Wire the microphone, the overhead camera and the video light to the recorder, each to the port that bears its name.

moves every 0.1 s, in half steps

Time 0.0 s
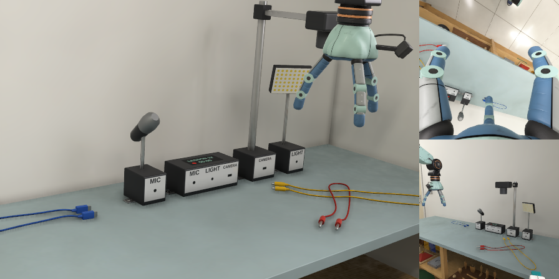C515 R561556520500600500420500440142t500418647i571541647m429541647e616464459

hold
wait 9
B503501500
B512505501
B523509503
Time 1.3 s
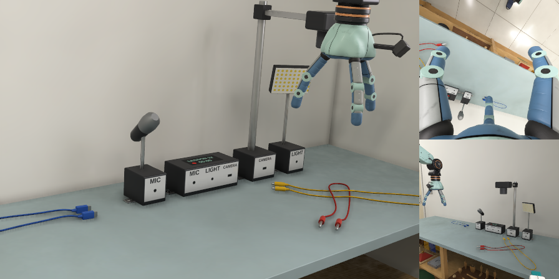C515 R559556521500600500420500440142t500418647i571541647m429541647e614464460

B534514504
B544518505
B551521506
B555522506
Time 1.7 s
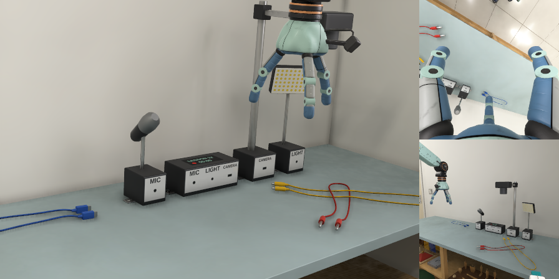C515 R538556532500600500421500439142t500418647i571541647m429541647e597464470

B558524506
B558524506
B556523506
B550520506
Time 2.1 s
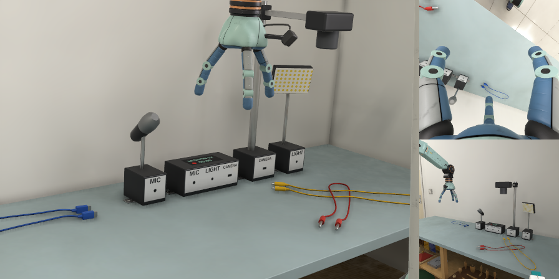C515 R513556544500600500422500437142t500418647i571541647m429541647e573464484

B544518505
B535514504
B526510503
B514506502
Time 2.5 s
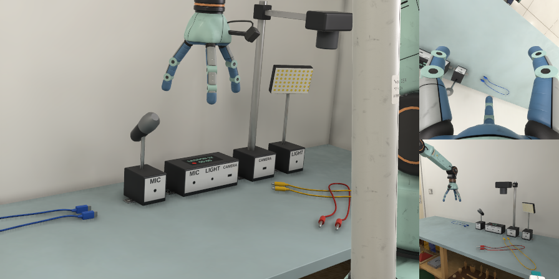C515 R498556551500600500423500436142t500418647i571541647m429541647e557464492

hold
hold
hold
hold
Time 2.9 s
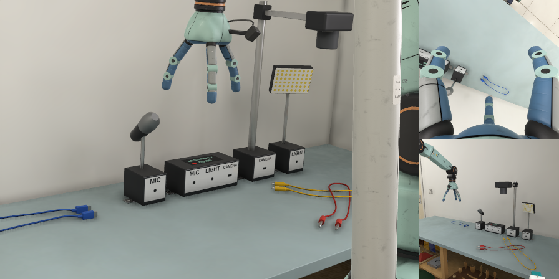C515 R499556550500600500423500436142t500418647i571541647m429541647e556464492

hold
hold
hold
R520508496497510497500t500504500i496498500m504498500
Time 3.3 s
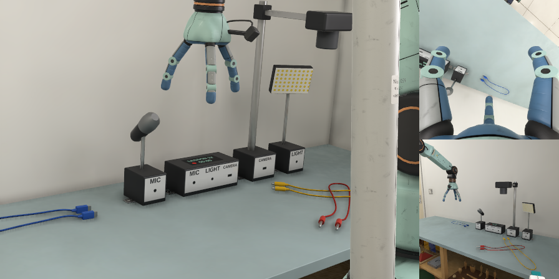C515 R499556550500600500422500437142t500418647i571541647m429541647e556464492

R541520497494522493500t500512500i490494500m510494500
R556532507489538491500i490494500m510494500
R564540519486550489500t500510499i491495499m509495499
R567548529488556487500t500506500i491495500m509495500
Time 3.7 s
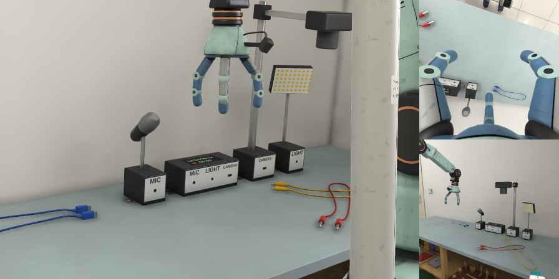C515 R512564552506599490407502464119t500432647i558534647m442534647e557465495

R566548533487556485500t500505500i490495500m510495500
R562548534487556485500t500505500i490494500m510494500
R560548535490556486500t500507500i490494500m510494500
R561548537490556486500t500508500i490494500m510494500
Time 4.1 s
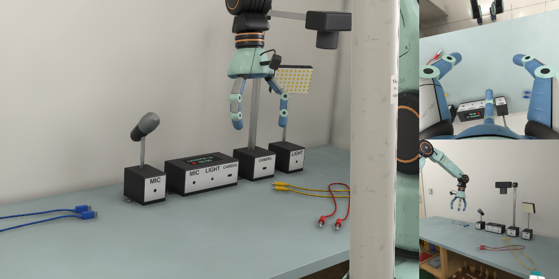C515 R526574559509597478401511506096t500439647i546527647m454527647e556470505

R561548538490554486500t500508500i490494499m510494499
R559550539492554486500t500508500i490494496m510494496
R559552539491556484500t500508500i490494491m510494491
R560552541491556484500t500509500i488493487m512493487
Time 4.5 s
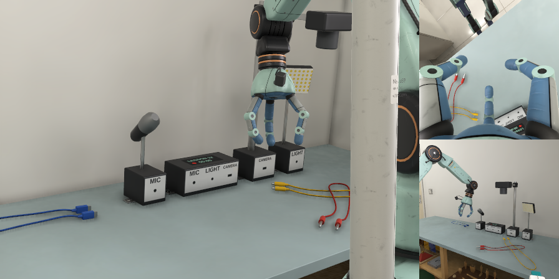C515 R539585567508594466414523545069t500450647i533519641m467519641e557477519

R558552542492554486500t500511496i490494490m510494490
R560554543492556486500t500512492i491495494m509495494
R560556543493556483500t500512489i491495498m509495498
R560556543493556483500t500512490i495497500m505497500
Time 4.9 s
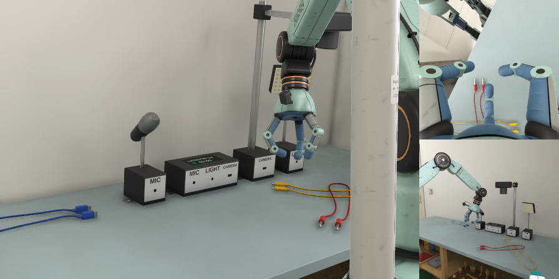C515 R552597576502591458443536574041t500465637i522512633m478512633e562488532

R559558545494554485500t500510493i496498500m504498500
R562562549494554485500t500508497i497498500m503498500
R563566551495556483500t500506499
R561568551495556483500t500505500
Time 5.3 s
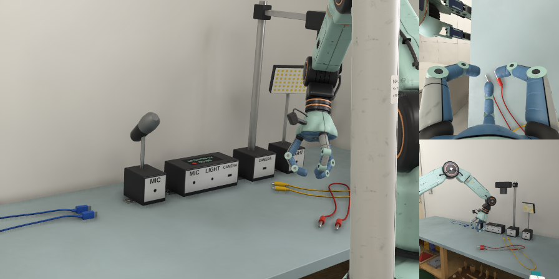C515 R566611587494588453484545588029t500475633i518510633m482510633e570502545

R559570552496556485500t500505500
R555578555497554484500t500504499i498499499m502499499
R545582556500548485500t500502500i500501500m500501500
R525570543501534489500i500501500m500501500
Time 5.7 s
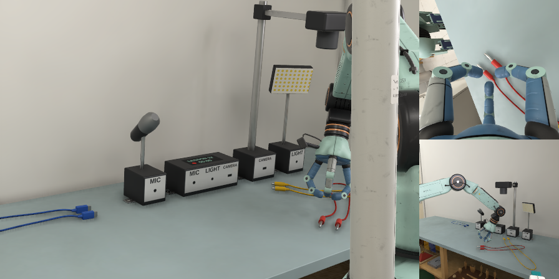C515 R576628598486588454523548585024t500479632i517510632m483510632e580522555

R503548526501516496500i501500500m499500500
R497524511
R497508503502500499500
hold
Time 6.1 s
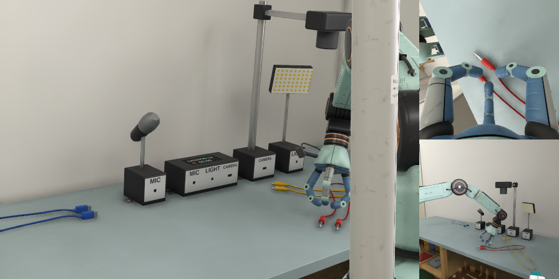C515 R576633601485588455527547584025t500479633i518510632m482510632e581529557

hold
Rt500507503
Rt500510505
Rt500516497
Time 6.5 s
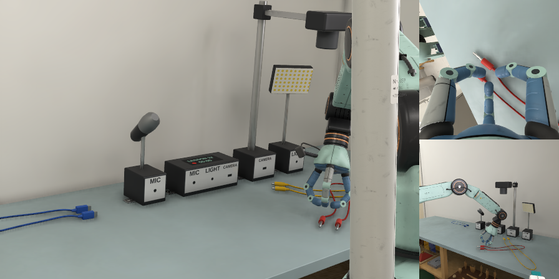C515 R576633601485588455527547584020t500487637i518510632m482510632e581529557

Rt500521488
Rt500520487
Rt500519485
Rt500517483
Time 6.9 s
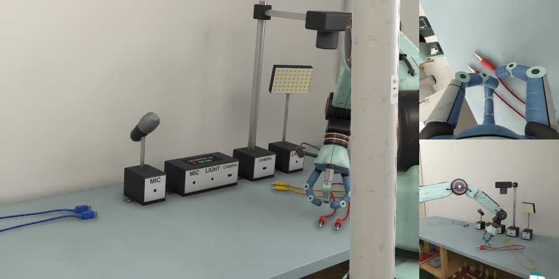C515 R576633601485588455527547584019t500512620i518510632m482510632e581529557

Rt500515482
Rt500513484
hold
hold
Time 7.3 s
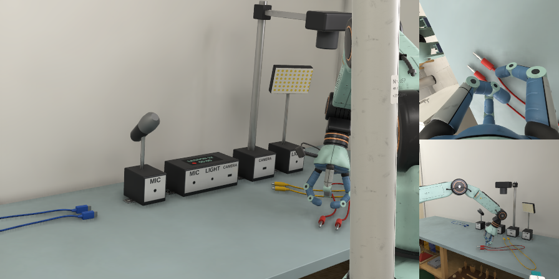C515 R576633601485588455527547584030t500527602i518510632m482510632e581529557

R499510496
R495522491
R494528487t500500501
R494530487t500500501
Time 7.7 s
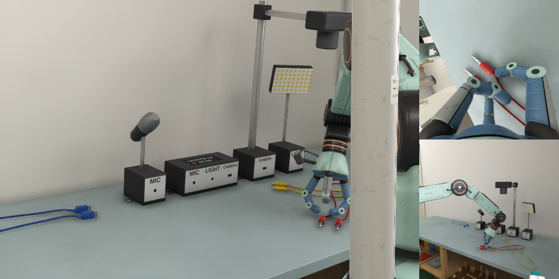C515 R575637599485588455527547584030t500528601i518510632m482510632e580530557

R495524489t500500501
R498516492
hold
hold
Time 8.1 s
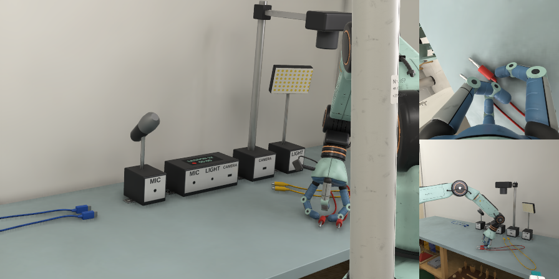C515 R575640598485588455527547584030t500528602i518510632m482510632e580531557

Rt500500499
hold
hold
R500502500
R500504500t500500501
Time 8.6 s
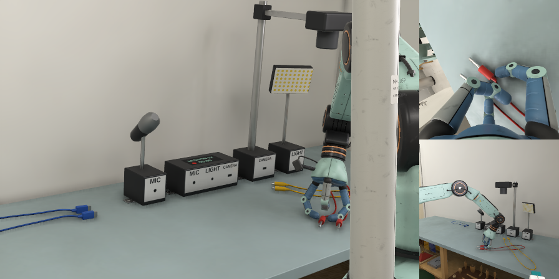C515 R575640598485588455527547584030t500528601i518510632m482510632e580531557

hold
Rm500501501
hold
hold
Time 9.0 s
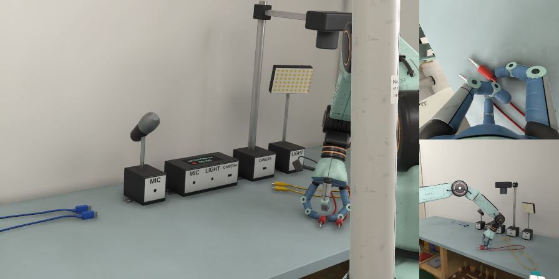C515 R575640598485588455527547584029t500528602i518509632m482509632e580531557

R499500498t500500499
R498498499t500500498
hold
R500500500
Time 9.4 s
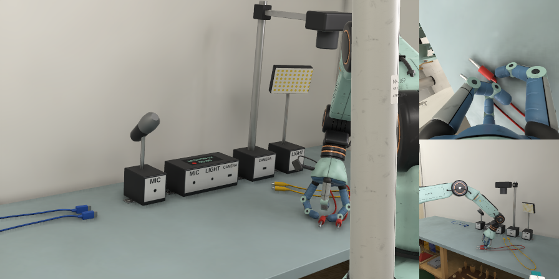C515 R574640597485588455527547584030t500528600i518510632m482510633e580531557

Rt500500501
hold
Rt500500502
Ri493496502m507496502
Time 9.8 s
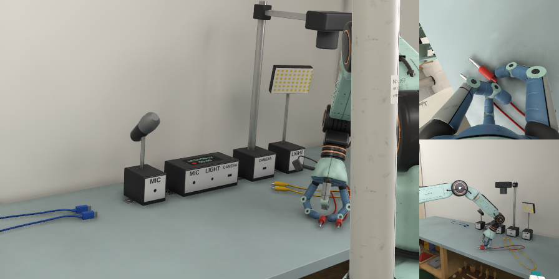C515 R575640597485588455527547584030t500528602i518510632m482510633e580531557

Ri491496500m508496500
Ri489494495m512494493
Rt500500498i488493491m510495490
Ri488493490m508496492
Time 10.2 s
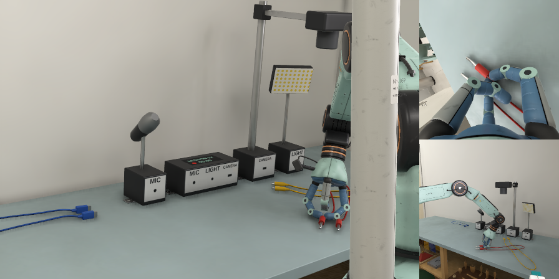C515 R575640597485588455527547584016t500528601i509503630m490504629e580531557

Ri488495489
Ri486497489
Rt500500501i487498489
Ri487499490
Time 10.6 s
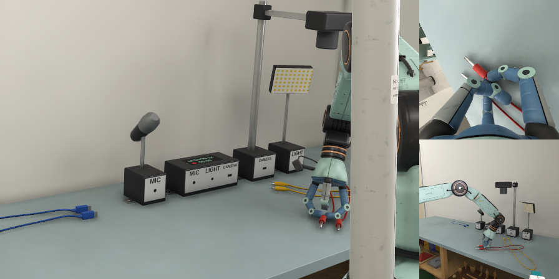C515 R575640597485588455527547584015t500528601i508501628m489502628e580531557

Rt500500502
hold
hold
R492478500502510499500
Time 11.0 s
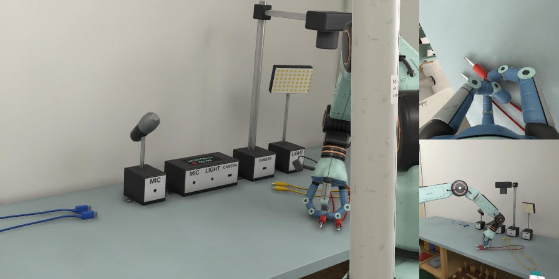C515 R574640597485588455528547584015t500528603i507502628m489502629e580531557

R484460501504522501500
R470458503507538502500
R457466502507552502500
R453476503504558501500
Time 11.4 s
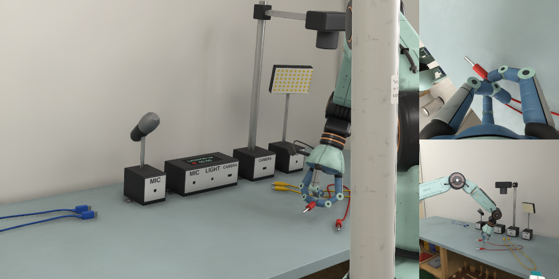C515 R566631598472590467553543573015t500528602i507502628m489502629e579520554

R450482506502560501500
R450488506499560502500
R450494506499558502500
R448498507497560503500
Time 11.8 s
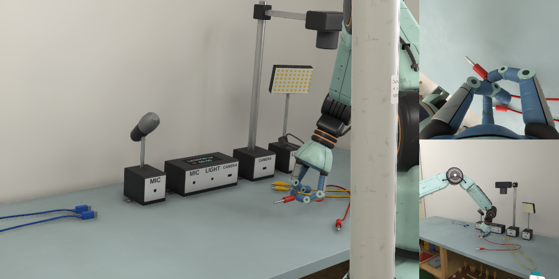C515 R555629600459590482579544542015t500528603i507502628m489502629e577512551

R446498507495560504500
R446500507495558504500
R444500508495558504500
R442502508492560502500
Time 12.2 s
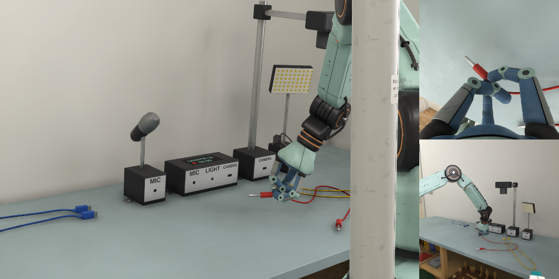C515 R542629603453588498588547501015t500528602i507502628m489502629e572508548

R441504511490558503500
R439506513491558505500
R436508515492560507500
R432510518492560507500
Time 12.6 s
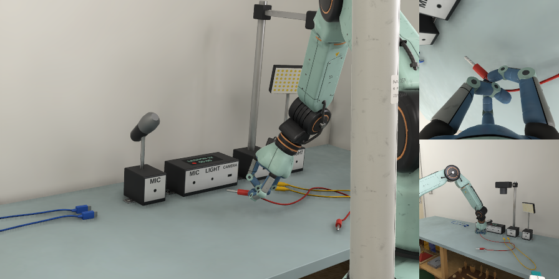C515 R528631606452587513577548459015t500528602i507502628m489502629e565507547

R427510521492558507500
R419512530494556508500
R416514539496554509500
R434514538500536508500
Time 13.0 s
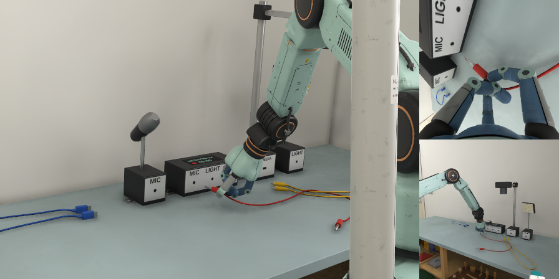C515 R511634614456585528552550430015t500528603i507502628m489502629e554510546

R457510531504518505500
R478502519503506503500
R493500506
hold
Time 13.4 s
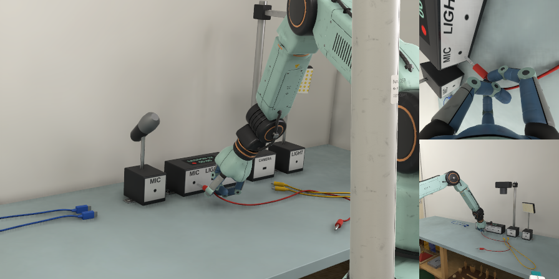C515 R508635617456584531547551428015t500528602i507502628m489502629e551514546

hold
hold
R499498504500496500500
R498496509498494499500
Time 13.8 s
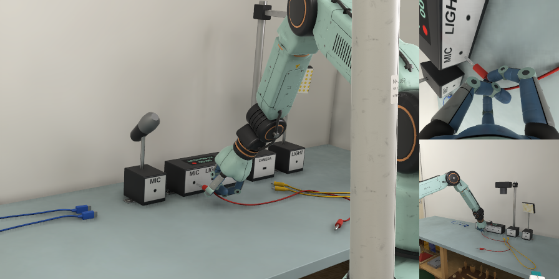C515 R507634618455584530549551429015t500528603i507502628m489502629e551514546

R496498509498496499500
R495498510
R494500508
R494500508
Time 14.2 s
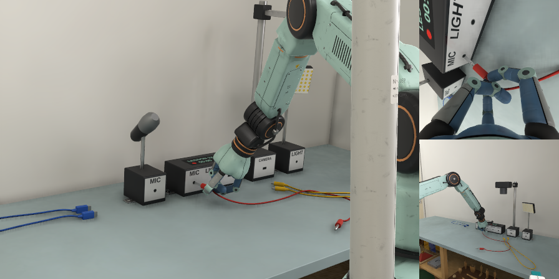C515 R506634620455585529550550429015t500528602i507502628m489502629e551515547

R493500506
R492500507
R492500509
R494500508
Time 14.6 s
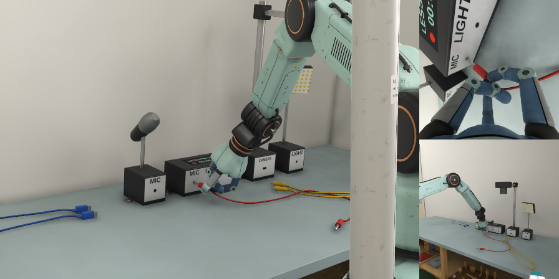C515 R505634621455585529550550429015t500528602i507502628m489502629e551517547

R494500508
R492500509
R492500509
R493500510
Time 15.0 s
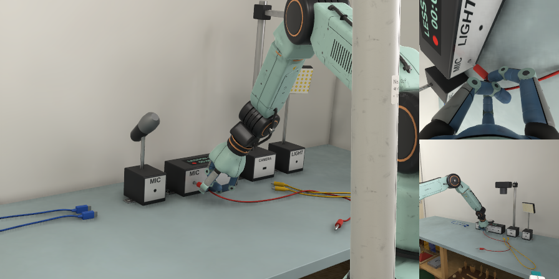C515 R504634623455585529550550429016t500528603i506503628m488503629e550518548

R491500511
R489500512
R491500511
R491498511
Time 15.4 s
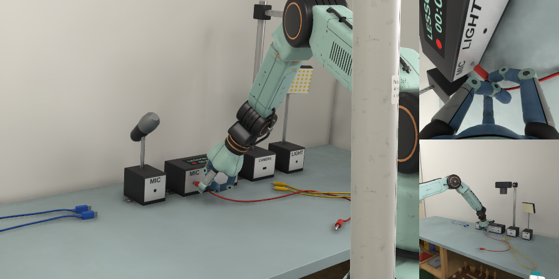C515 R502634624455585529550550429016t500528602i506504628m488505629e550520548

R489498514t500500499
R488498516
R486498517t500501500
R488500516t500500501
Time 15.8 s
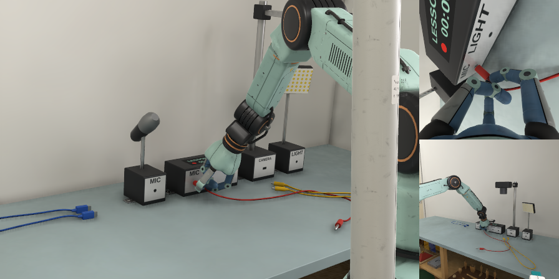C515 R501634626455585529550550429018t500529602i506506628m488506629e549521548

R487498514m509495495
R489498514t500499498
R491498511
hold
hold
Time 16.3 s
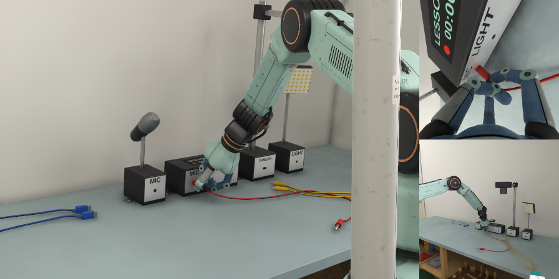C515 R500634627455585529550550429018t500528600i506507628m488508629e549522549

R499500502
R505502494
R506502492t500501501
R508500491t500501502m509497495
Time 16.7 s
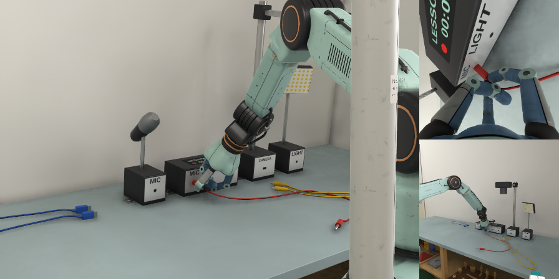C515 R501634626455585529549551429016t500528600i506503628m488503629e549521548

Ri488498491m509499496
hold
Rt500499499m509501496
Rt500499498
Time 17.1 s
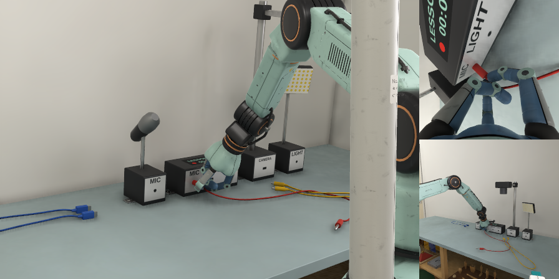C515 R501634626455585529550550429015t500528601i506502628m488502629e549521548

Ri506503507m492504505
Ri511507506m491506502
Ri513509509m488511508
Rt500500501i514509508
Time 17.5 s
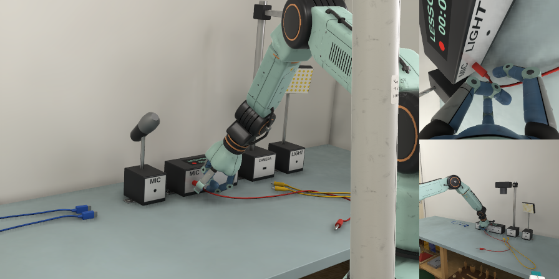C515 R502634625455585529550550429030t500528600i516509636m479509635e549520548

Ri506504505m501503504
Rt500501502i501501504m505499503
Ri499500504m505498503
Rm503499503
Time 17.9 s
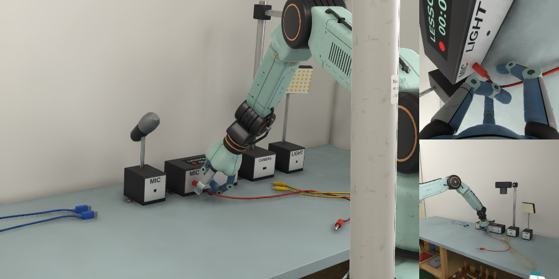C515 R502634625455585529550550429033t500529602i520512642m481510640e549520548

Ri501501503m500500503
Ri503502504m498501504
Rm497502504
Rm497502504
Rm497502503
R502498499500498500500t500489511i509505495m489506497
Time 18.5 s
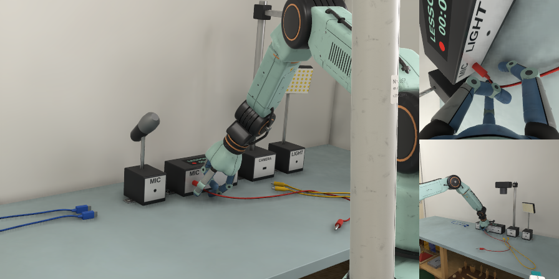C515 R502634625455585529550550429038t500529602i524514647m478513646e549520548

R516486489499494498500t500463527i504502486m495503487
R533472478500488494500t500453528
R560464470504474491500i497498491m502499491
R582464468504458486500i493496497m507496497
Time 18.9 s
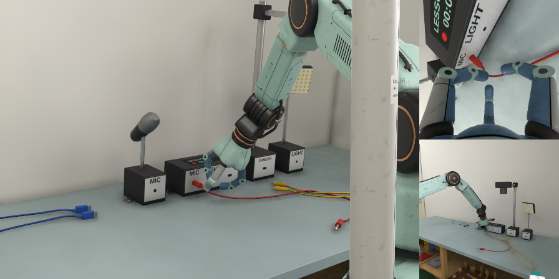C515 R509629621456586525559549436034t500485632i526515633m474515633e553513547

R592472471504448486500t500491501i495497499m505497499
R590480474504444486500i495497500m505497500
R587486477507444488500t500498500i496498500m504498500
R584490480505444490500t500503500i499500500m501500500
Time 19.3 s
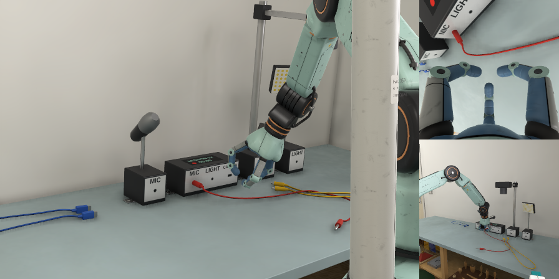C515 R528624614457589512583545467031t500476633i520511633m480511633e563506546

R582494482504444491500t500507498i496498497m504498497
R582496482504444491500t500502499i497498498m503498498
R580498483504442493500t500504497i491494495m509494495
R578498483503442495500t500499500i499499500m501499500
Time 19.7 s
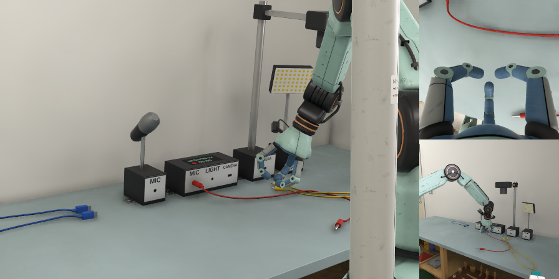C515 R546623610460592497591540508021t500481631i516509630m484509630e572506548

R577502484503444497500t500504499i495497498m505497498
R577502484501444498500t500497502i504503503m496503503
R573504485499444498500
R573508485498444499500
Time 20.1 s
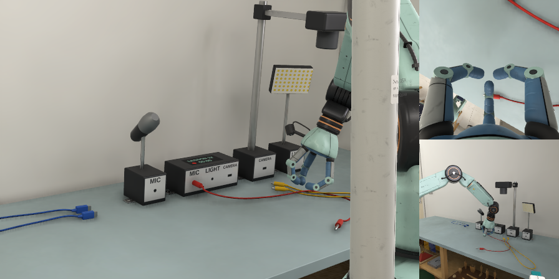C515 R563623606466592483580538546021t500481632i515509631m484509631e579510550

R573510485498444501500
R572514483496444501500
R569520480492446502500i501500501
R564528477488446503500
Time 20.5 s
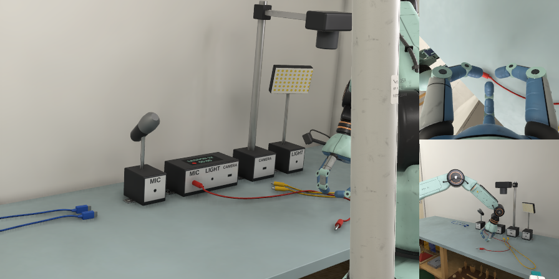C515 R579626601475591467553541574025t500479632i517510632m483510632e585517553

R544530481491462505500
R522528483492478502500
R507518490
R501506498498496501500
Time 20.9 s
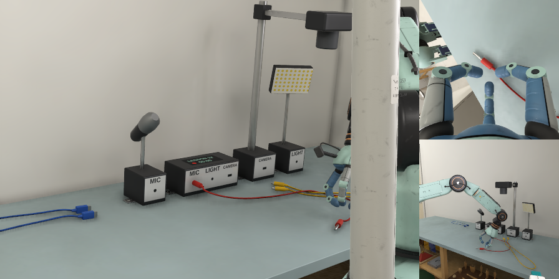C515 R586632597480588458537547580025t500479632i518510633m483510632e587524555

hold
hold
Rt500506504
Rt500509506
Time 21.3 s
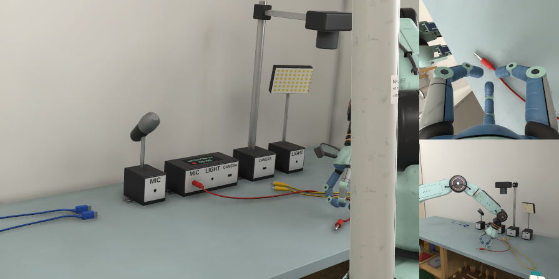C515 R586632597480588457536547581023t500482635i518510633m483510632e588525555

Rt500515498
Rt500521489
Rt500521488
Rt500519486
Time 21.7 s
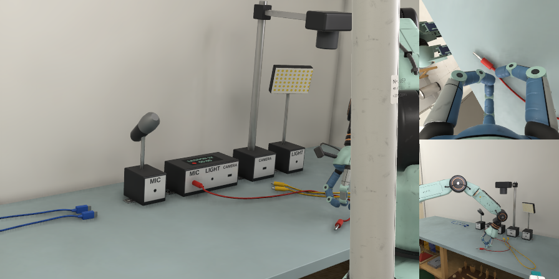C515 R586632597480588457536547581015t500506626i518510633m483510632e588525555

Rt500517484
Rt500516483
Rt500514483
Rt500509488
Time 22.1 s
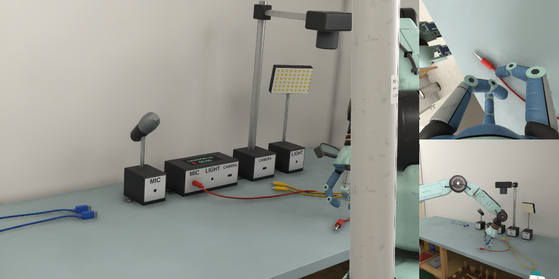C515 R586632597480588457536547581028t500525605i518510633m483510632e588525555

hold
hold
R496512495
R495526489t500500501
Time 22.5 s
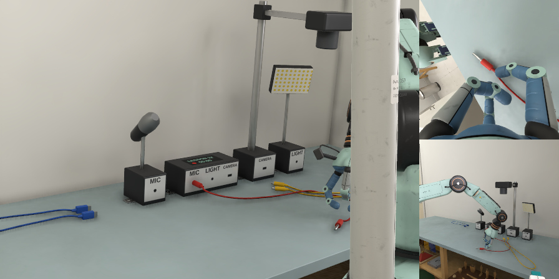C515 R585634597480588457536547580030t500528601i518510633m483510632e587525555

R494536485
R494536485
R495528489t500500501
R498516492
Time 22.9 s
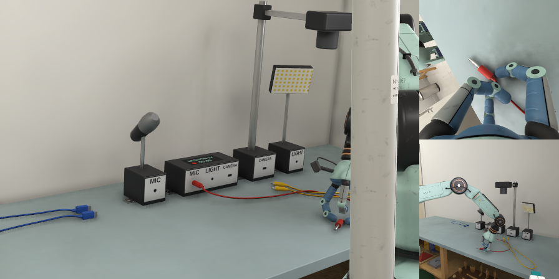C515 R584640594480588457536547580030t500528602i518510632m483510632e587527556

R499508496t500500499
R499504498t500500498m499500501
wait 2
R499500498
R499496498t500500501
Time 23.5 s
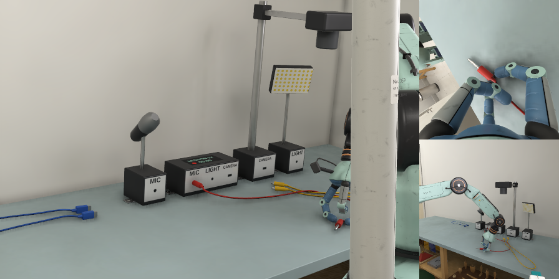C515 R584640594480588458536547581029t500528600i517509632m483510632e587527556

Rt500500502
hold
hold
Rt500500498i493496502m507496502
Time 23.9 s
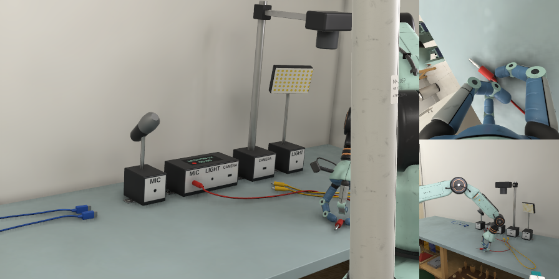C515 R584640594480588457536547581030t500528602i518510633m482510632e587527556

Ri489494495m511494495
Ri488494494m511494494
Ri488493491m512494492
Ri488494491m512495492
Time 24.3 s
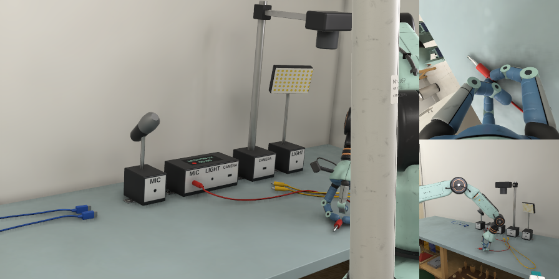C515 R584640594480588457536547581018t500528600i510504630m489504630e587527556

Rt500500501i488496490m512496491
hold
Rt500500502i489499492m511499493
hold
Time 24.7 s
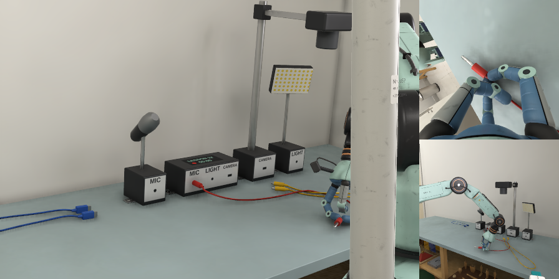C515 R584640594480588457536547581015t500528602i509501629m491501628e587527556

hold
R489480497501508498500
R474460495503520497500
R450456494503536495500
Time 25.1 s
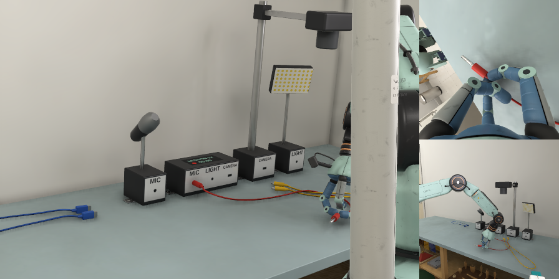C515 R581636593479589460542545578015t500528602i509501629m491501629e585521554

R428466490502550493500
R416476489500556494500
R414482490498558494500
R414488492496558495500
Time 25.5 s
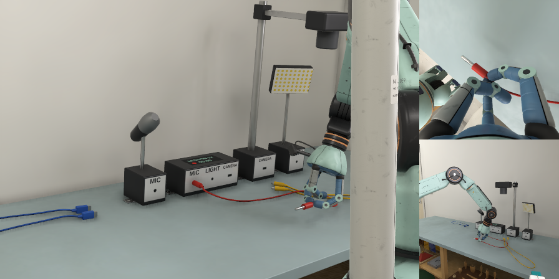C515 R564630591469591471572542555015t500528602i509501629m491501629e578510550

R416494491496556495500
R414498492496556495500
R412498492495558497500
R410500493493558498500
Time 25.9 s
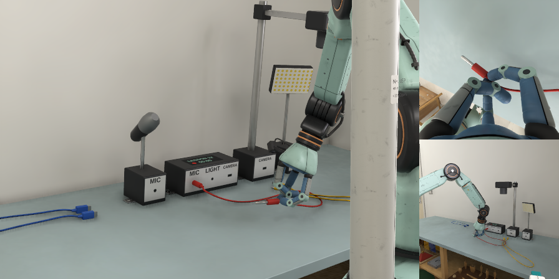C515 R544629590463591483590540517015t500528603i509501629m491501629e569504546

R411502495493556498500
R407504496494556500500
R405504496494556500500
R403506497492558500500
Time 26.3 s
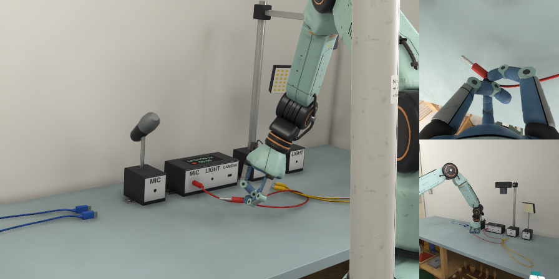C515 R524630590460591494589538476015t500528602i509501629m491501629e559502543

R400508500492558502500
R399510502493558504500
R396510507494556508500
R394512514496552509500
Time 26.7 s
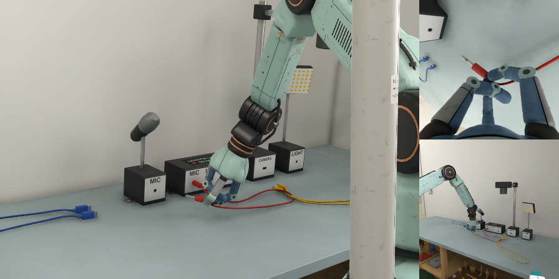C515 R501632591457590507569538438015t500528602i509501629m491501629e547505539

R396514522498548509500
R420514525500532508500
R453508526502514508500
R478502517504506505500
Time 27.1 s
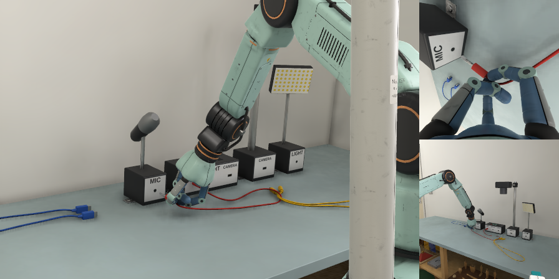C515 R484635596456588517549540423015t500528602i509501629m491501629e538511539

R493500506
hold
hold
hold
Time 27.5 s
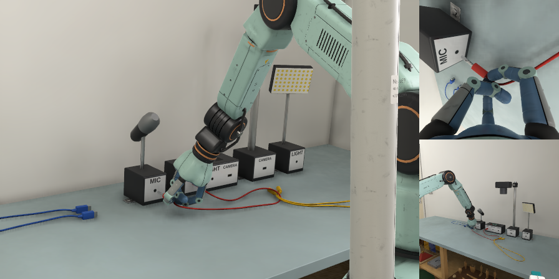C515 R483635597455587519548541423015t500528602i509501629m491501629e538511539

R499500502
R497498505497498497500
R498498507495498497500
R496500507
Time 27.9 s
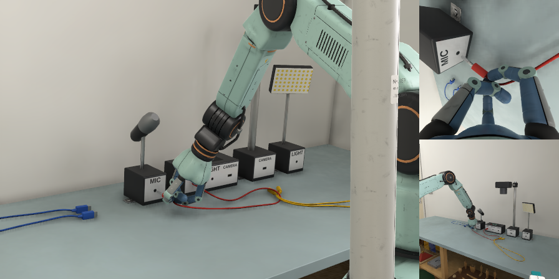C515 R483634598456588517549539423015t500528603i509501629m491501629e538512539

R494500508
R492500509
R492500509
R494500508
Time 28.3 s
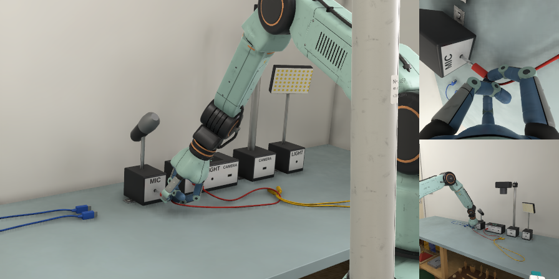C515 R482635600456588516549539422015t500528602i509501629m491501629e537514540

R494500508
R494500508
R494500508
R492500509
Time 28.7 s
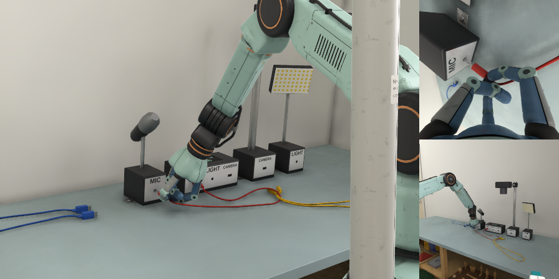C515 R480635601456588516549539422015t500528602i509501629m491501629e537515540

R492500509
R492500509
R491500511
R491500511
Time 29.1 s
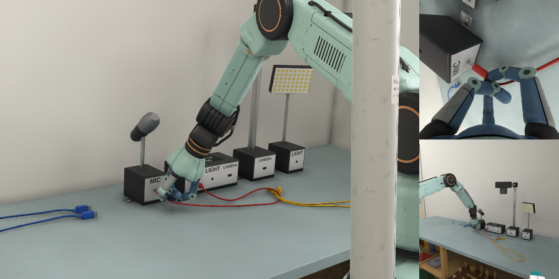C515 R479635603456588517549539422015t500528602i509502629m491502629e537517540

R490500509
R491498511
R489500514
R487500514
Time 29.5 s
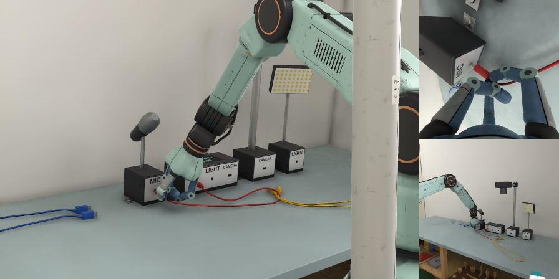C515 R478634604456588516549539422016t500528602i509505629m491505629e536518541

R486498515
R486500517
R485500519
R487500514t500500498
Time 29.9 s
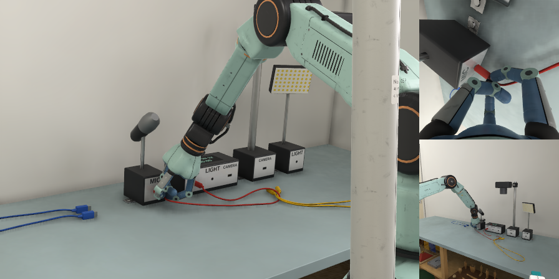C515 R476634606456588516549539422017t500528603i509506629m492506629e536519541

R489500512
hold
hold
hold
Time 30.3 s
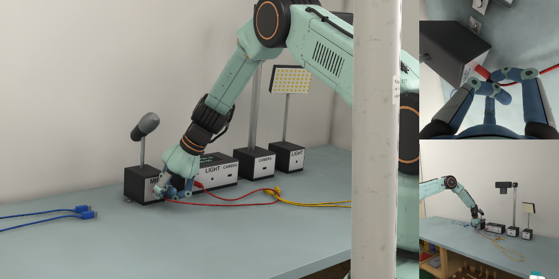C515 R476634606456588516549539422018t500528601i509507629m492507629e536520541

R499500502
R503502497
R505502494
R505502494
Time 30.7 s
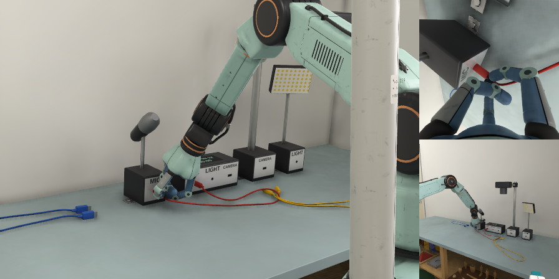C515 R477634606456588517549539422015t500528601i509503629m492503629e536519541

hold
R503500497
hold
hold
Ri508504507m493504507
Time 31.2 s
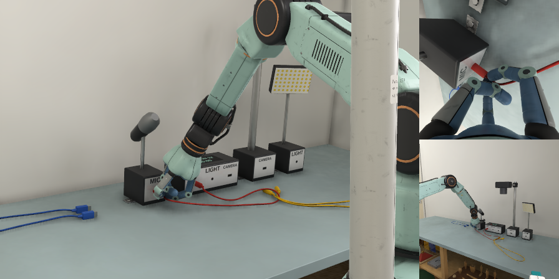C515 R477635605456588517549539422014t500528600i509501629m492501629e536519541

Ri510506505m490506505
Ri512510509m488510509
Rt500500501i513511507m487511507
Rt500500502i504505505m496505505
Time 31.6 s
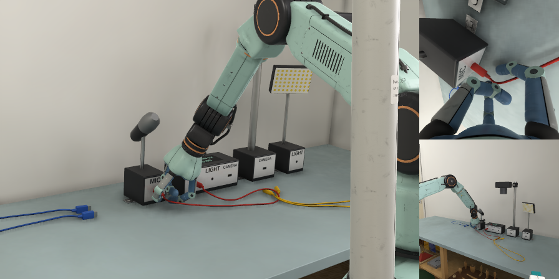C515 R477635605456588517549539422036t500528601i522511638m479511638e536518541

Ri499501504m500501504
Rm503499503
Rt500500498i497499503m502499503
Ri500500503m500500503
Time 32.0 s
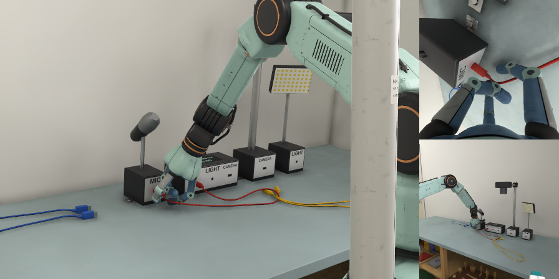C515 R477635605456588517549539422033t500528601i520511643m480511643e536518541

Ri501501504m498501504
Ri503502504m497502504
hold
R501498498499500498500t500490512i511506497m490506497
R513490482497500497500t500463528i505503486m495503486
R524480462494498495500t500453530
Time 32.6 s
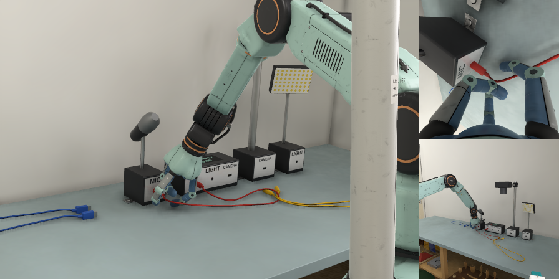C515 R478634603457589516550538422036t500516614i527515641m473515642e536516540

R534470436492490494500i498499491m502499491
R532462416491480492500i493496498m507496498
R511462409496466493500i495497500m505497500
R483468413500452494500i495497500m505497500
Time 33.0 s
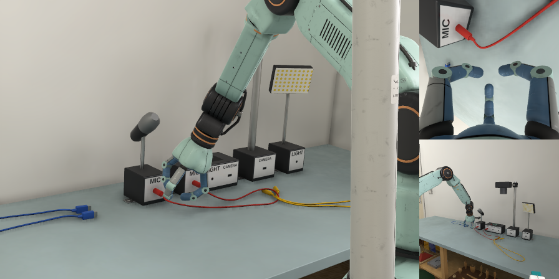C515 R484626587459591506563533429032t500479633i522513633m478513633e538503534

R457480431503446495500i499500499m501500499
R439488449506444498500t500503499i497498498m504498498
R424498468509442504500t500500499i497498500m503498500
R413504481512444505500t500503498i493496497m507496497
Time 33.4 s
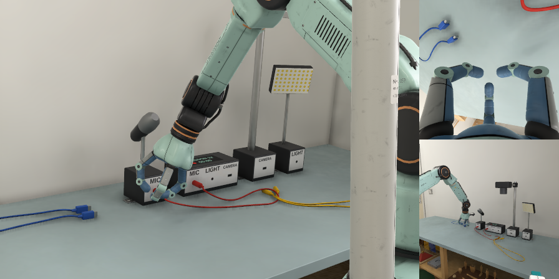C515 R471623575461592494586535463026t500481632i519511632m481511632e533503530

R403514495514448506500t500499501i499499501m501499501
R396520509517452510500t500504498i496498497m505497497
R399528525520462513500t500498501i502501502m498501502
R406532536518474513500m498501501
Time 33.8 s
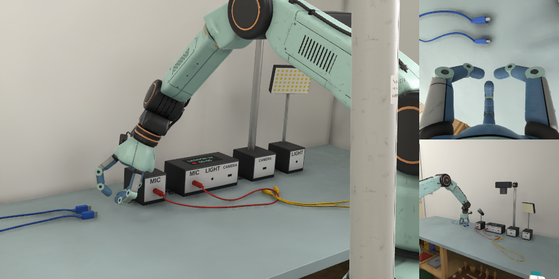C515 R449627576458591491591542500019t500482631i516509631m485509631e523518531

R429528535514486513500
R456520527509494510500
R480508516
R493502506
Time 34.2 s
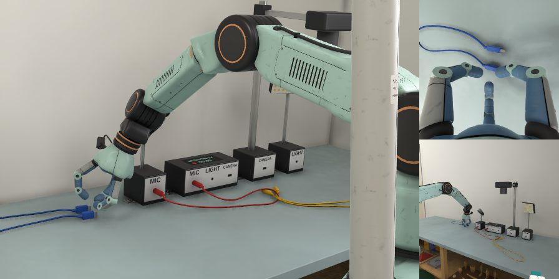C515 R438632582454589494588546510025t500479633i518510633m482510632e519531533

hold
R500502500
hold
hold
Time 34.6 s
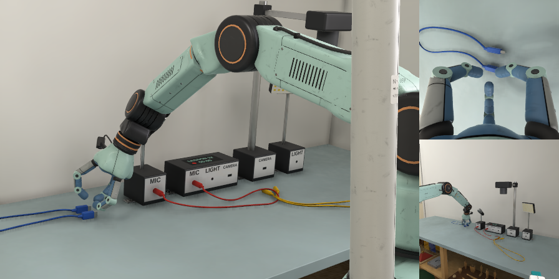C515 R438632582453588494588547510025t500479633i518510633m482510632e519531533

Rt500509506
Rt500512503
Rt500518493
Rt500521488
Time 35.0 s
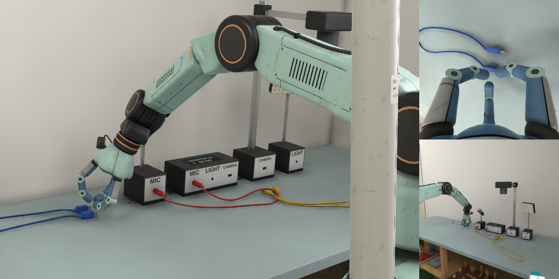C515 R438632582453588495588547510015t500495632i518510633m482510632e519531533

Rt500520487
Rt500518485
Rt500517483
Rt500515482
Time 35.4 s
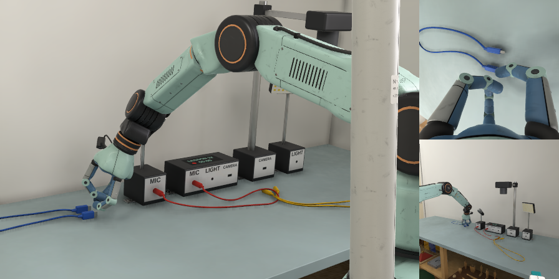C515 R438632582453588495588547510024t500519613i518510633m482510632e519531533

Rt500512485
Rt500507491
hold
Rt500501499
R500502500t500500501
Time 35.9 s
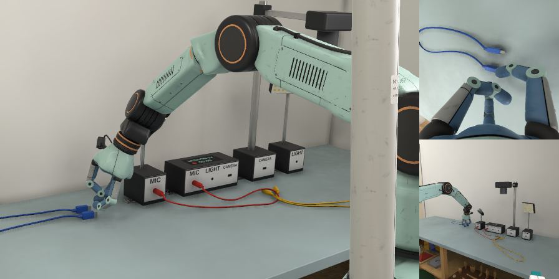C515 R438632582453588495588547510030t500528601i518510633m482510632e519531533

R494512500
R489522499
R485530498
R482534497
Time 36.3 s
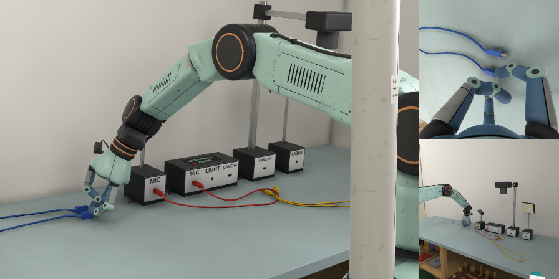C515 R436636582454588494588547510030t500528602i518510633m482510632e518536533

R485526498t500500499
R492516500t500500498
Rt500500499
hold
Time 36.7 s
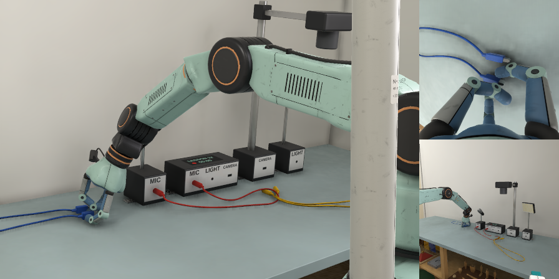C515 R434640582453588495588547510030t500528601i518510632m482510632e516541533

Rt500500501
hold
Rt500500501
R499498498t500500501
hold
R498498501t500500499
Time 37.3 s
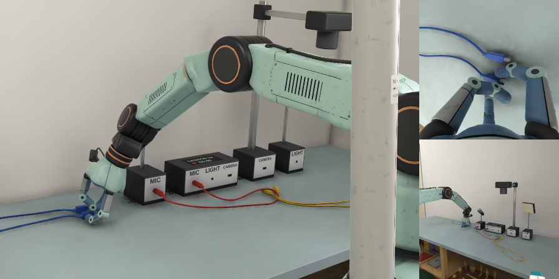C515 R434640582453588495588547510030t500528602i518510633m482510632e516540532

Rt500500498
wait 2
Rt500500501
hold
Rt500500502
R502498499
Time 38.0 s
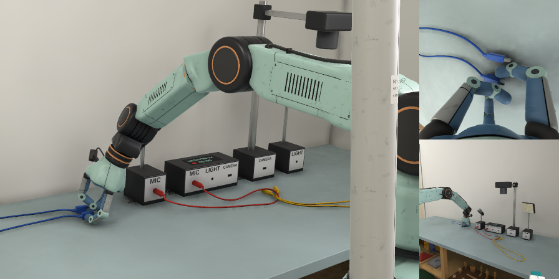C515 R434640582453588495588547510030t500528602i518510633m482510632e516540532

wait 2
Rt500500499
Rt500500498
Ri493496502m507496502
Ri491495499m509495500
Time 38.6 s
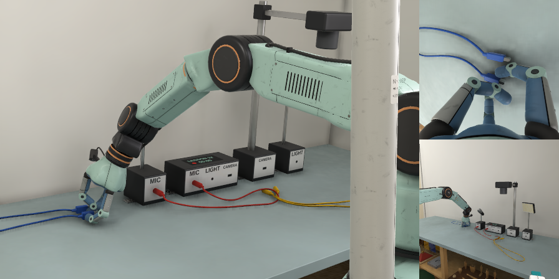C515 R434640582453588495588547510029t500528601i517509633m483509633e516540532

Rt500500501i488494494m511494494
Ri487493490m513493491
Rt500500502i487494490m513494490
Ri486496489m514497489
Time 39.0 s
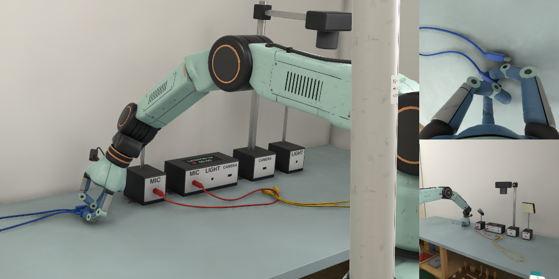C515 R434640582453588495588547510019t500528602i511502631m488503632e516540532

Ri486499490m514499490
Rt500500498
Rt500500497
hold
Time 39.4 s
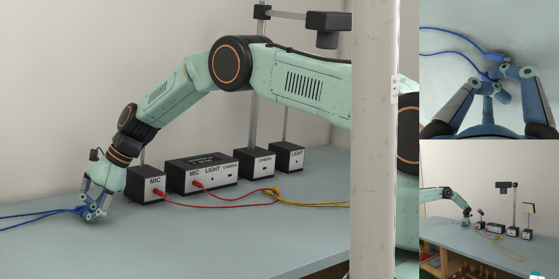C515 R434640582453588495588547510019t500528601i511502630m488503631e516540532

hold
hold
R511490495
R525480486
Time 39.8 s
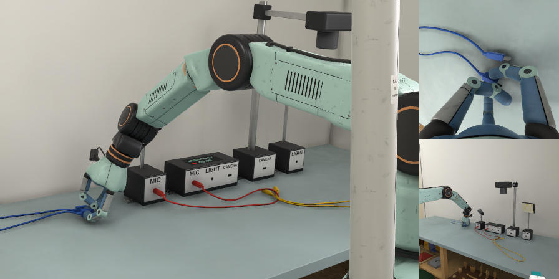C515 R435639581453588495588547510019t500528600i511501630m489504631e517538532

R545474476
R562478470
R569486465
R570492463
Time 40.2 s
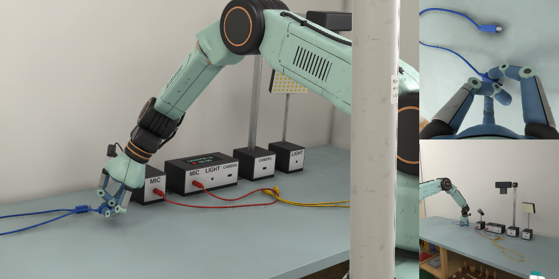C515 R447634575453588495588547510018t500528600i511501630m489505631e521521531

R570498463
R570504463
R569514463
R561522468
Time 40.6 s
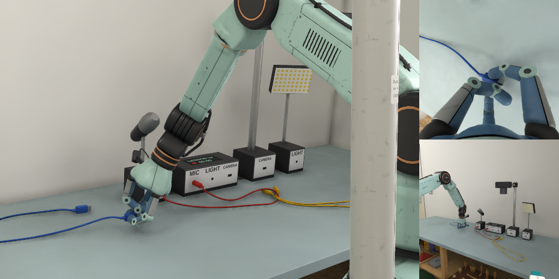C515 R463635567453588495588547510019t500528600i512501630m489505631e527511530

R542524479
R520520490
R507514496
hold
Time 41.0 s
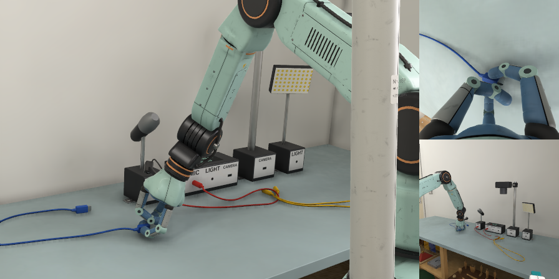C515 R469639564453588495588547510019t500528600i512500630m489505631e528511531

R500500500
hold
Ri491498494m510497494
Ri496500498m504499498
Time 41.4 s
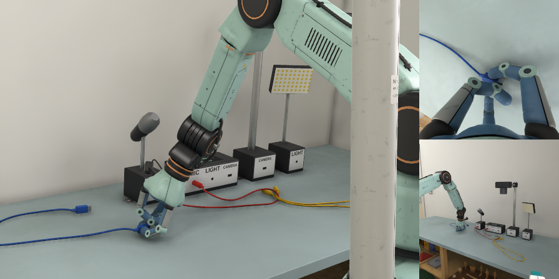C515 R469639564453588494588547510019t500528600i512500630m490505631e528511531

Rt500499501i501501500m499501500
Rt500497501i503503500m497502500
Rt500495502i504503500m495503500
Rt500474519i511510501m487508501
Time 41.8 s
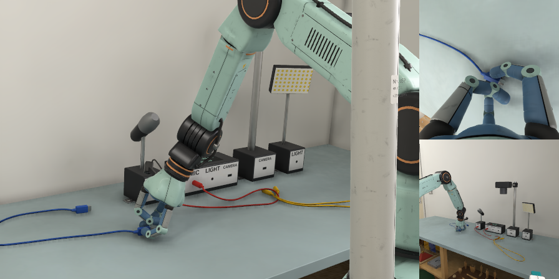C515 R469639564453588494588547510021t500524602i515502630m486507631e528511531

Rt500466526i508509502m490506501
Rt500471522i503506502m496503501
Rt500478514i497502502m503499501
Rt500483509
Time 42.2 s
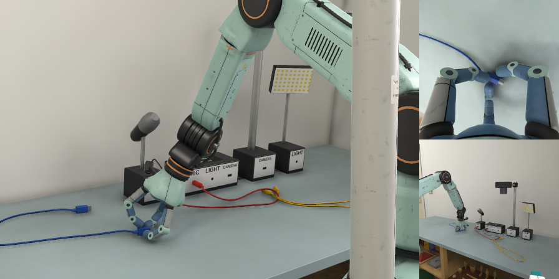C515 R469639564453588494588547510021t500489628i519510633m480511632e528511531

R495488504501500502500t500483508
R487466512501502504500t500487505i499500500
R468452534500504508500t500497501
R446450557500508513500t500503499
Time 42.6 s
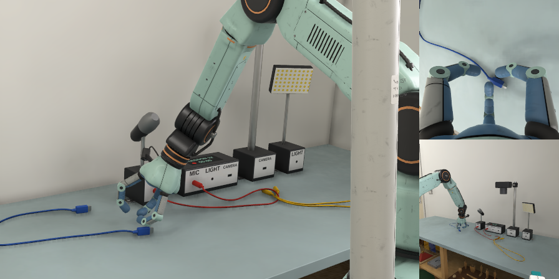C515 R464632569449586496586551508028t500476634i518510633m482510633e529508531

R429460571496508516500
R417474578496508516500
R414494575498506515500
R409510568498504515500
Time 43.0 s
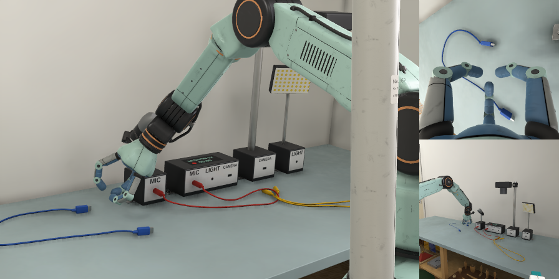C515 R445627585440580497580560502025t500479633i518510633m482510633e526519535

R421522550500502513500
R445528526503500510500
R470520511504500507500
R488510503
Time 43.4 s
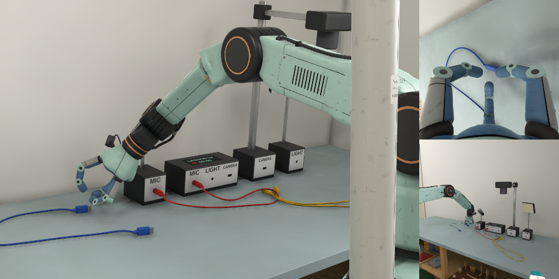C515 R435632591436577497577564503025t500479633i518510633m482510633e522536537

hold
hold
hold
Rt500508507
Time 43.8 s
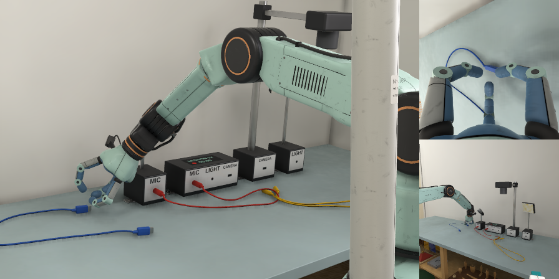C515 R435632591436577498577564503025t500479633i518510633m482510633e522536537

Rt500514501
Rt500520491
Rt500521488
Rt500520486
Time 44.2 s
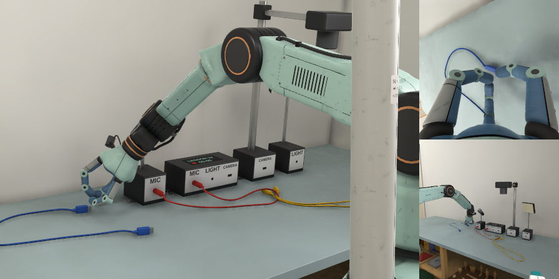C515 R435632591436577498577564503013t500503627i518510633m482510633e522536537

Rt500518485
Rt500516483
Rt500515483
Rt500511486
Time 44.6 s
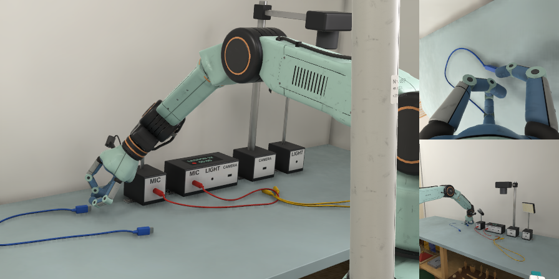C515 R435632591436577498577564503027t500524607i518510633m482510633e522536537

hold
hold
R498502499500498500500t500478521
R497502497t500455531
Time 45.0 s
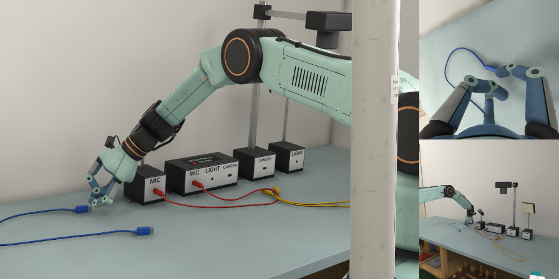C515 R435632591436577497577564504023t500517613i518510633m482510633e522537537

R499502498500498500500
R500500500t500474512
Rt500488504
Rt500495501
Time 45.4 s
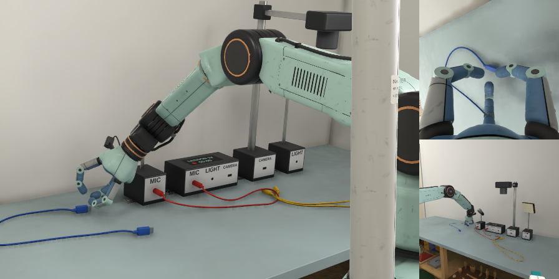C515 R435632590436577497577564504024t500481633i518510633m482510633e522537537

hold
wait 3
Rt500508507
Rt500512503
Rt500519493
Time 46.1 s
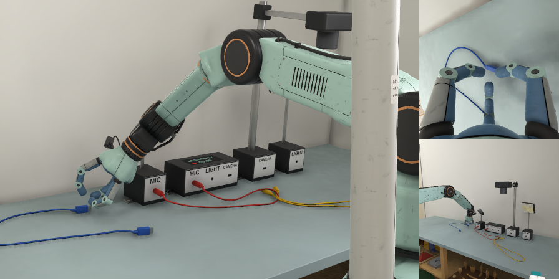C515 R434632591436577497577564504021t500486637i518510633m482510633e522537537

Rt500521488
Rt500520487
Rt500518485
Rt500517483
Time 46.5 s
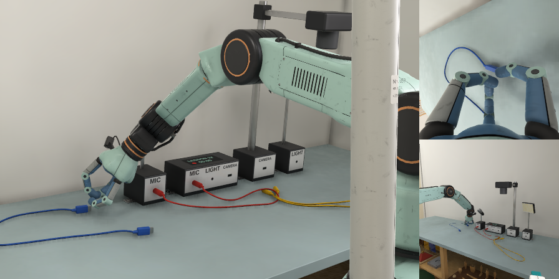C515 R434632591436577497577564504019t500511622i518510633m482510633e522537537

Rt500515482
Rt500511485
hold
Rt500503496
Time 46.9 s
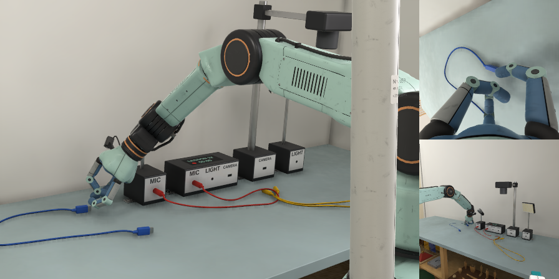C515 R434632591436577497577564504030t500527602i518510633m482510633e522537537

hold
Rt500490512i496498500m504498500
Rt500463528i500500499m501500500
Rt500453530i501500500m499500500
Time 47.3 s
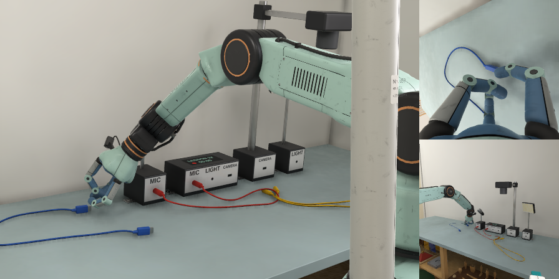C515 R434632591436577497577564504019t500516615i516509633m484509633e522537537

Rt500464518i502501500m498501500
Rt500482506
hold
hold
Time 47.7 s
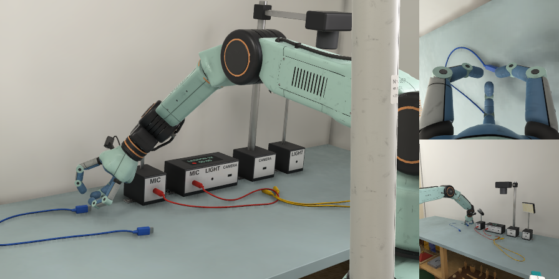C515 R434632591436577497577564504025t500480633i518510633m482510633e522537537

hold
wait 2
Rt500509506
Rt500512503
Rt500518493
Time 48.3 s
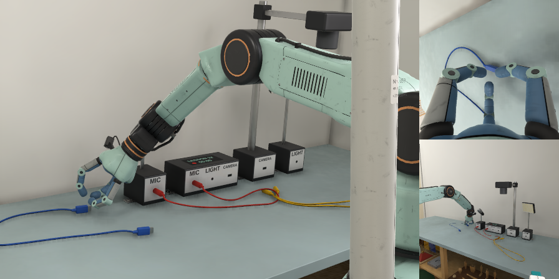C515 R434632591436577497577564504019t500489637i518510633m482510633e522537537

Rt500521488
Rt500520487
Rt500518485
Rt500517483
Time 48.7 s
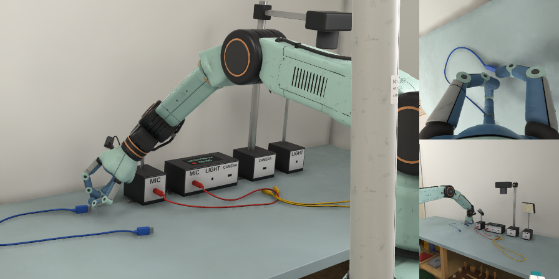C515 R434632591436577497577564504021t500514619i518510633m482510633e522537537

Rt500515482
Rt500512485
hold
Rt500503496
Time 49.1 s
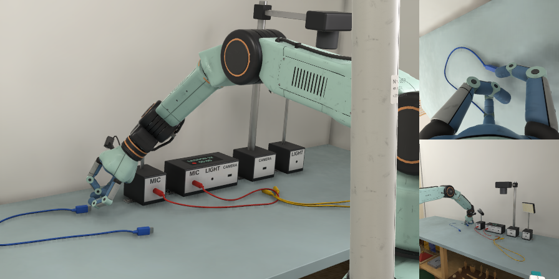C515 R434632591436577497577564504030t500528601i518510633m482510633e522537537

hold
Rt500490512i496498500m504498500
R499500498t500463528i500501500m501500500
Rt500453530i501500500m499500500
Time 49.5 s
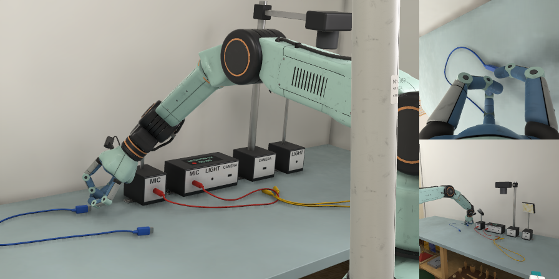C515 R434632590436577497577564504014t500507621i516510633m484510633e522537537

Rt500464518i502501500m498501500
Rt500482506
hold
hold
hold
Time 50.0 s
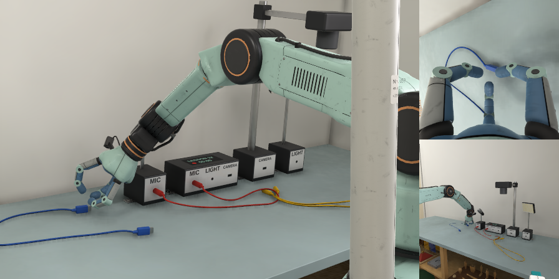C515 R434632590436577497577564504025t500479633i518510633m482510633e522537537

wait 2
Rt500509506
Rt500512503
Rt500518494
Rt500521488
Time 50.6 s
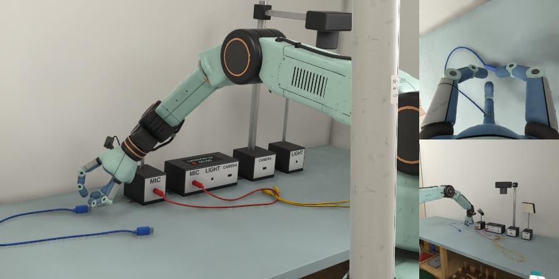C515 R434632590436577497577564504017t500492635i518510633m482510633e522537537

Rt500520487
Rt500518485
Rt500517483
Rt500515482
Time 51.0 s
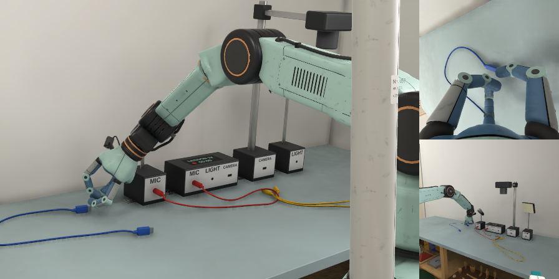C515 R434632590436577497577564504023t500516616i518510633m482510633e522537537

Rt500512485
hold
hold
R494510500500502500500
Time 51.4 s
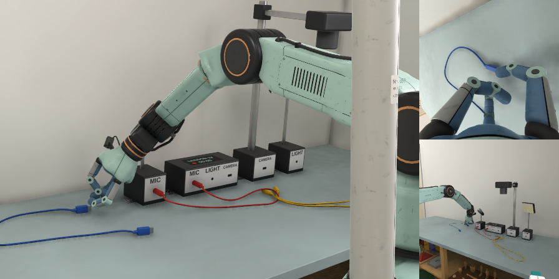C515 R434632590436577497577564504030t500528601i518510633m482510633e522537537

R485522500t500500501
R479530498t500500501
R477532498t500500501
R481524499
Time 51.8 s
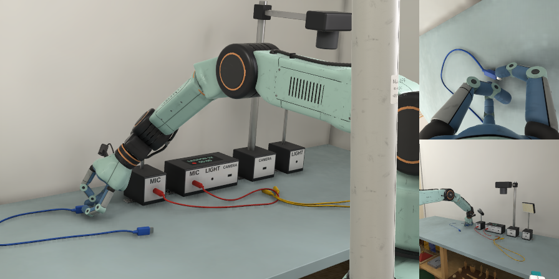C515 R430638590436577497577564503031t500528602i518510633m482510633e520545536

R489514499
R496506499
hold
hold
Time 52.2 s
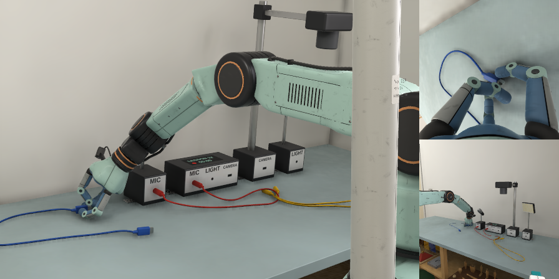C515 R429639590436577497577564503030t500528602i518510632m482509632e520547536

R498508499
R498510499
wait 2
R498510499
R498512499
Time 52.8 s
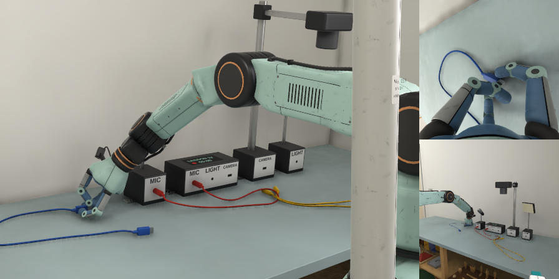C515 R429639590436577497577564503029t500528602i518509632m482509632e519548536

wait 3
R496514499
hold
hold
R498516499
hold
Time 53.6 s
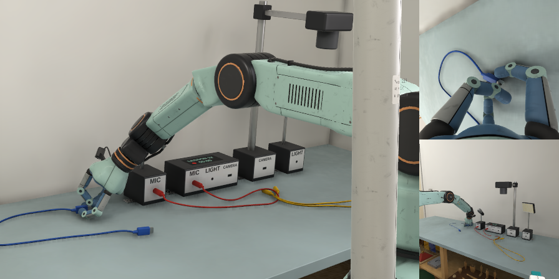C515 R429639590436577498577564503029t500528602i517508632m482508632e519548536

hold
hold
R495512497t500500498
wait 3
Ri492497502m508498502
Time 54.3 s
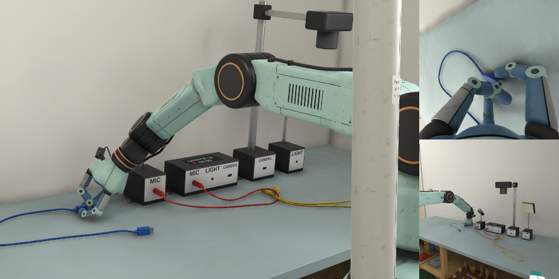C515 R429639590436577498577564503029t500528600i517508632m482508632e519548536

Rt500500501
hold
Rt500500502i498500501m502501501
Ri501502502m499503502
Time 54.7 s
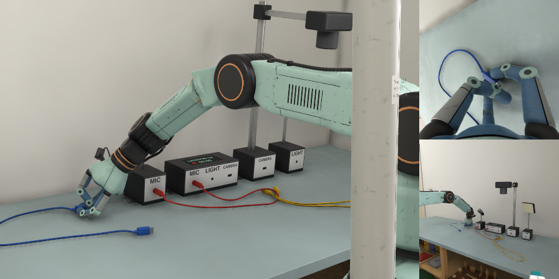C515 R429640590436577497577564503020t500528601i512504634m487504634e519548536

Ri502502502m498503502
Rt500500498i503502502m497503502
hold
hold
R499508498
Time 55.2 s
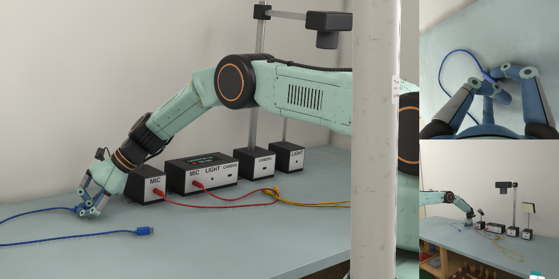C515 R429640590436577497577564503021t500528600i512504634m487504634e519548536

R499506498
hold
Rt500500502i501501502m499502502
Ri498500501m502501502
Ri496499501m503500502
Ri491498501m509498501
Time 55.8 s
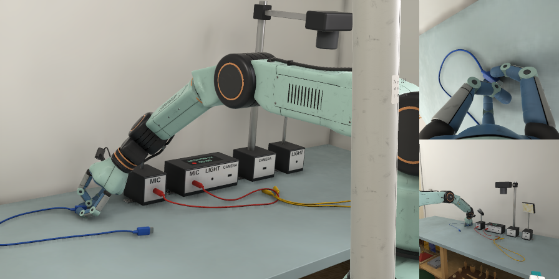C515 R429640590436577497577564503020t500528602i512504636m487504635e519548536

Rt500500498i486495490m514496491
Ri486496489m514497489
Ri487498489
Rm514500491
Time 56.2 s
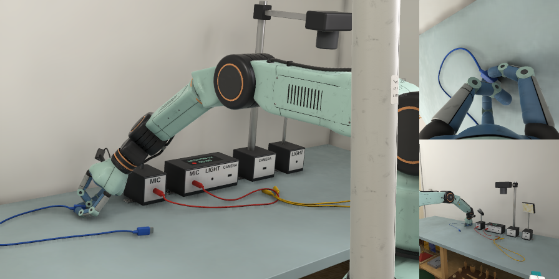C515 R429640590436577497577564503018t500528600i511500634m488501634e519548536

Ri487500492
Rt500500501
hold
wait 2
R514496490500498500500
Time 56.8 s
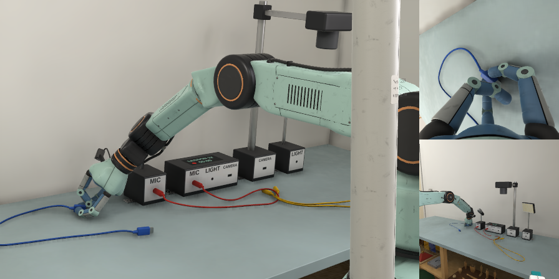C515 R429640590436577497577564503018t500528601i511500634m488501634e519548536

R532488480500496500500
R553480474500488500500
R568478470500480500500
R579482471500476500500
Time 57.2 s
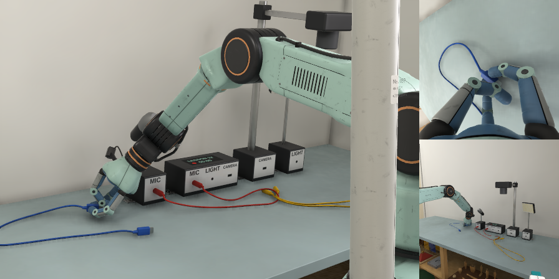C515 R439637585436577492576564510018t500528601i511500634m488501634e523535537

R582488474500470500500
R583492478498466499500
R582496482498464499500
R580502487499464498500
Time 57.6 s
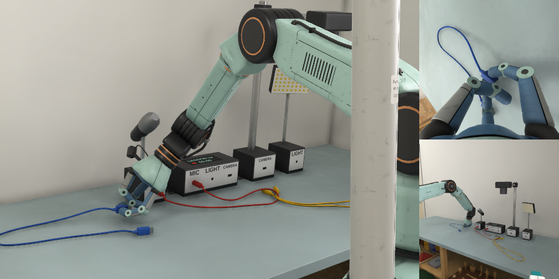C515 R457635579440576478572564527018t500528601i511500634m488501634e530527541

R576506490499464498500
R566514499498464499500
R555522509498466499500
R529524514500476500500
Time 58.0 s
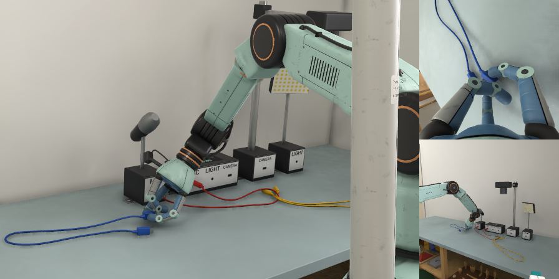C515 R472638578448577463562564545018t500528601i511500634m489501634e536531545

R506520515500488500500
R498512509
hold
hold
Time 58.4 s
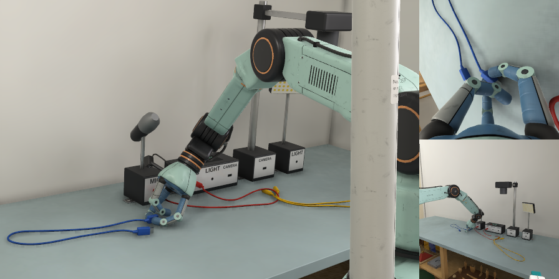C515 R473640580450577460560564548018t500528601i511500634m488501634e536537546

Ri491498494m510498494
Ri496500498m504500498
Rt500499500i501501500m499501500
Rt500497501i503502500m497502500
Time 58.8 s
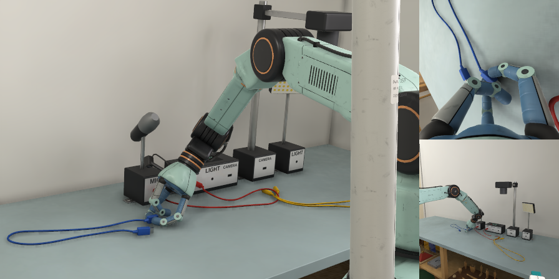C515 R473640580450577460560564548018t500528601i512500634m488500634e536537546

Rt500495502i505503500m495503500
Rt500474519i513511499m487511499
Rt500469523i513512498m486512498
Rt500469521i512512498m487512498
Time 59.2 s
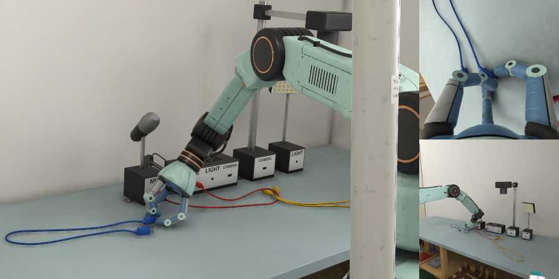C515 R473640580450577460560564548016t500502621i521508631m478507631e536536546

Rt500473515i508510499m492510499
Rt500480510i505509501m495509501
Ri502508502m498508502
Rt500496502i500507503m499508503
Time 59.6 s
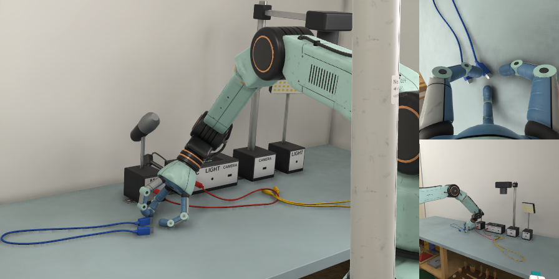C515 R472639580450577460560564548037t500478633i525512630m474512630e536536546

Rt500501500i499507503m501508503
Ri498506503m502508503
Ri497506502m503507502
Ri496506502m504507502
Ri495505502m505507502
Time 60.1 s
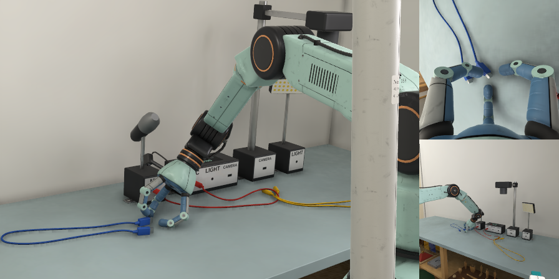C515 R473639580450577460560564548035t500480633i524513633m474513633e536535546

Rm506507502
Ri495505501m506507502
Rm506507501
Ri496505501m506507501
Ri496505500
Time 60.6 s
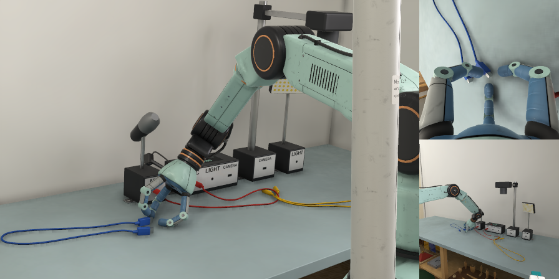C515 R473639580450577460560564548031t500480633i521513633m478512633e536535546

R499498498498506501500m505507500
R499478496498516501500i497504500
R499460496496532499500i498502500
R498450494492548494500i499495500m500495500
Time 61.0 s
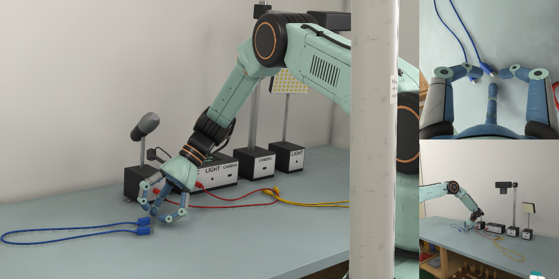C515 R472634580446577466567564539031t500480633i518517633m483519633e537527545

R499456490491556492500i500494500m500492500
R497464488493558492500i500494499m500492499
R497472490495558489500
R497476490495560489500
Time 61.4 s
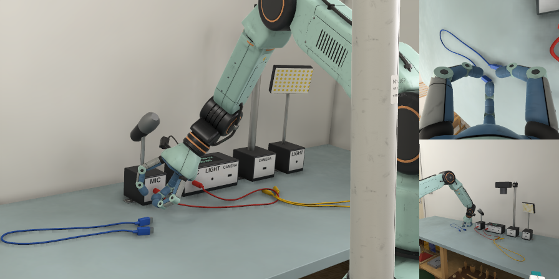C515 R472626578441580487580560502025t500480633i518511633m482511633e537510538

R497480488497558488500
R497482488497558488500
R495484489497560490500
R495486489499560490500
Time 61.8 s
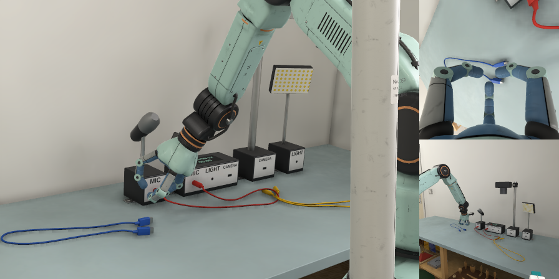C515 R471622577447584511577553464025t500480633i518510632m482510632e535499529

R495488489499560490500
R495490489501560489500
R495492491502560491500
R495494491502558493500
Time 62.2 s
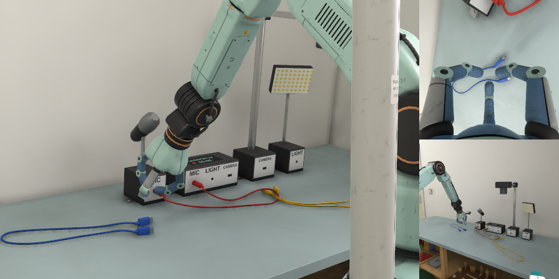C515 R471620575463587532556548433025t500480633i518510632m482510632e530494520

R493496492502560493500
R494500493503560495500
R494504493503560495500
R494504495503560495500
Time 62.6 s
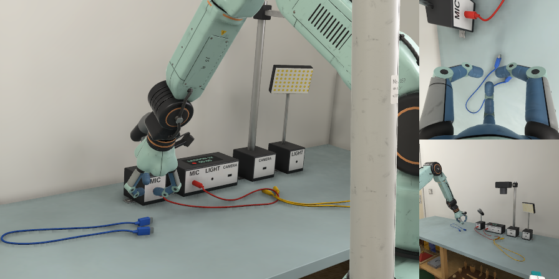C515 R471619574484588545522548415025t500480633i518510632m482510632e523495514

R494508495503562495500
R495512497503562497500
R496522501501560498500
R500530506501558498500
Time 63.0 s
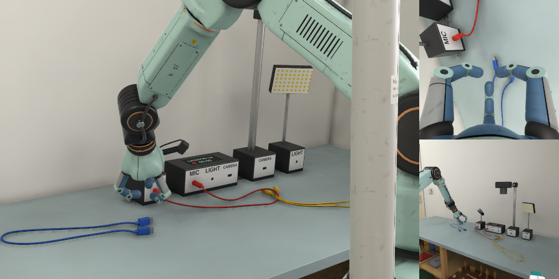C515 R471622574509587548482549415025t500480633i518510632m482510632e515504513

R500536508501548498500
R503538510501532498500
R505528509500516500500
hold
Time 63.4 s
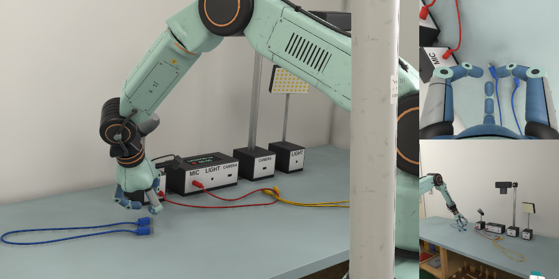C515 R472629576522587545461550422025t500480633i518510632m482510632e511514515

R501502502500500500500
hold
hold
R496500499500506500500
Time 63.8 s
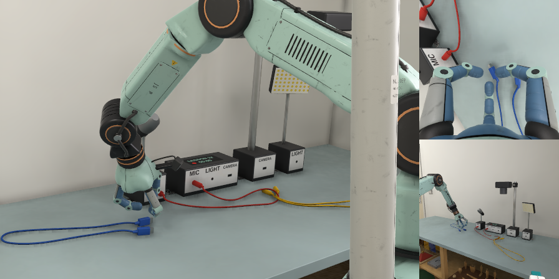C515 R472630576522587545461550422025t500480633i518510632m482510632e511514515

R491500496500516500500
R489500497500524500500
R487502498500528500500
R484500496500530500500
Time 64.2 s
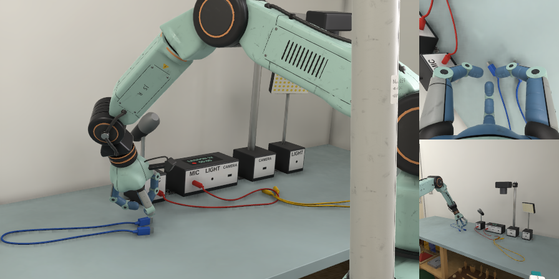C515 R469630575529587540449550430025t500480633i518510632m482510632e508519515

R484500496500532500500
R484500496500532500500
R484502496500532500500
R484502494500524500500
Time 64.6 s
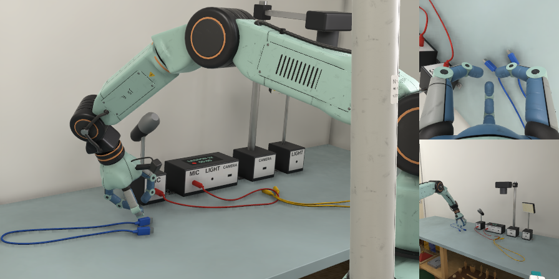C515 R466630574538587532434550444025t500480633i518510632m482510632e505529516

R484500494500512500500
R491500496500504500500
R496500499
hold
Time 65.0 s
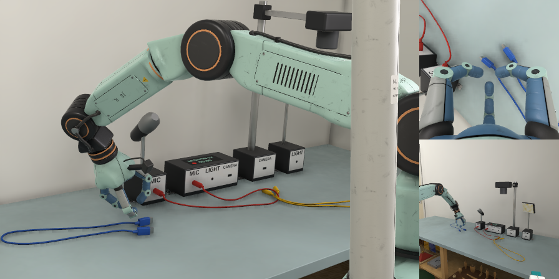C515 R464630573540587530430550448025t500480633i518510632m482510632e504533516

hold
Rt500500501i498499501m502499501
Rt500508507i493496502m507496502
Ri493496502m507496502
Rt500510504i494497502m506496502
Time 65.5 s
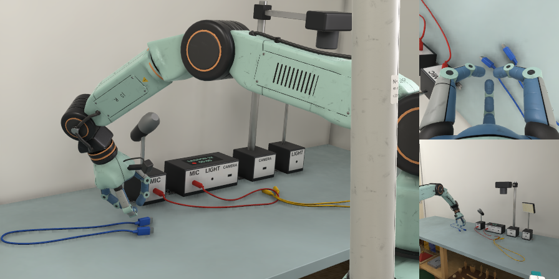C515 R464630573540587530431550448014t500485639i513508634m487508635e504533516

Rt500514499i498499503m501499503
Rt500512499i501500504m499500504
Ri502501505m497502505
Rt500502501i503502505m497502505
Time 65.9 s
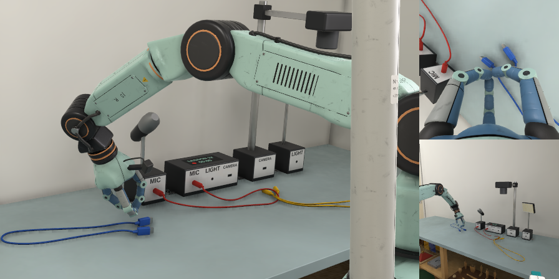C515 R464630573540587530431550448004t500498639i512507639m487507639e504533516

Ri504502504m496502504
Ri505503504m496502504
Rt500499501i505503504m496502504
Rt500497504i504502504m496502504
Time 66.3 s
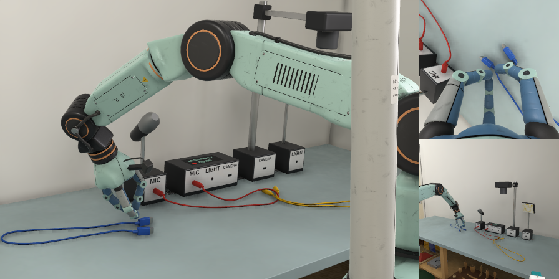C515 R464630573540587530431550448015t500498641i519511646m481511646e504533516

Rt500495505
R502500499500502500500t500494506
R507500502500508500500
R514500506502516499500
R519502507502524499500
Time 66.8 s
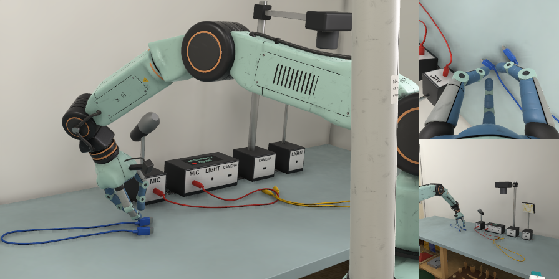C515 R466630574542586528428550453020t500492647i520511647m480511647e504533517

R519504509502528501500
R517506508502530501500
R514506506502530501500
R512510505502528501500
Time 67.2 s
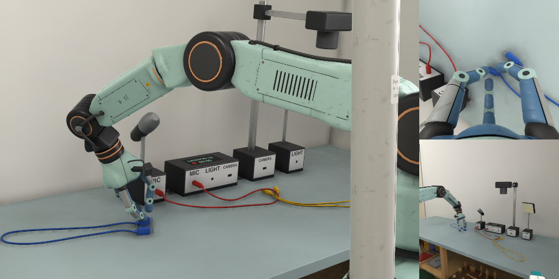C515 R470631575546586520419550471020t500492647i520511647m480511647e505538519

R510512505502526501500
R507514504500518500500
R502512501
R500514500500502500500
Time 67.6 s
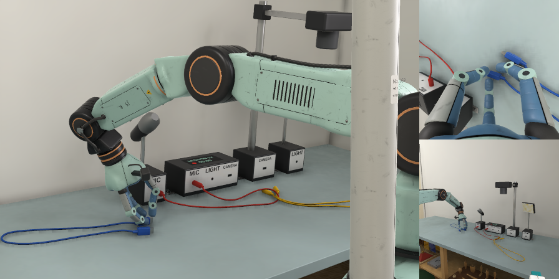C515 R471633575548586514415550482020t500492647i520511647m480511647e506544521

R500514500500500500500
R499510502500496500500
R495504506500492500500
R493498506498486501500
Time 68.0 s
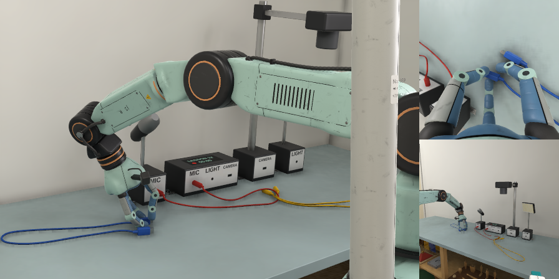C515 R471636576548586515416550480020t500492647i520511647m480511647e506546521

R494498508498482501500
R492498509500480500500
R493500506499478498500
R494500508498474501500
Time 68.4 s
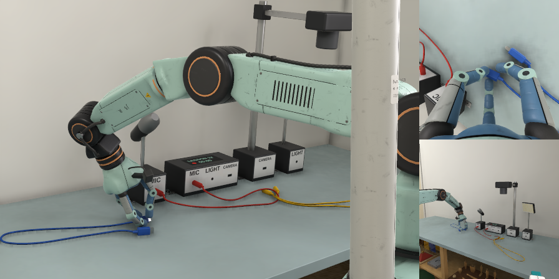C515 R469635578546586521420550467020t500492647i520511647m480511647e505544520

R494500508497474503500
R495500506497476503500
R497504505497476503500
R497504503497482503500
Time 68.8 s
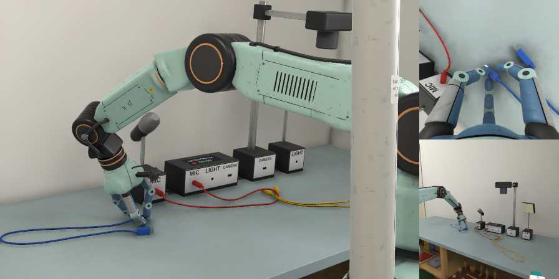C515 R468636579539588527427548451020t500492647i520511647m480511647e506538520

R499506502497490503500
R501506502497496503500
R500506500498498501500t500500499
Rt500501499
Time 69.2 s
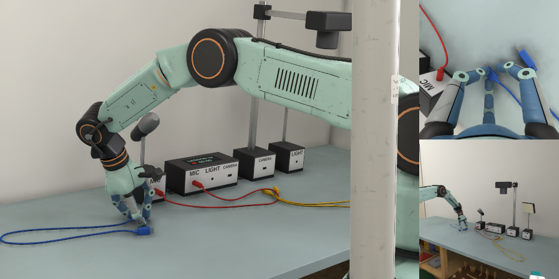C515 R468636580536589527429545447020t500492647i520511647m480511647e507537521

Rt500501499i500501500m501501500
Ri500502500m501503500
Ri500503500
Ri500504500m501505500
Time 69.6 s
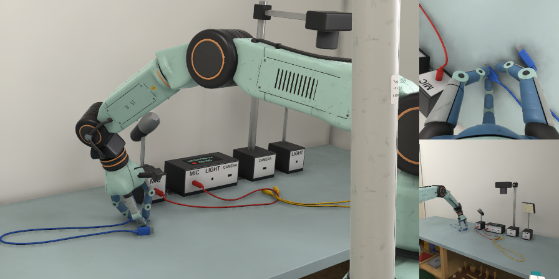C515 R468637580536589527429546446019t500492646i520511646m481511646e507537521

Ri491498501m510498500
Rt500500501i491497501m510497500
Ri493497501m507497501
Ri499501501m502500501
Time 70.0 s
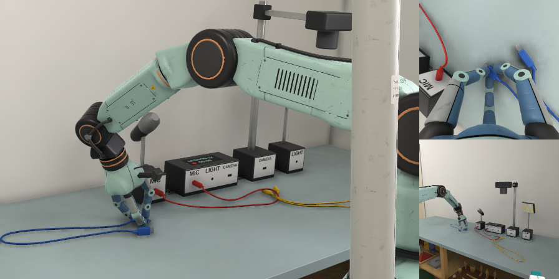C515 R467636580536589527429545446012t500492647i515508648m486509648e507537520

Ri500503501m502501500
R502506501t500500499
Rt500501498i501503501m501502500
hold
Rt500500501
Rt500499501
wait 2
Rt500519486i484491491m516490491
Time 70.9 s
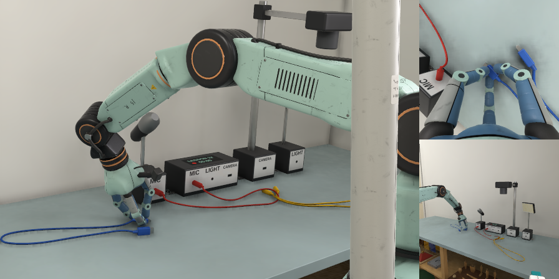C515 R467636580536589527429545446013t500492646i515509648m486509648e507537521

Rt500527479
Rt500525478m515491492
Rt500522476m514492492
Rt500517472i485496493m514496493
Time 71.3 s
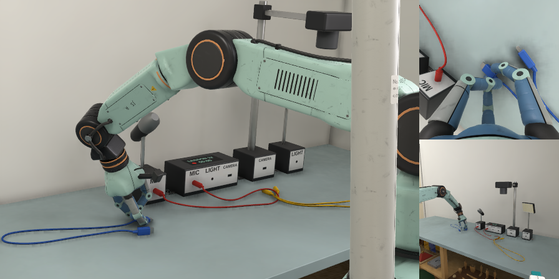C515 R468637580537589527429546446017t500520623i514503646m487503646e507537521

Rt500513473i486499494m514500494
Rt500504484
Rt500498497
Rt500496501
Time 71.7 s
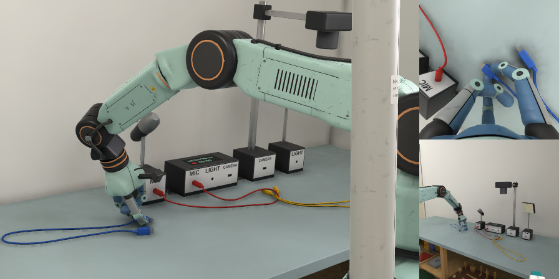C515 R468637580537589527429546447023t500530599i514503646m487503646e507537521

hold
hold
Rt500499498i482495490m517494490
Rt500499499
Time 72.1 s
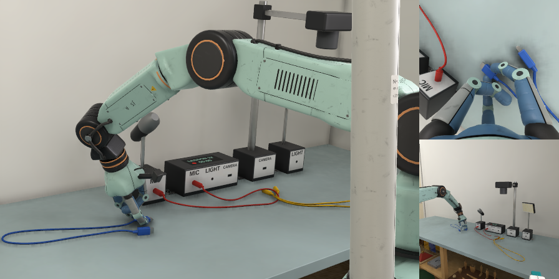C515 R468637580537589527429546447021t500528599i514503646m487503646e507537521

Rm517495491
Rt500500501i483497492m517498492
Ri483498492
Rt500501501m517499492
Rt500501501
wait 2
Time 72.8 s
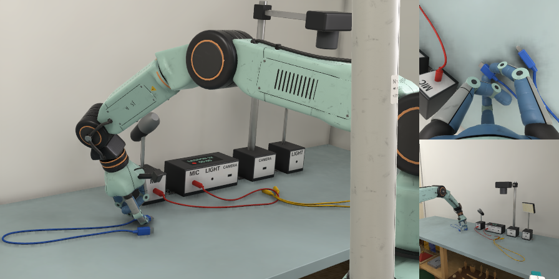C515 R468637580537589527429546447021t500528600i514501645m487501645e507537521

Rt500500502i482496490m519497490
Ri481497490
Rt500500502
Rt500500499
Rt500500498
hold
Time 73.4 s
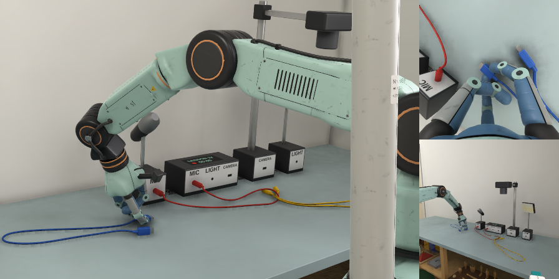C515 R468637580537589527429546447021t500528600i514501645m487500645e507537521

hold
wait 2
R510480505504492499500
R523460514507482496500
R546456530510468493500
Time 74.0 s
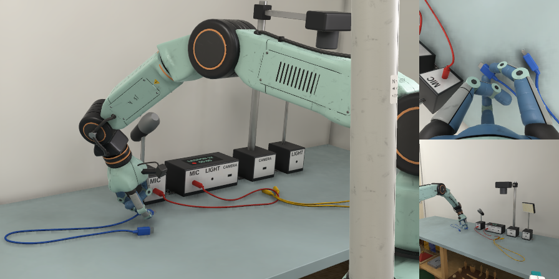C515 R470633581536588532433548443021t500528600i514501645m487500645e508530520

R565464546512452490500
R573474552510444491500
R578484554508444493500
R582490560505442494500
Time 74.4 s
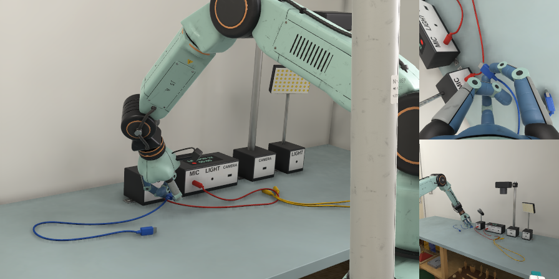C515 R485627593524583551462556426021t500528600i514501645m487500645e517513523

R584494565499440498500
R587498569496442501500
R590500572496442501500
R587502577495442504500
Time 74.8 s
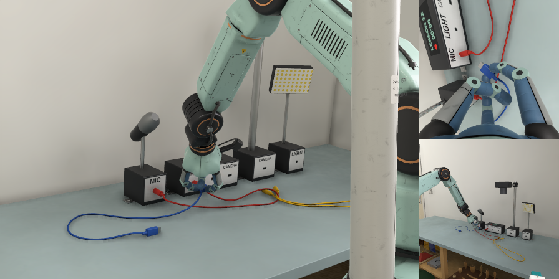C515 R503627607501584555498555416021t500528600i514501645m487500645e533504531

R589504583493442504500
R585508586495442504500
R576510590496442501500
R563514596499442498500
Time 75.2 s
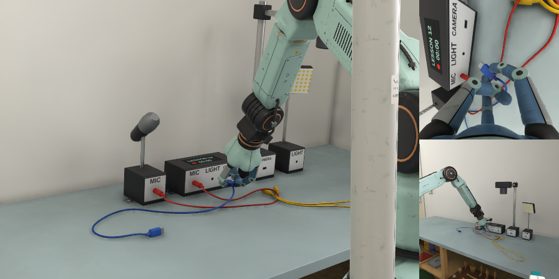C515 R521629625476586545534551421021t500528600i514501645m487500645e552508543

R551516598503444495500
R523512581505460496500
R499508554508480498500
R491504528506492500500
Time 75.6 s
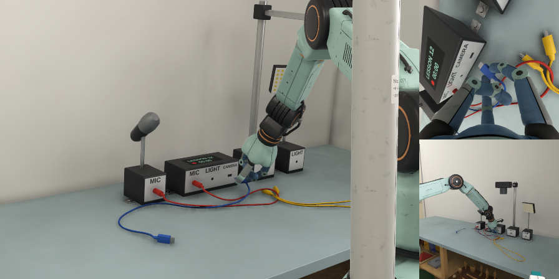C515 R527632641466586538558551436021t500528600i514501645m487500645e560521552

hold
hold
hold
hold
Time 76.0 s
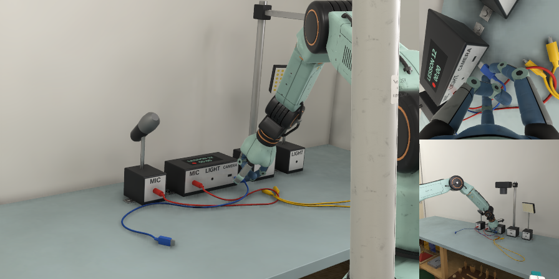C515 R527632642466585539558552437021t500528600i514501645m487500645e560522552

hold
R499498502
hold
R498500501
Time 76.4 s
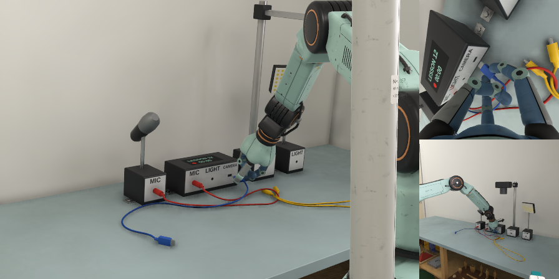C515 R527632643466585539558552437021t500528600i514501645m487500645e560522552

hold
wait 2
R499500502
hold
R497500505
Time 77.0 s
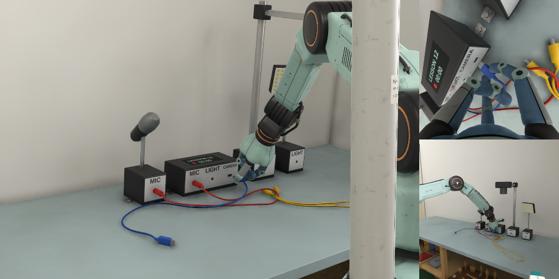C515 R526632643466585539558552437021t500528600i514501645m487500645e560523552

R494500508
R494500508
R493500506
R493500506
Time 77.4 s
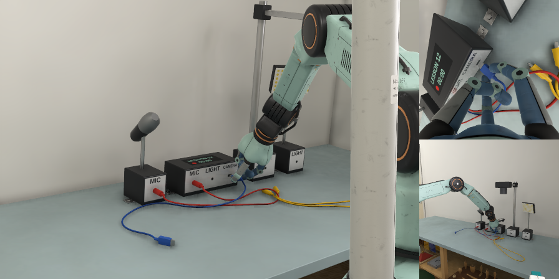C515 R525632644466585539558552437021t500528600i514501645m487500645e560524553

R494500508
R494500508
R494500508
R492500509
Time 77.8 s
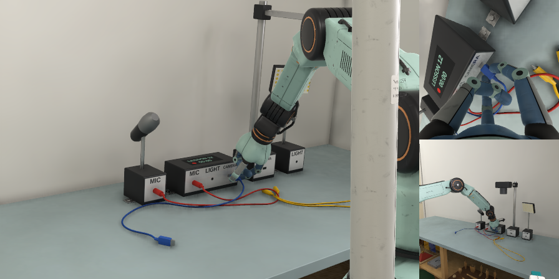C515 R524632646466585539558552437021t500528600i514501645m487501645e559526553

R493500510
R491500511
R489500514
hold
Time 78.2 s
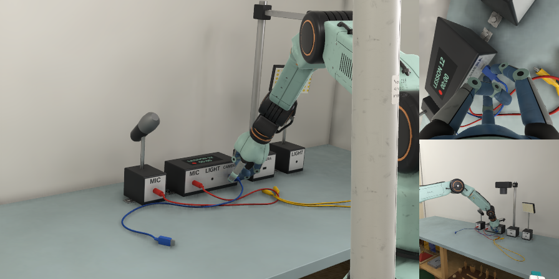C515 R523632647466586539558552437022t500528600i513505645m486504645e559528553

hold
hold
R494500508i508504499m492504499
Ri507504499m493504499
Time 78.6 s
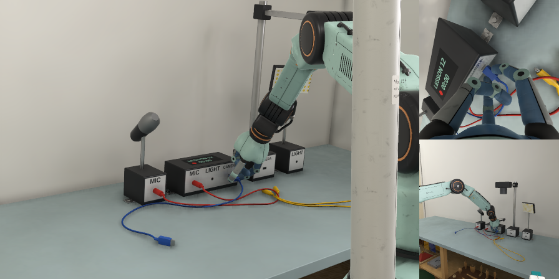C515 R523631647466586539558552437023t500528600i514506645m486505645e559528554

Rt500500501i508504499m492504499
Ri507504500m494504500
Rt500500502i501502501m499502501
Ri498500502m502501502
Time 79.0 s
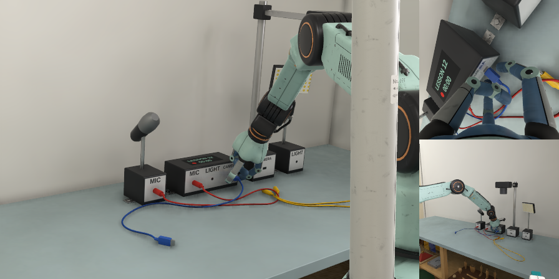C515 R522632648466585539558552437035t500528601i522511644m478510645e558528554

Ri496500502m503500502
Rm503500501
hold
hold
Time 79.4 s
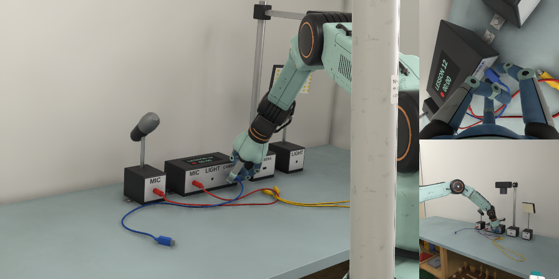C515 R522632648466585539558552437031t500528602i519511646m481510646e559528554

hold
hold
hold
hold
R516500483
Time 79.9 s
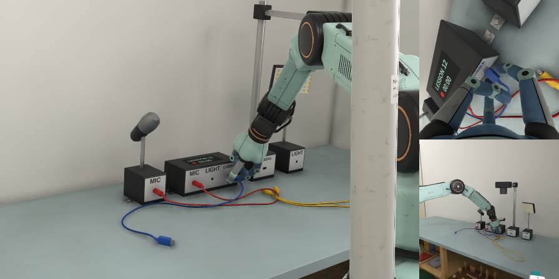C515 R522632648466585539558552437031t500528602i518511646m482510646e559528554

R528500469
R522498475
R508500491
hold
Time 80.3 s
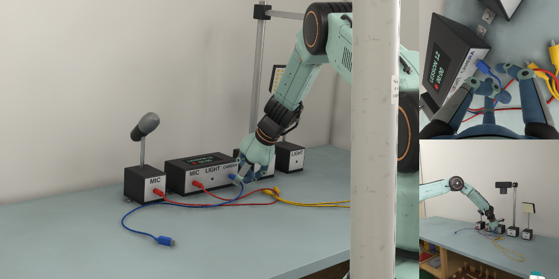C515 R526631644466585539558552437031t500528602i518511646m482510646e560523553

hold
Ri492495500m508496501
Ri487492494m514493494
Ri486492493m515492493
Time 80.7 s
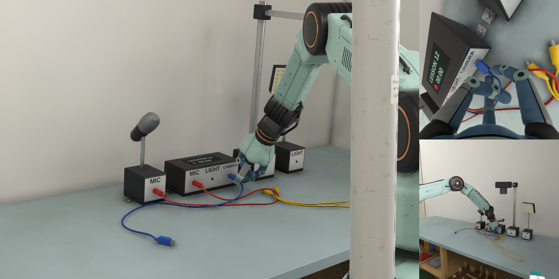C515 R526631644466585539558552437018t500528602i510505644m490506645e560523553

Ri486492492m515491491
Ri487493493m514492491
Ri486495492m515493489
Rm515494490
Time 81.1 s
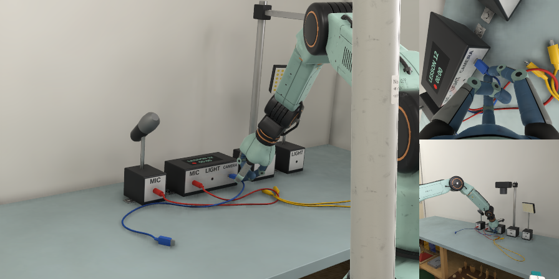C515 R526632643466585539558552437015t500528602i509502643m492502643e560523553

Rt500500499
Rm515495491
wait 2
R495500504
R493500506
R490498509
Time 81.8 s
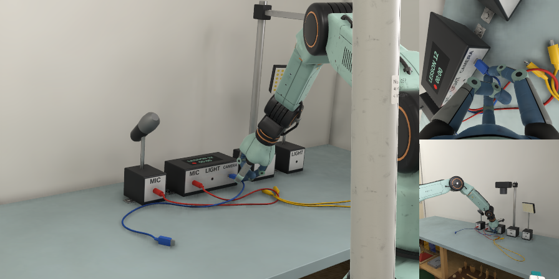C515 R526632643466586539558552437015t500528601i509503643m492503643e560523553

R489498512
R487498514
R486500515
R486500515
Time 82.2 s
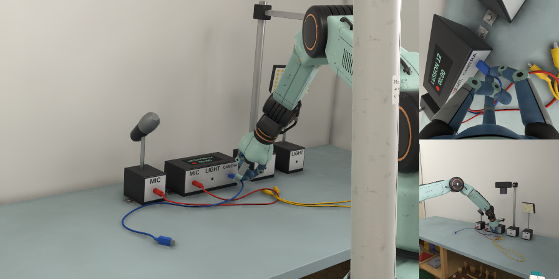C515 R525631645466586539558552437017t500528601i509506643m492506643e560525553

R487498514
R487496514
R489498514t500500501
hold
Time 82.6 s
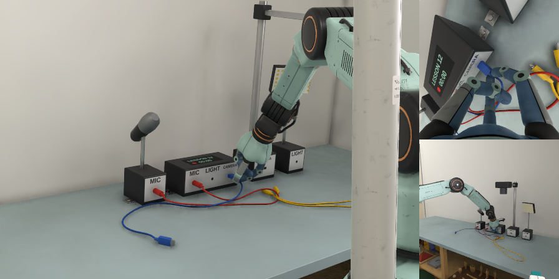C515 R525631645466586538558551437019t500528601i508509644m491508644e559526553

hold
R499502502
R505504494t500500498
R508504493m515491490
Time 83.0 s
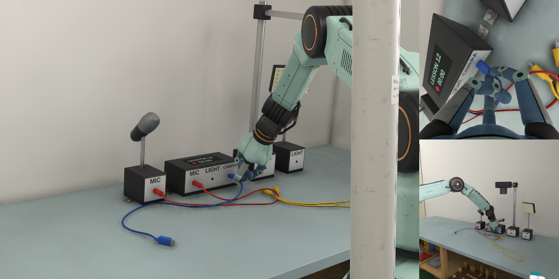C515 R525632644466586539558552437016t500528602i509504643m492504643e560524553

R507500494
R505500494
hold
hold
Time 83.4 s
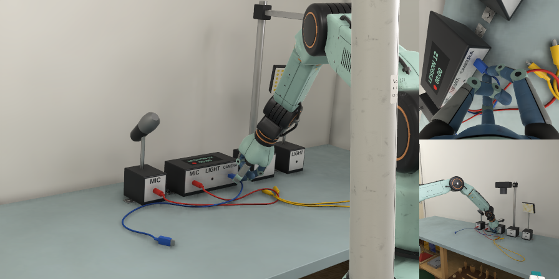C515 R526632644466585539558552437014t500528600i508500642m491500642e560524553

hold
Rt500500502i507504499m493504499
hold
Ri507505499m493505499
Rt500500499i509506501m492507501
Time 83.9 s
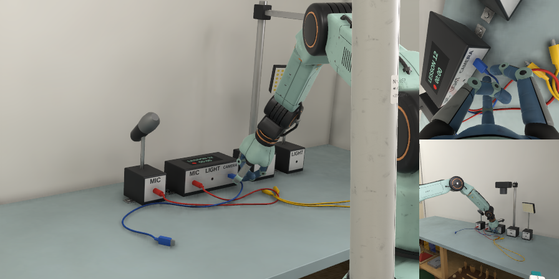C515 R526632643466585539558552437022t500528602i514503641m486503641e560523553

R500500500t500500498i511509504m489510504
Ri508508505m492508505
hold
Rm499502502
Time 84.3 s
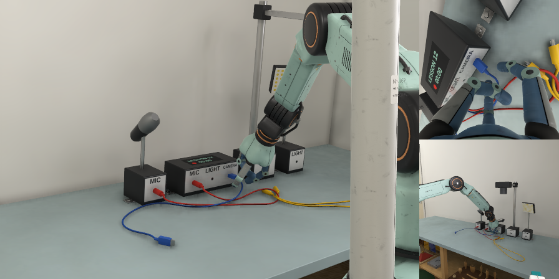C515 R526632643466585539558552437039t500528600i524513646m476513646e560523553

Rt500500501i500501501m501501501
hold
Rt500500502
hold
R502498499i499500500
R507480496501504502500
R517462493503512503500
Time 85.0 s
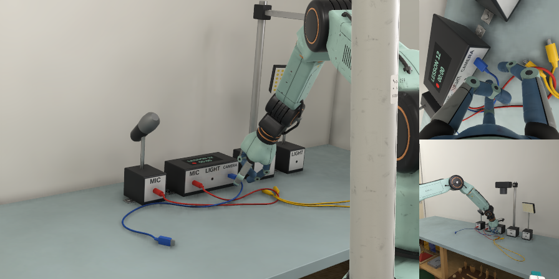C515 R527629643466585541556553436038t500528602i523513646m477513647e560521552

R528454496508528506500
R539460499511542509500
R543474504512550505500
R540486507508550500500
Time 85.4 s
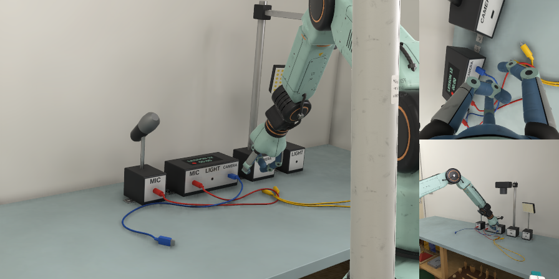C515 R536622643478580556532560427038t500528602i523513646m477513647e561511548

R529496506506540498500
R521500507504528499500
R518502505501524498500
R516502504501522496500
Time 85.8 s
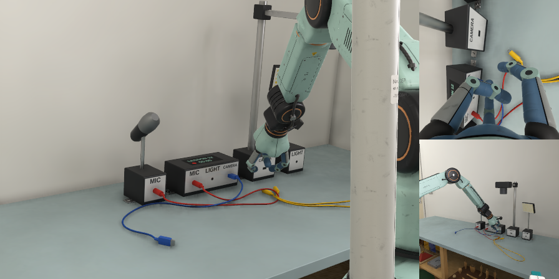C515 R541621645491578561516562423038t500528602i523513646m477513647e559510547

R519504507499528496500
R525508514493540498500
R532514518488548501500
R534520517485550506500
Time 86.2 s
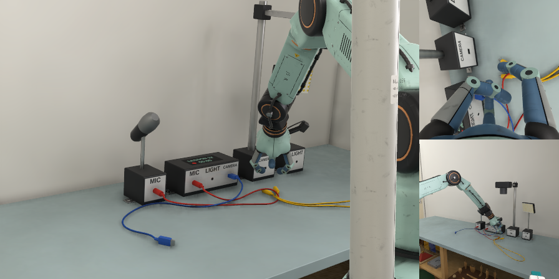C515 R548624648510582556491557418038t500528602i523513646m477513647e557514548

R530524516486544508500
R520524511488530508500
R510520505493516504500
R505510503497506503500
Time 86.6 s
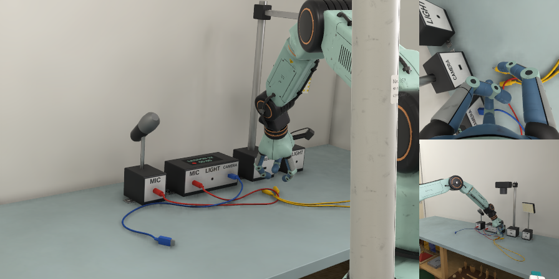C515 R552629649516587547473550418038t500528602i523513646m477513647e557522551

hold
hold
hold
R501510502
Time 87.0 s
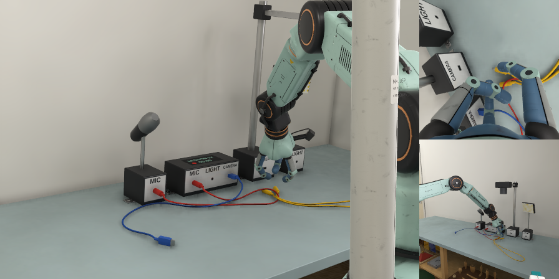C515 R552629649515587547472550418038t500528602i523513646m477513647e558522552

R501522502
R501532502
R501534502
R502526501
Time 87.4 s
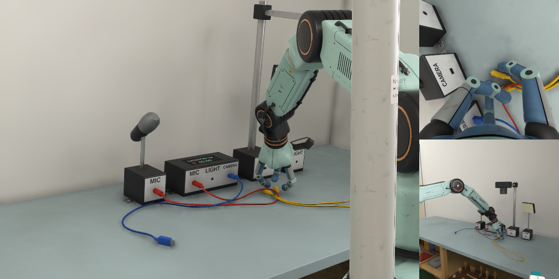C515 R552635650516587547472550418038t500528602i523513646m477513647e558527553

R500516500
R500506500
hold
Ri500501501m499501500
hold
Ri492497501m509496500
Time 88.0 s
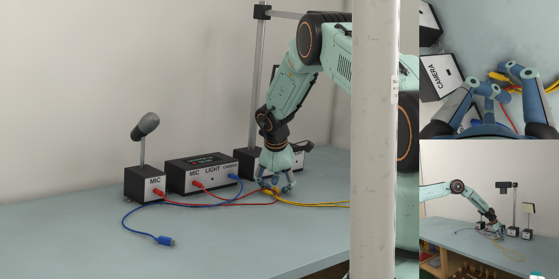C515 R553637650515587547472550418037t500528602i522512646m477513646e558528553

Ri496498500m513493497
Ri489494499m513493496
Ri484491492m514492494
Ri484491491m512493494
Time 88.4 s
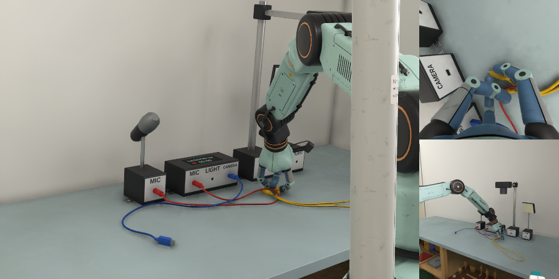C515 R553637650515587547472550418020t500528602i513507645m490506643e558529553

Ri484492490m512493494
Ri483495489m514494492
Ri483498490m515496492
Rt500500499i485500492
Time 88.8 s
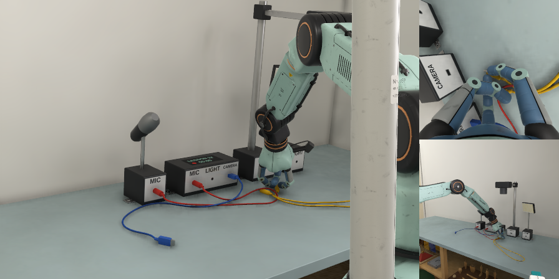C515 R553637650515587547472550418016t500528602i509500642m489502644e558529553

Rt500500498i486501493m516496491
Ri487502494
hold
hold
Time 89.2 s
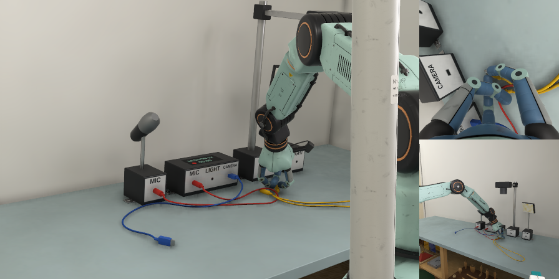C515 R553637650515587547472550418016t500528600i509499641m489503644e558529553

R505496511502502499500
R513490523501504498500
R528488533501508498500
R543488542504512499500
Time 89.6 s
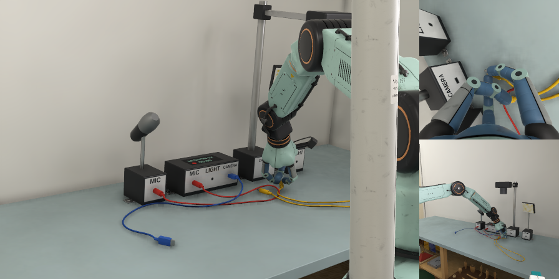C515 R557635655519586548469551420016t500528600i509499641m489504644e559532555

R553488541506514498500
R559492537505516496500
R560496535507518496500
R559502531508518498500
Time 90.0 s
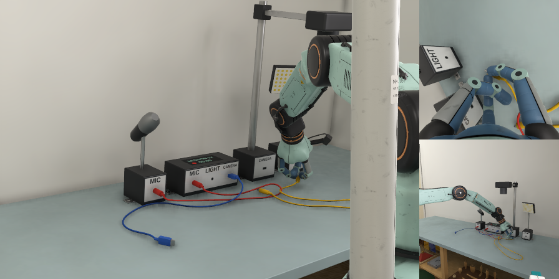C515 R570633663526584548461555426016t500528600i509500641m489504644e564539557

R562508526507518496500
R562512520507518496500
R543512511506512498500
R524512503
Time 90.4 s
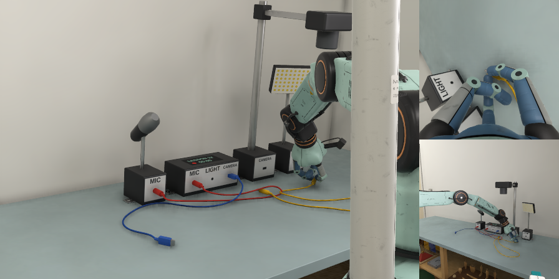C515 R581635667533581548454558433016t500528600i509499641m489504644e569547558

R508508500
hold
hold
hold
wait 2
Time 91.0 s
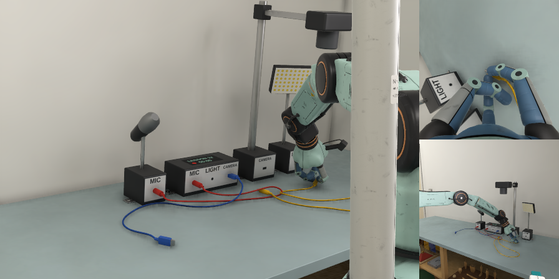C515 R582636667533581549454559433016t500528600i509499641m489504644e569547558

Ri506504501m498502498
Ri507504499m493504499
Rt500500501i508504499
Ri509506500m491505500
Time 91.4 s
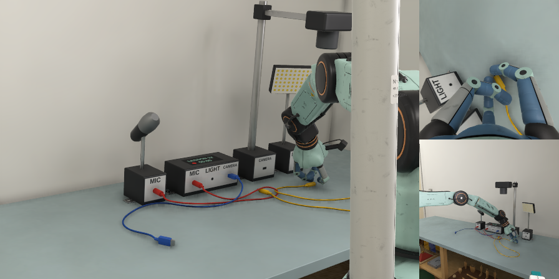C515 R582636667533581549454559433023t500528601i514503640m485507643e569547558

Rt500500502i508508504m493505502
Ri504506505m496504503
Ri500503504m499502503
Rt500500498i499502503
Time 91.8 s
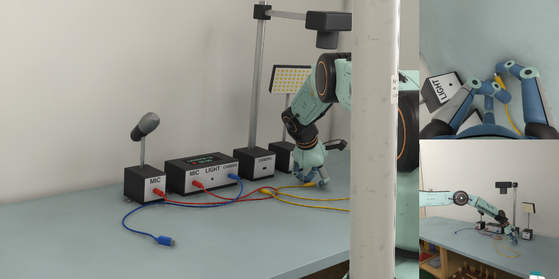C515 R582636667533581549454559433034t500528603i521510645m479511646e569547558

hold
hold
R492480494501494496500
R483458486503484489500
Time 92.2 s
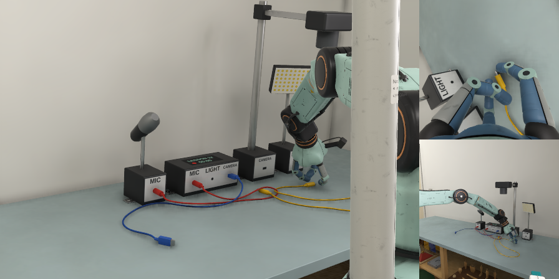C515 R581633666533580550458560432034t500528600i520511647m480511646e569545558

R468454476506468486500t500500501
R457462467506452486500
R450472463504444491500t500500502
R448480463501442498500
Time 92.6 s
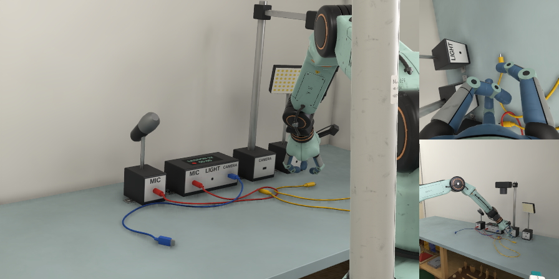C515 R570625659519575564490566425034t500528602i520511647m480511646e566524554

R450488463497442503500
R454492463493444506500
R465494473493456506500
R478500481493472504500
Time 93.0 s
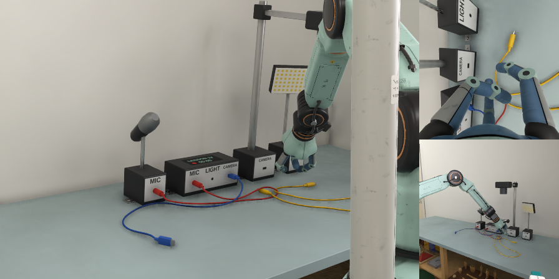C515 R560623653493577563515564424034t500528602i520511647m480511646e568515551

R483502484490478503500
R483500486490478503500
R484500488492478502500
R473500485488468501500
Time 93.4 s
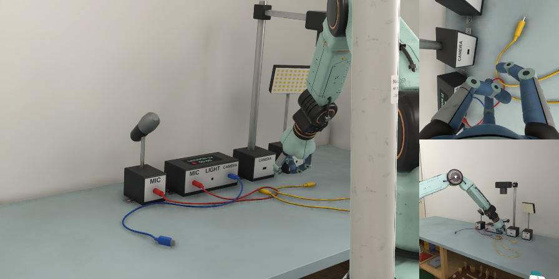C515 R556624649481581556528559424034t500528602i520511647m480511646e570514551

R458502477480456497500
R452506470476450490500
R452512470475450484500
R464518475478460483500
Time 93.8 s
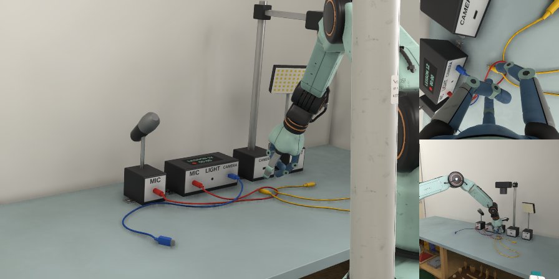C515 R545626643473591532558542431034t500528603i520511647m480511646e569517552

R477520484486474487500
R487514491493486492500
R495506497497494497500
hold
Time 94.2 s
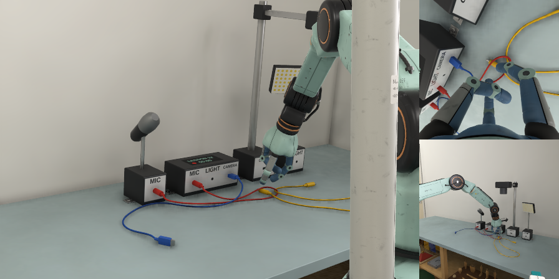C515 R543628641475594525567535434034t500528602i520511647m480511646e567521553

hold
R501498502
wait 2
R499498502
hold
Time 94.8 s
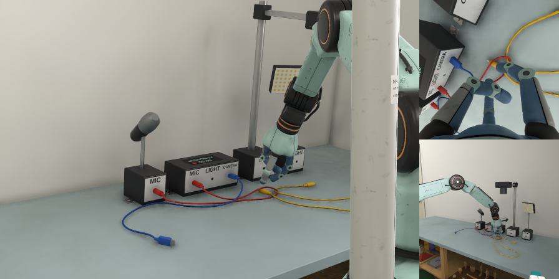C515 R543628641475593525567536434034t500528603i520511647m480511646e567521553

hold
R500512500
R502526501
R502534501
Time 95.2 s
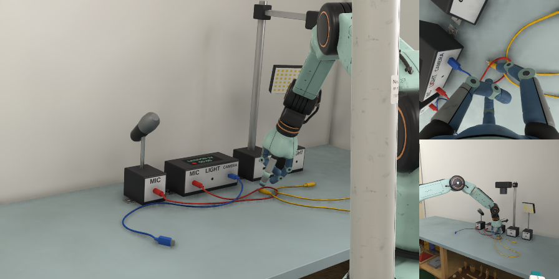C515 R543631641475593525567536435034t500528603i520511647m480511646e567523554

R500538500
R500528500
R500516500
R501506502
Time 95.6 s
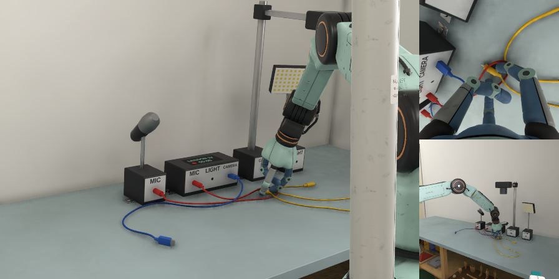C515 R543637641475593525567536434034t500528602i520511647m480511646e567528555

R500502500
hold
hold
hold
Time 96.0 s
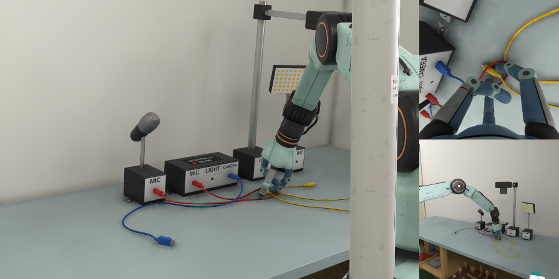C515 R543637641475593525567536434033t500528602i520511646m480511646e567528555

hold
R500502500
hold
R499502498
hold
R500502500i501502501
Rm501501501
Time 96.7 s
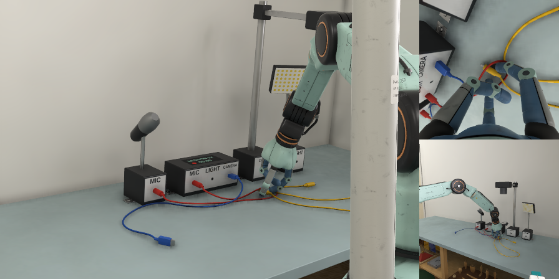C515 R543637641475593525567536435033t500528603i520511646m480511646e567528555

Ri493497501m510495500
Ri489495499m508496501
Ri490495498m508496500
Rm512493496
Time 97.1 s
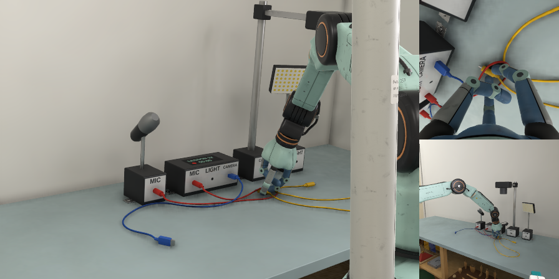C515 R543637641475593525567536434022t500528602i512506646m488507647e567528555

Ri495498499m514493494
Ri494498499m512494494
Ri492498498m508498496
Ri491498497m505501498
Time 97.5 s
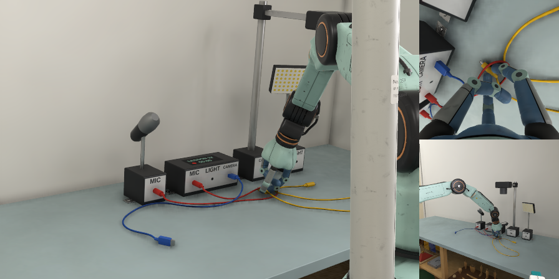C515 R543637641475593525567536434018t500528603i513506648m492501645e567528555

Rt500500499i491497496m504503499
Rm504504499
hold
hold
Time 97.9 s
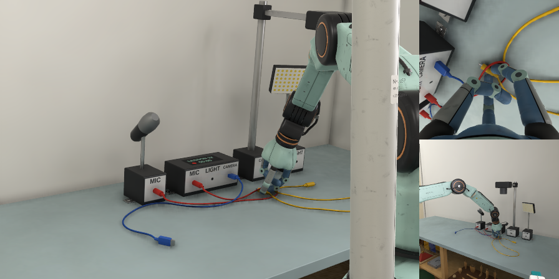C515 R543637641475593525567536434019t500528602i512505647m490504646e567528555

hold
hold
R510496491
R520492482500498500500
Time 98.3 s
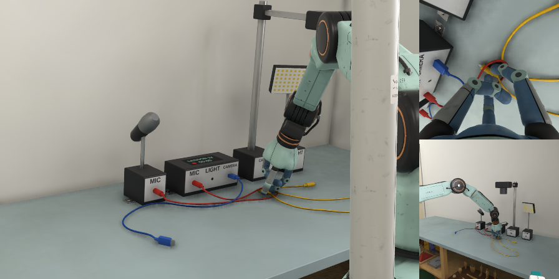C515 R545637640475593525567536435019t500528602i512505647m490505646e567527555

R532488466500492500500
R540488453500486500500
R539488449501478502500
R530492454501470502500
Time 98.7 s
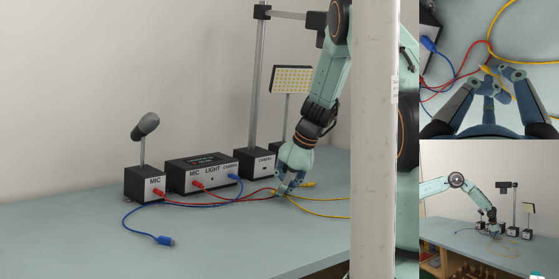C515 R552634630471593522574537444019t500528602i512505647m490505646e571518553

R523494458498466501500
R520496461498464501500
R515498464500464500500
R513500467500466500500
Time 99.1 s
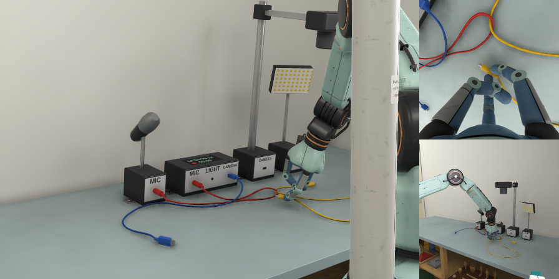C515 R556634621466593514587537466019t500528602i512505647m490505646e575514551

R509500468499466502500
R508500469499466502500
R508502469498466501500
R505502467500466500500
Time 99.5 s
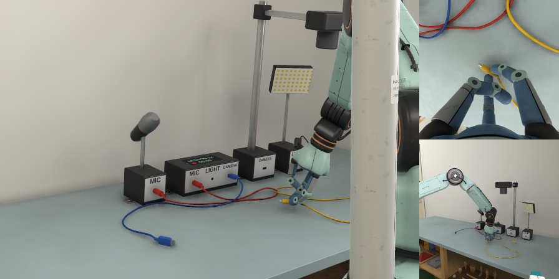C515 R558634614463593504592538489019t500528602i512505647m490505646e577513551

R503502468500466500500
R501502466499466502500
R498506465499466502500
R495508462500466500500
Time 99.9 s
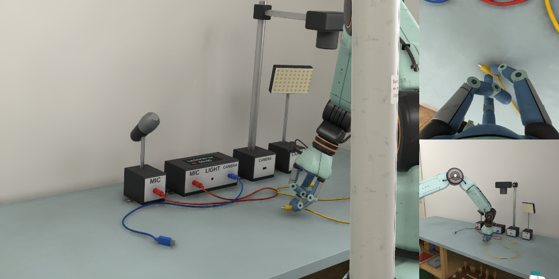C515 R558635606462592494591539513019t500528602i512505647m490505646e578513551

R487510454500466500500
R479512450500468500500
R481512462498480501500
R487508477498492501500
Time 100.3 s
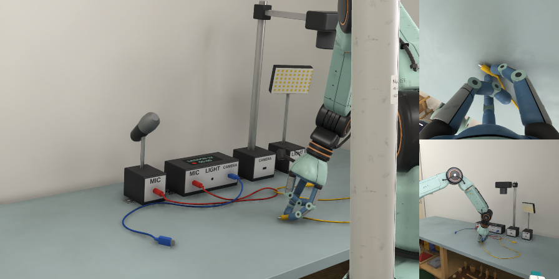C515 R554637597463592487587539530019t500528602i512505647m490505646e575512550

R493504490
hold
hold
hold
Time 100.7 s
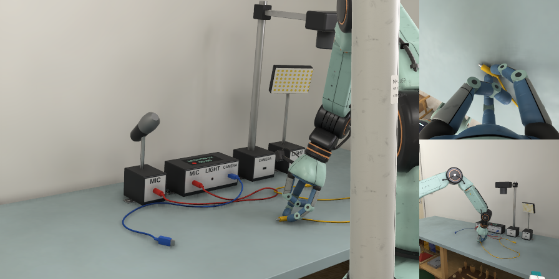C515 R553637596463592487587539530019t500528602i512505647m490505646e574511550

Ri508504499m492504499
Rt500500501
Ri508504499m493504499
Ri507505501m492505501
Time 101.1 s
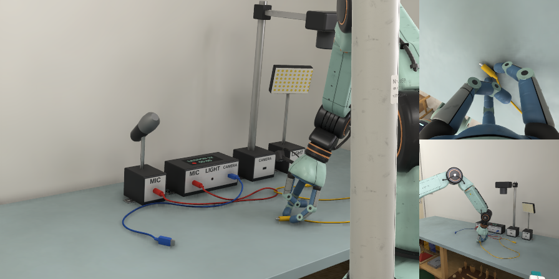C515 R553637596463592487587539530030t500528603i519509646m483509645e574511550

Rt500500498i503503501m496503501
Ri501503501m498502501
Ri500504502m500502502
Ri500505502m500503502
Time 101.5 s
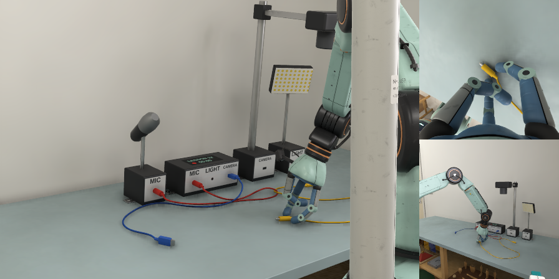C515 R553637596463592487587539530033t500528600i520510646m480510646e574511550

Ri500506503m500503503
Rt500500501m500504502
Ri500506502
Rt500500502i500506501m499504500
R499504498500498500500t500489513i511506496m489507496
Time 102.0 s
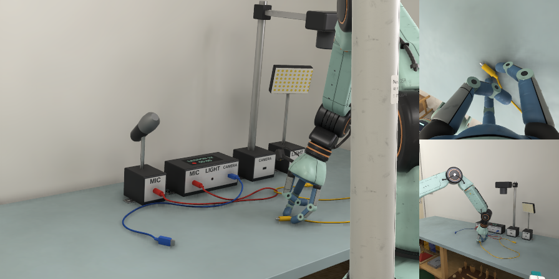C515 R553636596463592487587539530033t500528602i519511648m480511648e574511550

R488490493502488499500t500463528i508505485m492505485
R473472487502478501500t500453528
R453464480502462501500i502501490m499500490
R438470472502446501500i495497497m505497497
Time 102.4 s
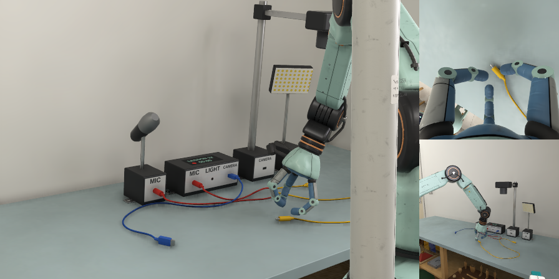C515 R548632593466592482580539546034t500485632i526515634m474515633e570508548

R431476470502440501500t500491501i495497499m505497499
R431480470501440502500m505497500
R433484470501442502500t500498500i495497500m504497500
R430486468500440500500t500503500i499500500m500500499
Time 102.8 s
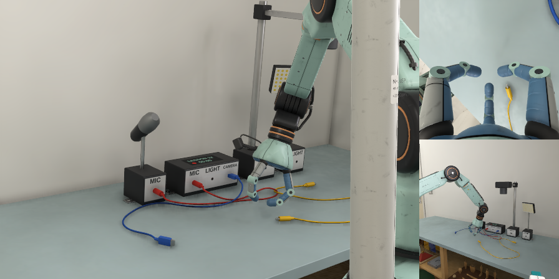C515 R533627586475592470551538577032t500476633i521512633m480512633e559507545

R430488468500440500500t500507498i496497497m504498497
R432492468498440501500t500502500i498499500m502499500
R432492468498440501500t500502498i493496496m507496497
R432492468500442500500t500498501i500500501m500500501
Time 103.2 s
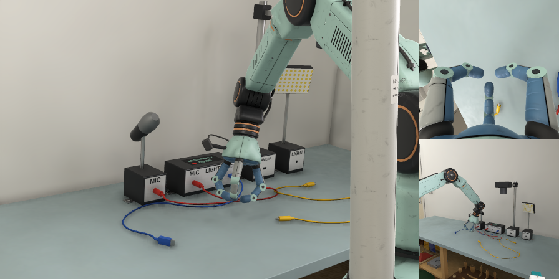C515 R518625579491592462512539591023t500481632i517510631m483510631e547509542

R432494468500442500500m499500501
R432496466498440501500
R434498465498440499500
R432498466499442496500
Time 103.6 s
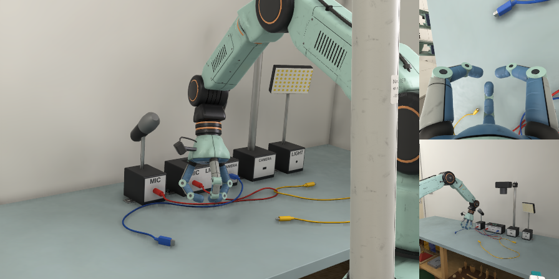C515 R504624572510592462470539587025t500480632i518510632m482510632e535513538

R431500464499442496500
R431502462497440497500
R433502461496440495500
R433506461498442492500
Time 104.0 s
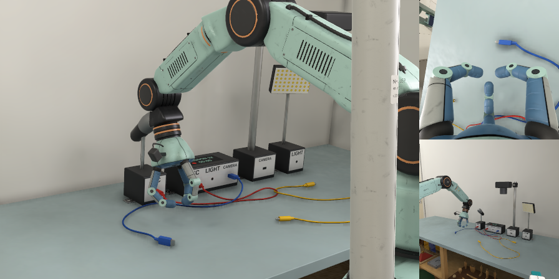C515 R489624564529591469436542564025t500480632i518510632m482510632e521520531

R434514459498444492500
R440520457497446490500
R459524466497458490500
R481526476496474493500
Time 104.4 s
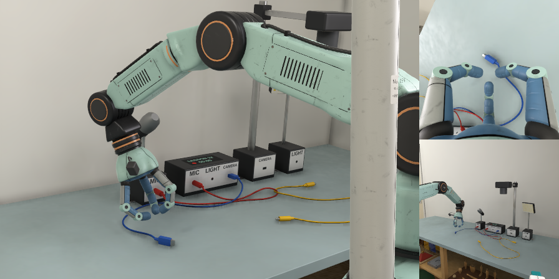C515 R477628556545587481420549535025t500480632i518510632m482510632e510530523

R495518489
R499506498500498500500
hold
hold
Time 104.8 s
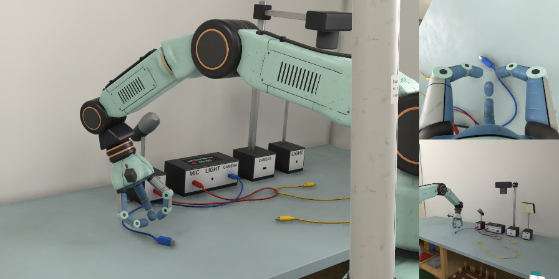C515 R476630555547587483419550530025t500480632i518510632m482510632e508532522

R500500500500500500500t500506503i493496502m507496502
Rt500508508
Rt500508507i493496502m507496502
Rt500511503i497498503m503499503
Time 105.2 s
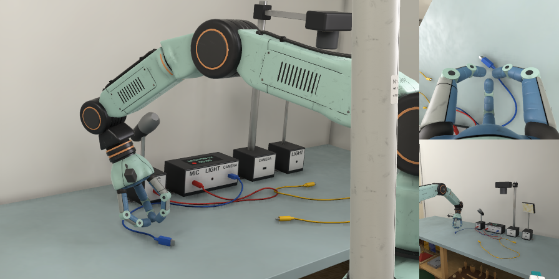C515 R476630555547587483419550530011t500486639i512507634m488506634e508532522

Rt500513499i500500504m500500504
Ri502501505m498501505
Rt500505500i503502505m497502505
Ri504502505m496502505
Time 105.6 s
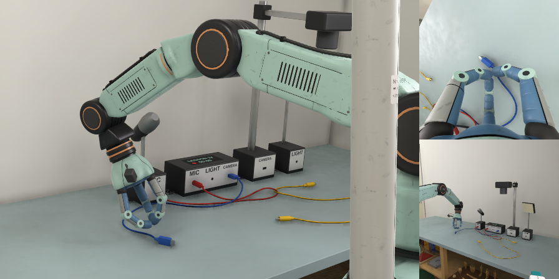C515 R476630555547587483419550530006t500499639i514508641m486508641e508532522

Rt500500501i504502504m496503504
Rt500499501i505503504m496503504
Rt500498503i504502504m496502504
Rt500496505
Rt500495505i501501501
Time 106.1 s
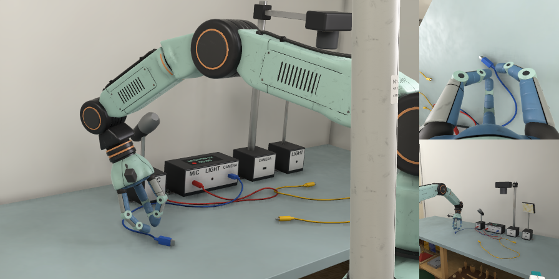C515 R476630555547587483419550530016t500497643i520511647m481511647e508532522

R507500496500508500500t500495504
R512500492502518499500t500497502
R516500489502524499500
R518502489501528498500
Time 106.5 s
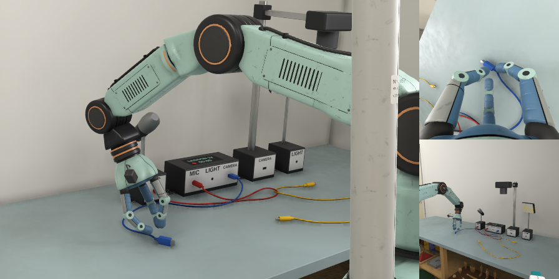C515 R479630553545587478423550540020t500492646i519511647m480511647e510530523

R516506489501530498500
R514508492502530499500
R512508492502530499500
R509510495502528499500
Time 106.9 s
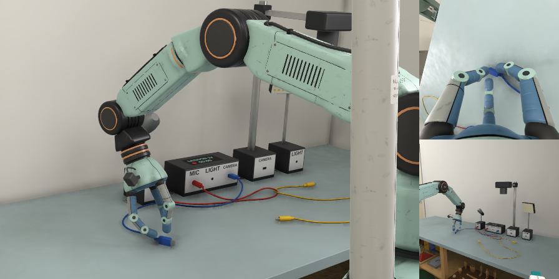C515 R482631551540586470435550557020t500492646i519511647m480511647e512528525

R505514496500518500500
R503514497
R502514499
R501512502
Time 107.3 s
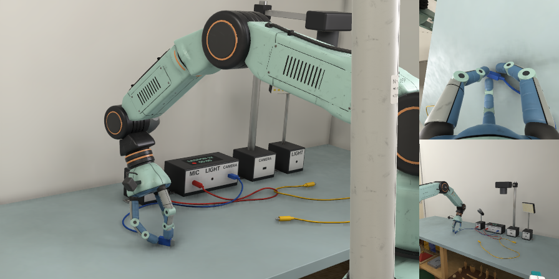C515 R482634550538586467439550562020t500492646i519511647m480511647e513529526

R501508504500496500500
R502504508500492500500
R502502508500488500500
R502498508499484502500
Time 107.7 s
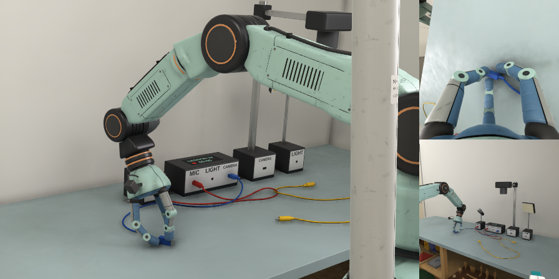C515 R483635552539586469436550558020t500492647i519511647m480511647e513531526

R503498510499480502500
R503498512500478500500
R503500510501474502500
R502502508501472504500t500501500
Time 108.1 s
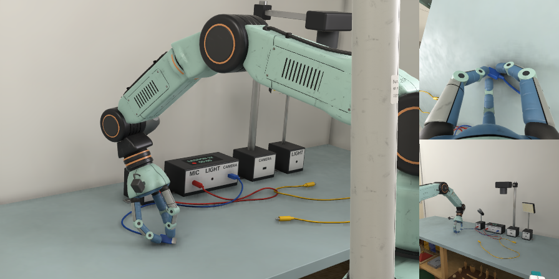C515 R484635554543587475427550546020t500492647i519511647m480511647e512530525

R502504506501474504500
R501504504501478504500
R501504504500484506500
R501504502500488506500
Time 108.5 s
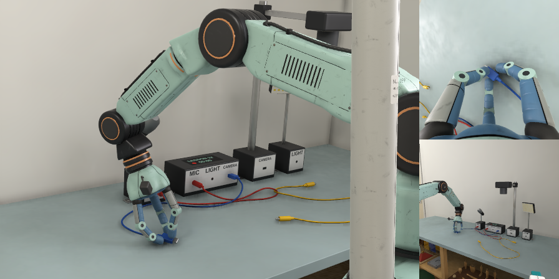C515 R484636555543589483418546534019t500492647i519511647m480511647e512528524

R502506501
R500506500t500499500
Rm500501500
Rt500499500
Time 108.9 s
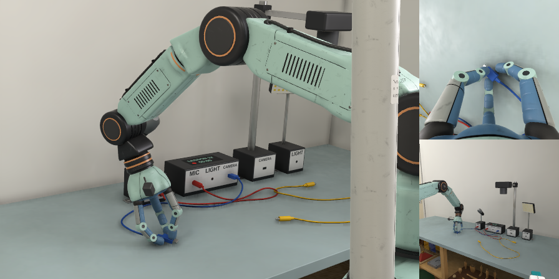C515 R484637555542589484416545531019t500492647i519511646m481510647e512527524

R502504499i501501501m499503500
Rm499504500
Ri501502501m499505500
Ri492496501m509498501
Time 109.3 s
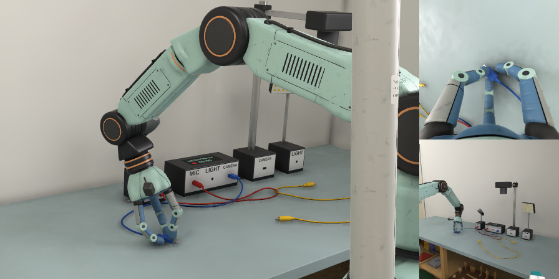C515 R484637555542589484416545531020t500491647i519511646m481512646e512527524

Rt500501500m509496501
Rm507496500
Rt500502500i498501501m501501501
Ri499503501m500503501
Rt500503499m499503501
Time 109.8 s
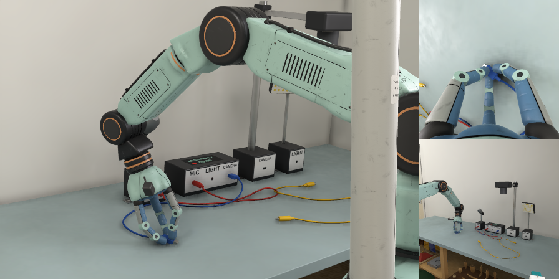C515 R484636555542589484416545531012t500493647i515508648m485509648e512527524

Ri500503501
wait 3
Rt500518486i484491491m515491492
Rt500519485m516490491
Rt500515488
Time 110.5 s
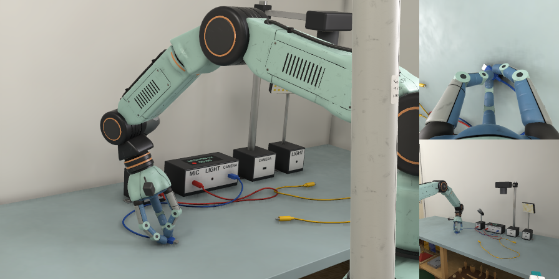C515 R484637555542589484416545531008t500504638i514507648m486508647e512527524

Rt500506496i485493492m515492492
Rt500498502m514494492
Rt500494505i486496493m514496493
Rt500492505i485498493m515498493
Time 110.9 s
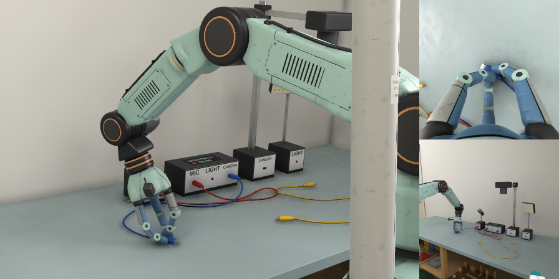C515 R484637555542589484416545531007t500504637i514506647m486507647e512527524

hold
hold
Rt500515489i484493491m516492491
R500502500t500517488i483492491
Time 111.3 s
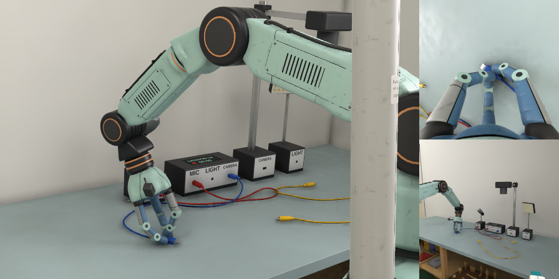C515 R484637555542589484417545531010t500509635i514505647m486506647e512527524

Rt500515489
Rt500506495i484496492m516496492
Rt500502498i484500493m516499493
hold
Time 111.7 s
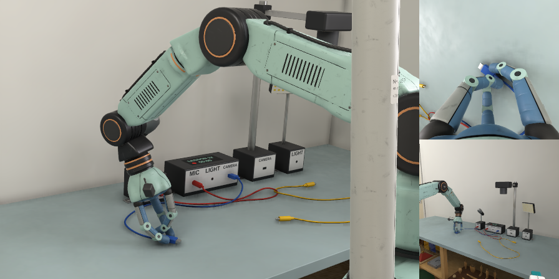C515 R484637555542589484417545531016t500520626i513501646m486502646e512527524

hold
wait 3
Rt500506492i485497492m515497494
Ri482496490m518496490
Rt500505492
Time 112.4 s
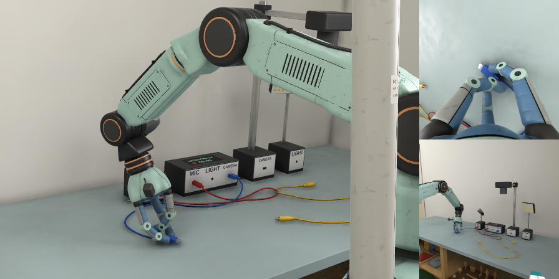C515 R484637555542589484417545531019t500525619i513500646m486502646e512527524

Rt500502494i482498491
Rt500502495i482499492m518497491
Rt500501495
Rt500501494
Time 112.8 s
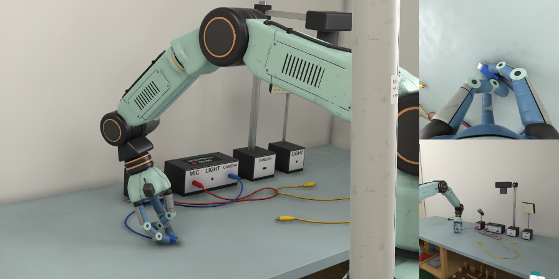C515 R484637555542589484417545531020t500527612i513500646m486501645e512527524

hold
hold
hold
R500484500
R500466500
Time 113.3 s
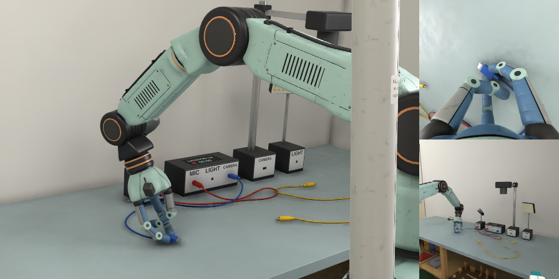C515 R484636555542589484417545531021t500528608i513500646m486501645e512526524

R500454500
R500450500
R500462500
R500478500
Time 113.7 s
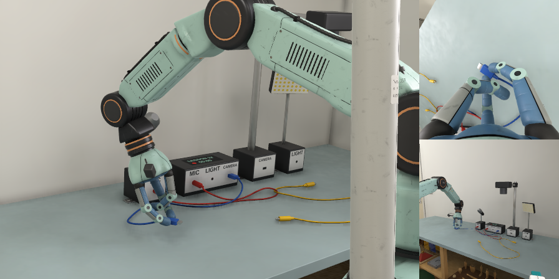C515 R484626555542589484416545532021t500528608i513500646m486501645e513520522

R500490500
hold
hold
hold
B500499500
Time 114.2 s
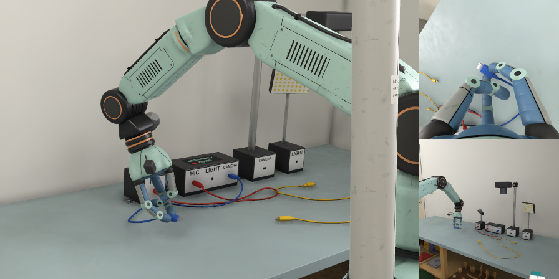C515 R484625555542589484417545531021t500528608i513500646m486501645e514519522

B500495500
B500489500
B500483500
B499477501
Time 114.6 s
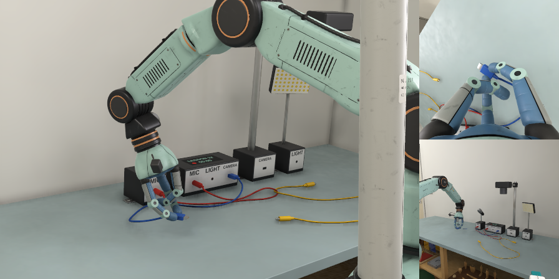C515 R488625559542589484417545531021t500528608i513500646m486501645e517519525

B499473501
B500470501
B500468501
B499466501
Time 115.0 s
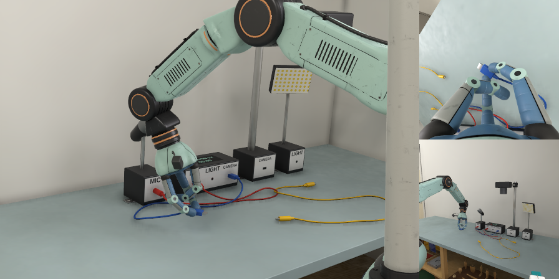C515 R499625567543589484417545531021t500528608i513500646m486501645e527519533

B499465500
B499465500
B500466501
B500468501
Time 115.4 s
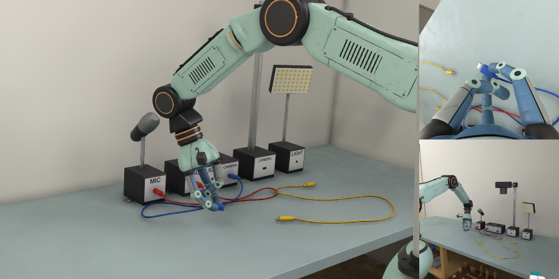C515 R511625576542589484416545531021t500527608i513500646m486501645e539519542

B500472501
B499477500
B499481500
B500485500
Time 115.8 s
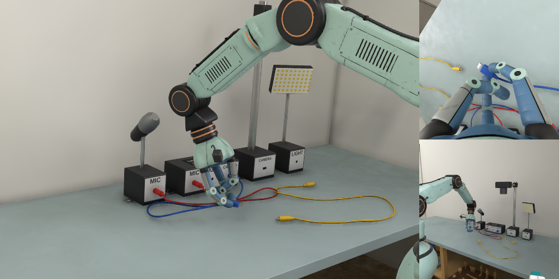C515 R518625582542589484416545531021t500528608i513500646m486501645e547519549

B500491501
hold
hold
hold
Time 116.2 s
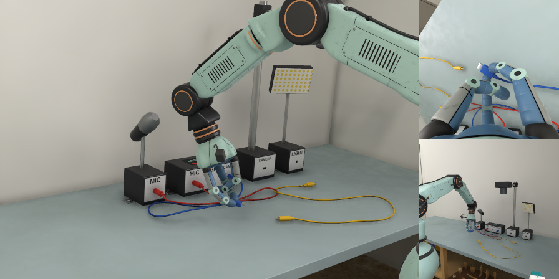C515 R519625583543589484416545531021t500528608i513500646m486501645e549519550

hold
hold
hold
hold
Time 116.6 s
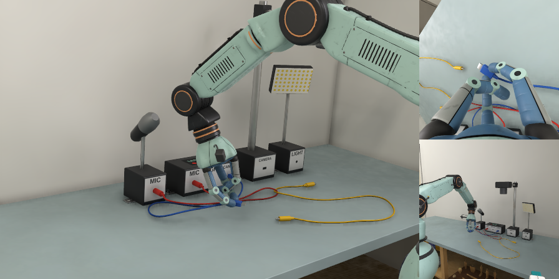C515 R519625583542589484416545531021t500528608i513500646m486501645e549519550

R507498508506490500500
R514496519512476499500
R520496527516462497500
R525498535520452496500
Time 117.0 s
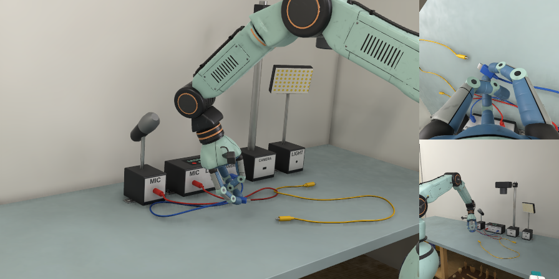C515 R523625588545589502412544517021t500528608i513500646m486501645e549515548

R528498540519446494500
R529500542517444495500
R529502542513444496500
R529502544511444495500
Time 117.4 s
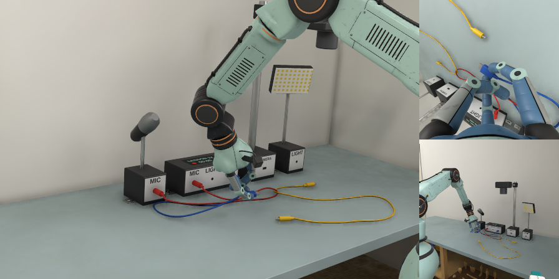C515 R529625598541586530413547484021t500527608i513500646m486501645e552508546

R530502547508442493500
R531502549505442494500
R534502553503444495500
R535502556501442498500
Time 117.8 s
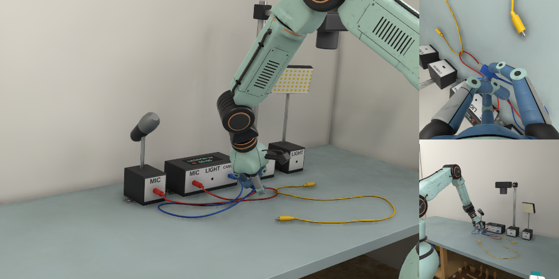C515 R536625610527584548430551451021t500528608i513500646m486501645e557503548

R535504556499442498500
R536504558498444499500
R537504562495442497500
R536504567495442497500
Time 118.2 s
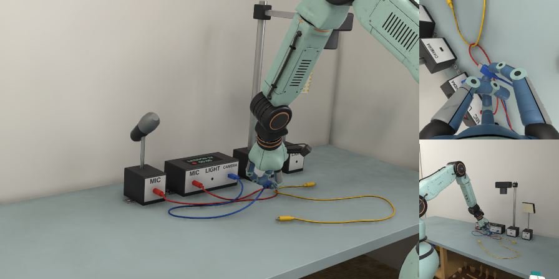C515 R543627623506585552459550424021t500528608i513500646m486501645e567499554

R535504569496444499500
R535504569496444499500
R533504572497442497500
R529506573498442494500
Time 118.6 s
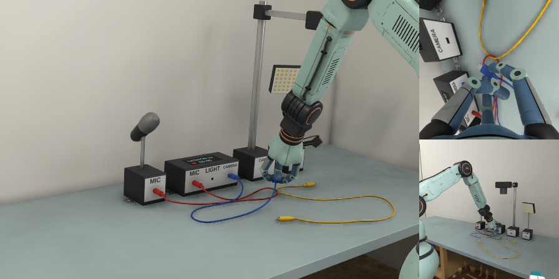C515 R550628638486587547496547412021t500528608i513500646m486501645e578501563

R526506574500444492500
R520504577501444489500
R511504580504444486500
R504508580506448486500
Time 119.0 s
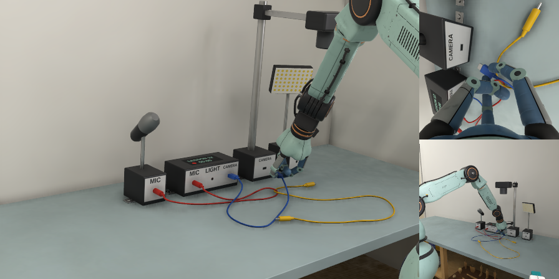C515 R554630654476588540537546420021t500528608i513500646m486501645e586509572

R497508568507462490500
R489506549507478496500
R488502524
hold
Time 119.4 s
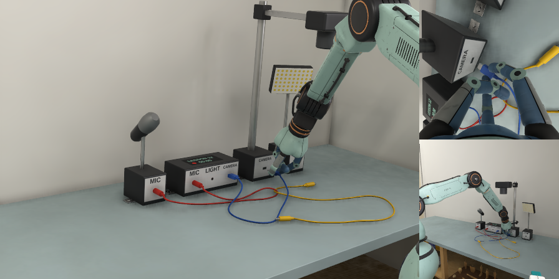C515 R553631663473588539550547427021t500527608i513500646m486501645e588517577

R498498501502500499500
hold
hold
hold
R497498505498498499500
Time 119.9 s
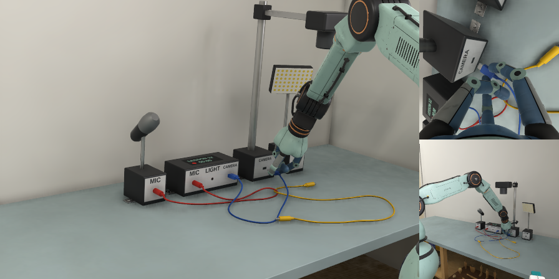C515 R553631663473588539550548428021t500528608i513500646m486501645e588517576

R496496509494498495500
R496498509494498495500
R494500508
R494500508
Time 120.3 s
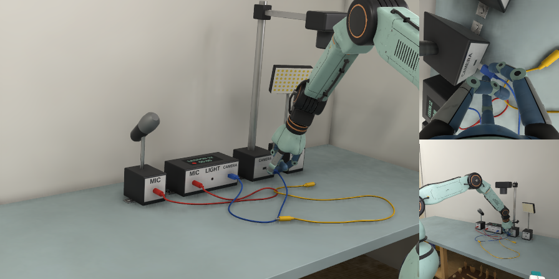C515 R552631665475590536552544427021t500528608i513500646m486501645e587520577

R493500506
R492500509
R492500509
R494500508
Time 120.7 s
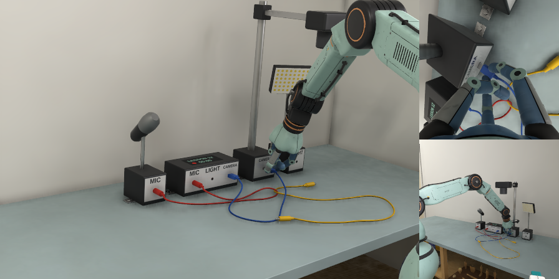C515 R550631666475590536552544427021t500528608i513500646m486501645e587522578

R494500508
R493500510
R491500511
R489498514
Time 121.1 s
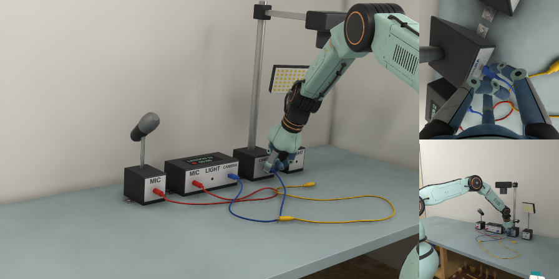C515 R549631667475590536552544427021t500528608i513502646m486504645e586523578

R489500512
R491500511
hold
hold
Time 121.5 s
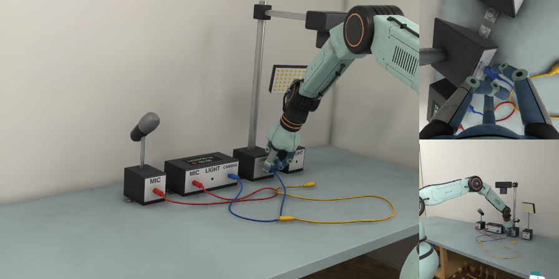C515 R548630668475590536552544427022t500528608i514505647m487507646e586524578

hold
Rt500501494i508505500m492504500
Ri507504499m493504499
R495504506i508504499m492504499
Ri505503500m495503500
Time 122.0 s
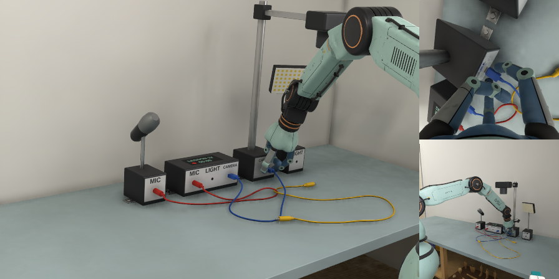C515 R548631669475590536552544427032t500529603i520509646m481510645e586525579

Ri500501500m500501501
Ri497501501m502499502
hold
Ri498500500m502499501
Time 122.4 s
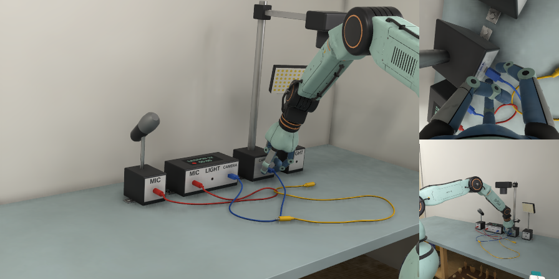C515 R548631669475590536552544427033t500529602i519511647m480511647e586525579

hold
hold
R514504483
R527506471
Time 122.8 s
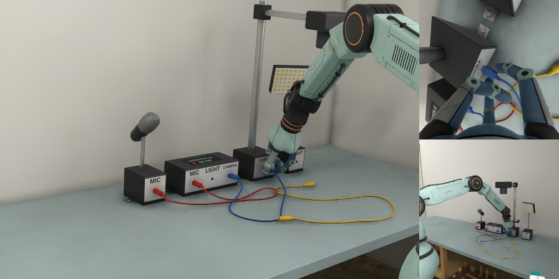C515 R550631667475590536552544427031t500529602i518510646m482510647e586523578

R522504477
hold
hold
hold
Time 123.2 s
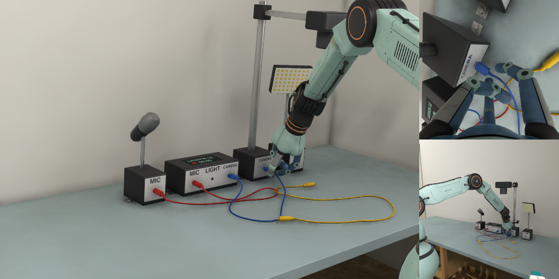C515 R552631665475590536552544427031t500529602i518510646m482510647e587520578

Ri492496501m508495500
Ri486492494m514492494
Ri485492493m515492493
Ri485491491m515492491
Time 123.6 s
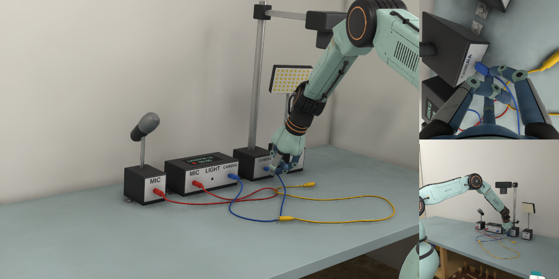C515 R552632665475590536552544427017t500529602i509504644m491504644e587520578

Ri485492490m515492490
Ri484493489m516493489
Ri485495490m515495490
Rt500499499
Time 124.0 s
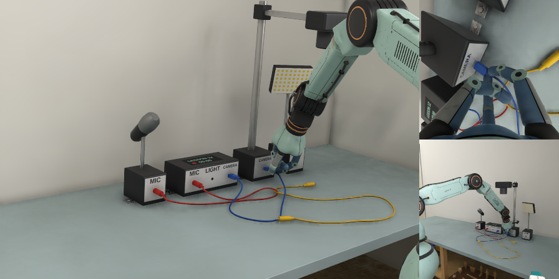C515 R552632664475590536552544427014t500528602i508502642m492502642e587520578

Ri485497491
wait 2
R497500505
R494500508
R493498510
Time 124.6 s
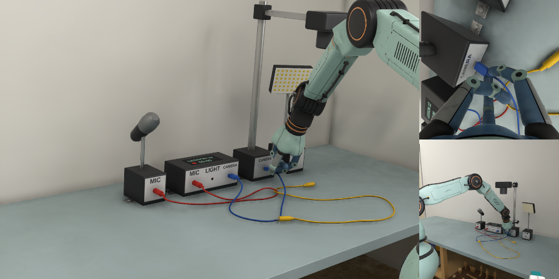C515 R552632665475590536552544427014t500528602i508503643m492503642e587521578

R491498513
R489500514
R487500514
R486500517
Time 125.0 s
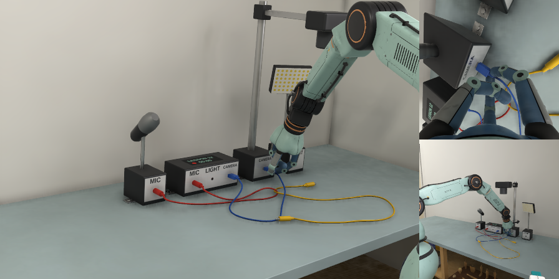C515 R551631666475590536552544427016t500528601i509506643m492507643e587522578

R487500518t500500498
R490500515t500500499
hold
Rt500500501
Rt500501502
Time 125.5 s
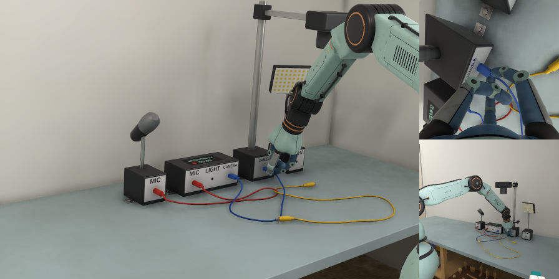C515 R550632667475590535552543427018t500528600i508508643m492509643e587524578

hold
R496498507
R502500499
R507502494
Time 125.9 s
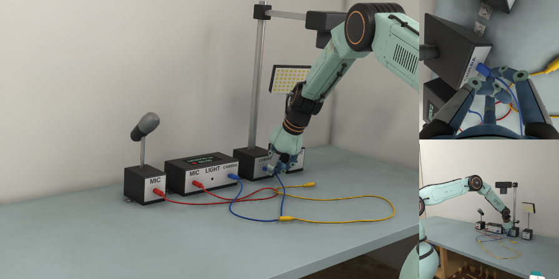C515 R550632666475590536552544427017t500529602i508506643m491507643e587523578

R508502493
R507500496t500499499
Ri485498492m515496491
Ri486499492m516498491
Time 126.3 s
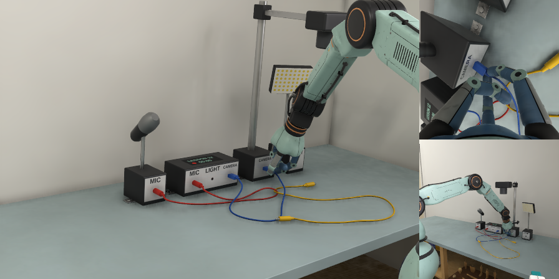C515 R551632665475590536552544427014t500528601i507501642m491501642e587521578

hold
Rt500500501
Ri507504499m493504499
hold
Rt500500498i507504499m493504499
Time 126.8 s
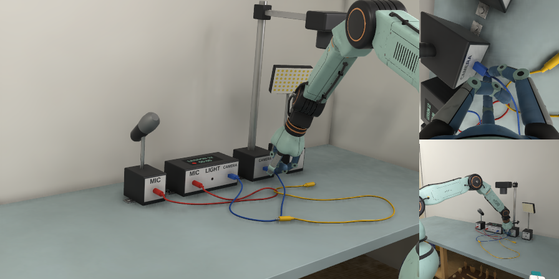C515 R552632665475590536552544427019t500528602i511503641m487503641e587521578

Ri508505500m492505500
Ri512509504m489508503
Ri509508505m492507505
Ri505505504m497505504
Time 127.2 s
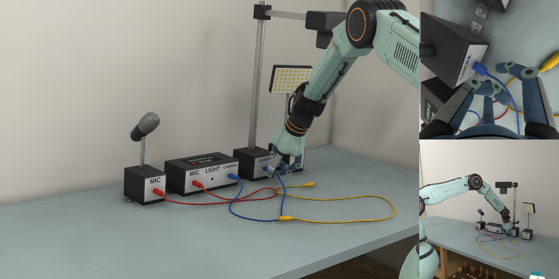C515 R552632665475590536552544427036t500528600i522511644m477511644e587521578

Rt500500501i501502503m500502503
hold
Rt500500502
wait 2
R509484489501508502500t500477521i504503486m496503486
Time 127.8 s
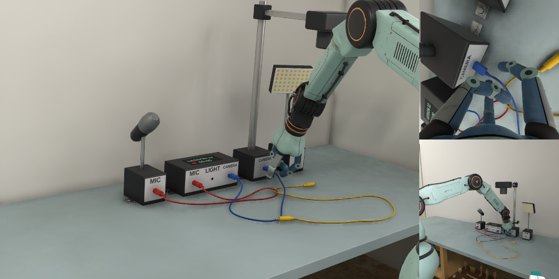C515 R552632665475590536552544427038t500527603i523513646m477513646e587521578

R521466477502518508500t500451531
R526460474506532513500m496503489
R526468476511546516500i497498496m504498496
R524478481514552513500t500493501i494496498m506497498
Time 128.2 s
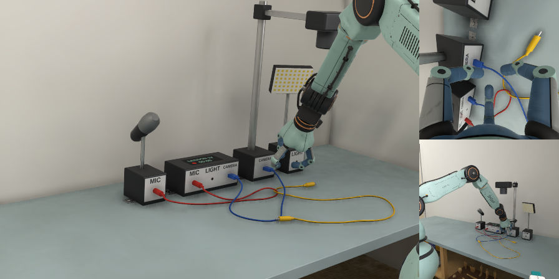C515 R557624660478585549525553419034t500480633i524514633m476514633e588509573

R521488486515554508500t500506496i487492494m513493494
R519496488513554502500t500494500i496497500m504498500
R519500488512554497500t500499501i500500501m500500501
R519506488508558491500t500496502i501501503m499501503
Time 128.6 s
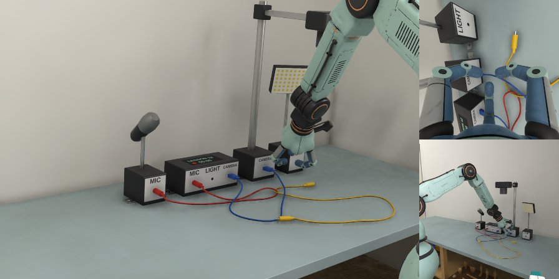C515 R562622658500579562491561422026t500479632i518510632m482511632e583505569

R515506494506558492500m500500501
R512508497502558493500
R510510499499560496500
R511514503496558499500
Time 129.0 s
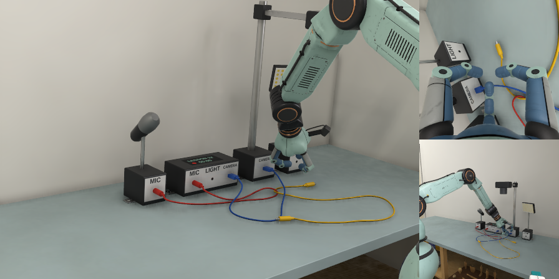C515 R566624657529578555460563433025t500479632i518510633m482511632e576511569

R512516505492558502500
R514520506488556508500
R517524508487552512500
R517526510489540512500
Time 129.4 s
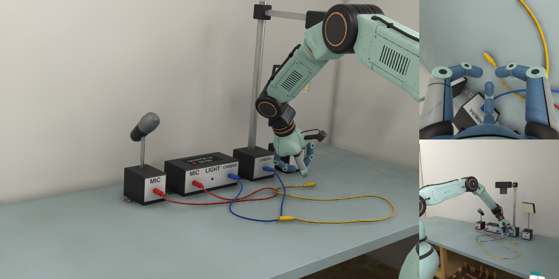C515 R570629658543584533433554450025t500479632i518510633m482511632e575524573

R515526510492526509500
R510516505495512504500
hold
R500500500500500500500
hold
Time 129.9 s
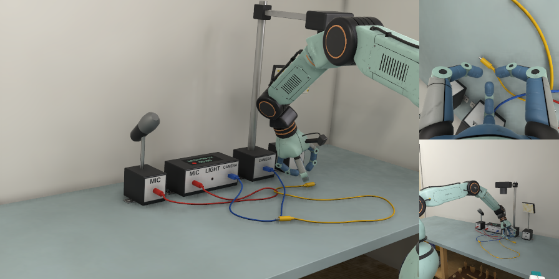C515 R571632659543586527427551454025t500479632i518510633m482511632e576531576

Rt500504503
Rt500508507
Rt500515500
Rt500521489
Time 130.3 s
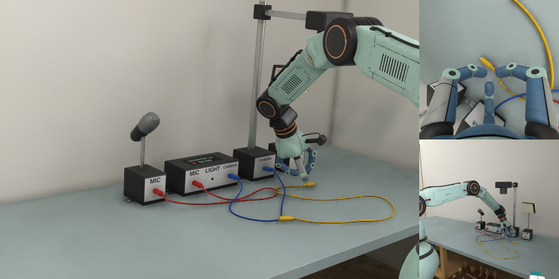C515 R571632659543586527427551454018t500491636i518510633m482511632e576531576

Rt500521488
Rt500519486
Rt500517484
Rt500516483
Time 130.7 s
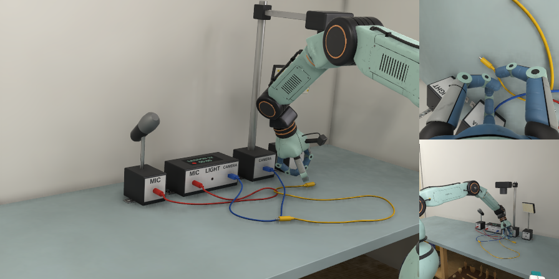C515 R571632659543586527427551454022t500516616i518510633m482511632e576531576

Rt500514483
Rt500510487
Rt500505493
Rt500502497
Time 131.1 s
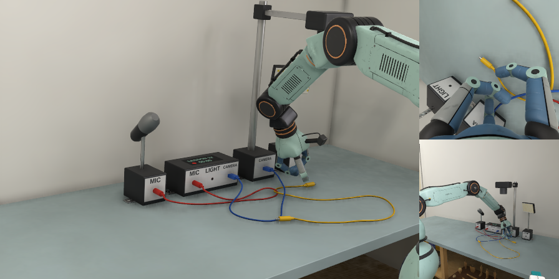C515 R571632659543586527427551454030t500528601i518510633m482511632e576531576

hold
R501502502t500501500
R506512505t500501501
R512522507
R517530510t500500501
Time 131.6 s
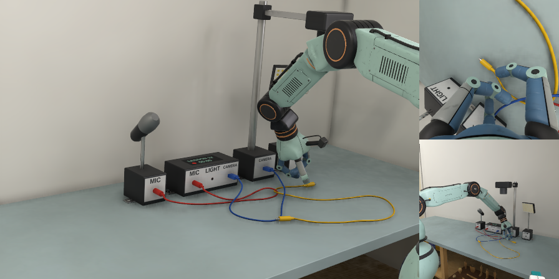C515 R573634660543586527427551454031t500529602i518510633m482511632e577533577

R518536511500498500500
R514530511
R508518506t500500499
R505508503t500500498
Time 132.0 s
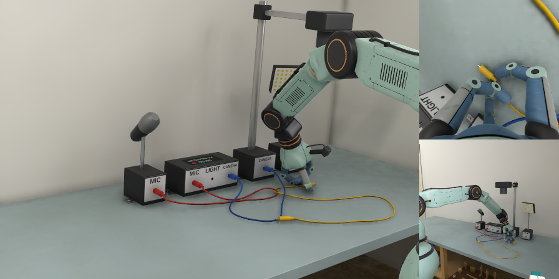C515 R576640662543586527428551453030t500528602i517510632m483510632e578538578

Rt500500499
Ri501501501
Rt500500501
Rm499501501
R502500501t500500501
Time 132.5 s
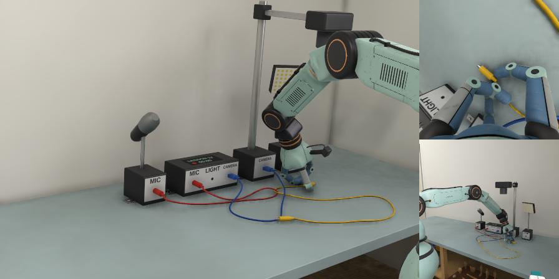C515 R576640662542586527428551453029t500528602i517509632m483510632e578538578

R502498501
R502496499t500500498
Rt500499498
hold
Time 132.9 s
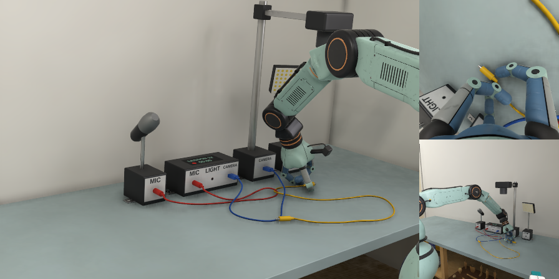C515 R576640662543586527428551453030t500528600i518510633m482511632e578537578

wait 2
Rt500500501
Rt500501501i498499501m502499501
Rt500501502i493496502m507496502
Ri489494494m511494495
Ri488493493m512493493
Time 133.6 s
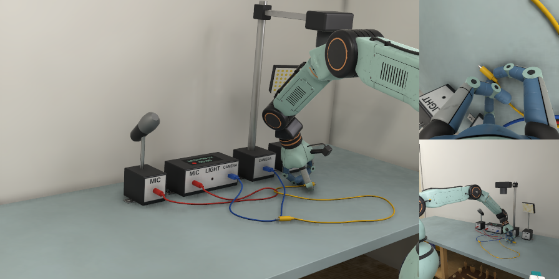C515 R576640662543586527428551453022t500528602i513507633m487507633e578537578

Ri488493491m512493491
Ri488495491m512494491
Rt500500499i488497491m512496491
Rt500499498
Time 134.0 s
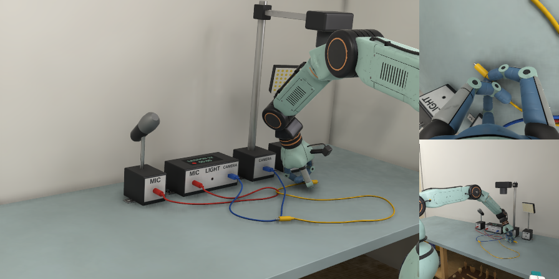C515 R576640662543586527428551453015t500529602i509501629m491502629e578537578

Ri489499492
hold
hold
R502476501501494498500
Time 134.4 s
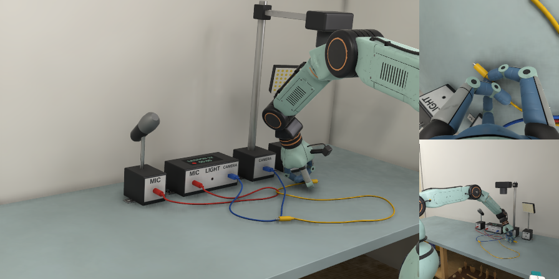C515 R576639662543586528428551453014t500528600i509501629m491502629e578537578

R505454503505484496500
R508448506508468493500
R513454509509452489500
R515466510507444490500
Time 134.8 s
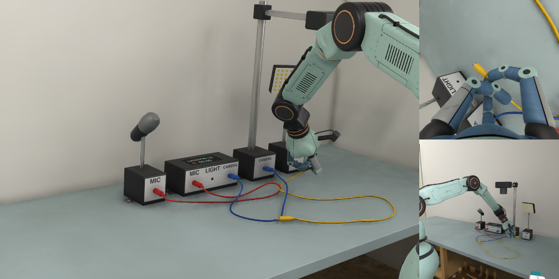C515 R578628664538581544447558438014t500527601i509501629m491502628e580523575

R516478512506444492500
R515484514505442494500
R515490516501442498500
R515496516500442500500
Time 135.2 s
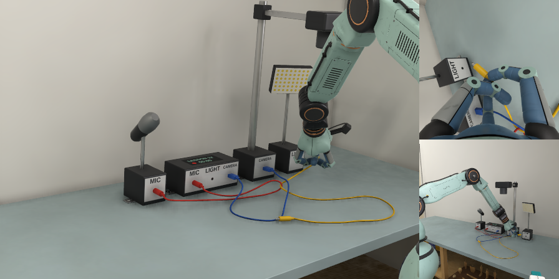C515 R581625667517579559481561423014t500528600i509501629m491502628e586513574

R516500520498442501500
R513502523496442501500
R512504526497442503500
R511510530496444501500
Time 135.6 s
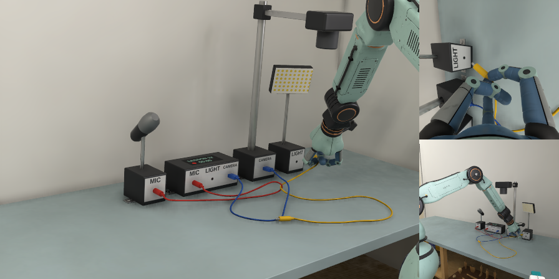C515 R583626672490581558515559421014t500528600i509501628m491501628e596511576

R508514533496444499500
R499520540495444497500
R495526547498444494500
R490530545501458496500
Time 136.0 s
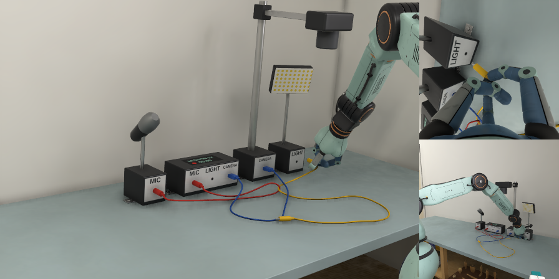C515 R582632679472583548548555432014t500527601i509501628m491501628e604522582

R483526536503476497500
R488514522504490499500
R495504510
R499500504502500501500
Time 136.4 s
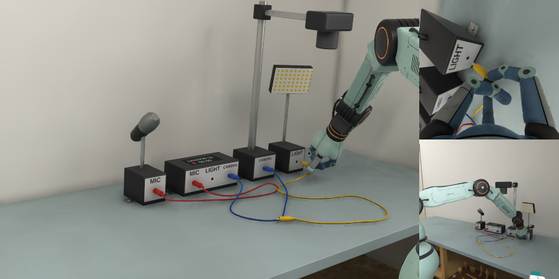C515 R580634683469583546553556436014t500528600i509501628m491501628e605530585

R501500502
hold
hold
hold
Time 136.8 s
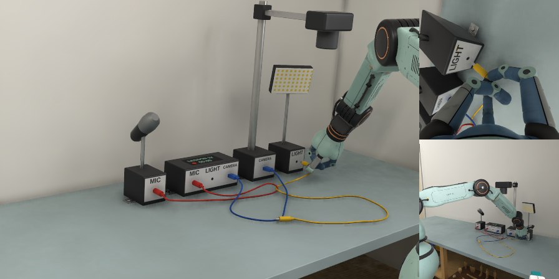C515 R580634683469583547553556437014t500527601i509501628m491501628e605530585

R493498506494496495500
R491498511487492491500
R496500507490494493500
hold
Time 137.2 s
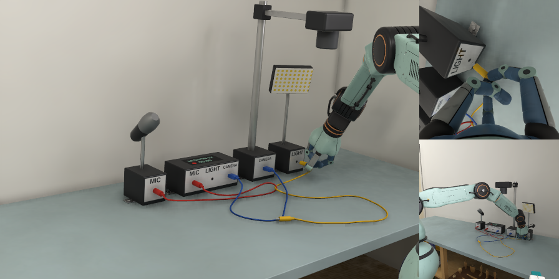C515 R579634685471587540558550436014t500528600i509501628m491501628e604534585

R500500500
hold
hold
R499502502
R497502505
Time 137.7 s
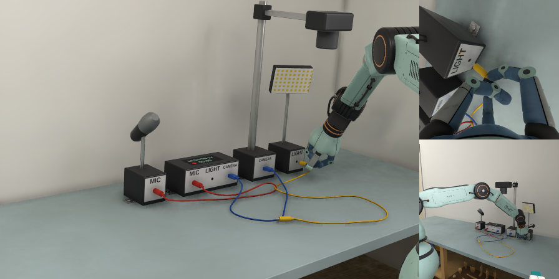C515 R579635685471587540558550436014t500527601i509501628m491501628e604535586

R496500507
R494500508
R494500508
R493500506
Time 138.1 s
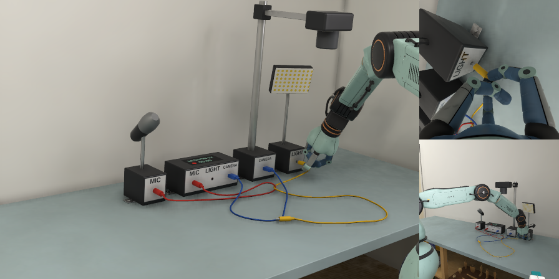C515 R578635686471587540558550435014t500528601i509501628m491502628e604537586

R494498508
R492498509
R491500511
R491498511
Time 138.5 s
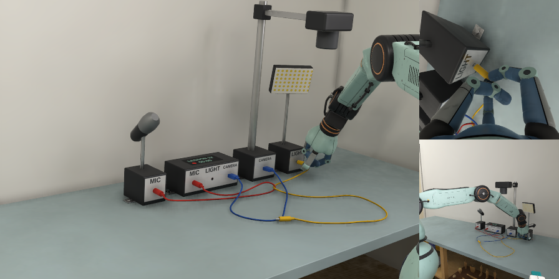C515 R577634687471587540558550435015t500528600i509503628m491503628e604539586

R489498512
R487498514t500501502
R487500514
R489502514t500500499i490495492
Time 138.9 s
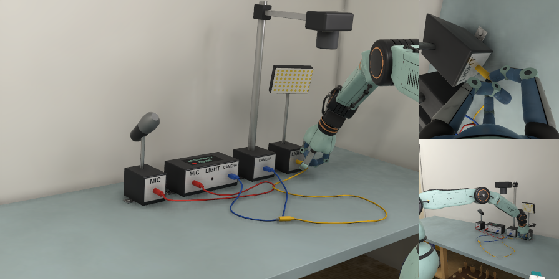C515 R576634689471587540558549435017t500528602i508505629m491505629e603542586

R491498511m511494493
Ri490495492m511494493
hold
hold
R499500502
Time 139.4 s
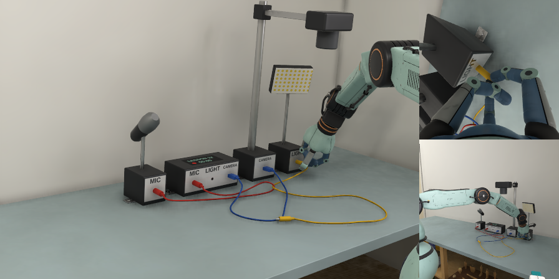C515 R576634689471587540558549435017t500528600i508506629m490507629e603542586

R503502497
R507502494
R506500492t500501502
R505500494i489499493m510498494
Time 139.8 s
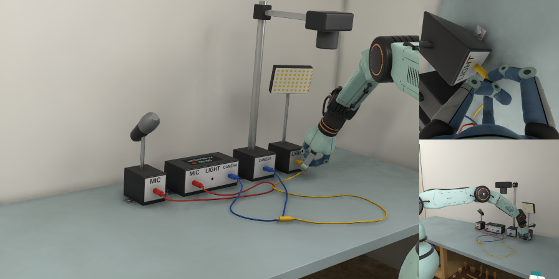C515 R576635688471587541558550436014t500528601i509501628m491502628e603539586

Rt500500499
Rm510500494
hold
Ri507504507m493504507
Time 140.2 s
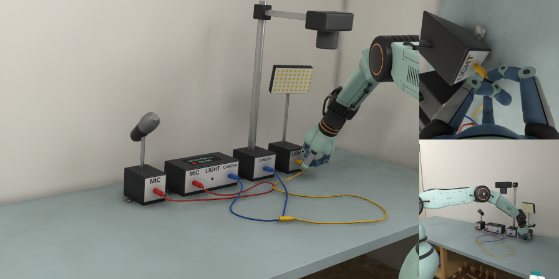C515 R576635688471587541558550436014t500528600i509501628m491501628e603539586

Rt500500501i510506505m490506505
Ri512510508m488510508
Rt500500502i513511508m487511508
Ri503505505m497504505
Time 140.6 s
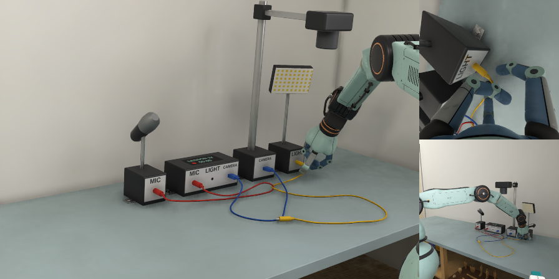C515 R577635687471587540558550436035t500528601i522512638m478511638e604539586

Ri499500504m501501504
Rt500500501i497498503m503499503
Rt500500498i498499503m502500503
Ri500501504m500501504
Ri502501504m499502504
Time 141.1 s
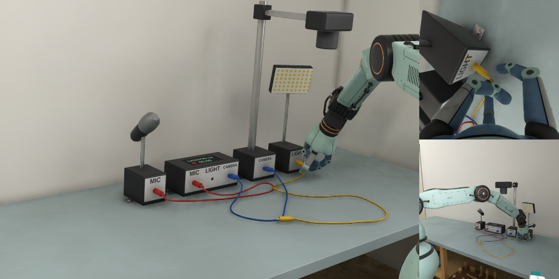C515 R577635687471587540558550436034t500528600i520512643m480511643e604539586

Ri503502504m498502504
Rm497502503
Rt500500501
R501498498t500490513i509506496m490507496
R507486481498498499500t500463529i505503486m495504486
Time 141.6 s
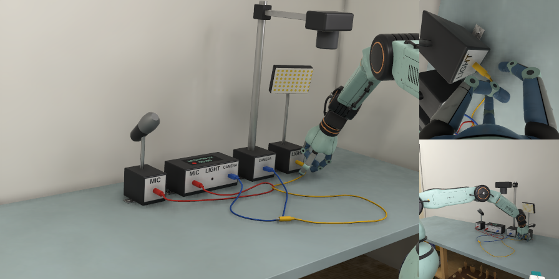C515 R577634687471587540558549436038t500523608i526515644m475514644e604538586

R512472461495496497500t500453529m496503487
R510464433490486495500i498499491m501500491
R504462407488476493500i493496497m506496497
R494468393490468495500i495497500m505497500
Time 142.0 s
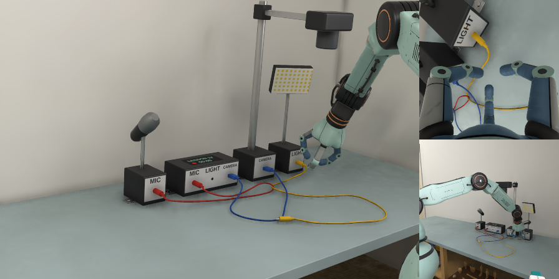C515 R578626670470590531568544441033t500480632i523514633m477513632e604521582

R487478389491464496500t500496501i496497500m504498500
R482486389491462498500t500500501i496497500m504498500
R480490387493460498500t500503499i497498498m502499498
R478494388496458499500t500502500i497499500m503498500
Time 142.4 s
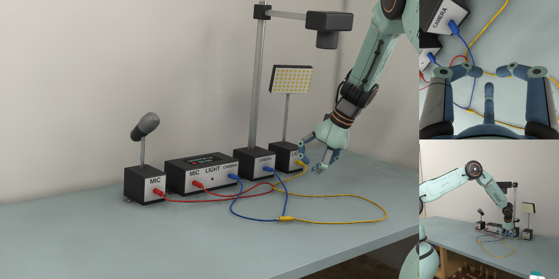C515 R574623646464592518583540461027t500480632i519511632m481511632e602505574

R474498389496458501500t500504497i493496496m507496496
R472502389497458503500t500499500i499500500m501499501
R471504392499458504500t500503498i495497497m504498498
R466510391499456504500t500498501i503501502m498501502
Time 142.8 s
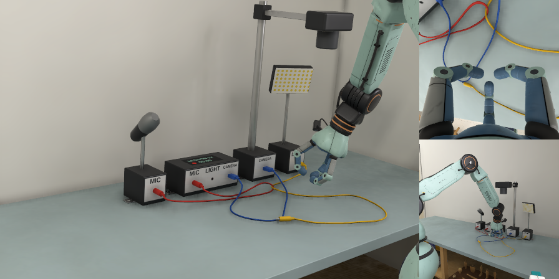C515 R568624621458591506590542488020t500482631i515509630m485509631e600496568

R465516394499456504500i502501502
R462524397500456506500
R459530403498460507500t500499501
R465532431497470505500
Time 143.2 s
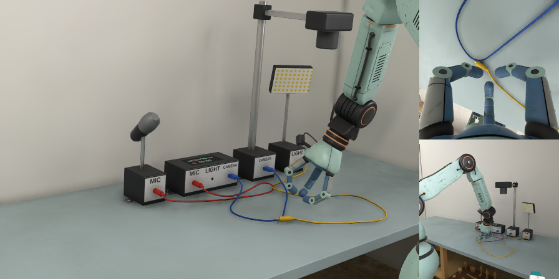C515 R559629600455589493587546516024t500480632i517510633m483510632e595495566

R477528465497482503500
R490518486
hold
hold
R500500500
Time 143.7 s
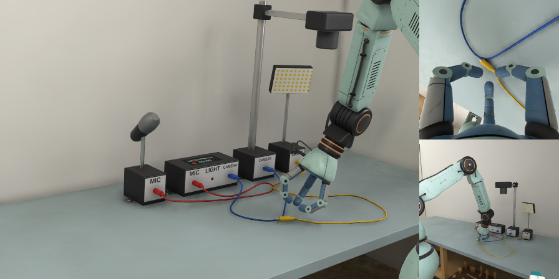C515 R557632596454588489586547520024t500479632i517510633m483510632e592498567

Rt500506503
Rt500509506
Rt500515498
Rt500521488
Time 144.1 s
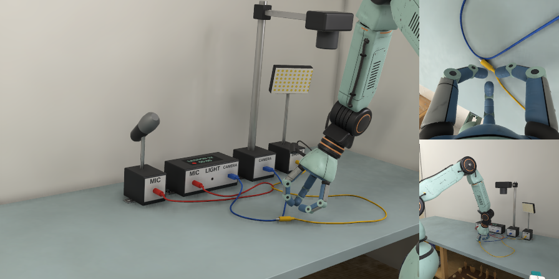C515 R557632596454588489586547520016t500492634i517510633m483510632e592498567

Rt500521487
Rt500519485
Rt500517484
Rt500516482
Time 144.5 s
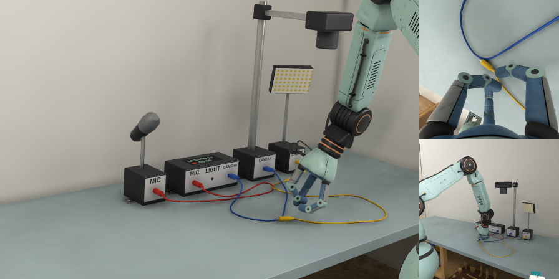C515 R557632597454588489586547520022t500517614i517510633m483510632e592498567

Rt500514483
hold
Rt500504495
hold
hold
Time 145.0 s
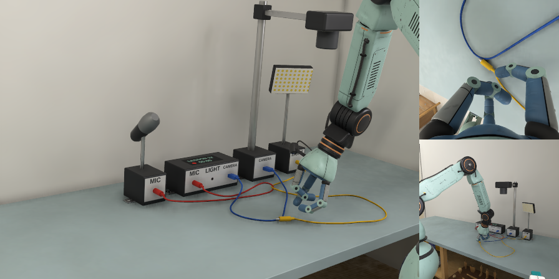C515 R557632597454588489586547520029t500528601i517510633m483510632e592498567

R495510497500498500500
R488522495t500500501
R484530494500498500500
R484530496
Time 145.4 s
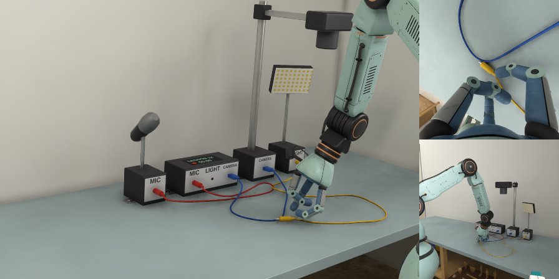C515 R555636596455588489586547521029t500528602i517510633m483510632e590501569

R489524497
R493514498t500500498
R498506499
hold
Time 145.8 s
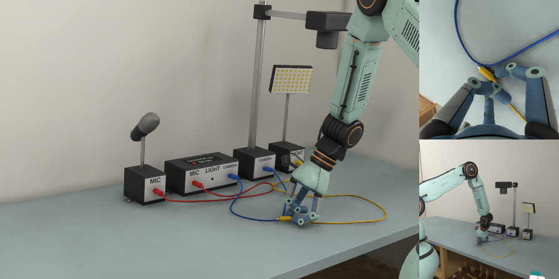C515 R553640595455588488586547521029t500528600i517510633m483510632e589504570

R500500500
Rt500500501
hold
R500502500t500500502
hold
R500502500
hold
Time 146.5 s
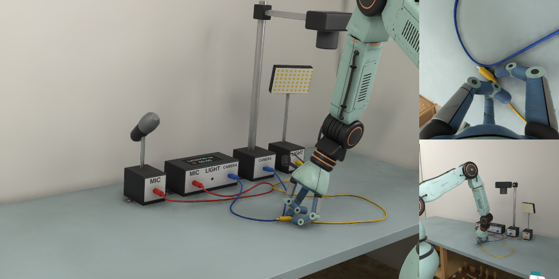C515 R553640595455588489586547521029t500528602i517510632m483510632e589504570

Rt500500498
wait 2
R500500500
R500498500
Rt500500501
R500498500
Rt500500502
hold
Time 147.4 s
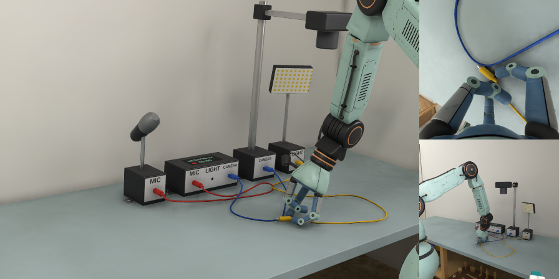C515 R553640595455588489586547521029t500528601i517510633m483510632e589504570

hold
Rt500500498i493496502m507496502
Ri491495499m509495500
Ri489494493m511494494
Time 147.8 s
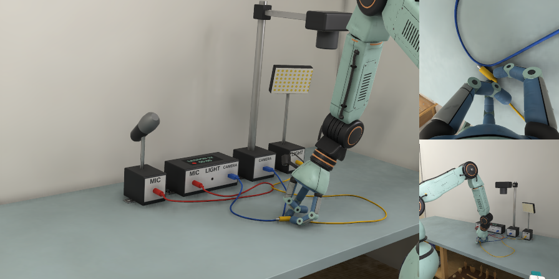C515 R553640595455588489586547521023t500528601i513507634m487507634e589504570

Ri488493491m512493491
Ri488493489m512493489
Rt500500501i488495489m513496489
Rt500500502i487497489m514498489
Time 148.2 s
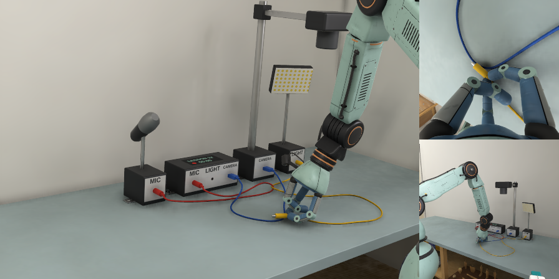C515 R553640595455588489586547521015t500528600i509501629m491500629e589504570

Ri487499490m514500490
hold
hold
R498474501502504499500t500500498
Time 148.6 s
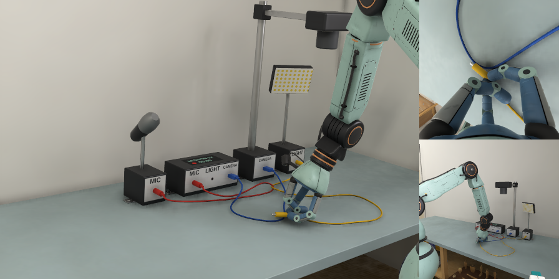C515 R553640595455588489586547521015t500528602i509501628m491500628e589504570

R492448507502510499500
R474434518498526499500
R459434533493544496500
R449452540486554496500
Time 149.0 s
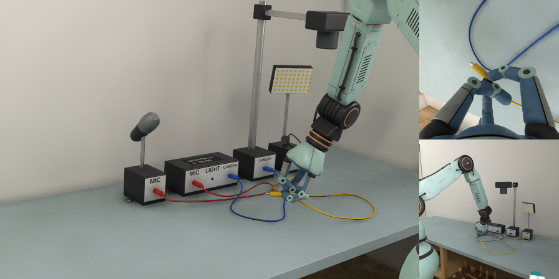C515 R548627600455589496589545503015t500528600i509501628m491500628e588494563

R444474543484558496500
R443494548483558499500
R442504550484560501500
R437514556484560503500
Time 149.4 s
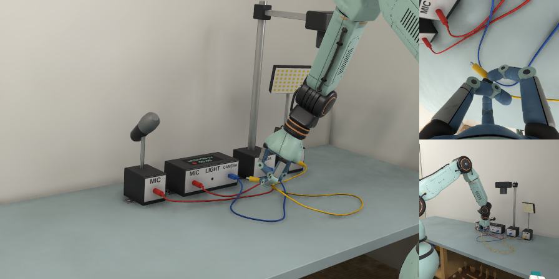C515 R536624610456590504581541459015t500528600i509501628m491500628e583496562

R432524561485558504500
R428536569488554508500
R427542571492548509500
R444536558498530509500
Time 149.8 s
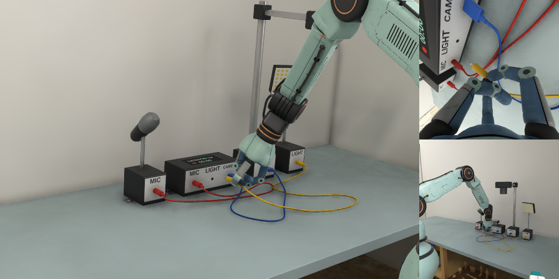C515 R520631625456589513556538427015t500528600i509501628m491500628e575510567

R463526538502512506500
R483512520503504503500
hold
hold
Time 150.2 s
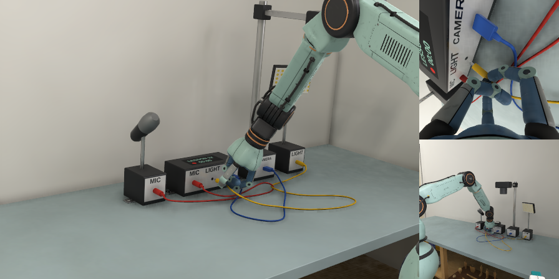C515 R515634630455588516551540424015t500528600i509501628m491500628e573516569

hold
R499502504497494497500
R500502508494488493500
R502500508494492495500
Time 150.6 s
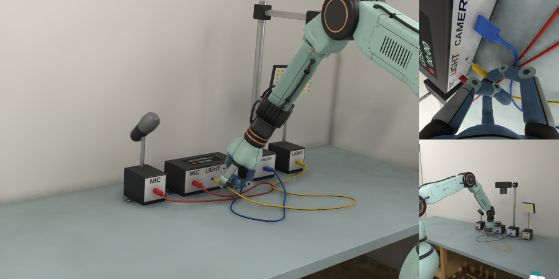C515 R515635631456589512556538426014t500528600i509501628m491500628e573517570

hold
hold
hold
R498500501
R496500501
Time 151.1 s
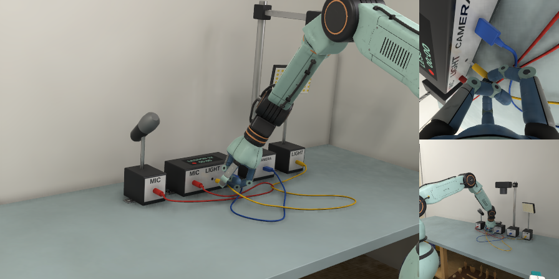C515 R516635631457589511556537426015t500528600i509501628m491500628e573518570

R494500502
R493500504
R493502506
R493502506
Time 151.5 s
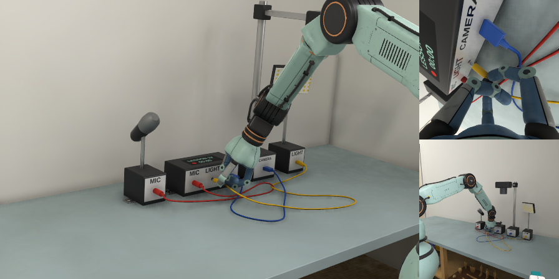C515 R514635632457589511556536426014t500528600i509501628m491500628e572519570

R494500508
R494498508
R493498510
R491498511
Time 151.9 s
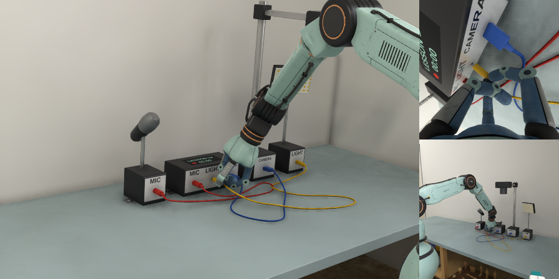C515 R513635633457589511557536426015t500528600i508504628m491502629e572521571

R491498511i488496490
R491498511t500500501m513497490
R489498514i488494490
R488498516t500500502i488493490
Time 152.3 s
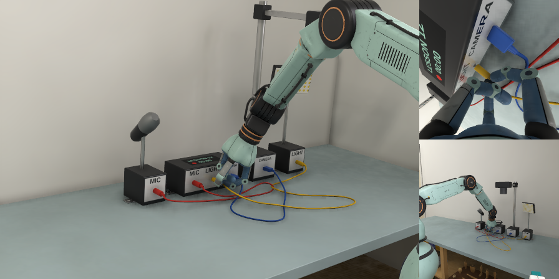C515 R512634634457590511557536426017t500528601i509507629m491505629e572522571

R486498517
hold
hold
hold
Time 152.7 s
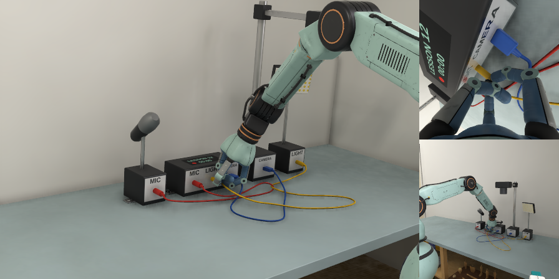C515 R512634635457590511557536426017t500528602i509507628m491505629e572523571

R499500502
R503500497
R505500494
R505500494
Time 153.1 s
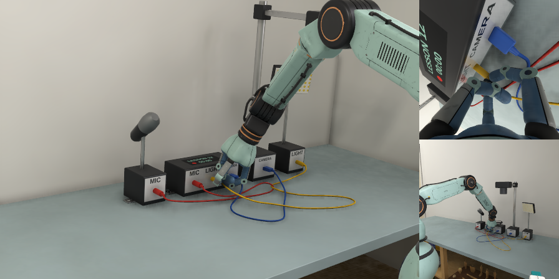C515 R512635635457589511556537426015t500528602i509503628m492501628e572521571

hold
hold
hold
Ri510506504m489506506
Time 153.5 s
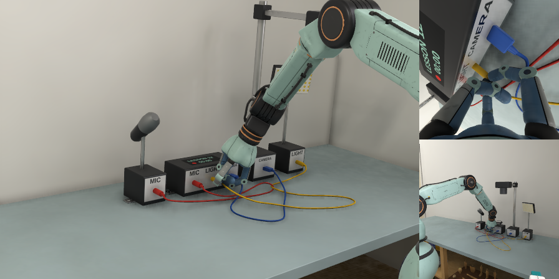C515 R512635634457589511556536426014t500528602i509502628m492500628e572521571

Rt500500498i513509509m488509509
Ri512510509m489512509
R502500499i509508507m490510507
Ri501502504m497504504
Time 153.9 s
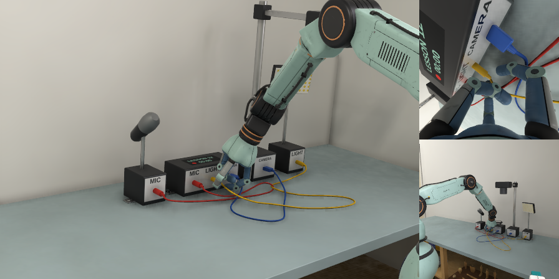C515 R513635634457589511556537426034t500528600i521511636m480511637e572521571

Ri497499503m501500503
Rt500500501i496497503m503498503
Ri498499503m502499503
Rt500500502i500500504m500500504
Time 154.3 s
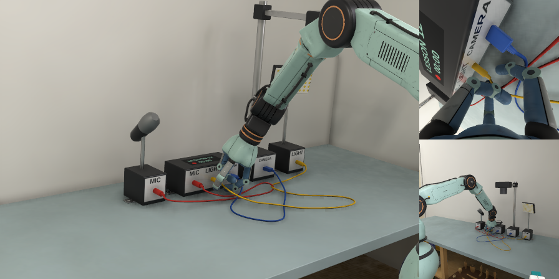C515 R513635634457589511556537426032t500528601i519511641m480511642e572521571

Ri502501504m498501504
Ri503502504m497502504
Ri503502503
R501498498t500490511i502501493m499501492
R506486492t500464528i513507496m488507495
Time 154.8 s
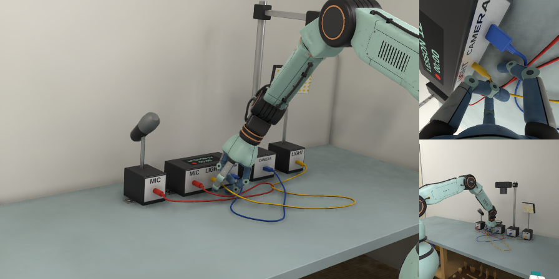C515 R513634634457589511556536426033t500523609i522512642m478513642e572521571

R514472483t500438538i514508499m486508499
R522462475
R527460469t500467512
R529464464t500485503
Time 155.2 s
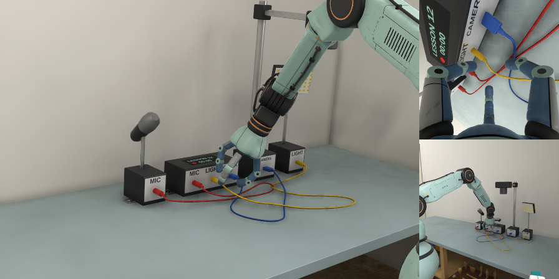C515 R518626628456589512556537426062t500465643i535520643m465520643e574510567

R531466462t500492500
R533470461t500495500
R536474458
R535478456
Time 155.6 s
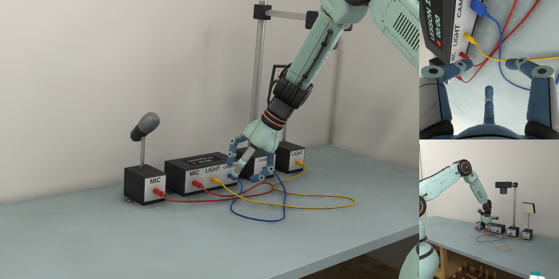C515 R525620619456589512556537426066t500459644i536520643m464521643e578499562

R535482456
R537484456
R536486458
R527490469
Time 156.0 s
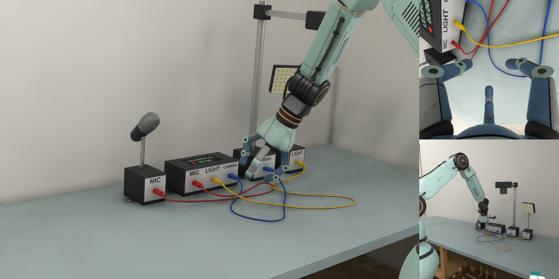C515 R533616610456589512556537426067t500459644i536520643m464521643e582491557

R515496481
R505498490
R501500498
hold
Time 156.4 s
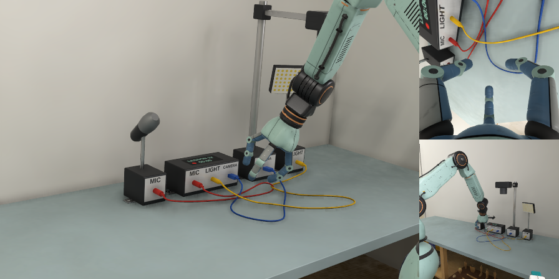C515 R534616608456589511556537426067t500459644i536520643m464521643e583489556

hold
hold
hold
hold
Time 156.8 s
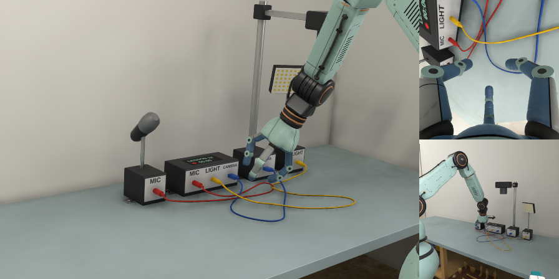C515 R534616608456589511556537426067t500459644i536520643m464521643e583489556

hold
hold
hold
hold
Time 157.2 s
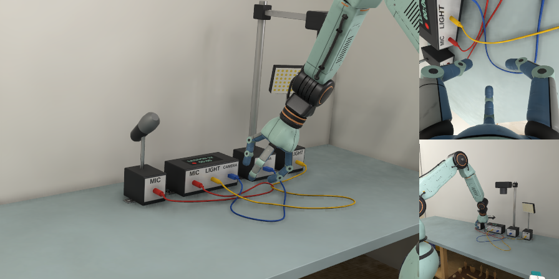C515 R534616608456589511556537426067t500459644i536520643m464521643e583489556

done
